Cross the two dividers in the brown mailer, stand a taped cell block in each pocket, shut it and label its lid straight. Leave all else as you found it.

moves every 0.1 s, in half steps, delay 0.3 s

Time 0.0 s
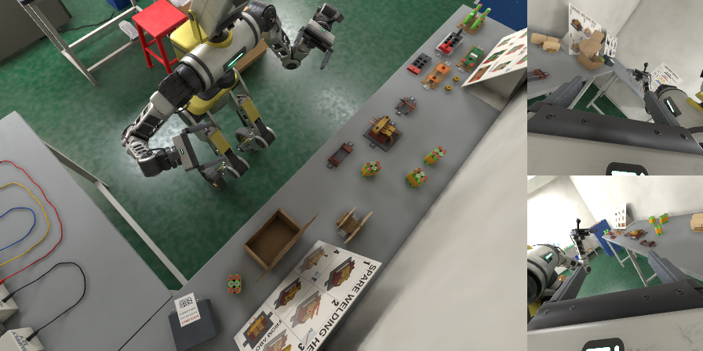C567 R465698367590507543539527412110e378734390 L541687442463507407415457531110e534748506

hold
L504502499505500496500
L511504494514500491500
L527510481528498483500
L546516464540498475500
L559522446546500468500
L566532431551504464500e599400481
L571546425553506464500e585406454
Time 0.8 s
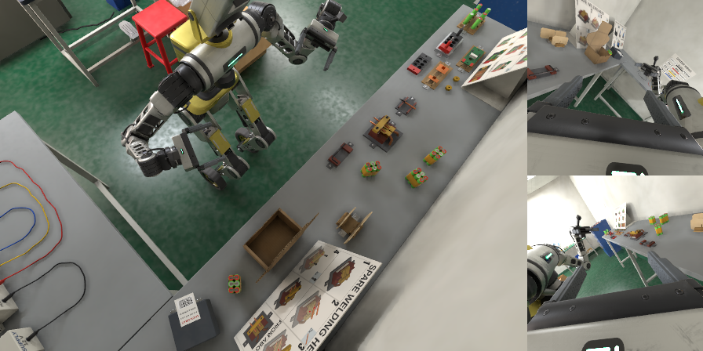C567 R465698367590507543539527412110e378734390 L547689438465528411410463523110e547739510

L571560425552510462500e565422438
L566566437549512461500e547428449
L564564453544514463500e538426471
L552552474535512468500e528434490
L534532489523510477500e518450498
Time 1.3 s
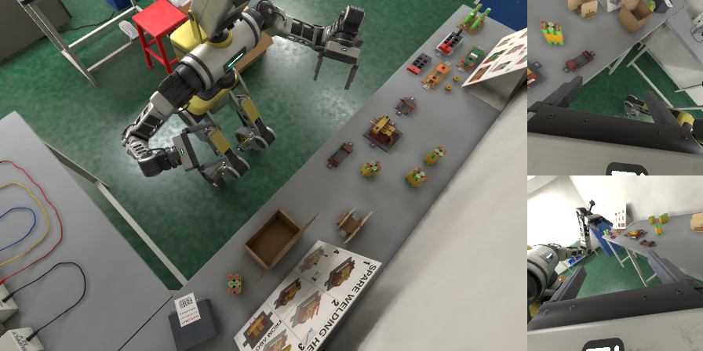C567 R465698366590507542539527412110e378734390 L564702420478575437403486518110e567716499

L516514496512506485500e510468498
L506504500504502494500
L500502500
hold
hold
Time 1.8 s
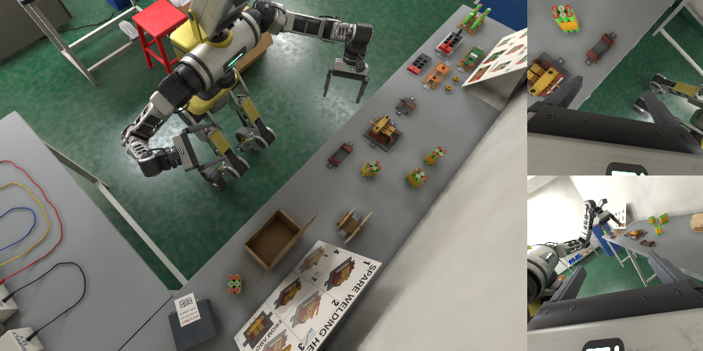C567 R465698367590507543539528412110e378734390 L572709416489588454403500524110e571705498

hold
B500500499
B500500492
B500500480
L499500498 B500500465
B500500452
R497500499 B500500442
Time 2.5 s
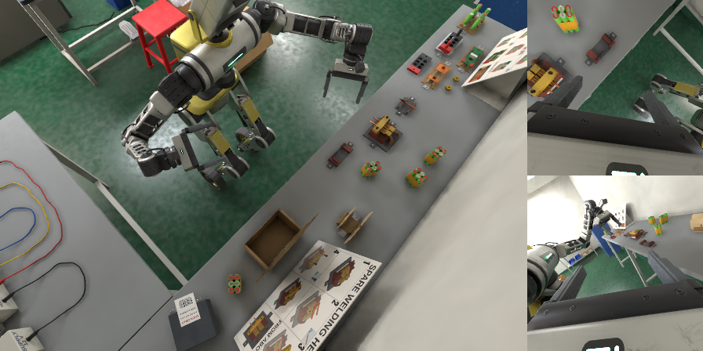C567 R463698366591507541538527412110e376734392 L572709414488588454403500525110e572705495

L499500498 B500500434
B500500428
B500500425
B500500424
L500498500 B500500426
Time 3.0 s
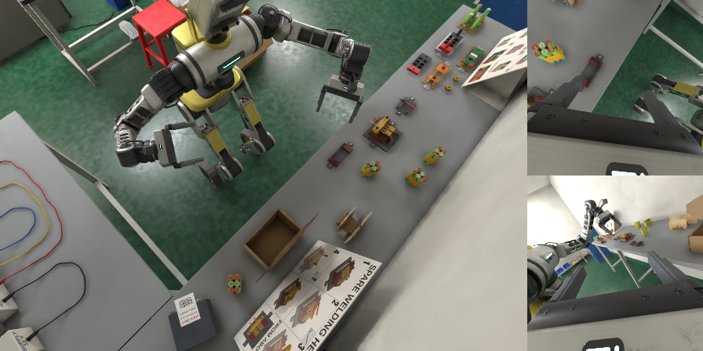C567 R445698367597507522519527406110e364734411 L561709391479588458410500544110e578705468

B500500432
B500500440
B500500449
B500500460
L501500502 B500500474
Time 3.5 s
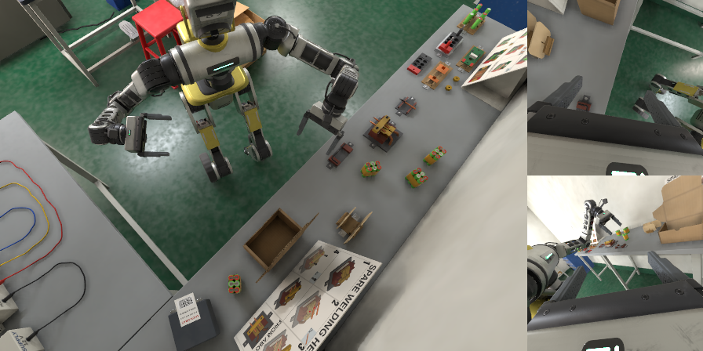C567 R421698373600507495493527404110e355734436 L539709366469588465425500567110e577705436

R502500499 L503500501 B500500488
B507500498
R502500499 L503500501 B520500503
B535500505
B548500506
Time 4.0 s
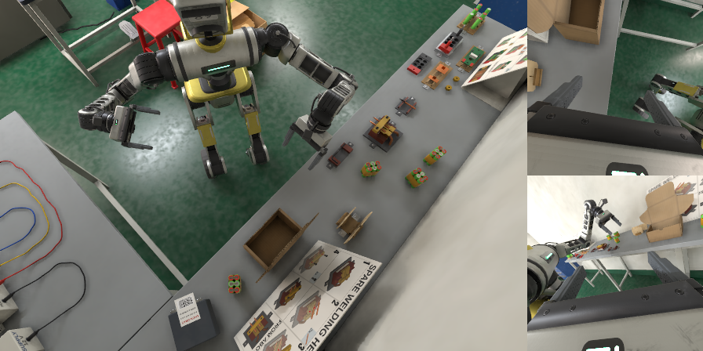C567 R413698377599507485483527405110e354734444 L530709357465588469433500574110e575705425

B555500507
B556501507
B551501507
B540500505
B526500503
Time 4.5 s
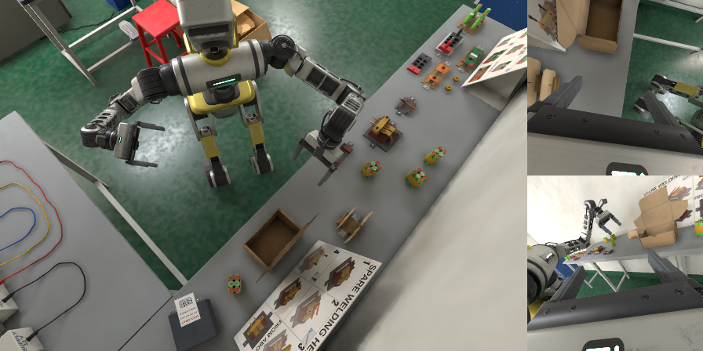C567 R421698354599507487485527405110e362734418 L539709338466588468431500573110e583705405

hold
hold
hold
hold
hold
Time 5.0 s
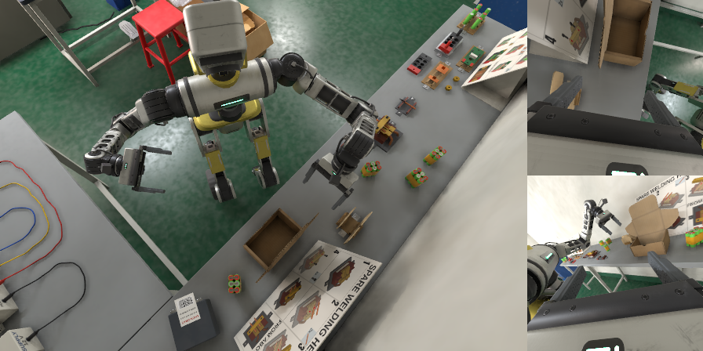C567 R428698339599507488487528405110e366734405 L545709324466588468430500572110e587705395

hold
R501500497500500500495 L502502499500500500471
R512506485499498503500 L519508493
R524514468498498505495 L539518484502498499460
R541522444498496505500 L565530474501498497469
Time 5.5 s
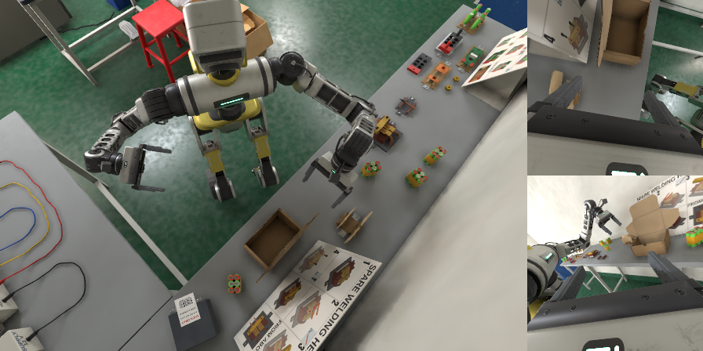C567 R427698340599507488487527405110e366734406 L545709325466588467430500572110e587705395

R555528422498496507495 L585540465503498497466
R565534410496496508500 L602546458503498497500
R566536406497496510495 L606546457502498495500
R557532417495494517500 L589538465504498494500
R548528429496494525500 L571530472
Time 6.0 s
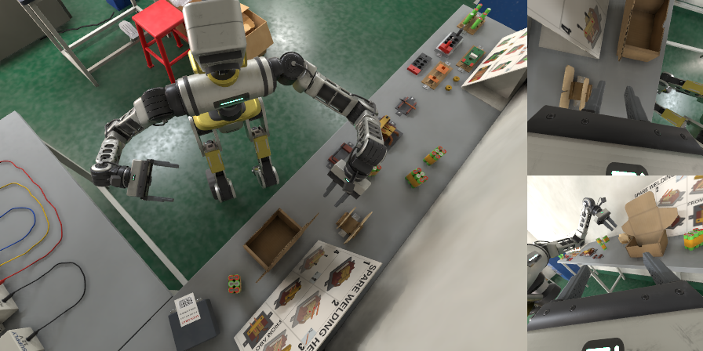C567 R437703326599512492489525404095e361730388 L560716318468589469429499571028e588705396

R543526437498492529495 L560524478502498495500
R536526442497492531500 L547520483
R531524444495492532500e533476415 L529514487503498497500
R529522447495490532500e557506417 L521512492503498497500
R533520445495490534495e576518417 L517512494501498497500
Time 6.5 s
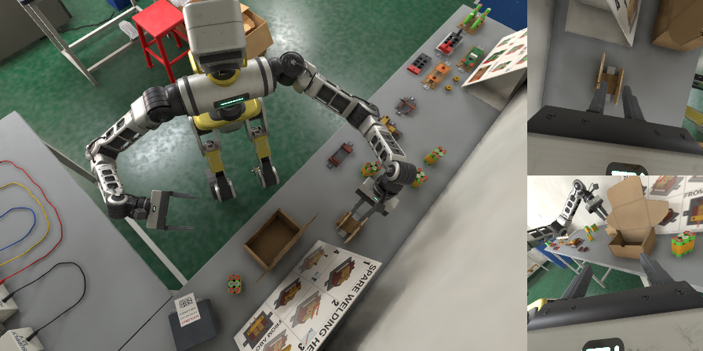C567 R451711306595530499492521403085e359716360 L581725310471591471428500570028e586702392

R539524437494488541500e595504405 L511508496
R545528426492484548500e606480399
R554528414490484548500
R560528403488488543500
R560526403486490533500
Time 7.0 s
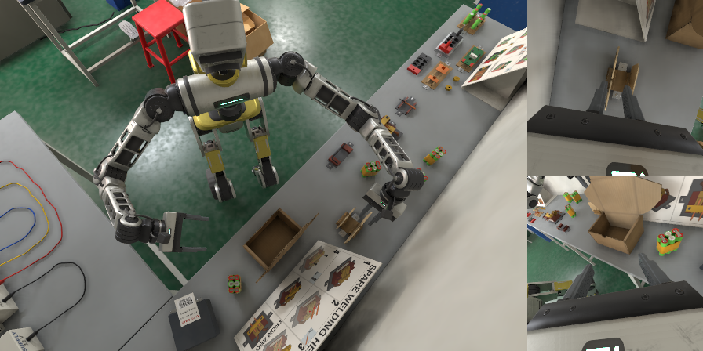C567 R460718291580560506497514401080e381716336 L586728308473592472428500569028e586701390

R559526410486492524500
R547526430485492518500
R532526454488494515500
R514518476491496510500
R505508490
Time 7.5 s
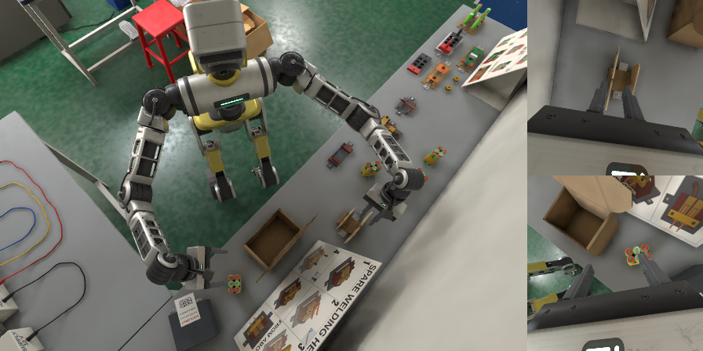C567 R475725267556582507505504400080e409703320 L586728308473592472428500569028e586702390

hold
hold
hold
R502512495 L498514494
R502524489501502497500 L496526489
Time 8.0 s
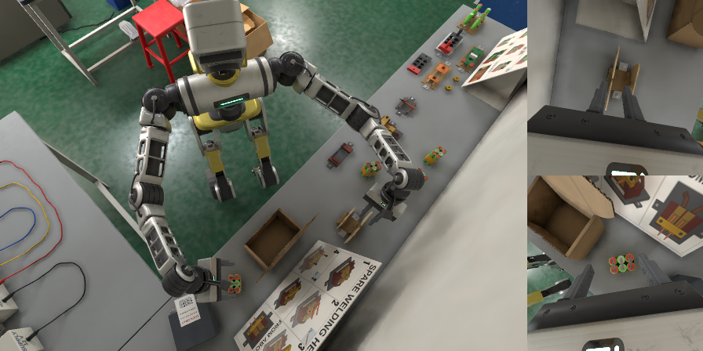C567 R478728262551586504508500400080e413701319 L586728308473592472428500569028e586702390

R503534484 L494538485
R501536485 L494542485
R501534491500502500500 L497542491
R500528496500502500460 L499538496
R500516500500500500460 L500530500
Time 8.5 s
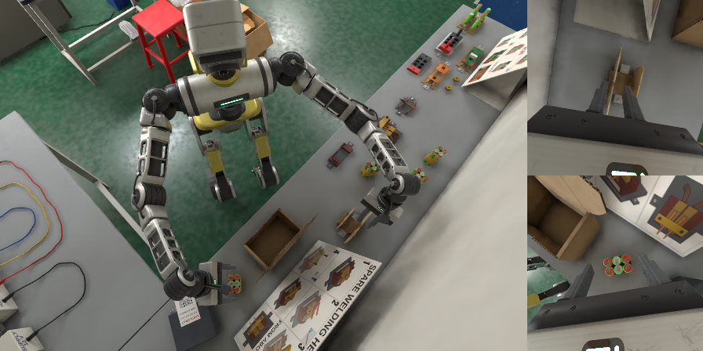C567 R478734259552585504507500400080e416702319 L585735306473592472428500569028e584704389

R500504500500500500460 L500526500
R500502500500500500490 L502516499
R500502500500500500490
R500502500500500500490
L500500500502500499473
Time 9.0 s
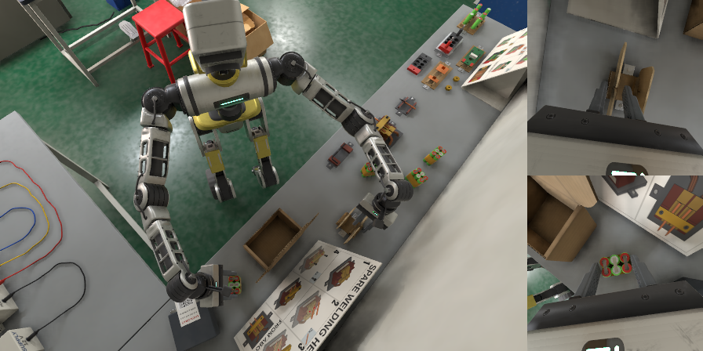C567 R478738259552585504506500400055e416703319 L585743305473592472428500569028e583707389

hold
hold
hold
hold
hold
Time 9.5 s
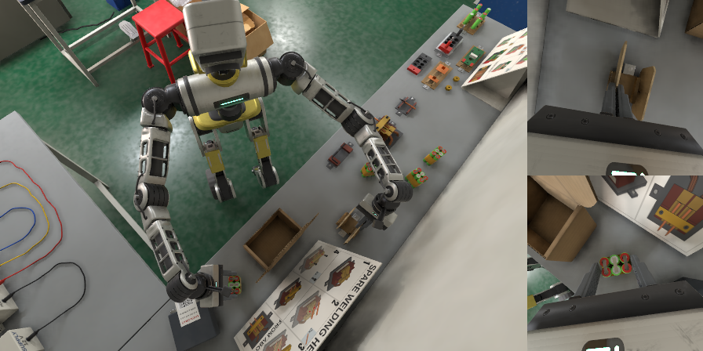C567 R478738259552585504506500400055e416703319 L585743305474592473428500569002e583707389

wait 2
L500482500
L499460503
L496436512
L491422529502502499500
L476416551
L459422568502500499500e525494544
L440434573502500499500e527490550
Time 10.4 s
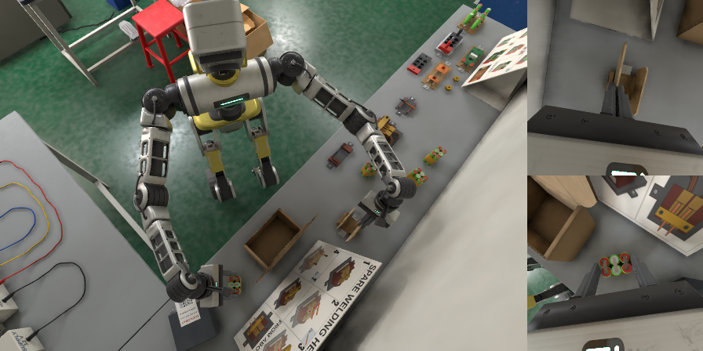C567 R478738259552585504506500400055e416703319 L584733307474593473428500569002e585703390

L421446569502502499500e523486545
L404454557e517476528
L392464542e507480506
L384474521e494488477
L379480502501504504500
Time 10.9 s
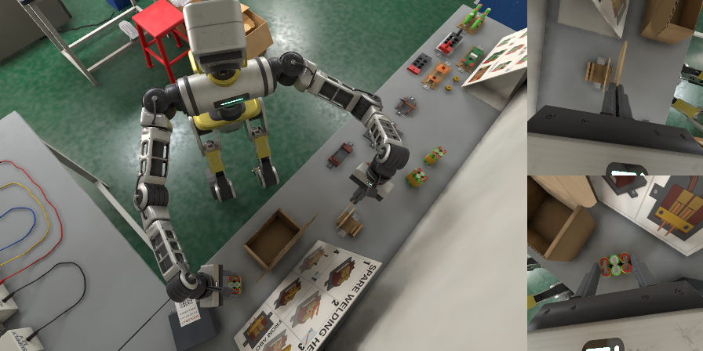C567 R478738259552585504506500400055e416703319 L569715324476593473428501569002e592699402

L378488481
L383498466499502503500
L390506451
L398514437
L409524425
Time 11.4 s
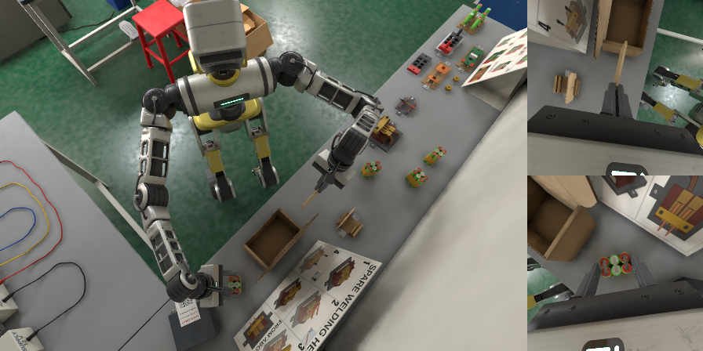C567 R478738259552585504506500400055e416703319 L539709326474593474429500571002e586697388

L418532417498498501500
L436540417496496501500
L451542424496496501500
L470538443
L486530461498498501500
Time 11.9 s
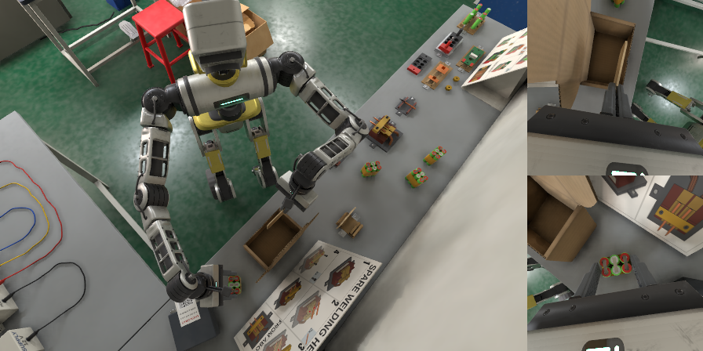C567 R478738259552585504506500400055e416703319 L513715308473593474429499570002e569698370

L497516480
L500506494
hold
hold
hold
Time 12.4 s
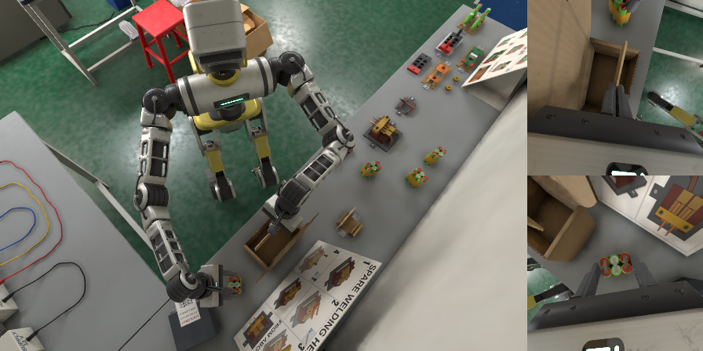C567 R478738259552585504506500400055e416703319 L508722297474592472428500569002e562699366

L502518499
L502540499
L505556496
L509562495
L510566492
L510562492
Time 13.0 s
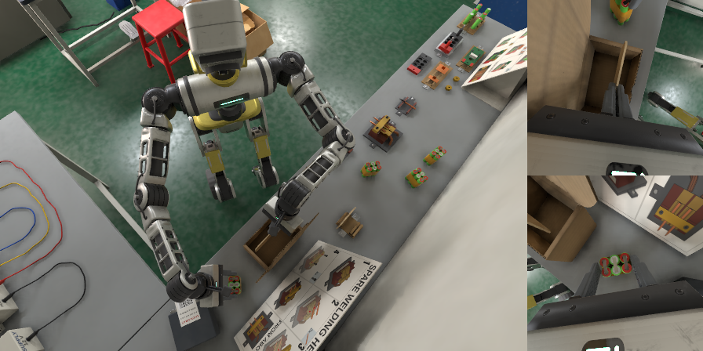C567 R478738259552585504506500400055e416703319 L508728297474592472428500569002e563702367

L506546493
L503532497500500500520
L500516500
hold
hold
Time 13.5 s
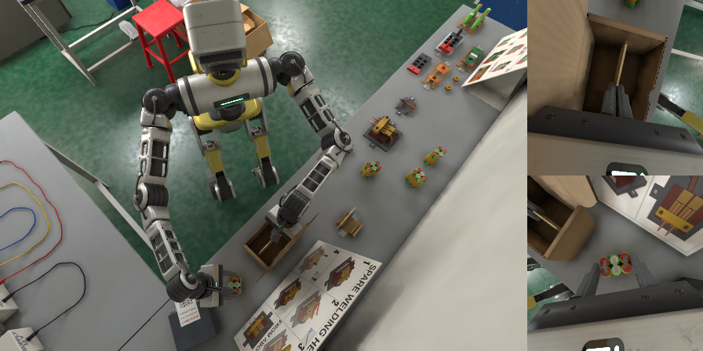C567 R478738259552585504506500400055e416703319 L510743295474592472428500569002e563709369

L500500500
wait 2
L500480500
L500458500
L495438504
L497432514
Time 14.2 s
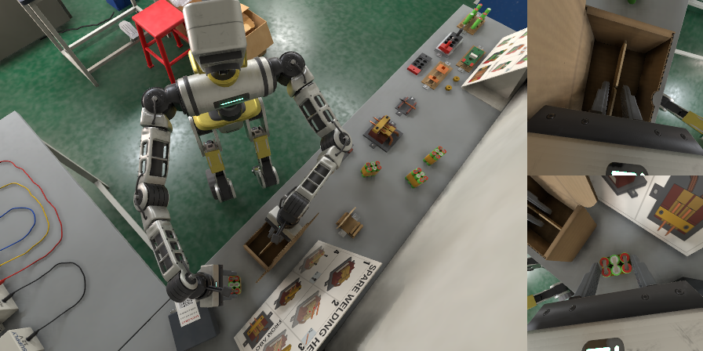C567 R478738259552585504506500400055e416703319 L510743295473592472428500569022e563708369

L517440545503496497500e524486513
L545458577507494495503e550496537
L571480589507494495500
L589490585507496495500
L603496571505500496500
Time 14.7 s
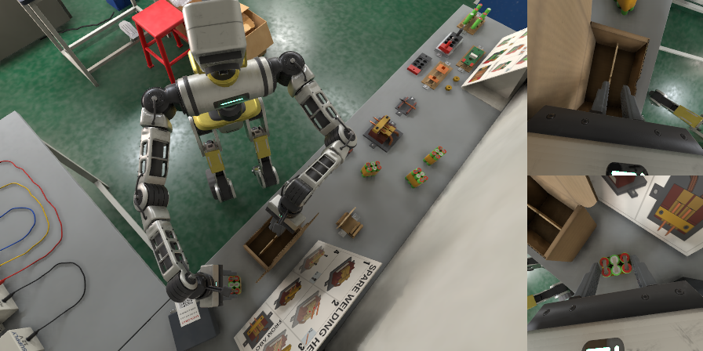C567 R478738259552585504506500400055e416703319 L514727304476593473426500567025e569703372

L612498557502504499500
L619498539501506502500
L623496523501506502500
L624496506
L621498494500504500500
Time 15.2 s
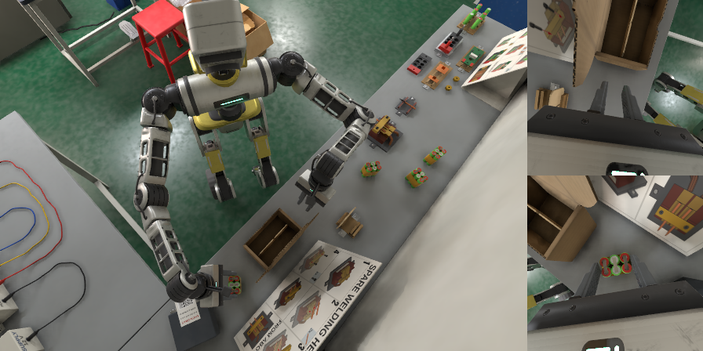C567 R478738259552585504506500400055e416703319 L541725321477594475426500568025e587702392

L614502486498502501500
L602504482496500501500
L575508483496498501500
L548512487
L523510494498498501500
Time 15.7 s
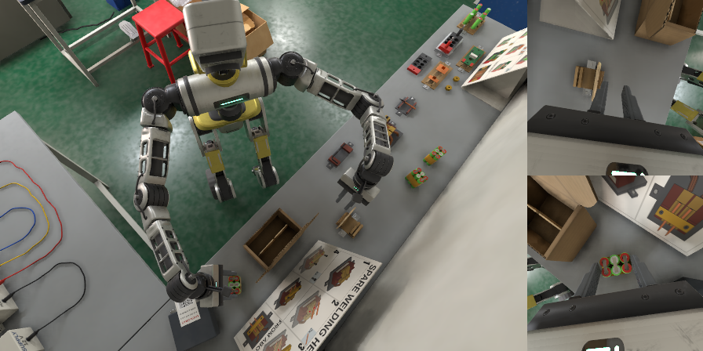C567 R478738259552585504506500400055e416703319 L572725320475593475428500570025e591699401

hold
L500500500500500500500
hold
hold
L499516498
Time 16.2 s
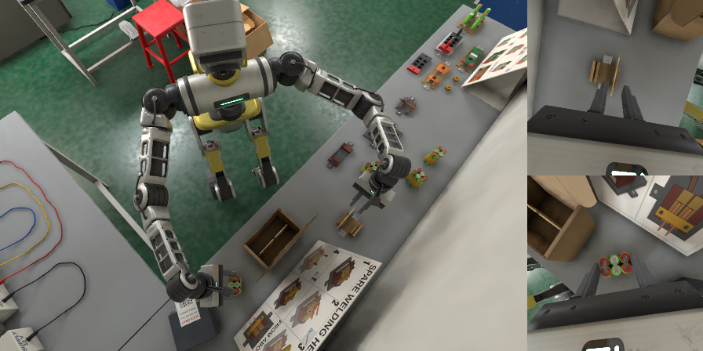C567 R478738259552585504506500400055e416703319 L579727318474593473428500569025e592699401

L499530498
L499544498
L499548498
L500546500
L500540500
L500534500
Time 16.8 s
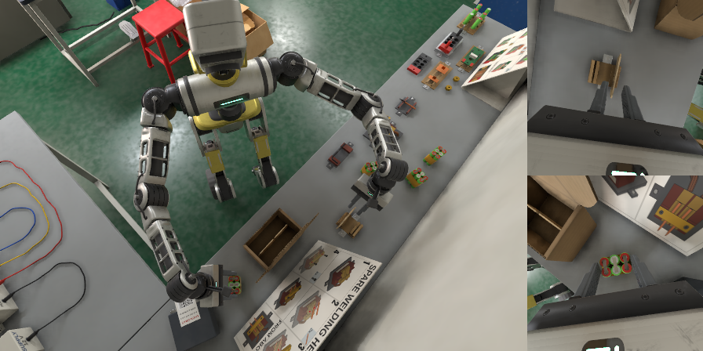C567 R478738259552585504506500400055e416703319 L578734318474593473428500569025e591702402

L500528500
L500518500
hold
hold
L500500500500500500475
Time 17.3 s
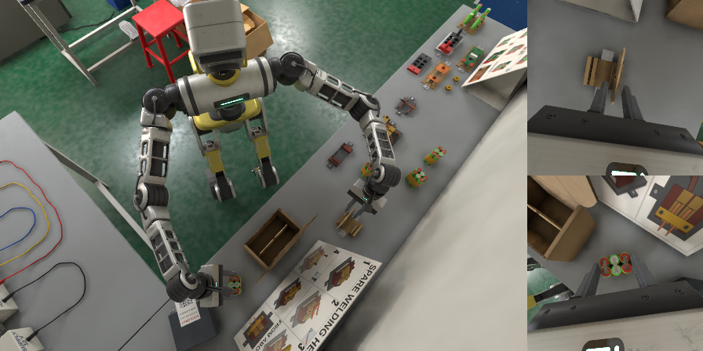C567 R478738259552585504506500400055e416703319 L578743318474593473428500569025e591705403

hold
hold
hold
hold
hold
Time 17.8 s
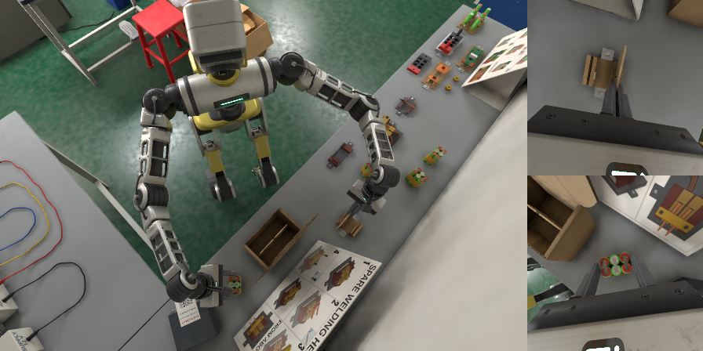C567 R478738259552585504506500400055e416703319 L578743318474593473428500569002e591705403

L500480500
L498458501
L491434510501490497500
L479420523503478497500
L459416539504472499500
L438420551502470499500
L419432553502468499500
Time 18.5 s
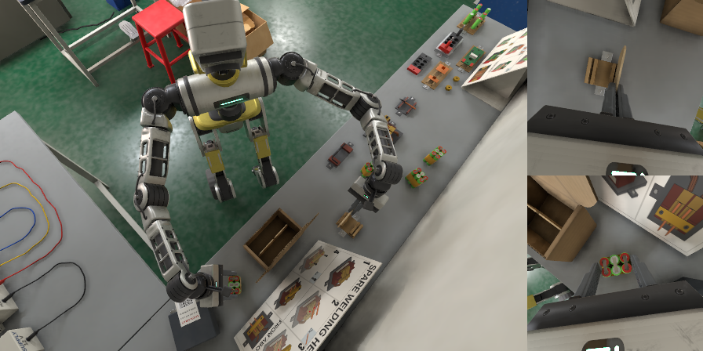C567 R478738259552585504506500400055e416703319 L577733319477593472424500565002e592701404

L407442549504464500500
L398452535503456501500
L392460520501446502500e483480442
L392470501501440502500e476462424
L396480485500438500500e465436411
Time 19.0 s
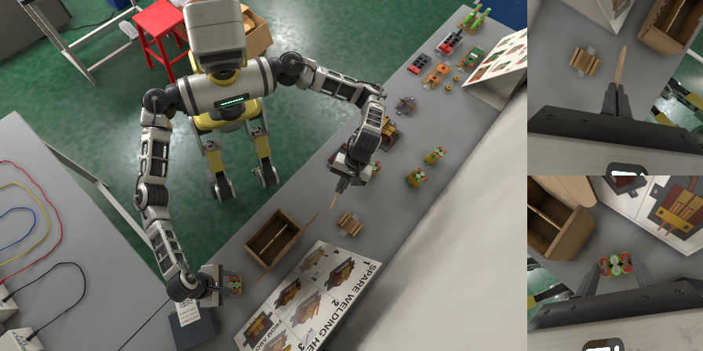C567 R478738259552585504506500400055e416703319 L558714332487594468408501539002e594696405

L400490466500436500500e451428401
L403498450498436501500e431424400
L408510436498442501500e419420408
L416520422498448501500e409444414
L423530413496454501500e399480418
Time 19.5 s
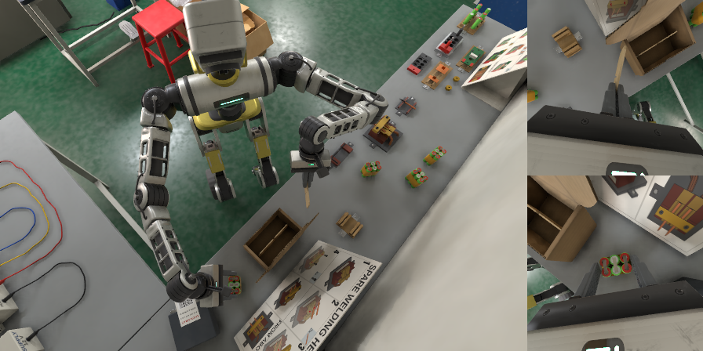C567 R478738259552585504506500400055e416703319 L530708329506594466401501484002e582680381

L432540408496460501500e402506430
L446544411496464501500
L458546422498464501500
L476538445498468501500
L488526468498476501500
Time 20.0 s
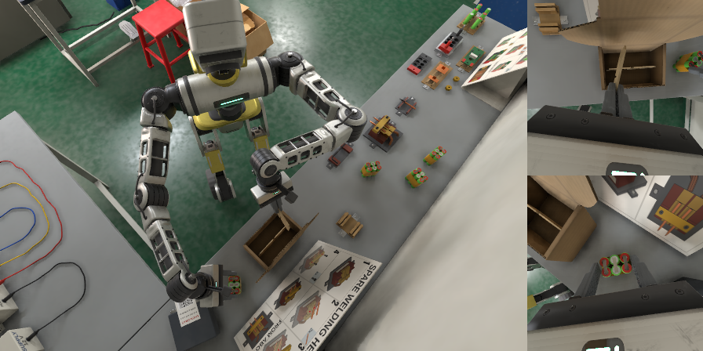C567 R478738259552585504506500400055e416703319 L510715308521593471417501444002e556674361

L497514486498488501500
hold
hold
L500502500
hold
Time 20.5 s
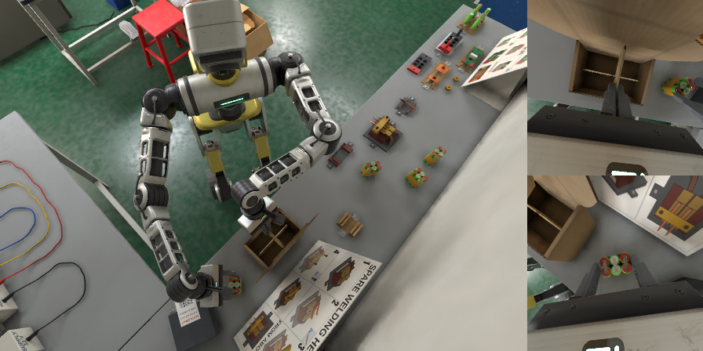C567 R478738259552585504506500400055e416703319 L505722297527593474431500428002e546677357

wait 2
L499512498
L499522498
L499528498
L500526500
L500524500
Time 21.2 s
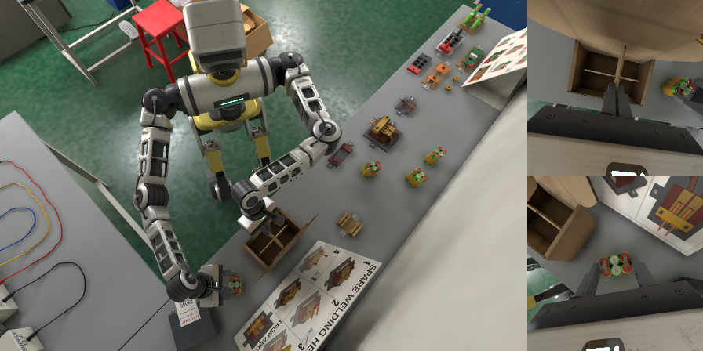C567 R478738259552585504506500400055e416703319 L505724297527593474431500428002e546678357

L502520499
L503518501501498502500
L503516503
L504516505500500500500
L506516504
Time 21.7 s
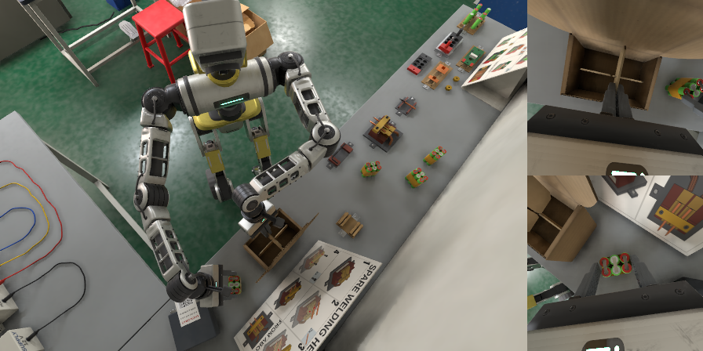C567 R478738259552585504506500400055e416703319 L505730297527593474431500428002e546681357

L506516504
L503514503
L501512502
L500512500
L500510500
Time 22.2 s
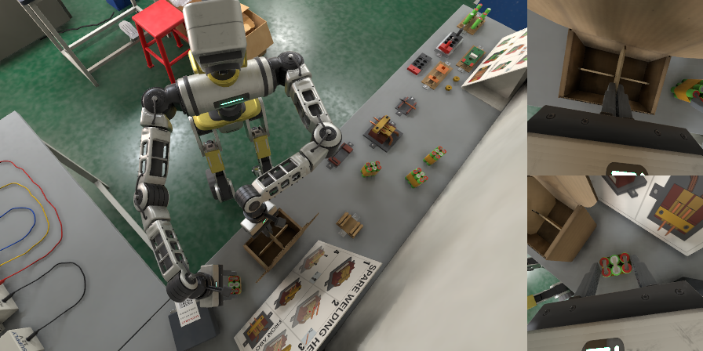C567 R478738259552585504506500400055e416703319 L506734298527593475431500427002e548683357

L500510500
L500510500
L500510500
hold
hold
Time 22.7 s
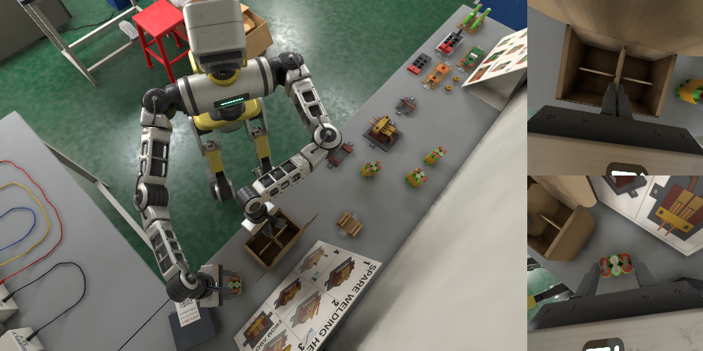C567 R478738259552585504506500400055e416703319 L506737299527593475431500428002e548685357

hold
L499510498
L500520500
L500524500
L500522500
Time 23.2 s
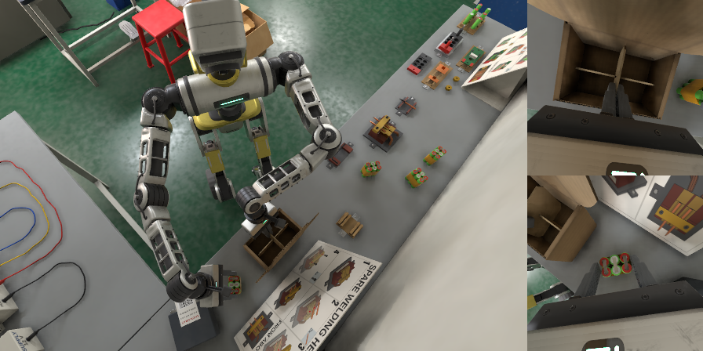C567 R478738259552585504506500400055e416703319 L506739298527593475431500427002e548685357

L500516500
L500508500
L500504500
L500502500500500500514
hold
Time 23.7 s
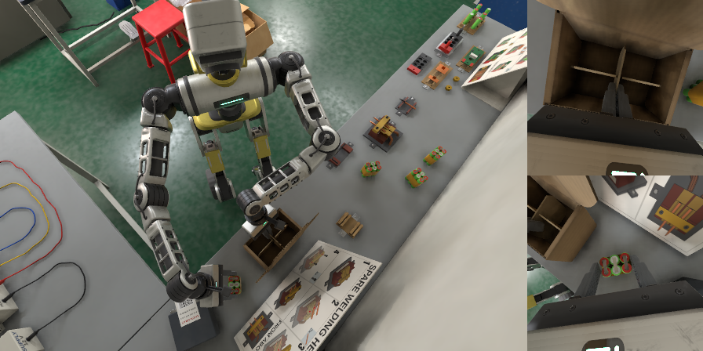C567 R478738259552585504506500400055e416703319 L506743299527593475431500427002e548688357

hold
hold
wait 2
L499480498
L500456500500500500507
L506434504499504498500
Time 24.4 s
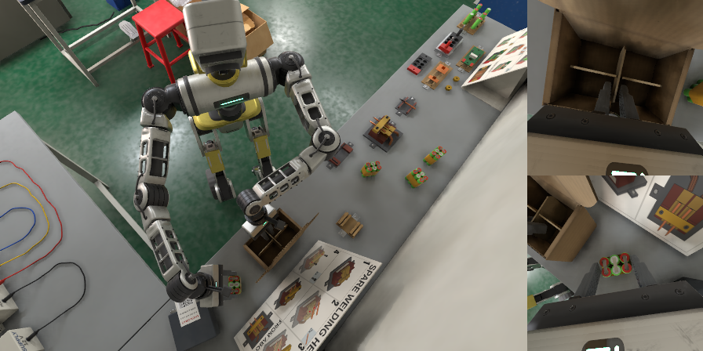C567 R478738259552585504506500400055e416703319 L506744299527593475431500427016e548688357

L518426515499510498514
L548434538497514497500
L581452558497516497507
L600468563497514497500
L607478561499512498505
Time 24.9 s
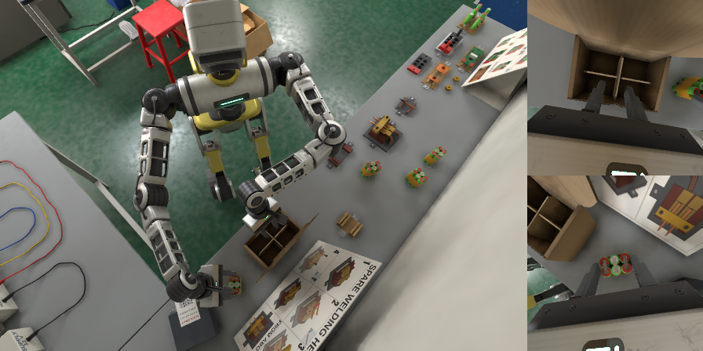C567 R478738259552585504506501400055e416703319 L511728302526592471427500432035e555680360

L611484557502508499500
L614486556503506501505
L616488553
L617490551502504499504
R500502500 L615492547502504499500
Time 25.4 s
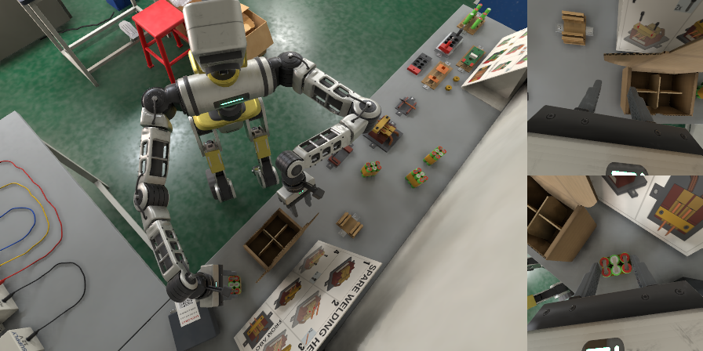C567 R478738259552585504506501400055e416703319 L539721318524591467420500440052e582678381

L617494546503504501504e542500604
L617496546503504501500
L619498546
L618500544502504499500
L618502542
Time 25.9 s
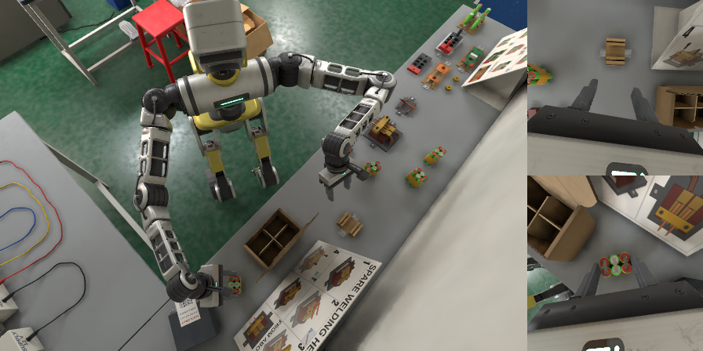C567 R478738259552585504506500400055e416703319 L570719331522592468418500443060e596679409

L618502542500504500500
L620504541500504500503
L620506541497506499500
L619508539497506497500
L619512539497506497500
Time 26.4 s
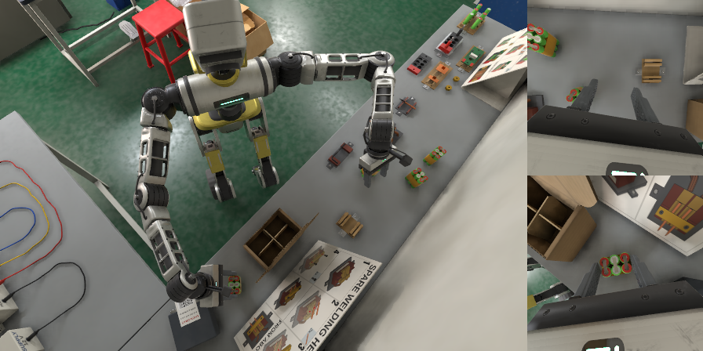C567 R478738259552585504506500400055e416703319 L602720342521592468416500446063e598682430

L616514538497506497500
L609518537497506497500
L597518533497506497500
L573520524497506497500
L546518515497506497500
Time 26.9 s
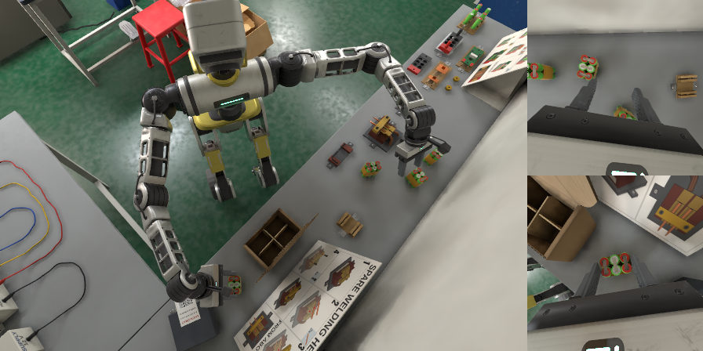C567 R478738259552585504506500400055e416703319 L633723352520591464413500451063e597683439

L522512507
L507504502
hold
hold
hold
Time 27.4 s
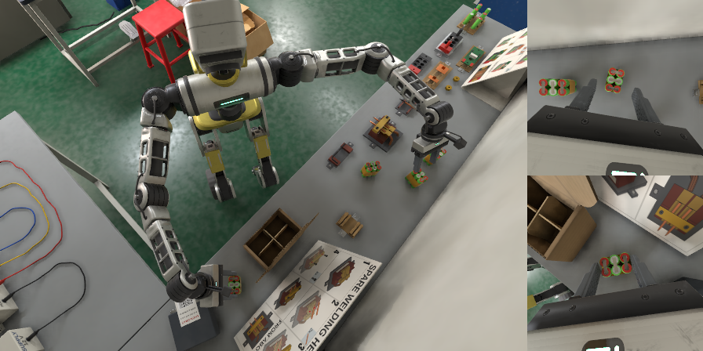C567 R478738259552585504506500400055e416703319 L645727356520590461411500454063e597684439

L502512493
L505526485500502500500
L508538482
L506542483499502498500
L505540490
L502532495500502500500
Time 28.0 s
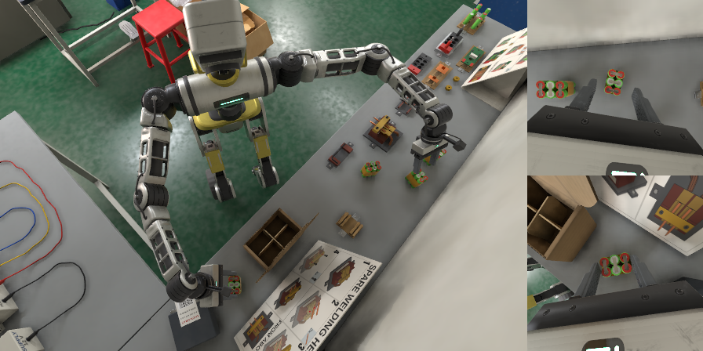C567 R478738259552585504506500400055e416703319 L645730354520590461411500455063e598684437

L499516498
L500506500
hold
L500500500500500500460
L500498500500500500460
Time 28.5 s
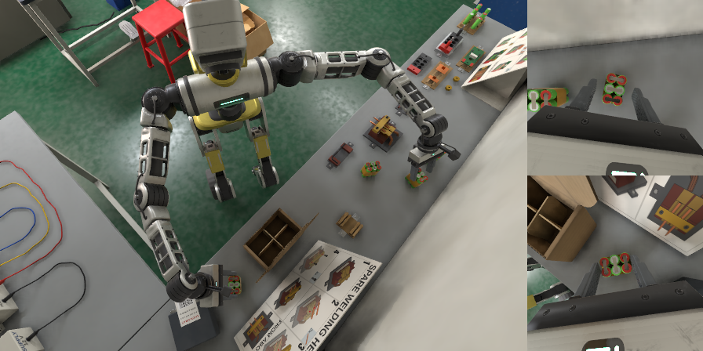C567 R478738259552585504506500400055e416703319 L646738352520590460410500456063e598686435

L500498500500500500460
L500500500500500500490
L500500500500500500490
L500500500500500500490
hold
hold
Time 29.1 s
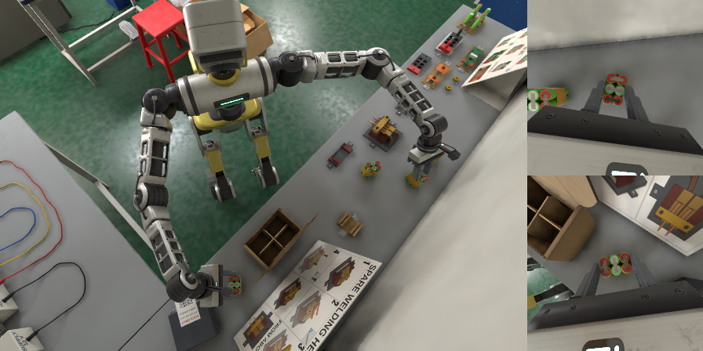C567 R478738259552585504506500400055e416703319 L646738352519590460410500456037e598686435

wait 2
L499480498500502500500
L497458497500508500500e503486501
L488430490500524500500
L472412487500538500500
L443410478500542500500
L418418473500540500500
L400434471502536499500
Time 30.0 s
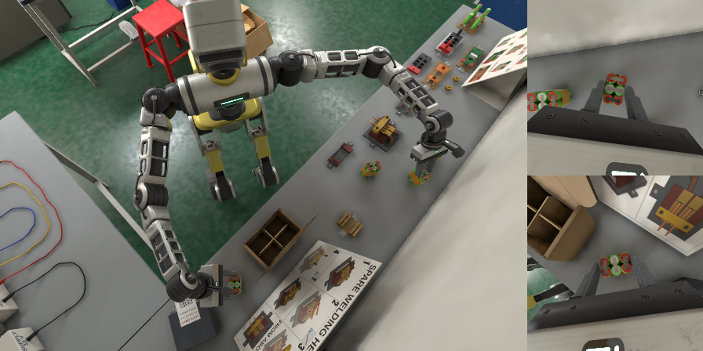C567 R478738259552585504506500400055e416703319 L644728351514590459406500467037e598683434

L391446470502530499500
L385456470500528500500
L382464469499528503500
L380472469499526503500e498488484
L378476468500526500500
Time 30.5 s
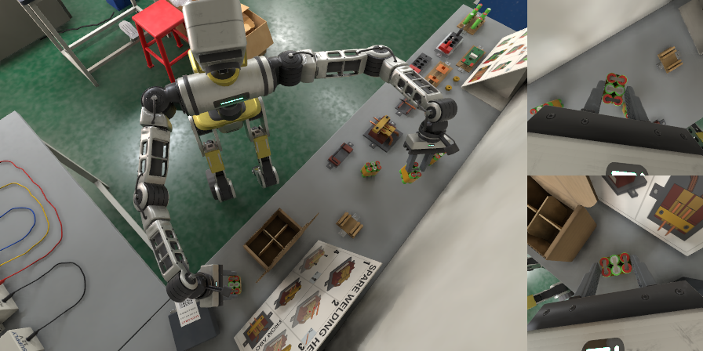C567 R478738259552585504506500400055e416703319 L620709344501590457400501499037e598681433

L378480468500524500500
L379486468499524503500
L380490469498524501500
L379492468498524501500
L379496466500524500500e493484441
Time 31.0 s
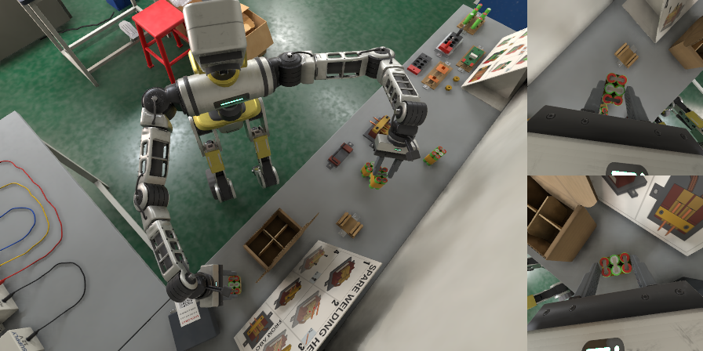C567 R478738259552585504506500400055e416703319 L588703336490590458403500523037e598678426

L381500465501524502500
L382504462498524501500
L383508460498524501500
L384512457500520500500
L386514457500516500500
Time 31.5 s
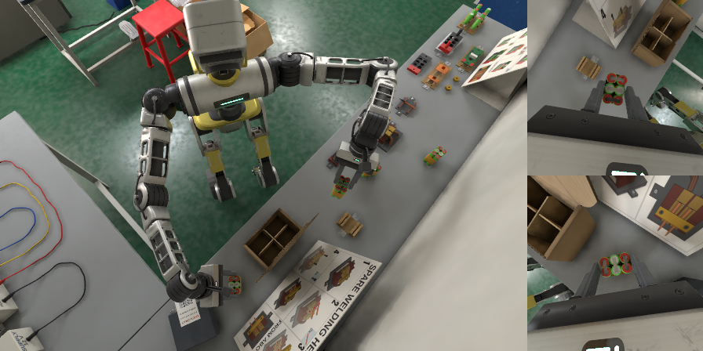C567 R478738259552585504506500400055e416703319 L556702328481590461410500544037e595675409

L391522453498514501500e459494417
L396528449499514503500e450496416
L410534446500514500500e448502423
L426538448500516500500
L453534460498516501500
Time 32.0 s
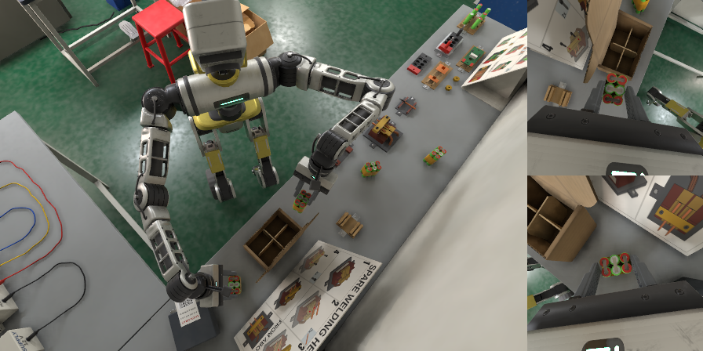C567 R478738259552585504506500400055e416703319 L526707316475590464419500558037e585674386

L475528473498514501500
L493514486498508501500
hold
hold
hold
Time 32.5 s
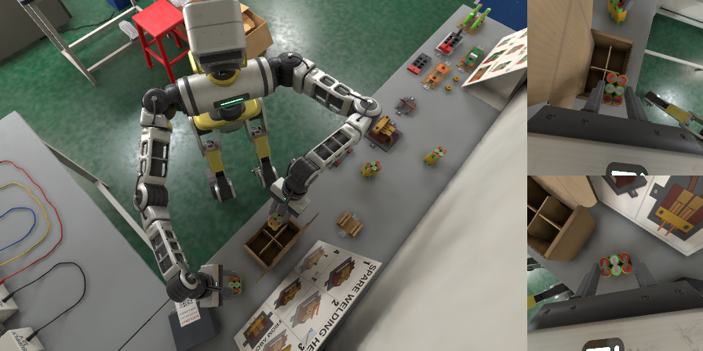C567 R478738259552585504506500400055e416703319 L511716306470590468427500569037e576677375

hold
L502514499
L504532499
L504552500
L503562501501500502500
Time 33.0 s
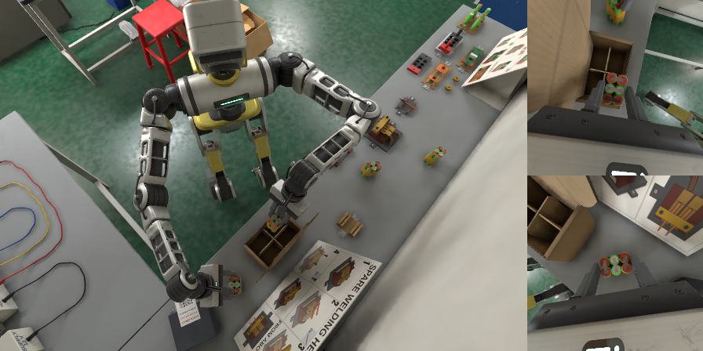C567 R478738259552585504506500400055e416703319 L511717306470590468428501569037e577678375

L500566500
L500562500
L500548500
L500532500500500500510
L500516500500500500506
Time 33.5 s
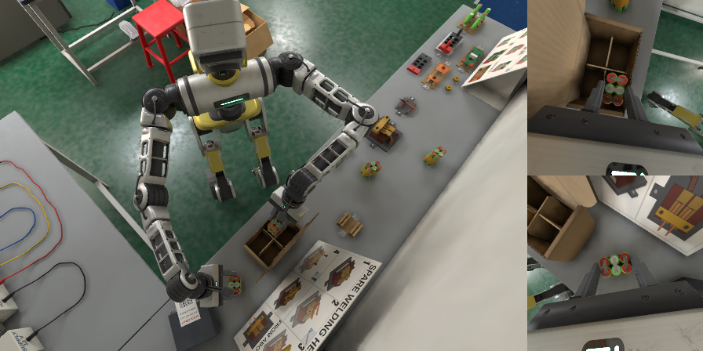C567 R478738259552585504506501400055e416703319 L512733306469590468428500569037e578686376

hold
hold
hold
hold
L500482500
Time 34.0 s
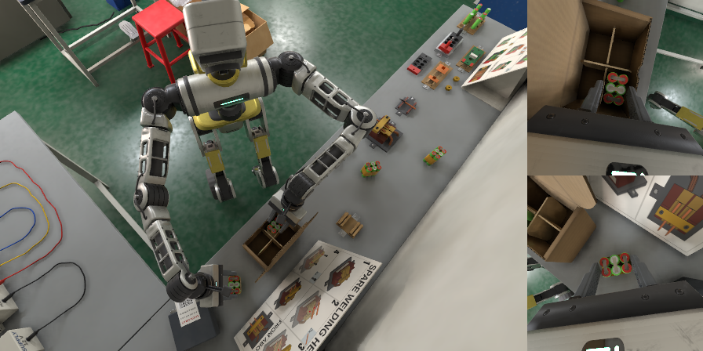C567 R478738259552585504506500400055e416703319 L512737306469589468428500569043e578688376

L501462504502502499504
L513454519502508499500
L531456538500514500504
L559468555500516500500
L582480566500518500503
L596490569502520499500e555496591
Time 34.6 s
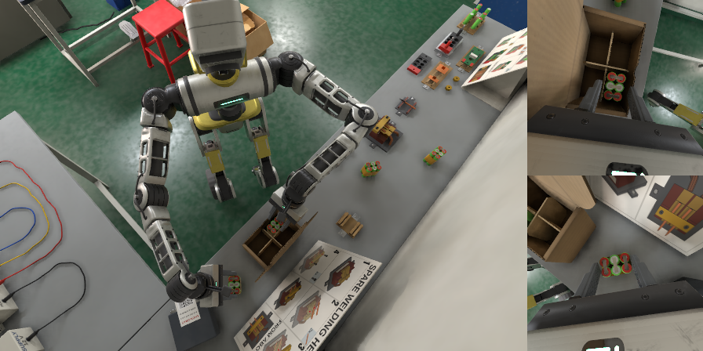C567 R478738259552585504506500400055e416703319 L513730308468590470430500572051e581684380

L603494565502520499504
L605498559503522497500
L609500558503526497503
L609496554503526497500
L609498554502524499500
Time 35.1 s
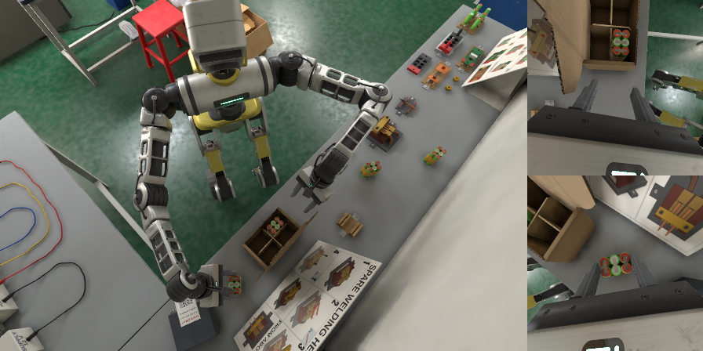C567 R478738259552585504506500400055e416703319 L537725325464590475444500583058e594684402

L608498552502524499500
L609500554501522497500
L607500554501518497500
L608500556501514497500
L606500557501512497500
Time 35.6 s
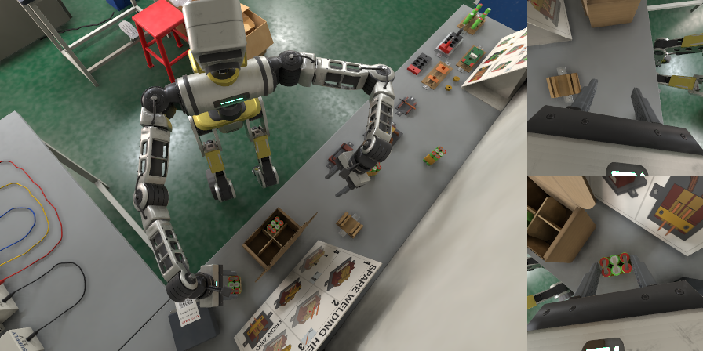C567 R478738259552585504506500400055e416703319 L566724339461591485464500593061e598684420

L603502560501512497500
L593504557502512499500
L581508553502512499500
L559510540501512497500
L540512528499510498500
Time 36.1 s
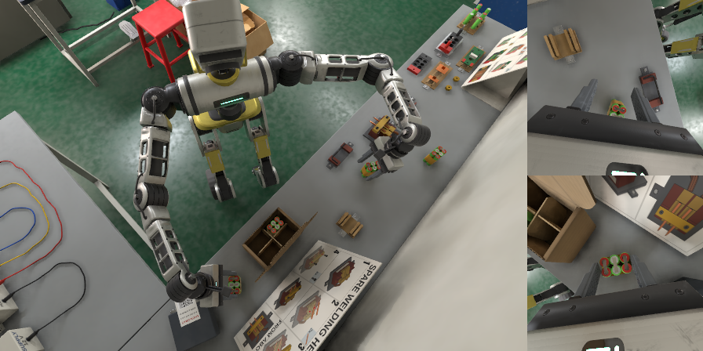C567 R478738259552585504506500400055e416703319 L594725355461591490476500597061e598684430

L519508512
hold
hold
hold
hold
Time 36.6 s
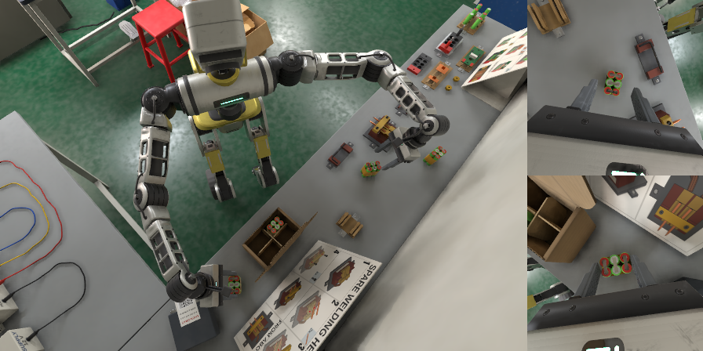C567 R478738259552585504506500400055e416703319 L606727362460592493483500599061e598684431

L497512499
L495526498502502499500
L492540496
L490544497
L495538498
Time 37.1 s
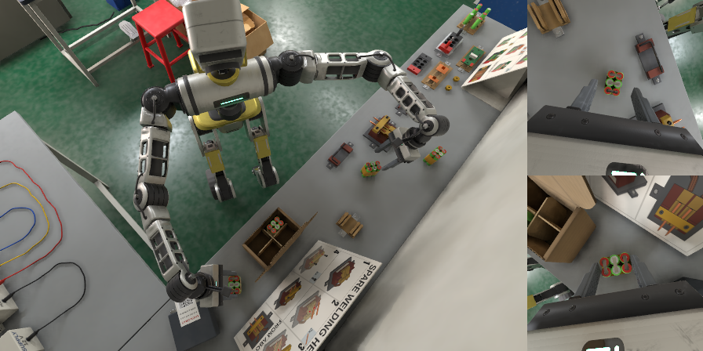C567 R478738259552585504506500400055e416703319 L606728362461592493483500599061e598685431

L497530499
L500516500
L500506500
hold
L500500500500500500460
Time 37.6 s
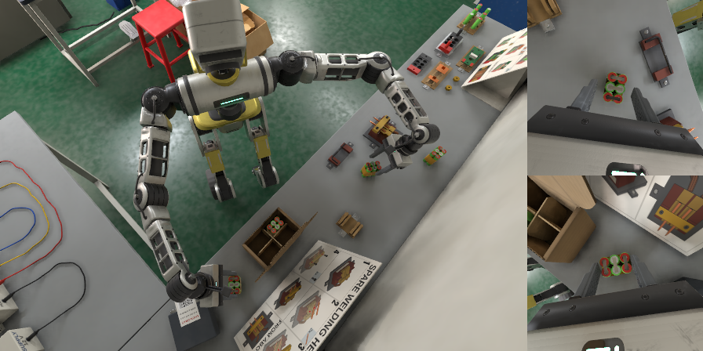C567 R478738259552585504506500400055e416703319 L604738362461592494484499599061e598687431

L500500500500500500460
L500500500500500500460
L500500500500500500463
hold
hold
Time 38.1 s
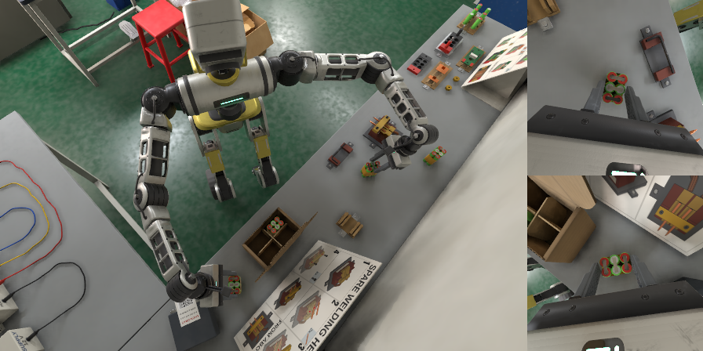C567 R478738259552585504506500400055e416703319 L604738362461592494484500599037e598687432

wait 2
L499480498
L499458496500498500500
L490430491499490498500
L479414484499484498500
Re499500498 L455410470499482498500e500478494
L429420458500482500500
L412434451500484500500
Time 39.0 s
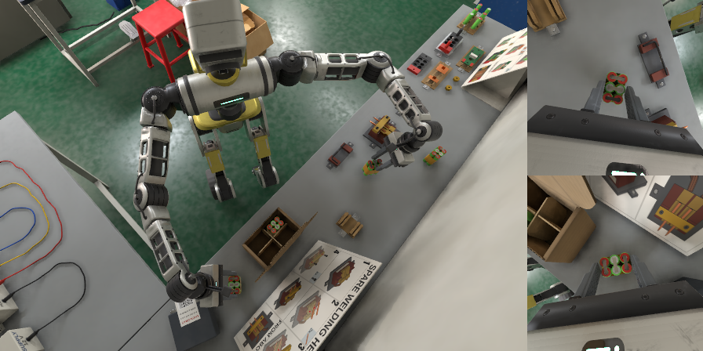C567 R478738259552585504506500400055e416703319 L603728361462592492479500598037e598685432

L404450448501486502500
L399460445501488502500
L396468444501488502500
L396474442498488501500e494486443
Re503506501 L396480442498488501500e492482439
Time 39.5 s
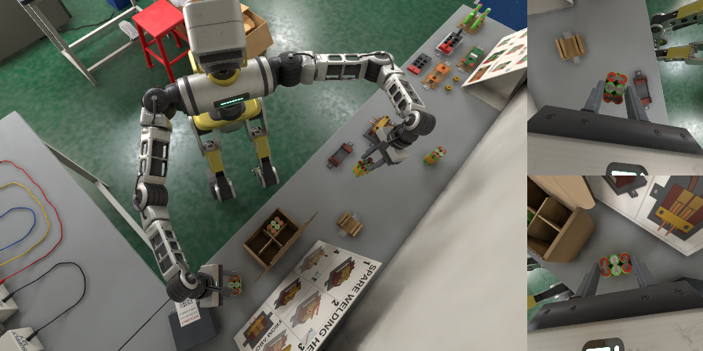C567 R478738259552585504506500400055e416703319 L582710349464592487465499594037e598681423

L395484441499488503500e486484433
L395488441499488503500e481488426
L396492438499490503500e474484422
L396496438499490503500
L397500435498488501500
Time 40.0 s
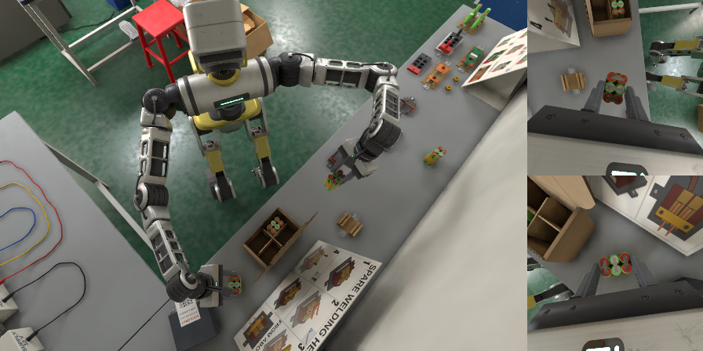C567 R478738259552585504506501400055e416703319 L554705334465592483455499589037e595677406

L399504433498488501500
L402510431498488501500
L404514429498488501500
L405520426500486500500
L411526426500484500500
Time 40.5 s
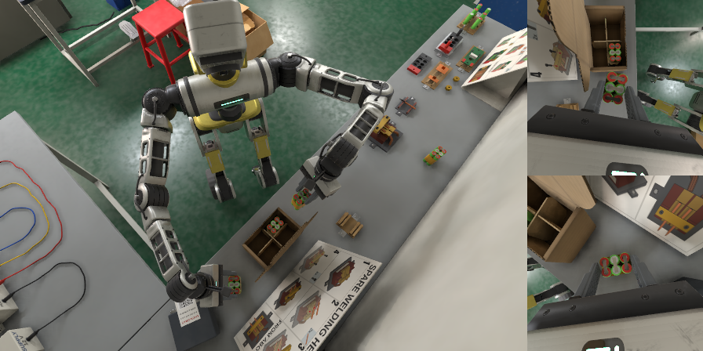C567 R478738259552585504506500400055e416704319 L526705317466592479447500585037e583674384

L426532427500482500500
L441536432500482500500
L464534449499480498500
L484526468499482498500
L498514484500488500500
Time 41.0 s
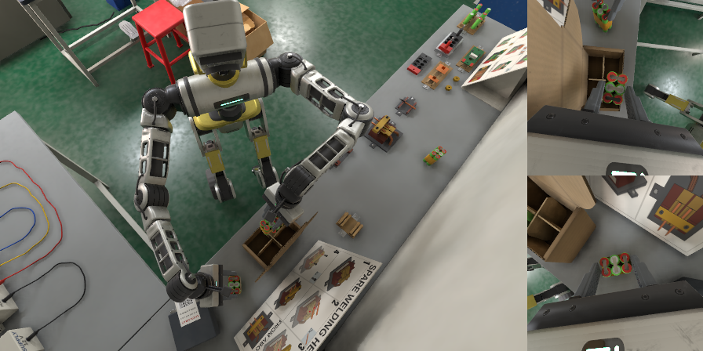C567 R478738259552585504506501400055e416704319 L503711299470592475435499576037e564674365

hold
L502500499
hold
hold
hold
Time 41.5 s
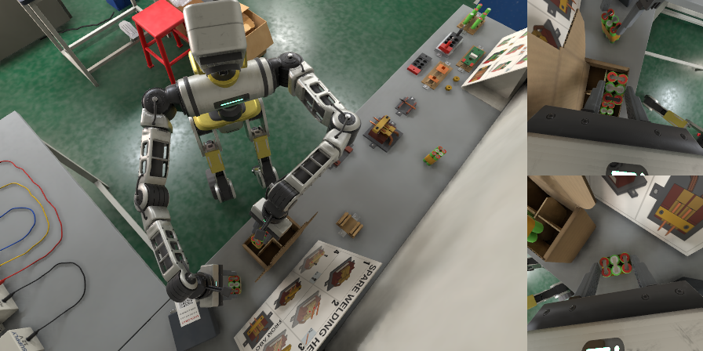C567 R478738259552585504506500400055e416704319 L499716293473592472428500569037e560675363

L500516500498500501500
L498534501
L500552500
L500560500
L500564500
L500560500
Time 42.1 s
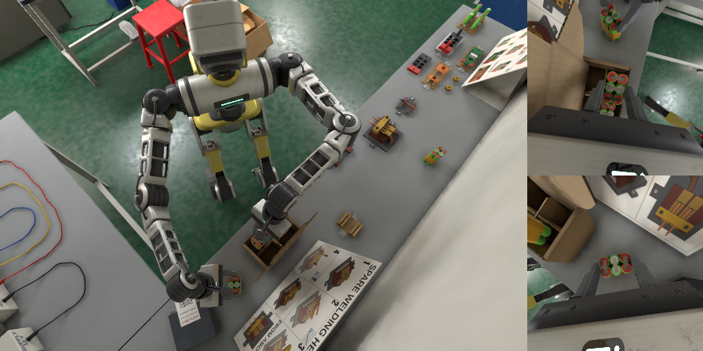C567 R478738259552585504506500400055e416704319 L499723293473592471428500569037e561678363

L500546500
L500532500500500500510
L501518502500500500506
hold
hold
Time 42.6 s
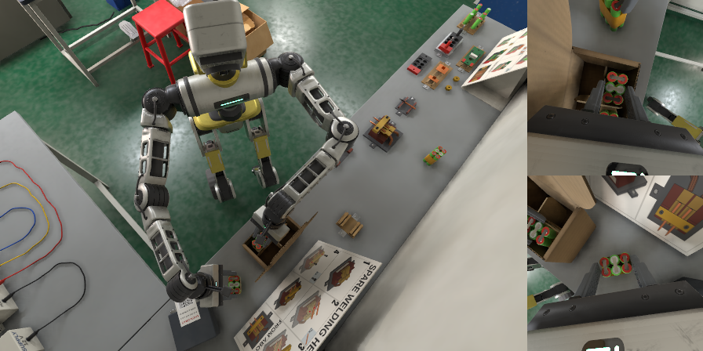C567 R478738259552585504506500400055e416704319 L499737293473592471428500569042e561685363

hold
hold
L498480501
L500458504500498500506
L513448525498488501500e528460519
L535452549498476501512e555462539
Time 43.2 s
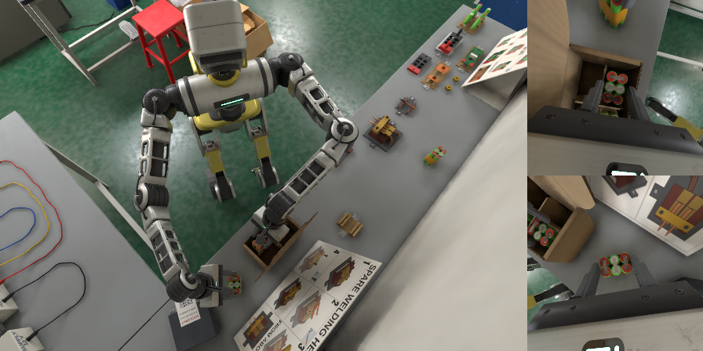C567 R478738259552585504506501400055e416704319 L499736293473592471428500569043e561685363

L564462570497472503500e575470560
L582474583497472503505e587484579
L595480584499474503500e588490594
L601482578499476503504
L610486568500474500500
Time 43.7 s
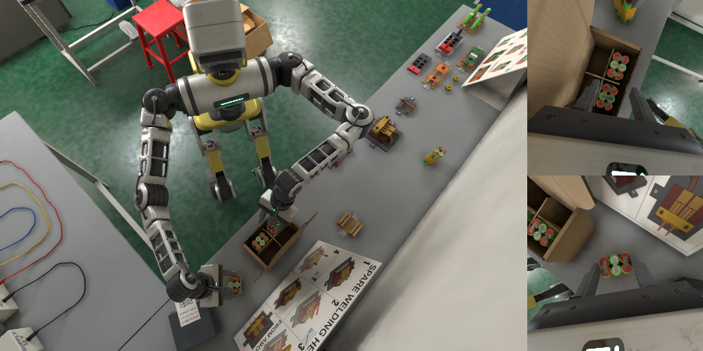C567 R478738259552585504506500400055e416703319 L511725307477590463416501554060e576677375

L616490562502472499505
L622494553504468499500
L625498546506464498504
L628500540508464499500
L629500538508466499504e516502579
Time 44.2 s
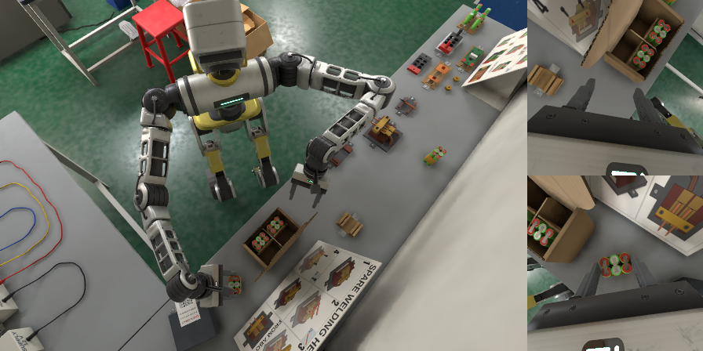C567 R478738259552585504506500400055e416703319 L540721324487590458405500531069e594677402

L630502535506466500500e511500577
L628502536506468500503
L627504539506470498500
L625504539506470498500
L626504541504472500500
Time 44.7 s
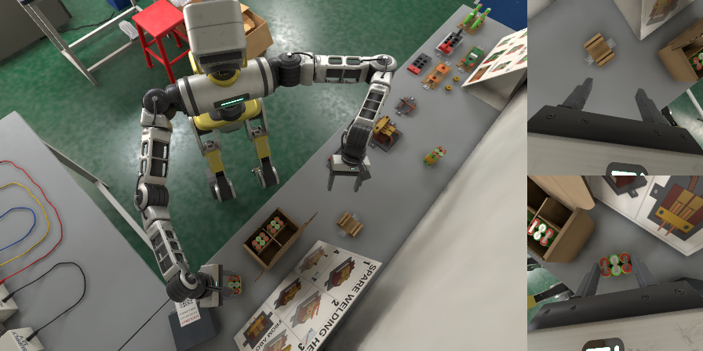C567 R478738259552585504506500400055e416704319 L574721334500592462400499499080e598679423

L625504544502476499500
L622506547497478499500
L620504550495480498500
L619504552495480498500
L618504555494482496500
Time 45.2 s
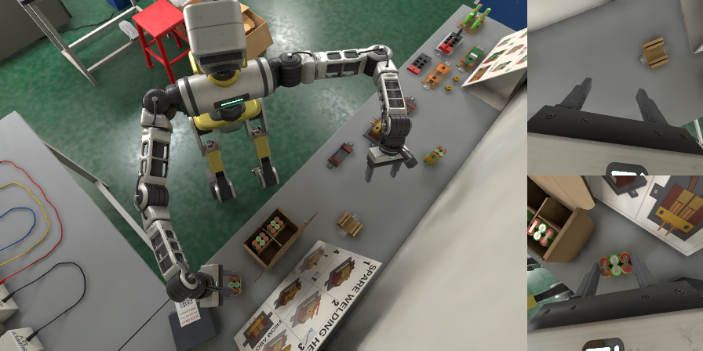C567 R478738259552585504506500400055e416704319 L607722346508593464403499476080e598682436

L617506557492482496500
L616506562492482496500
L613506565492482496500
L610508566493480494500
L603508565493478494500
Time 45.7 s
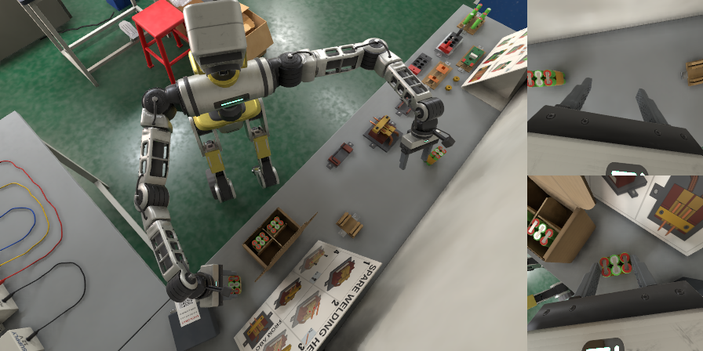C567 R478738259552585504506500400055e416704319 L639724360517591461409499460080e596683445

L592510560492478495500
L570510545492478495500
L545510530493480494500
L520506514
L508502504499496498500
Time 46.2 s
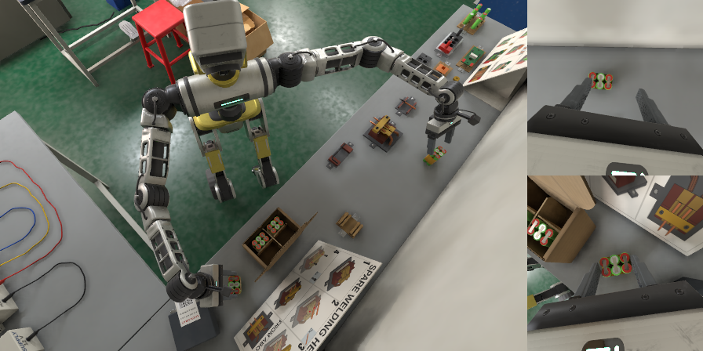C567 R478738259552585504506500400055e416704319 L665726376528587459418499443080e596684447

hold
L499500498
hold
hold
L503512497
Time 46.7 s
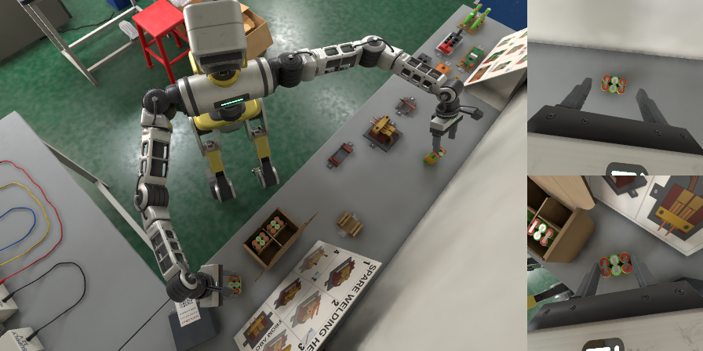C567 R478738259552585504506500400055e416704319 L667727378531586459421500439080e596684447

L505526492
L507538489
L507540489
L506538493
L502530495e502498493
L500516500e501496497
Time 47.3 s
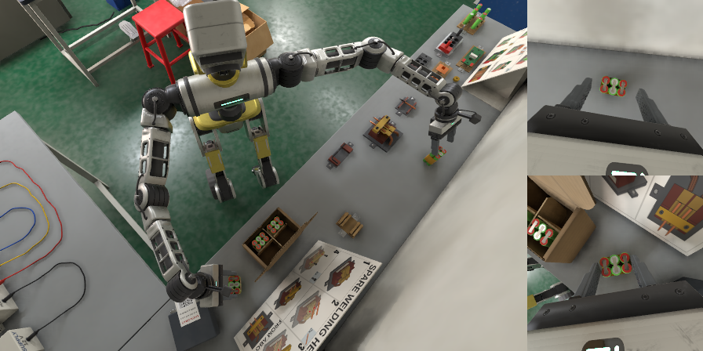C567 R478738259552585504506500400055e416704319 L669733377531586459421500439080e596685445

Le500496500
hold
L500500500502500499460
L500500500502500499460
L499500498500500500460
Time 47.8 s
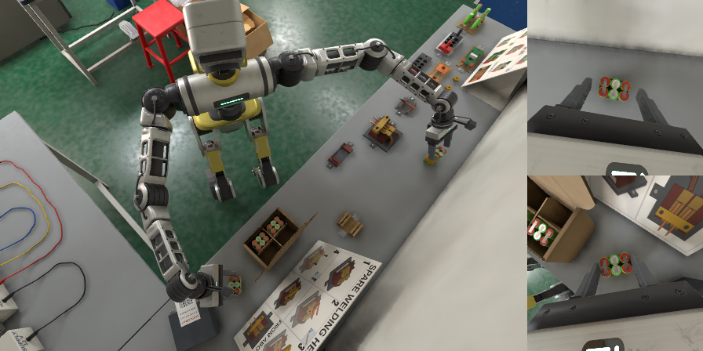C567 R478738259552585504506500400055e416703319 L669738376531586459421500439080e596684444

L500500500500500500490
L500500500500500500490
L500500500500500500490
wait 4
L500480500
L497456497
L485428488498498501500
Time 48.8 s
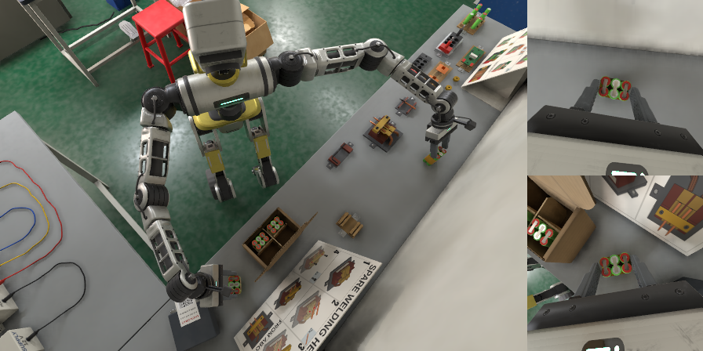C567 R478738259552585504506500400055e416703319 L669738376532586460421500439055e596684444

L468410482500496500500
L444408474500496500500
L421416465500496500500
L406430460500496500500
L397442457500496500500
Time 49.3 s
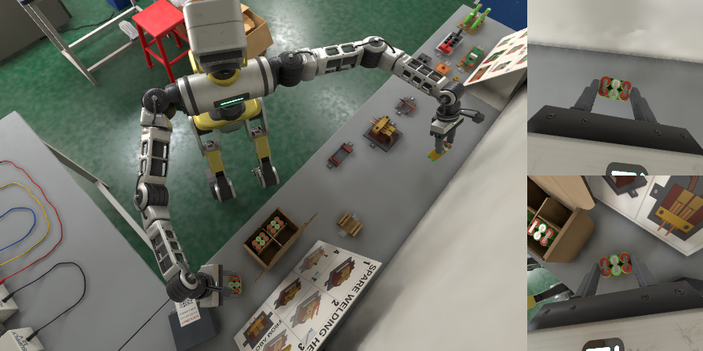C567 R478738259552585504506500400055e416703319 L662720373532586461422500437055e596683446

L390454455
L387462454
L385468453
L383474454
L380478452501502502500
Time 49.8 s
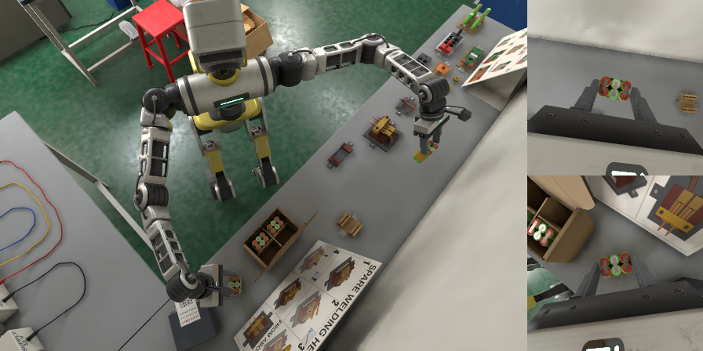C567 R478738259552585504506500400055e416703319 L635705362534586462424501435055e595682448

L382482452501504502500
L381486450e507486444
L381490450e507478438
L381492450500504500500e505480426
L381496450e501482415
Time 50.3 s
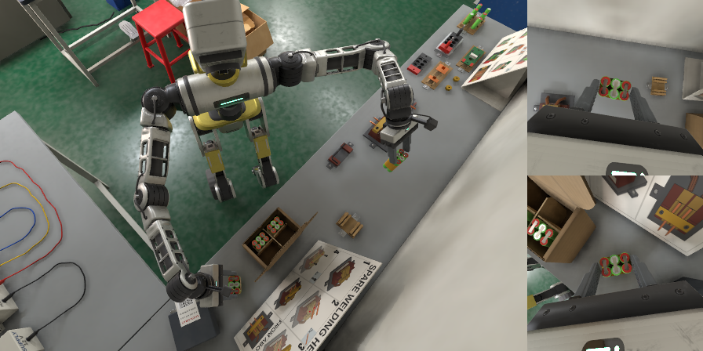C567 R478738259552585504506500400055e416703319 L604700350533586462423500436055e598680437

L383500449501504502500
L385502448
L386504446500504500500
L386506444
L388510443e459484394
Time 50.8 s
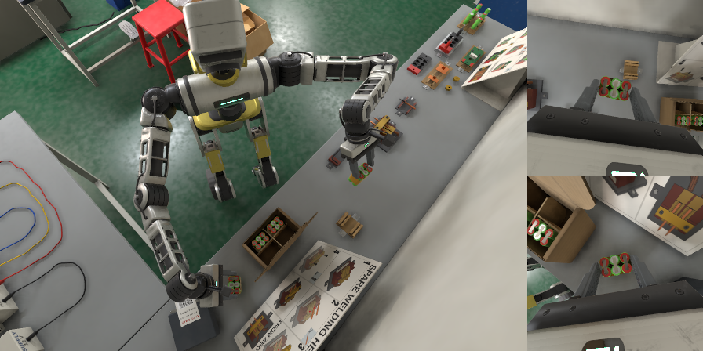C567 R478738259552585504506500400055e416703319 L573699337531587461422500438055e596675413

L391514440498502501500e448482398
L392516437498500501500e436476402
L396520436500498500500e428472409
L401526432500494500500e421482414
L409530427498490501500e411498415
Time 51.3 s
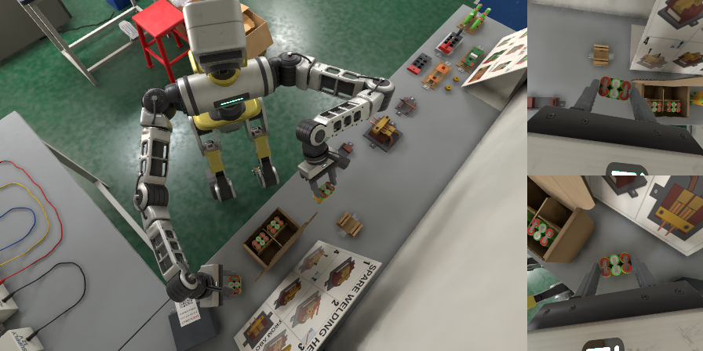C567 R478738259552585504506500400055e416703319 L543702322531586460421500439055e583670385

L426536425497488499500e416510428
L444542429497486499500
L469538445497486499500
L491530463498488501500
L502516482498492501500
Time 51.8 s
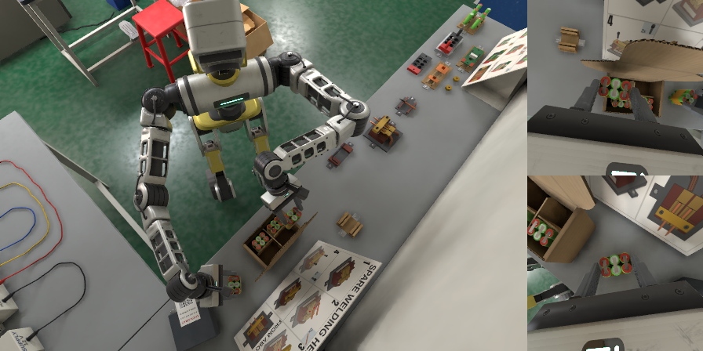C567 R478738259552585504506501400055e416703319 L521711303535586463427501431055e561669364

hold
hold
hold
hold
L505514496
L508532493502502499500
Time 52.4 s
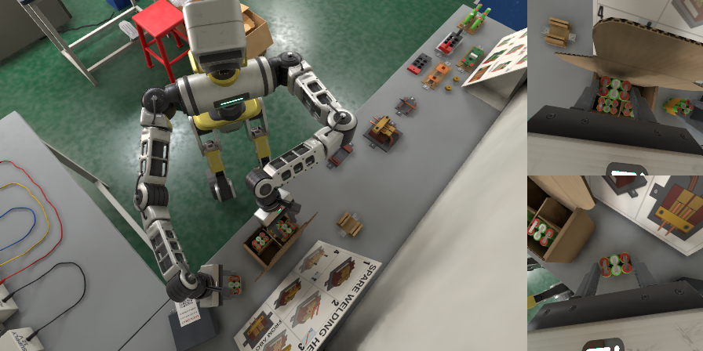C567 R478738259552585504506501400055e416703319 L520716298537586465432500427055e556672362

L509550495
L503560497
L500566500
L500562500
L501548502
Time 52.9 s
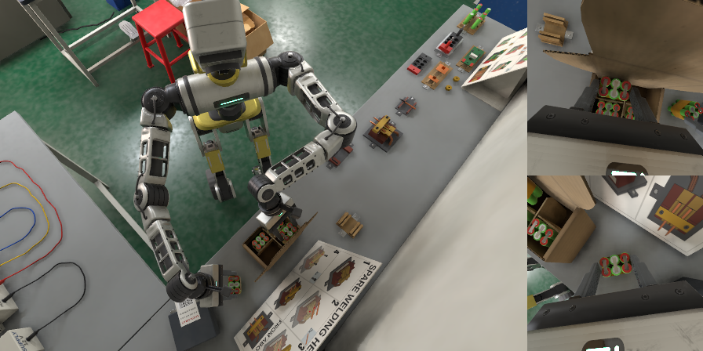C567 R478738259552585504506500400055e416703319 L521726297537586465431501428055e557677361

L500534500500500500510
L500516500500500500506
hold
hold
hold
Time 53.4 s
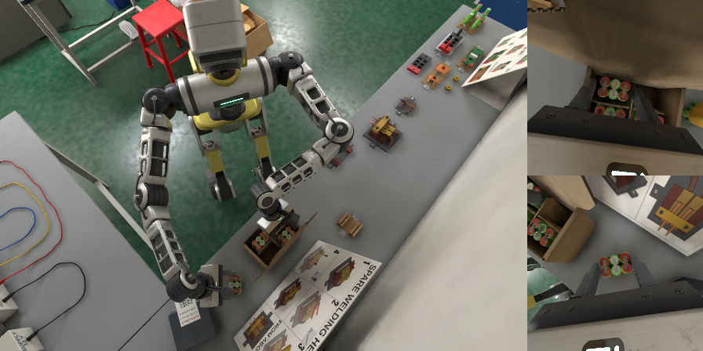C567 R478738259552585504506500400055e416703319 L521737297537586465431500428062e557682361

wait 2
R500482500500504500500 L498484501
R503458501500510500500 L498468505
R512424509499526503500 L499456520500508500500
R521406522500544504500 L501458538503518501500
R534408545501558502500 L503470567503526503500
R543422565500562500500 L506486592503534503500
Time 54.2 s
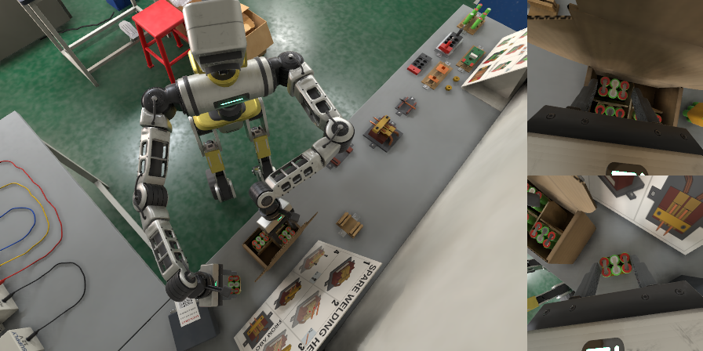C567 R479732259552586501500501400055e414702319 L521733298537586465431500428061e558680362

R557444581502562499500e509506501 L506494602506544504500
R572462585501558497500 L504494603508548504500
R581488575501544497500 L503494595505542502500e559494562
R579504558499530496500 L504494581503532501500e546490556
R563516539499520496500 L503494561500522500500
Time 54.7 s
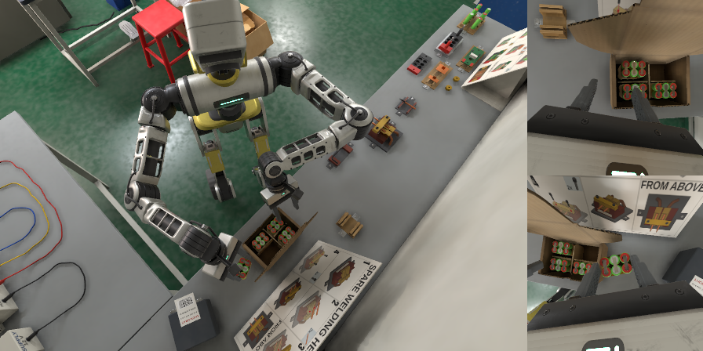C567 R490713274543587475450500414055e414701319 L522727319523588458412500453061e576677375

R542518523499514498500 L502496540500516500500
R521512510499508498500 L501498519
L500500506
hold
hold
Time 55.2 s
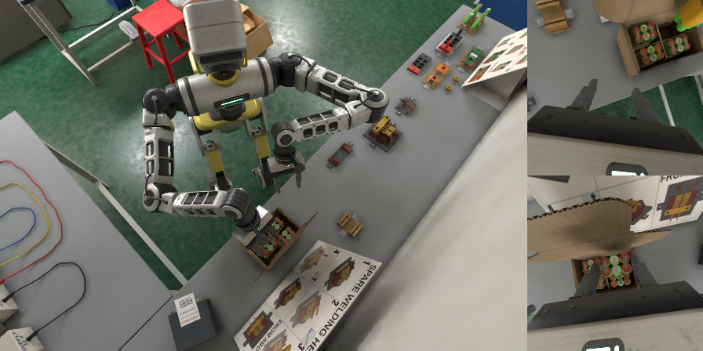C567 R507715285538586465431500427055e424703319 L523725336512588454403500475061e584676385

hold
R502514495501500502500
R507532491501502502500
R508550493
R505558496
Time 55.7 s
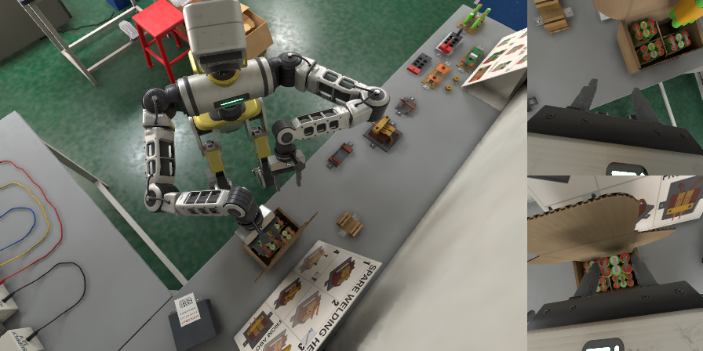C567 R507716285538585464431501428055e425704319 L523725336512588455403500475061e584676385

R501566497
R500564500
R498550501
R498534501500500500510
R500516500500500500506
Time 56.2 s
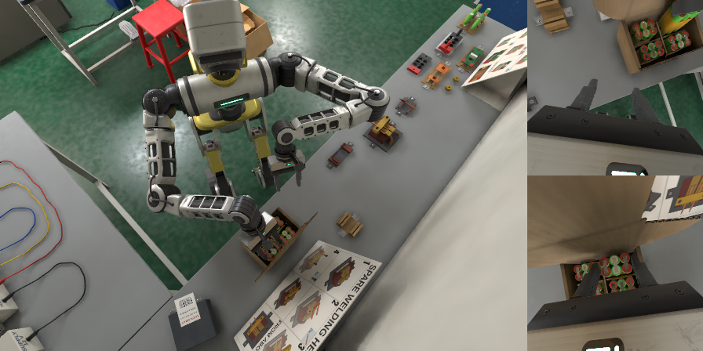C567 R508731284537586464430500428055e423711322 L523725336512588455403500475061e584676385

hold
hold
hold
hold
hold
R499480503 L500482500
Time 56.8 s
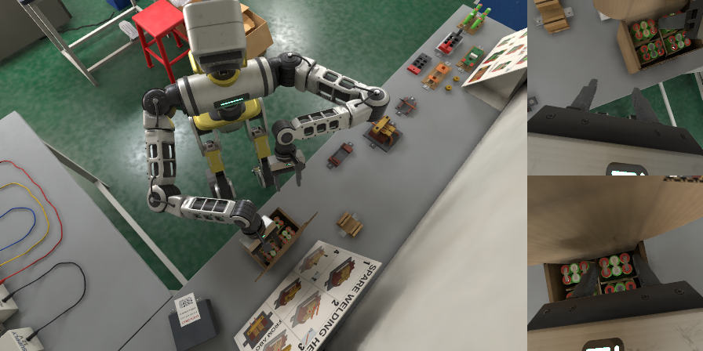C567 R508737284537586464430500428061e422713323 L523725336512588455403500475061e584676385

R494458507501496502500 L500462500
R479436518501482502500 L500440500
R459428534503466503500 L500430500
R439426550503452503500 L499436498
R428428560503442503500 L499454498
R427434561501442504500 L500476500
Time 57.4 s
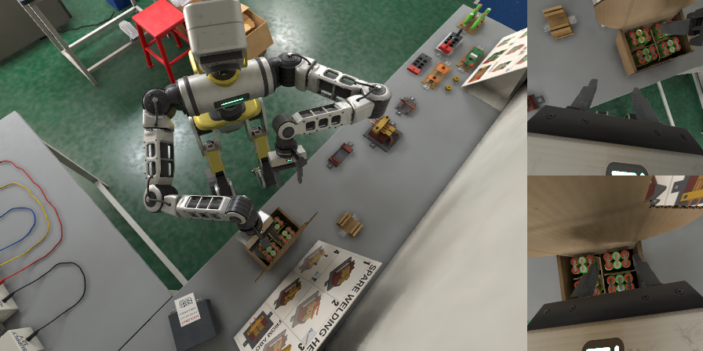C567 R504725288540587470440500420061e418708321 L523714336512588455403500475061e584670386

R431442555501446504500e452482503
R449458542501458504500
R467476527503472503500
R485492512503484501500
R495498504
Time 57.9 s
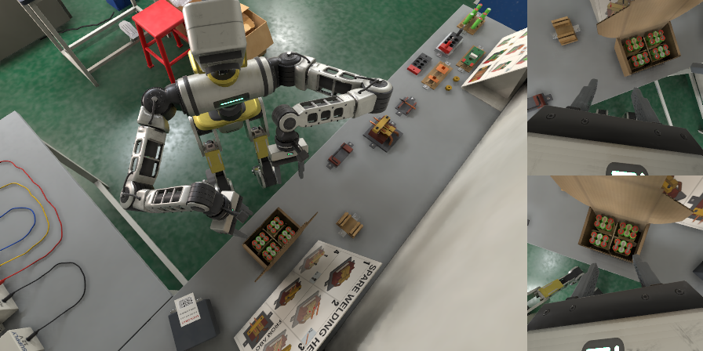C567 R487709302547588492483500401061e404703321 L523707336512588455403500475061e583667386

hold
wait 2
B499500496
B499500488
B500500479
L497500499 B500500470
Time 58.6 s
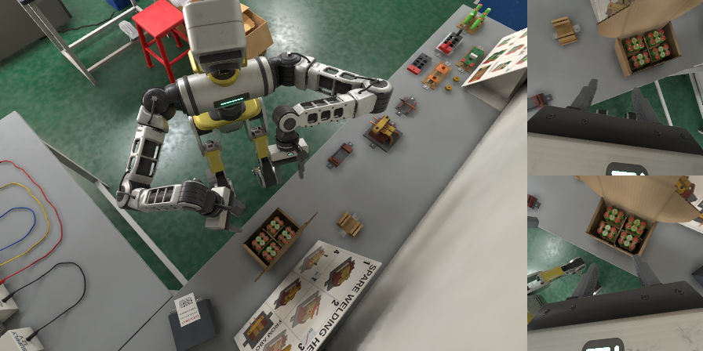C567 R485708304547588496490501401061e403702321 L523708336512588455403500475061e583667386

R499500498 B500500462
L498500501500502500500 B500500454
R498500501 L500500500 B500500447
B500500441
R498500501 B500500435
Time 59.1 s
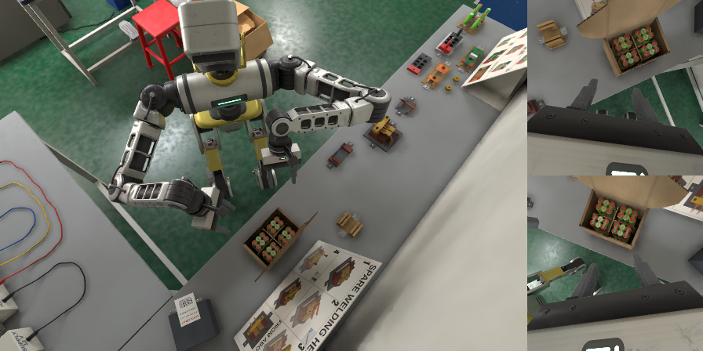C567 R472708303546588491480501402061e391702330 L513708331507588454401500486061e578667372

B500500430
L497500499 B500500425
R498500501500502500500 B500500421
B500500419
B500500417
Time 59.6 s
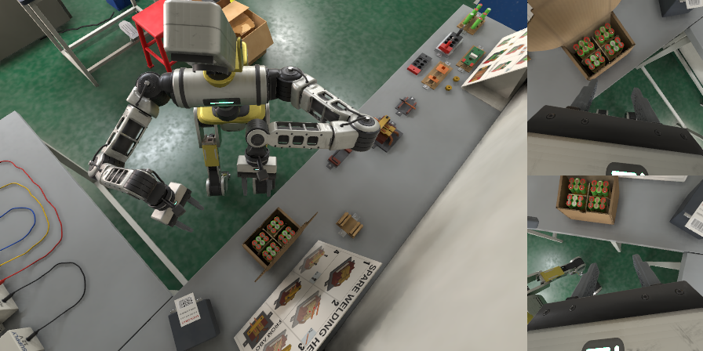C567 R444708305543588480457501410061e371703351 L491708322495589454401500510061e563667346

B500500416
B500500416
B500500418
B500500420
B500500422
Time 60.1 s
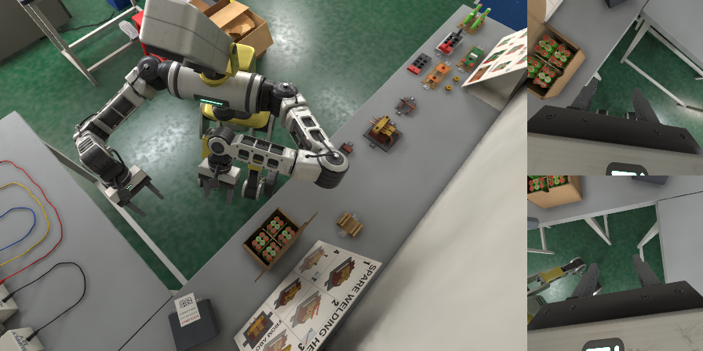C567 R410708318535588468431501427061e354703384 L459708320482589457408500540061e535667321

B500500426
B500500431
B500500436
L502500499 B500500442
R501500497 B500500449
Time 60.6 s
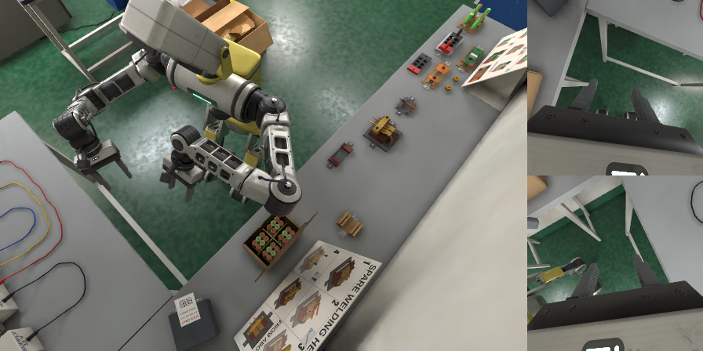C567 R382708338524588459413501450061e348703417 L431708326470589464423500564061e504667306

B500500457
B500500464
B500500472
L502500499 B500500481
B500500490
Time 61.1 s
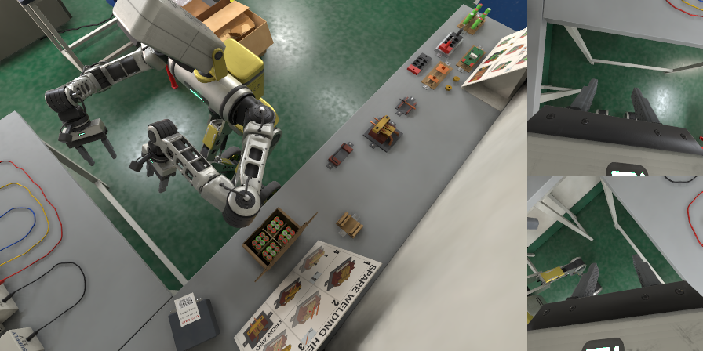C567 R368708356516588456405501468061e349703439 L413708335464588471437500578061e483667301

R501500497501498502500 B503500497
B512500501
B526500501
B539500500
B550500500
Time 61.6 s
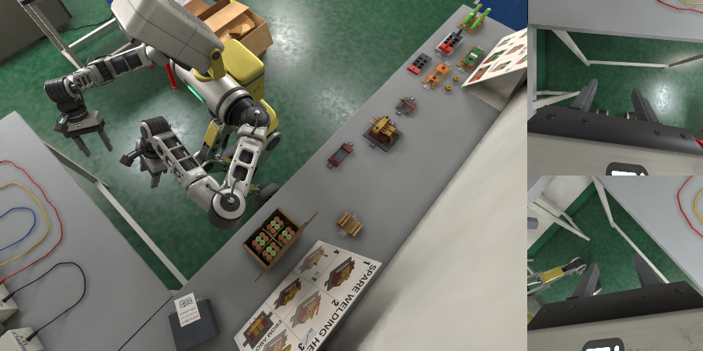C567 R365707360513588455404500472061e348702441 L409708337462588472441500581061e477667299

B557500500
B562500500
B564500500
B562500500
B557500500
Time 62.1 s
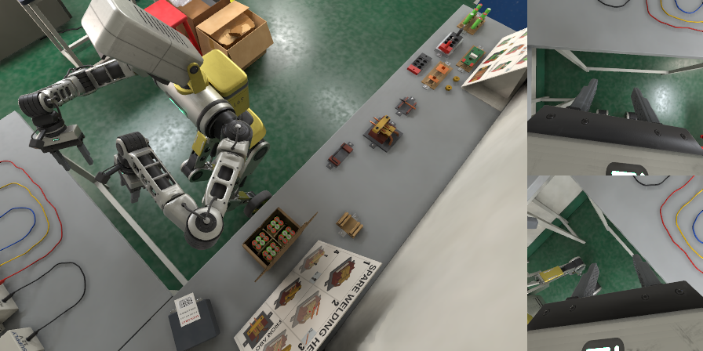C567 R347708344513588455404500472061e328702423 L391708321462588472441500581061e458667281

B549500500
B539500501
B526500501
L503498501 B512500500
B502500502
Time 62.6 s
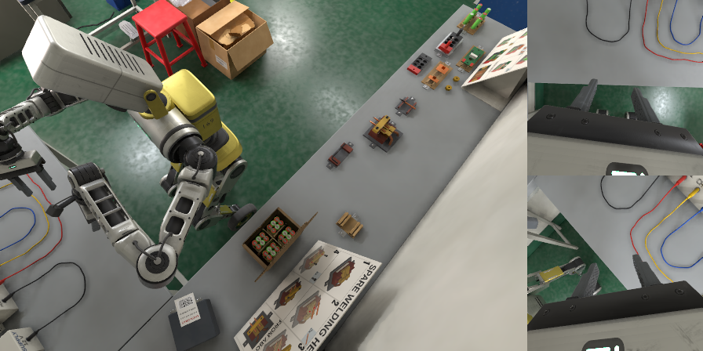C567 R324708324513588455404500471061e307702404 L368708301463589473441500581061e436667262

B499500507
B500500514
B500500520
L500500500500498500500 B500500527
L502500499 B501500533
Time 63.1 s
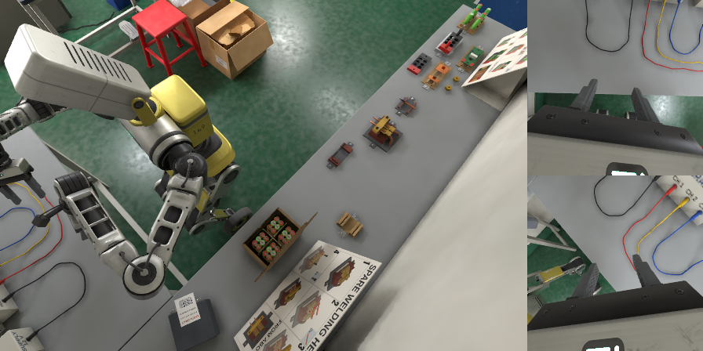C567 R321708319514588455405500470061e304702400 L366708297463588472440500580061e437667261

R502500499 B501500539
B500500545
B500500551
B500500556
L500500500 B500500561
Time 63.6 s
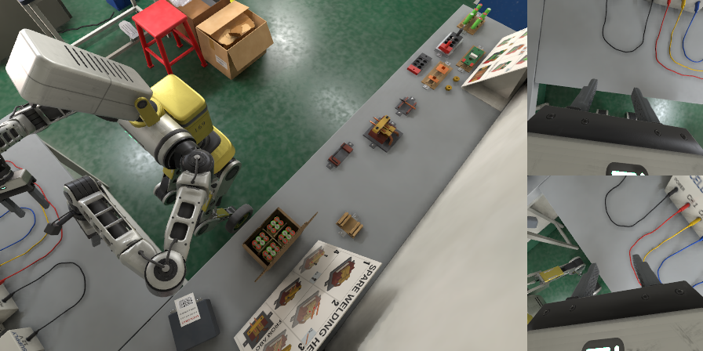C567 R329708308519588457409500459061e303702384 L376708290467588467430500572061e452667264

B500500566
R502500499 B500500570
B500500573
L502500499 B500500577
B500500580
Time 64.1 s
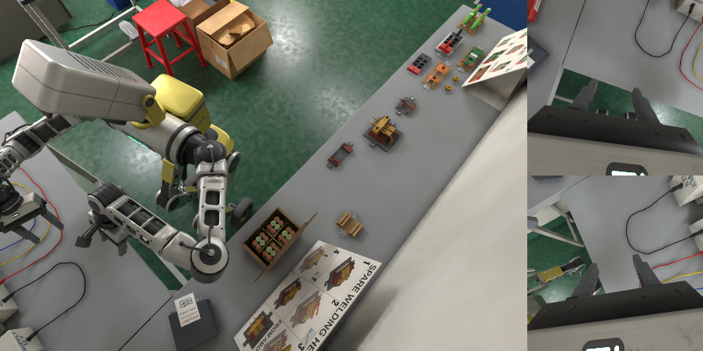C567 R348708289528588463420500440061e306702357 L398708283475588461416500554061e479667274

B500500582
B500500584
B500500585
B500500586
B500500586
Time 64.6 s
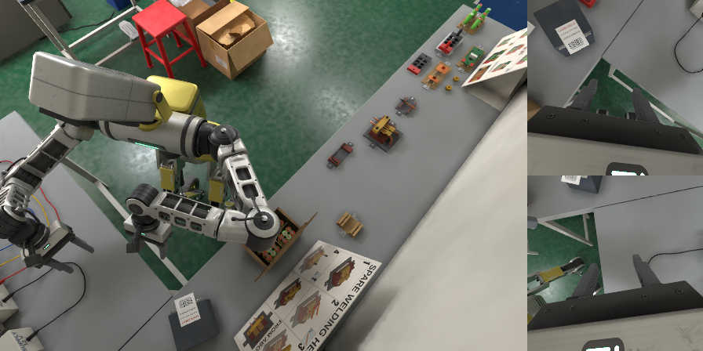C567 R378708271538588473441500419061e318702323 L428708280487588455404500528061e508667295

B500500586
B500500586
B500500585
B500500582
B500500580
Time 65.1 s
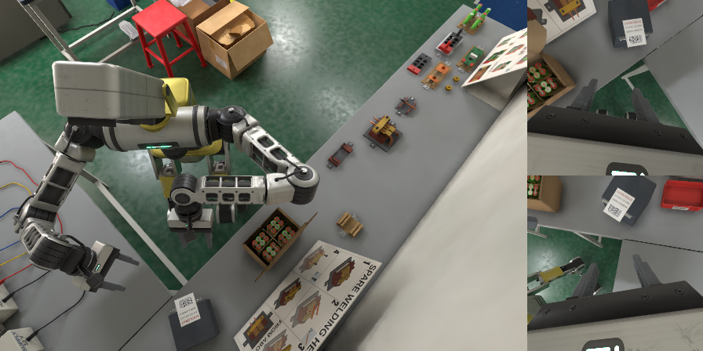C567 R415708263544588486470500405061e342702294 L459708287502588453400500496061e531667327

B500500577
B500500575
B500500571
B500500567
B500500562
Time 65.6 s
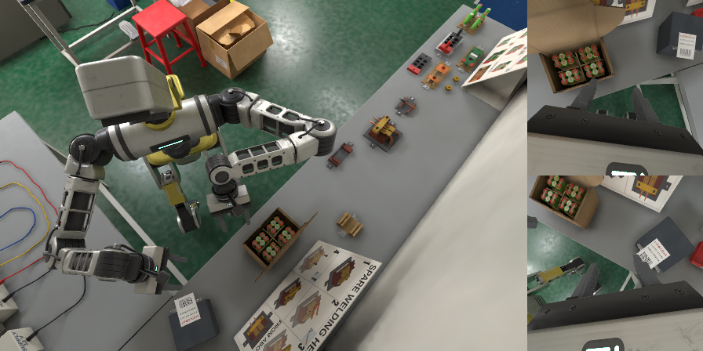C567 R451708267547589500499500400061e371702274 L486708302516588456406500466061e542667361

B500500557
L499500498 B500500552
B500500546
R499500498 B500500541
B500500535
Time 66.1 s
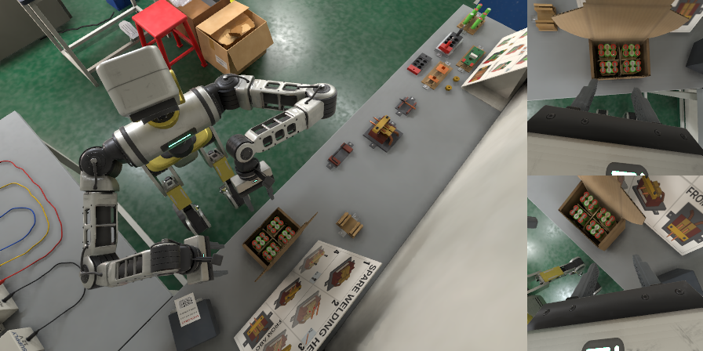C567 R477708277545588511523500403061e396702265 L502708319526588461416500445061e543667389

B500500529
B500500522
R497500499 L497500499 B500500515
B500500509
hold
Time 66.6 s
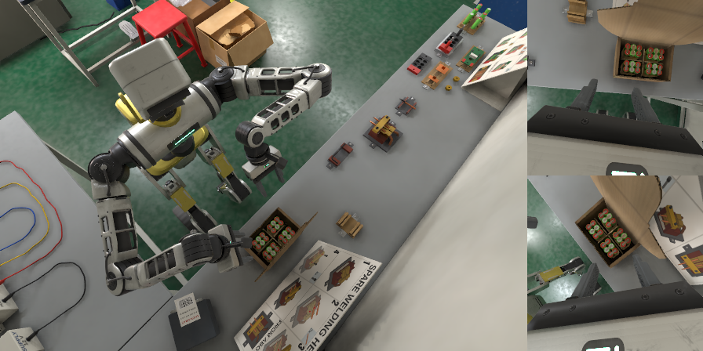C567 R490708285544588517536500407061e411702263 L510708330531588465424500435061e542667403

hold
hold
R502496482500496500488 L499500498503510501497
R506490459499490503474 L500498496503522503491
R509484431499478503500e504464492 L503496490507536506500
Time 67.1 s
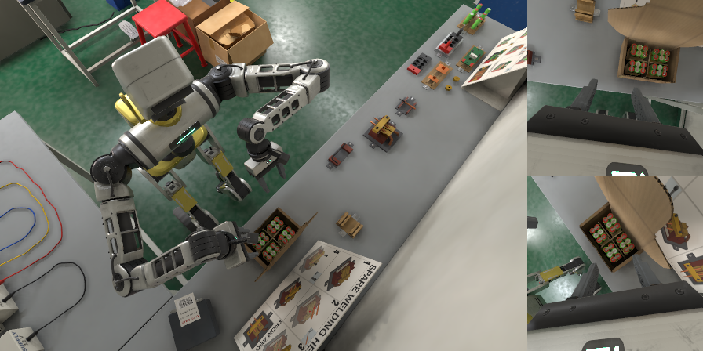C567 R492708286543588518538500407061e412702263 L511708332531588466426500433061e541667405

R511484413498466505497e508454493 L507492485509548507493
R506494400495460508500e513446495 L520488473513556506500
R502508406491460512500e517448500 L533486462512562504493
R498520430489468510500e516466503 L550486452510564503500
R496524461490478508500e513478501 L565486444509564501494
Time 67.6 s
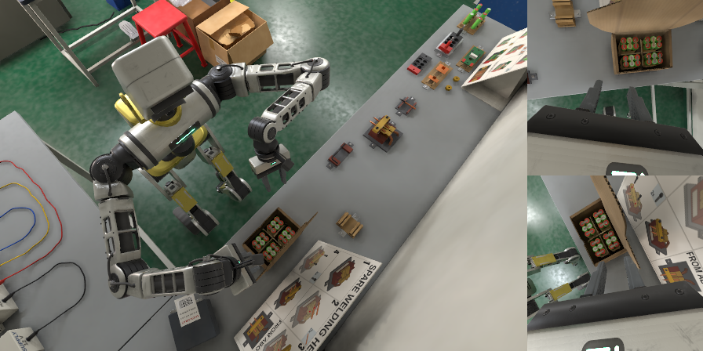C567 R494705268534591525558500418032e414693261 L513706329515592464407500463045e542670408

R498516484494490507500 L576490440506564500500
L579496441506566498500
R500502500498500501500 L577508448506566498500
L567514456506564498500
L551520471505560496500
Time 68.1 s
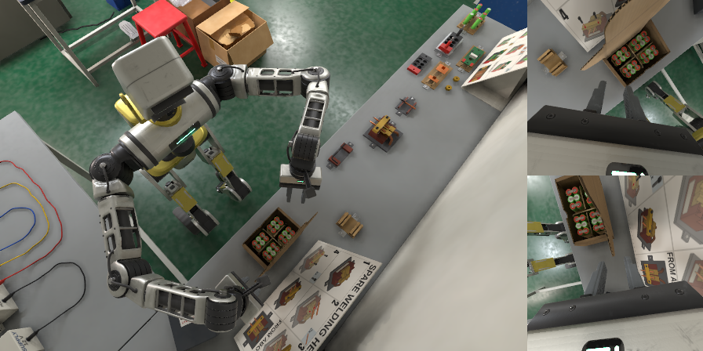C567 R493709257524594525571500429032e417687262 L530703314493595470402500521032e541673399

L534520481502554495500
L520518491502542495500
L509512495501528497500
L504506499501514497500
hold
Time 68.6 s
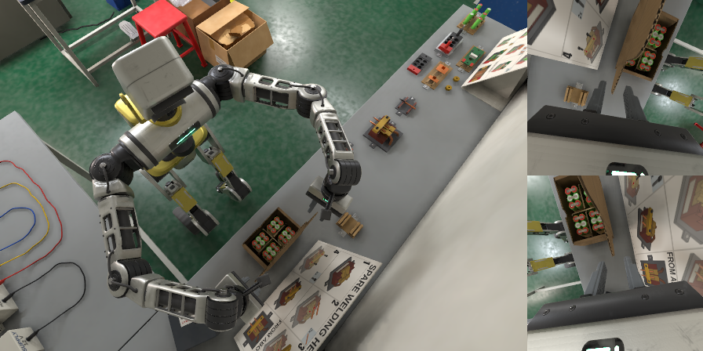C567 R493709257524594524571500430032e417687262 L542708307482596480425499566032e537674386

L500500500
hold
hold
R503510508 L498510505
R506520517 L495522510
R509530520500498500500 L495534508
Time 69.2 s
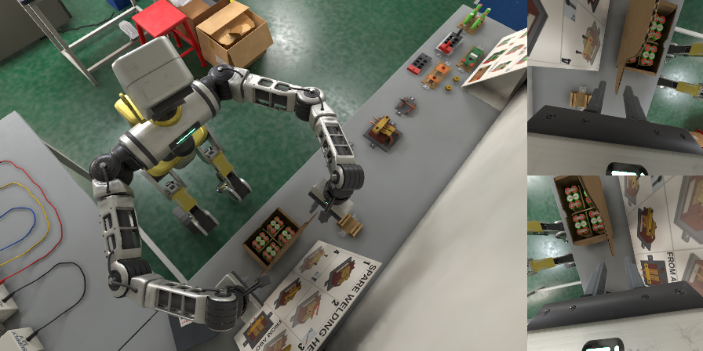C567 R493709257524594524571500429032e417687262 L542708306482597482429500570032e537675384

R511536519 L494538502498498501500
R511536513 L494536496
R507530508 L494528496
R504516505 L497514497
hold
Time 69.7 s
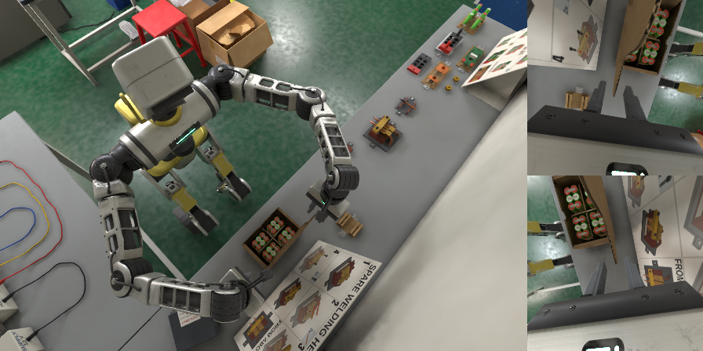C567 R495716261524594524572500430032e417692262 L541716308482596481428500570032e539679388

hold
R500500500500500500468 L500500500500500500468
hold
hold
hold
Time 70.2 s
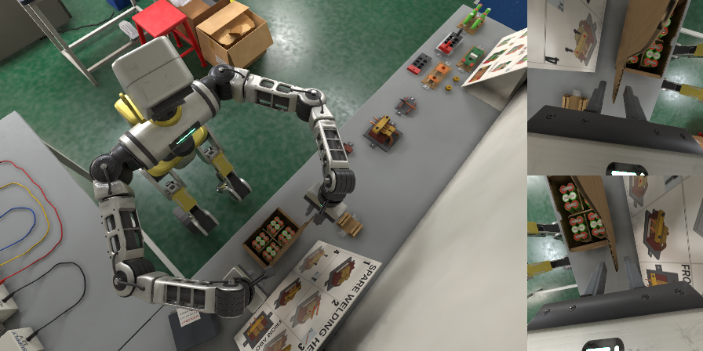C567 R496719262524594524571500430032e417693262 L540718307482596481428500570030e539680387

hold
hold
R497500503500508500500 L498500501500492500500
R494500507500516500500 L497500503500482500500
R491500512500528500500 L492500507500470500500
R488500515502536499500 L488500509500462500500
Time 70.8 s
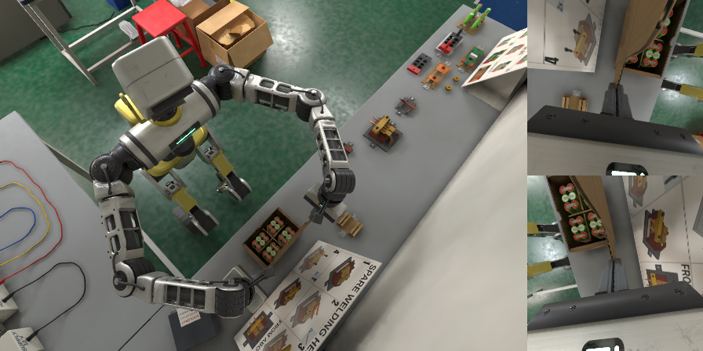C567 R496719262524594524571500429002e417693262 L540718307482596481428500570002e539680388

R488500519502544499500 L486500507500454500500
R489500521502548499500 L484500508503450501500
R491500522502550499500 L481500507503448501500
R492500524502552499500 L481500505503446501500
R494500525500552500500 L480500503503446501500
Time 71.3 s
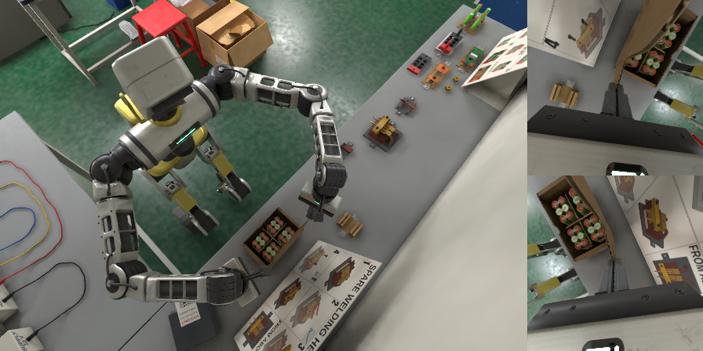C567 R494719266531594515544500410002e410695261 L537718309489596476410501543002e541680394

R496500525500550500500 L481500501503448501500
R500500523502550499500 L480500499502448499500
R503500525502552499500 L480500497502448499500
R505500524500552500500 L480500497501448502500e495484487
R506500523500550500500 L481500494501448502500
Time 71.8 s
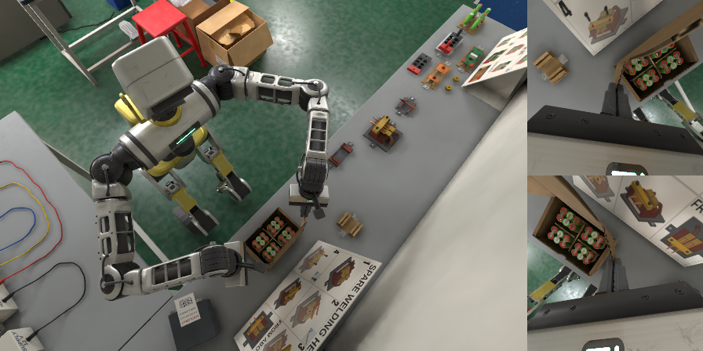C567 R492719272534594499498500400002e409696260 L532718310501596473400500497002e541678395

R508500523499548498500 L481500494500450500500
R508502523499548496500e531488508 L481502494497454499500
R508504521498544494500e523480504 L483502494497458497500
R507504519495538493500 L483504495494462496500
R504506516492530490500 L484506497489468493500
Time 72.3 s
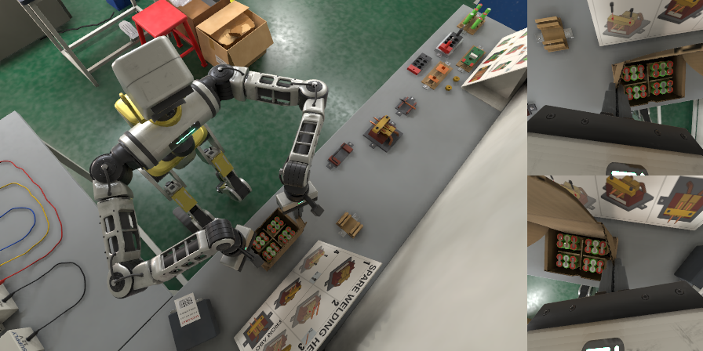C567 R494719278531594483453500412002e416695262 L527719309514596476413500451002e539675391

R501510515488522485500e505500502 L485508501486476490500
R496514512484512480500e487492494 L487512505483488483500
R491518510479504478500e478498491 L488516509479496478500
R488522509476502475500 L489518510477500477500
R490522508476500475500 L489520510476500475500
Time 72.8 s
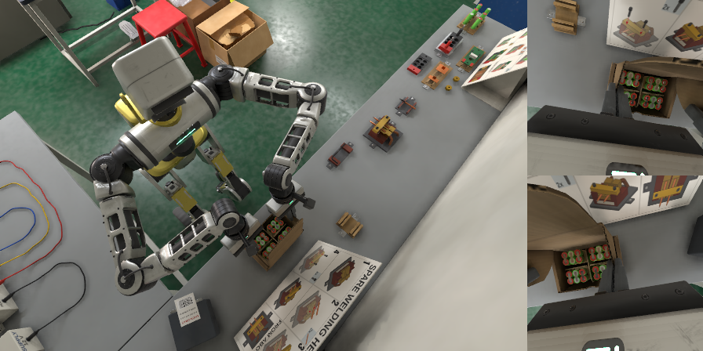C567 R495721283533588467430500429002e418693263 L523720308528592472431500428002e539675389

R492522507476500475500 L491520510477500477500
R494522507477500477500 L493520509479500478500
R494518507482502481500e496514501 L492518507482500481500
R496512506486500486500e500502500 L493512505487500488500
R497506503e500500500 L497508503493500494500
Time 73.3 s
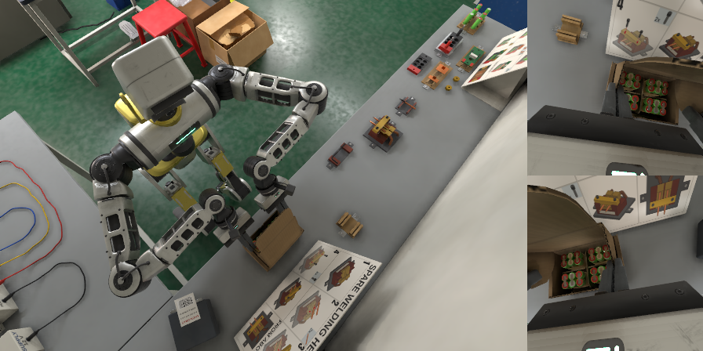C567 R492727285552569449430501429002e413698262 L521725311548574453431499428002e540679392

R499502503497500499500e499500498
hold
hold
L498502501501500502516
hold
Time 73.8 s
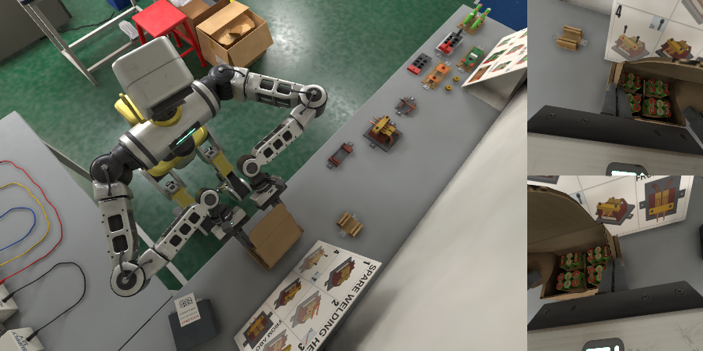C567 R492729286557559444430501429002e413698262 L520727312554566447431499428002e540681392

hold
hold
L499496503
L491486510
L482474520
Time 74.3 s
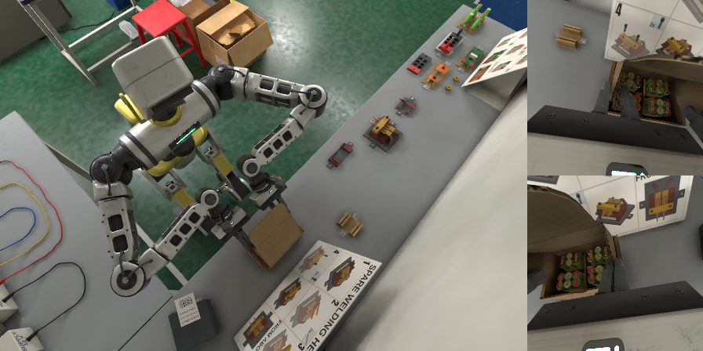C567 R492729286557559443429501429002e413698262 L520727312553566448431499428018e540681392

R500500500 L468458529503504503497
L459442532509508507500e498460507
L458422524518514515495e495442510
L466406511525518521485e495436515
L484398491530518525500
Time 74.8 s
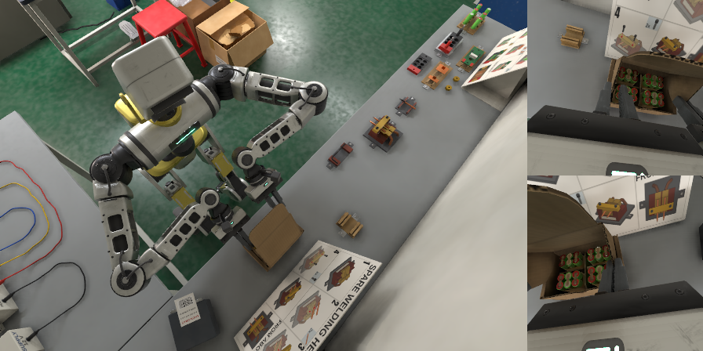C567 R492729286557560444429500429002e413698262 L513719317550569448429499430015e540676393

L502402471534518528500
L514434444530518525500
L521476429523518517500
L510516447514514510500
L494540479506510504500
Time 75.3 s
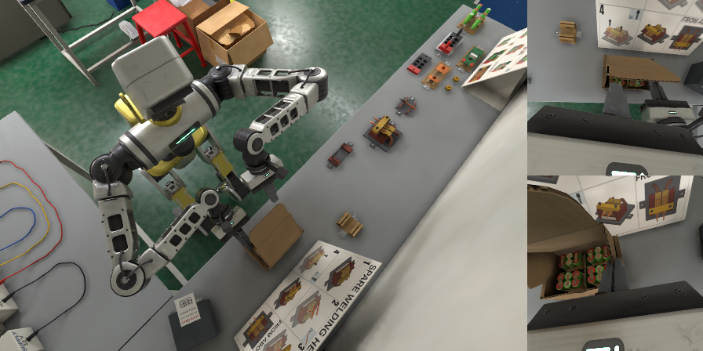C567 R492729286557560444429500429002e413698262 L510695313526589463418500443000e537663391

L479546508
L472544523
L475548524
L480554520
L488552513
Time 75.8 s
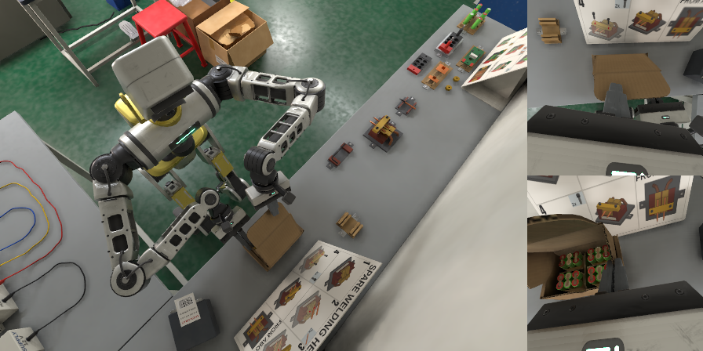C567 R492729286557559443430500429002e413698262 L508703308519592467414500449000e536667386

L496542506
L499526503
hold
L500504500
hold
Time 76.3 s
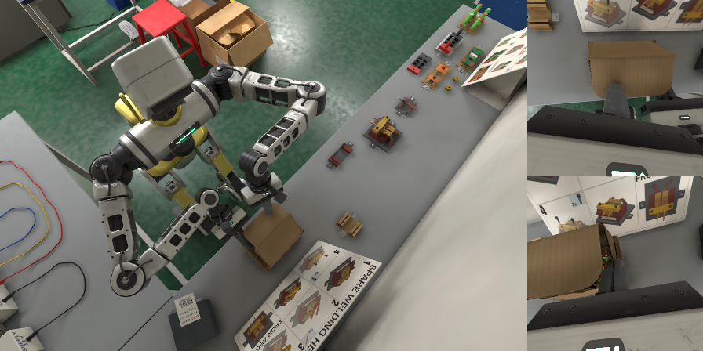C567 R491729286557559443430500429002e413698262 L506713311519592467414500449000e537672387

R500498500500500500513
hold
L500502500
hold
R499500503
R489490510e506480498
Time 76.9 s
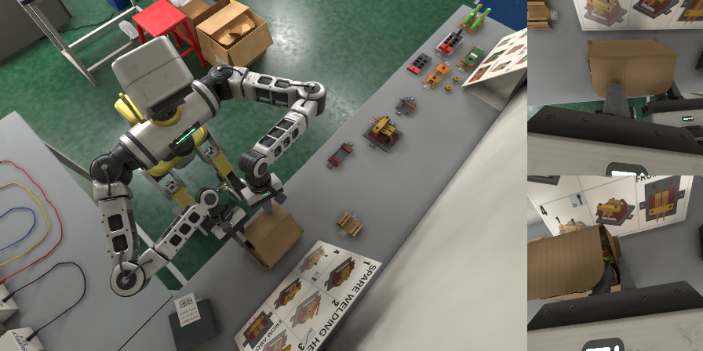C567 R492729286557559443430500429015e413698262 L506714311519593467414500449000e537672387

R476480515e502468495
R456480491e463472486
R442486459504500505500e417476477 L502504499
R456472439518496519500e405456479 L501514497
R480450435529492534500 L501528497
R491434440533488537500 L503536497
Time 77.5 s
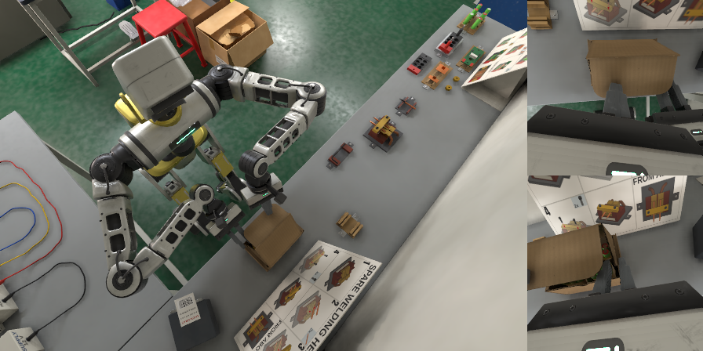C567 R485725286557559444430500429015e405692259 L506714311519593467414500449000e538672387

R488434449531486533500 L503538497
R489448464524488525500 L504540494
R494464477515490518500 L504540494
R497482486 L501542497
R500494494501500504500 L498540501
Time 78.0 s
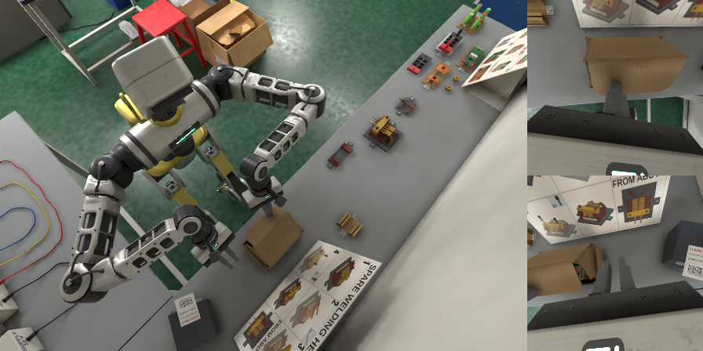C567 R479711270542584466436500423015e393680258 L506721310519593467414500449000e538676386

L491536505
R500502500500500500500 L489528510
L487504511
L487478511e501482504
L495448504e499464503
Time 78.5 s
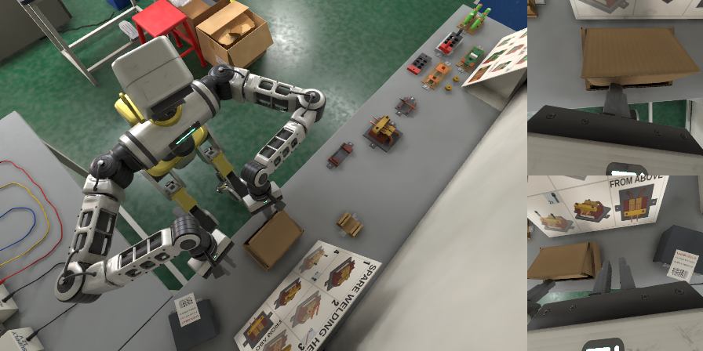C567 R478708268537588471438500421015e393678258 L505730311519593467414500449000e538681387

L506430493
L516430479
L518438468
L520468450
L519498436
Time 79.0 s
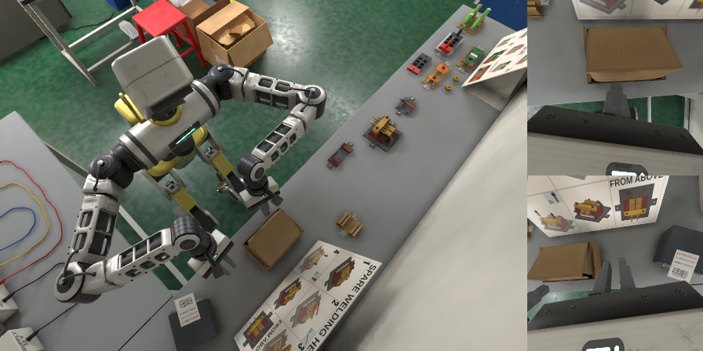C567 R478708268537588471439500421015e393678258 L505720311519592467414500449000e538673386

L517522447
L514528469500500500500
L509520490
L503510497
hold
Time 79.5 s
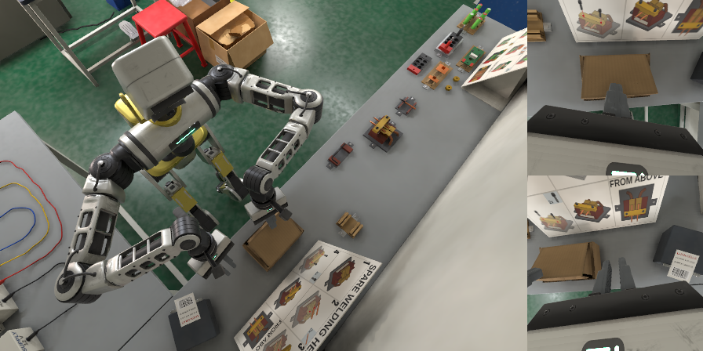C567 R478708268537588471439500421015e393678258 L509716299519593468414500449000e534673379

L500500500
L501500502
L494510507
L487524511
L484536514
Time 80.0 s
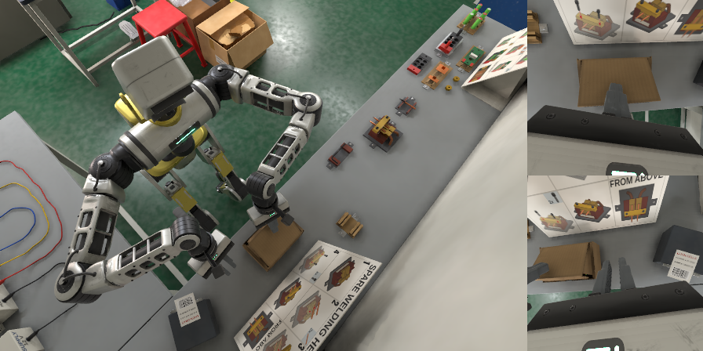C567 R478708268537588471439500421015e393678258 L510718298519593468414500449000e534674379

L485540516
L485544516
L487544511
L492540507
L495532504
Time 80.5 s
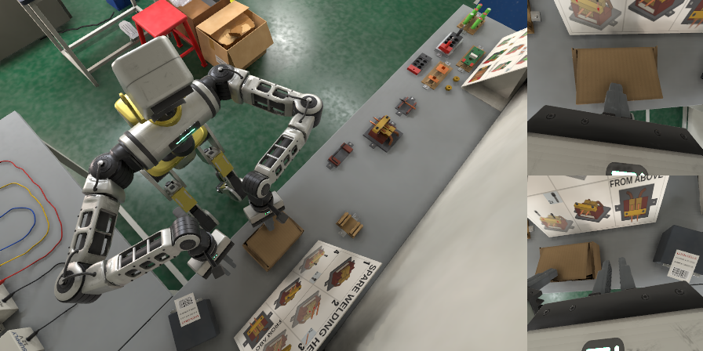C567 R478708268537588471439500421015e393678258 L506727301519592467414500449000e535678380

L497520503
hold
hold
hold
L500482500
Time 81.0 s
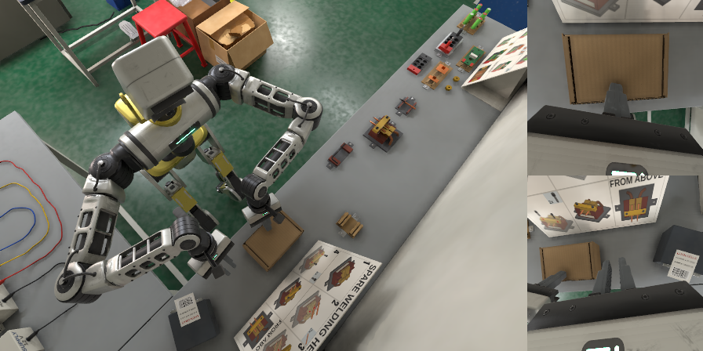C567 R478708268537588471439500421015e393678258 L505734303519593467414500449000e536682380

L505464502500502500500
L529460521495514498500
L555472546492526496500
L571484559490534495500
L570492557490536495500
L555496546490530497500
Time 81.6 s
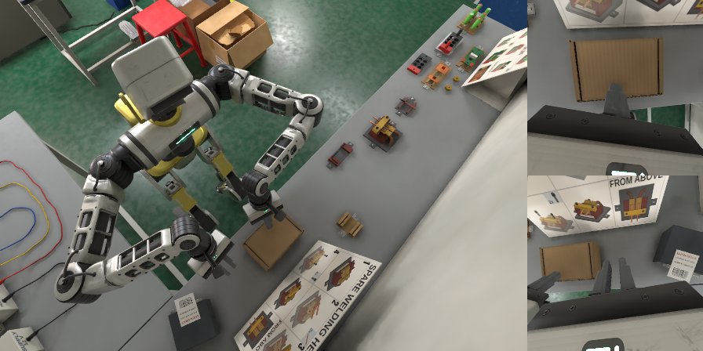C567 R478708268537588471439500421015e393678258 L509727306518592464411500455000e539679389

L537498531493520498500e506502568
Re500498500 L519500517
hold
L500498500
hold
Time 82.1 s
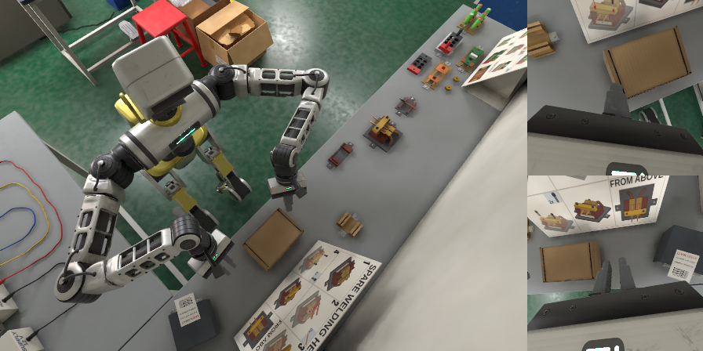C567 R478708268537588471439500421015e393679258 L524726318510588453402500479000e543681411

B499500500
B490500500
B476500500
B461500500
B454500500
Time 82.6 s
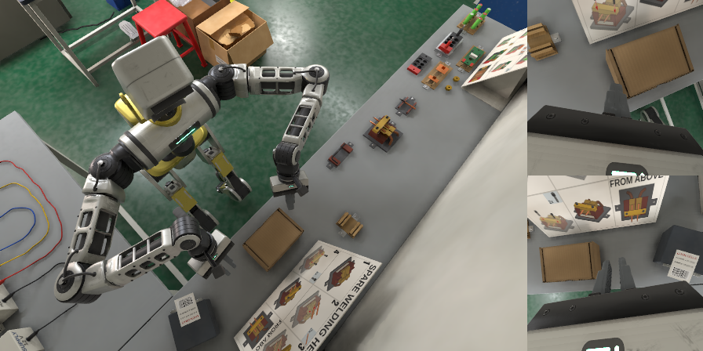C567 R478708268537588471439500421015e392678259 L524725318510588454402500479000e542680412

B457500500
B470500500
B487500499
B499500490
B502500473
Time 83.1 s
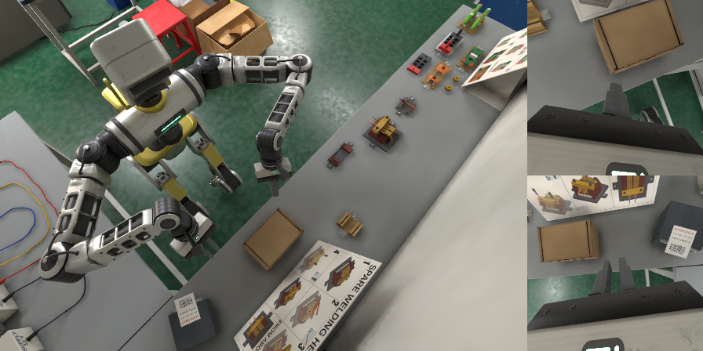C567 R463708282538588471439500421015e377678273 L508725332510588454402500479000e528680426

B501500455
R496500500 L496500500 B500500443
R497500499 L497500499 B500500441
L499500498 B500500446
B500500459
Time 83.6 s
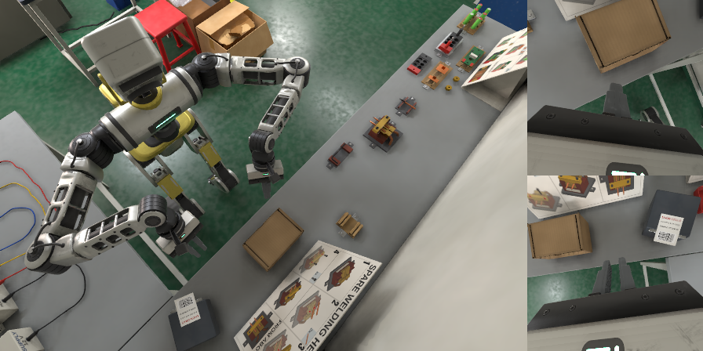C567 R451708278535588468431500427015e362678277 L501725324506588453401500488000e530680411

B500500478
L503500501
R503500501 L503500503
R503500501
hold
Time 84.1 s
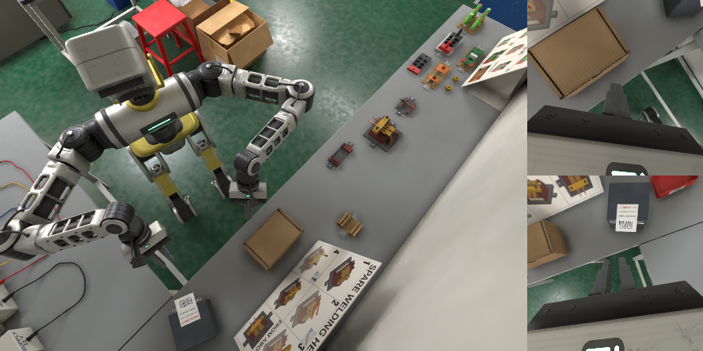C567 R433708273530588463422500438015e348678283 L489725310499588453400500503000e531680396

hold
R499500498494492502503
R500502496487484505505
R500508489479472506500
R500514483470464507505
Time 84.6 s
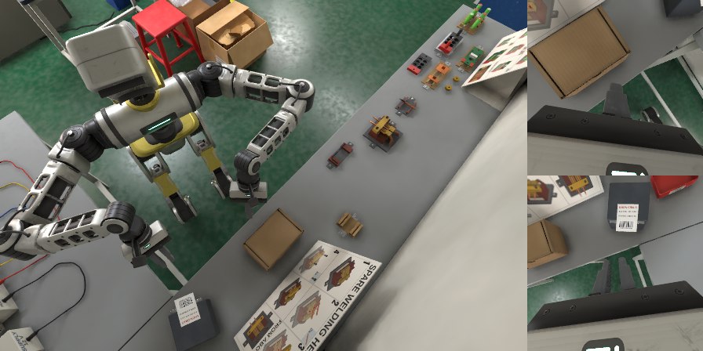C567 R434708273530588463422500437015e348678283 L490725311499588453400500502000e531680396

R502520476466456506500
R503524469463452505505
R503532463462452506500
R499536458460452508500
R497536458460452508500
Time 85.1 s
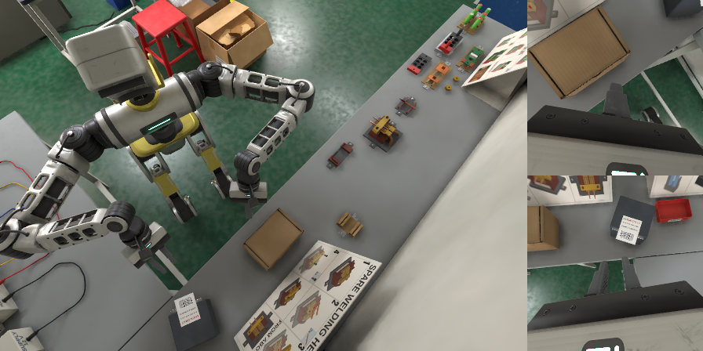C567 R434711268538580453446478419030e342682285 L490725311499588453400500502000e531680396

R496534459460452508500
R494528466460454506500
R494524472460454506503
R494520477460452502500
R497518480461452497500
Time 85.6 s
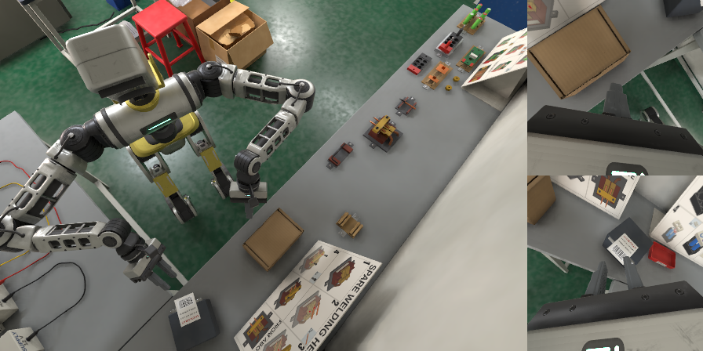C567 R434720258555565447486445418030e330687290 L490725311499588453400500502000e531680396

R500514487464456494500
R504512492468462493500
R502508495476472492500
R503506497483480494500
hold
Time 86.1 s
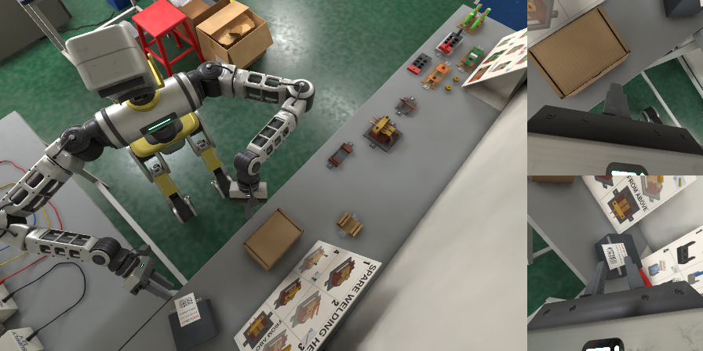C567 R433725253576546455515419443033e322689296 L490725311499588453400500502000e531680396

hold
R501498502500500500500
hold
R500500500
hold
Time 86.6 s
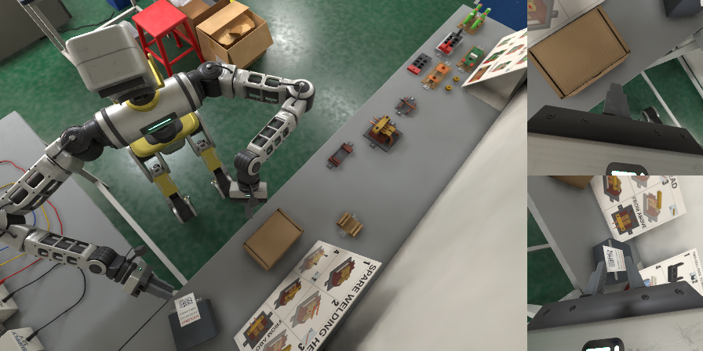C567 R433726252583539460519413454033e321689297 L490725311499588453400500502000e531680396

hold
R508512493500498500500
R517524487
R524528483e527506481
R527524481502498499500e531506480
R529518485e530510483
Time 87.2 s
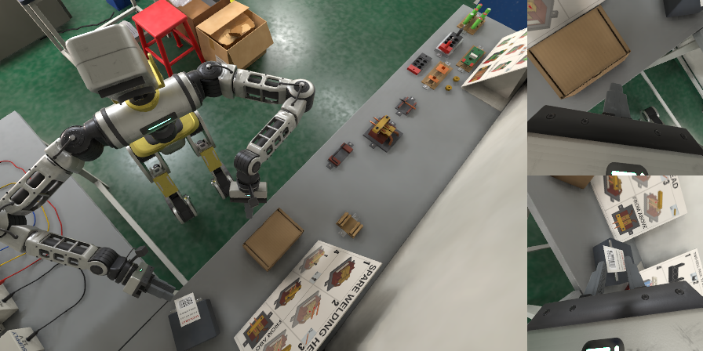C567 R435729251583539461519413454033e323691295 L490725311499588453400500502000e531680396

R524516489
R512506493
hold
hold
R500500500498500501467
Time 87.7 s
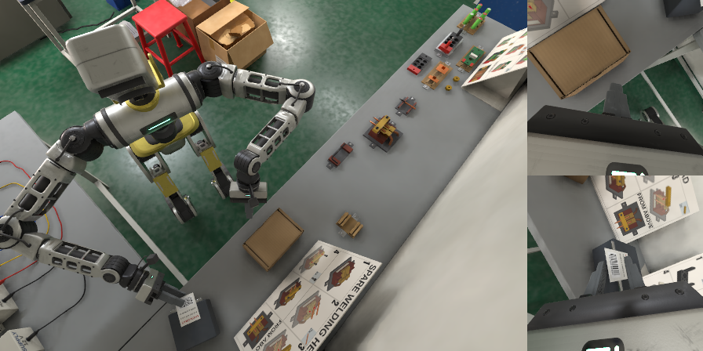C567 R441733247584539462519414453033e329693291 L490725310499588453400500502000e531680396

hold
hold
hold
hold
hold
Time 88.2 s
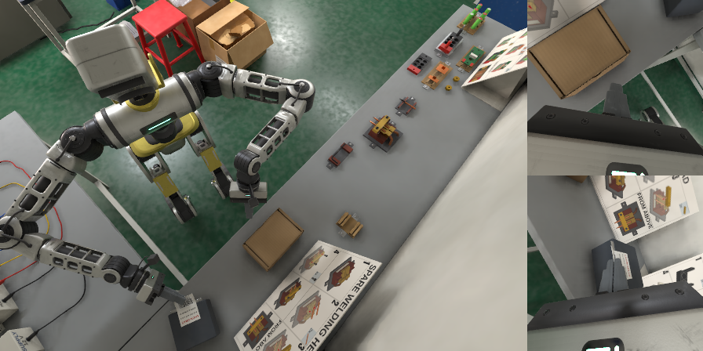C567 R441733247584539461520413454000e329693291 L490725311499588453400500502000e531680396

R501486497 L509500497500510500500
R504470494 L525498493498520501500
R505458490 L552498485496532501500
R507456489 L576496481496544501500
R509448495503500501500 L591496475494554502500
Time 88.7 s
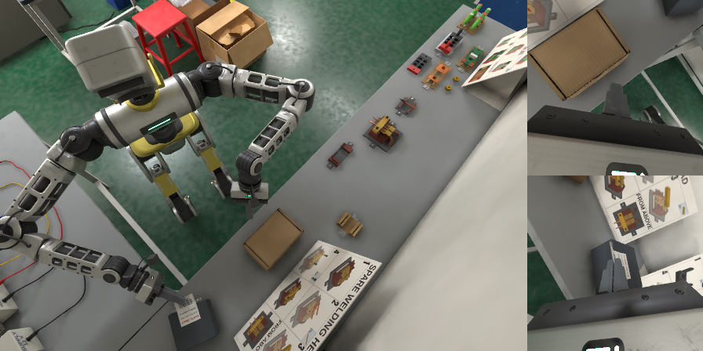C567 R441730246584539461520413454000e329691291 L492725310495588452400500509000e531681398

R516444509 L595496474492558501500
R545458537503500501500e525484487 L588500474494556500500
R574480562505498502500 L576500476494550502500
R591494575508496504500 L552500485494538502500
R595498578508496504500 L528500494496526501500
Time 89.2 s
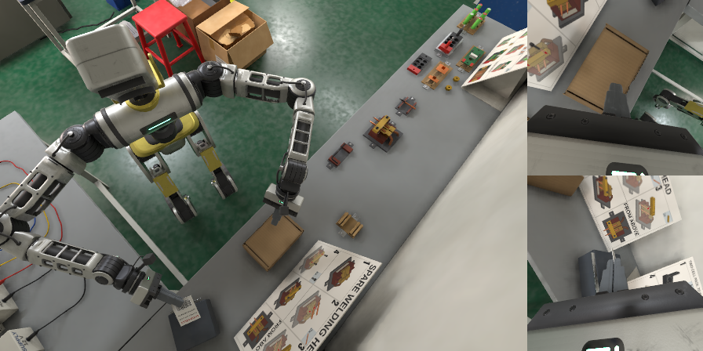C567 R446718248583541462520414453000e332683289 L514724303472585456415499553000e532685399

R597498579506492504500 L510500498497514499500
R597498579508486505500e592492479
R597496579511482507500e596478484
R595494580512478509500e597472492 Le501498502
R597494579512476509500e598470500
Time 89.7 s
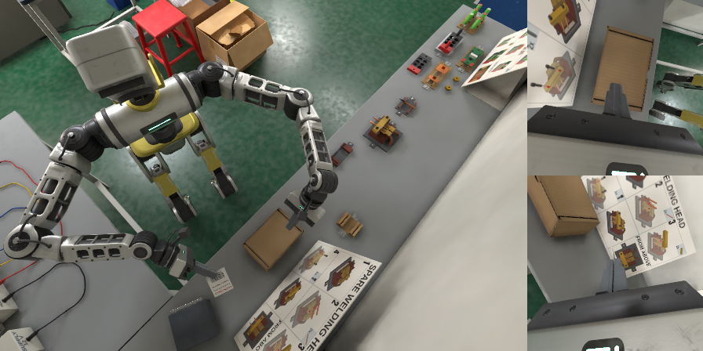C567 R472717269584546471527419449000e354685282 L522725301462584461428500570000e530686393

R596492576511476507500
R590492571508476505500
R580496562508478504500
R561502546508482504500
R539506530505484502500
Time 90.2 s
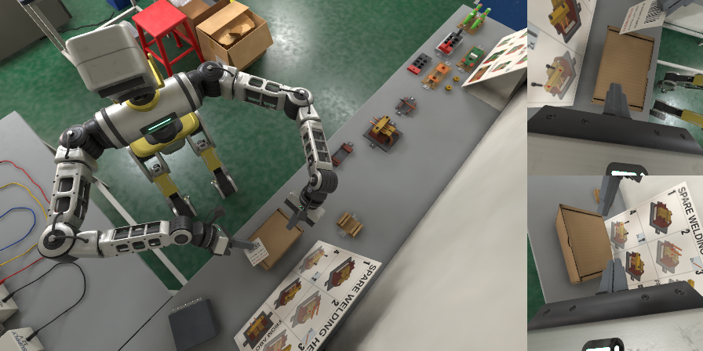C567 R498715289584554494544426448000e380678282 L522724301462584461428500570000e530686394

R519504517503490501500
hold
hold
hold
hold
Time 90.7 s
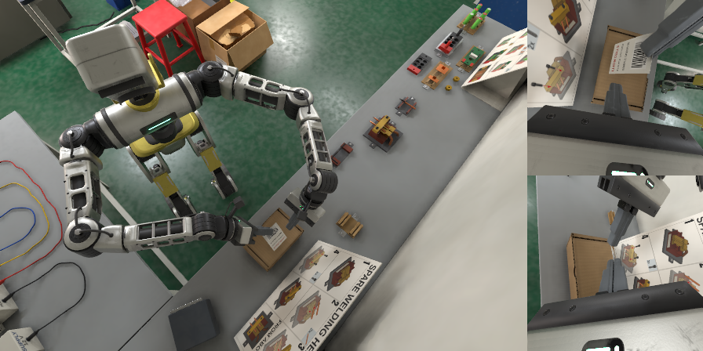C567 R507716297583556506551429451000e390679285 L522724301462584461428500570000e530686394

R503514497
R508526497
R508532499
R505530502e510508503 L499502496
R496530506 L491506486
R487528511 L482510475
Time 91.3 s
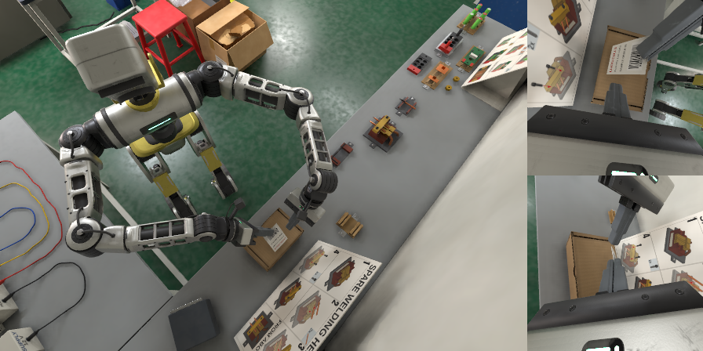C567 R508719296583556506551429451000e392681285 L522724301462584461428500570000e530686394

R485530512 L473514461
R489530510 L469518456
R493530509 L476526464
R496526506 L485530478
R499514503 L494528489501500502500
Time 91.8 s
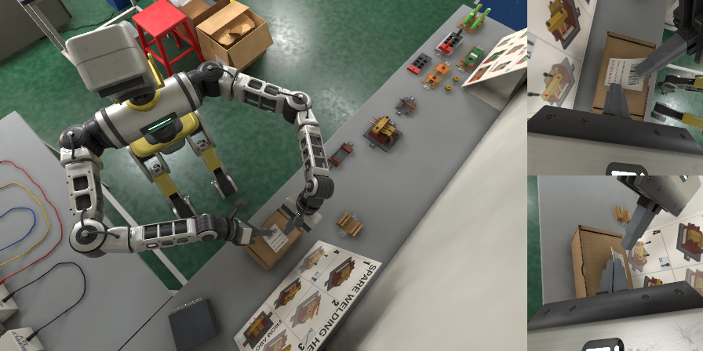C567 R506727298583556505551429451000e390684285 L517727295462584461428500570000e527687387

R500504500500500500513 L497524499
R503496497 L500514500500500500500
R505492496
R495494504
R484498514
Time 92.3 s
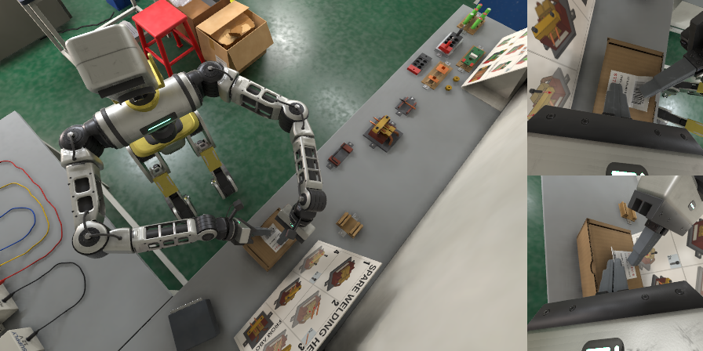C567 R506731299583555505551429451013e390686285 L515733291462584461428499570000e526690384

R476500522
R475500524
R477500523
R479502518
R488502513
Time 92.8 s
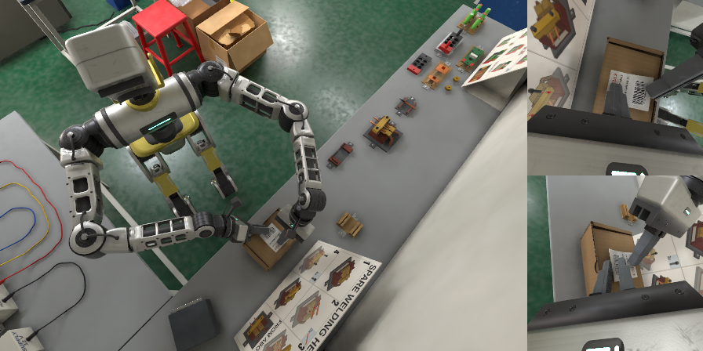C567 R502730302583556505551429451013e387687284 L515733291462584461428500570000e526690384

hold
hold
hold
hold
R483490506e488486496 L497488503500500500510
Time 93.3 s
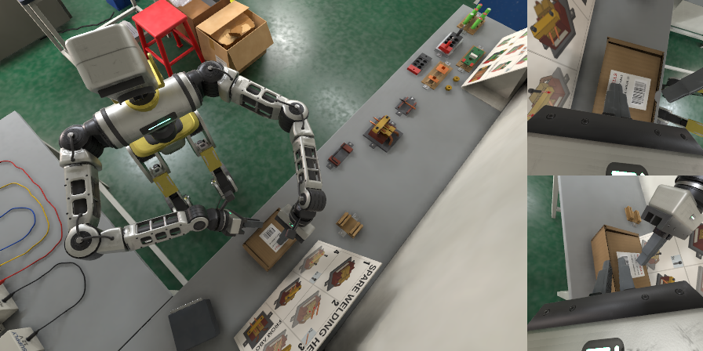C567 R499730306583556505551429451013e385689283 L515733291462584461428500570000e526690384

R462480514500500500514e469486492 L492474507500500500518
R440464511 L478466521
R426452502500500500530 L466476534
R422444484 L469500531
R428442471500500500514 L479522518
R444454469 L491534510
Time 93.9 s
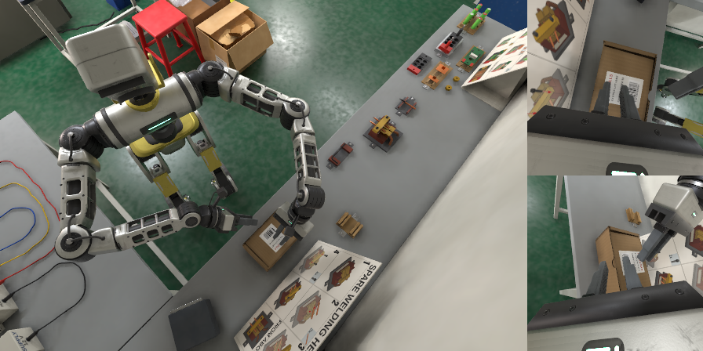C567 R490725308583555505550429451042e374684281 L511728294462584461428500570018e528688388

R462468478e457468505 L497530503
R481484490 L500518500
L502506499
L502506499498500494500
L500506500495500491500
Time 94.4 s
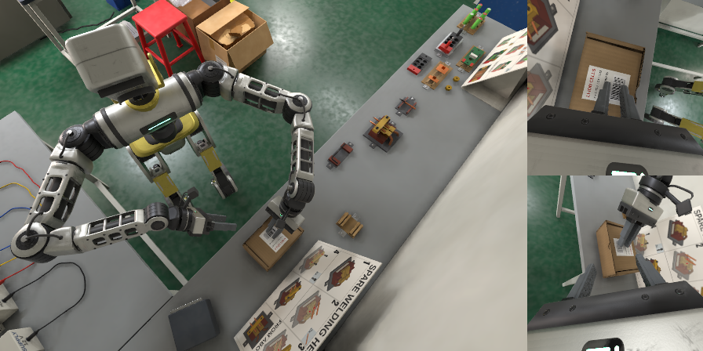C567 R474713302583555505550429451070e359676282 L507733298462584461428500570018e529690391

L500504500492500490500
L500504500493500492500
L500504500494500496500
hold
hold
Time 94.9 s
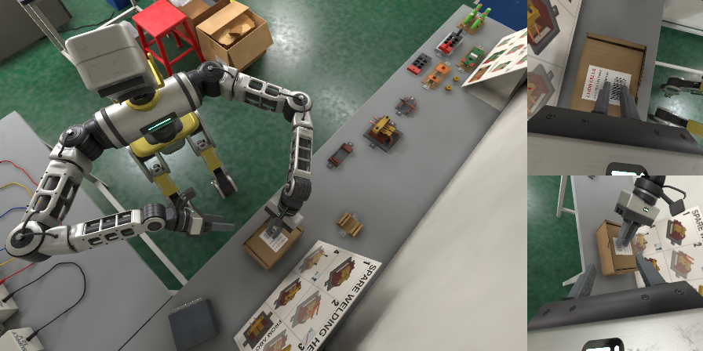C567 R474713302583555505550429451070e359676282 L507734298466584457428507569018e530690394

L502486499502500499500
L502464506502500499521
L505444532
R500498500 L510440562500500500525e516472562
L512440579e517470575
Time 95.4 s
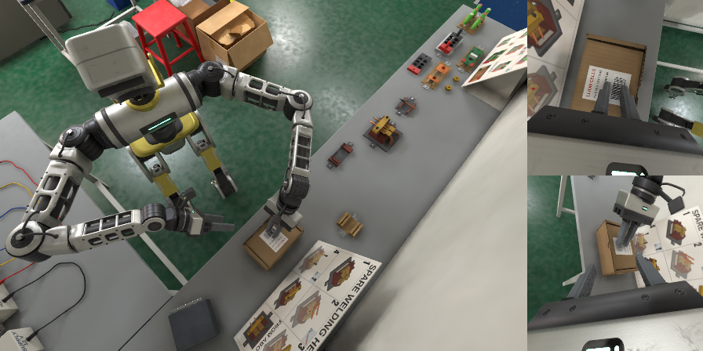C567 R474713302583555505550429451070e359676282 L508732298467584456429509569021e530689394

L510446579500500500509
L508460563
L505472543
L502486523
hold
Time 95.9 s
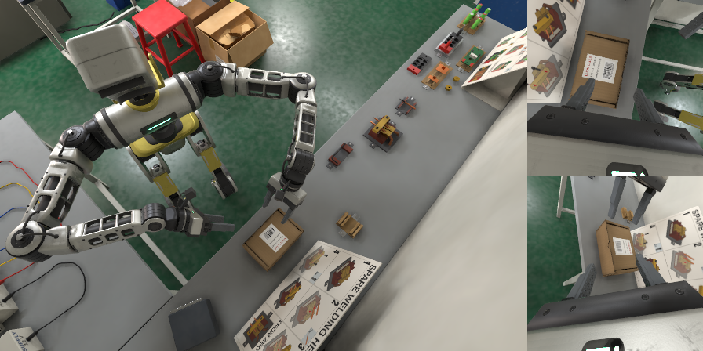C567 R474713302583555505550429451070e359676282 L510717315468583455428510569070e534683411

hold
hold
hold
hold
hold
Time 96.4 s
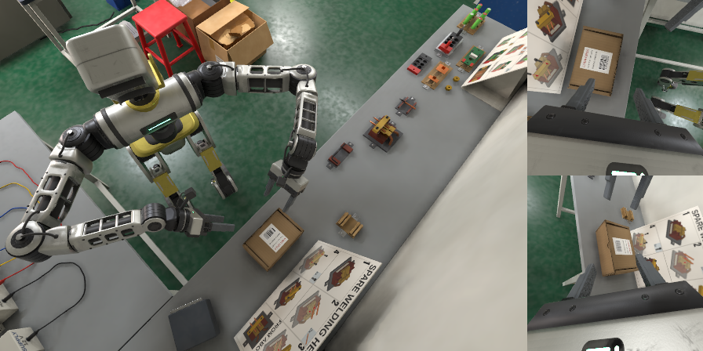C567 R474713302583555505550429451070e359676282 L511714319468584455428509569070e534682414

hold
hold
hold
hold
hold
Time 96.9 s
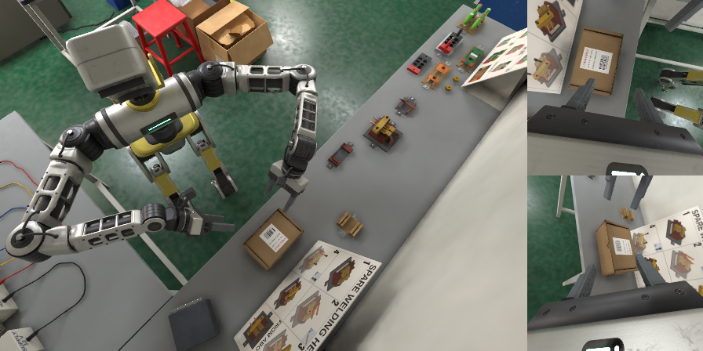C567 R474713302583555505550429451070e359676282 L511714319468584456428509569070e534682414

done
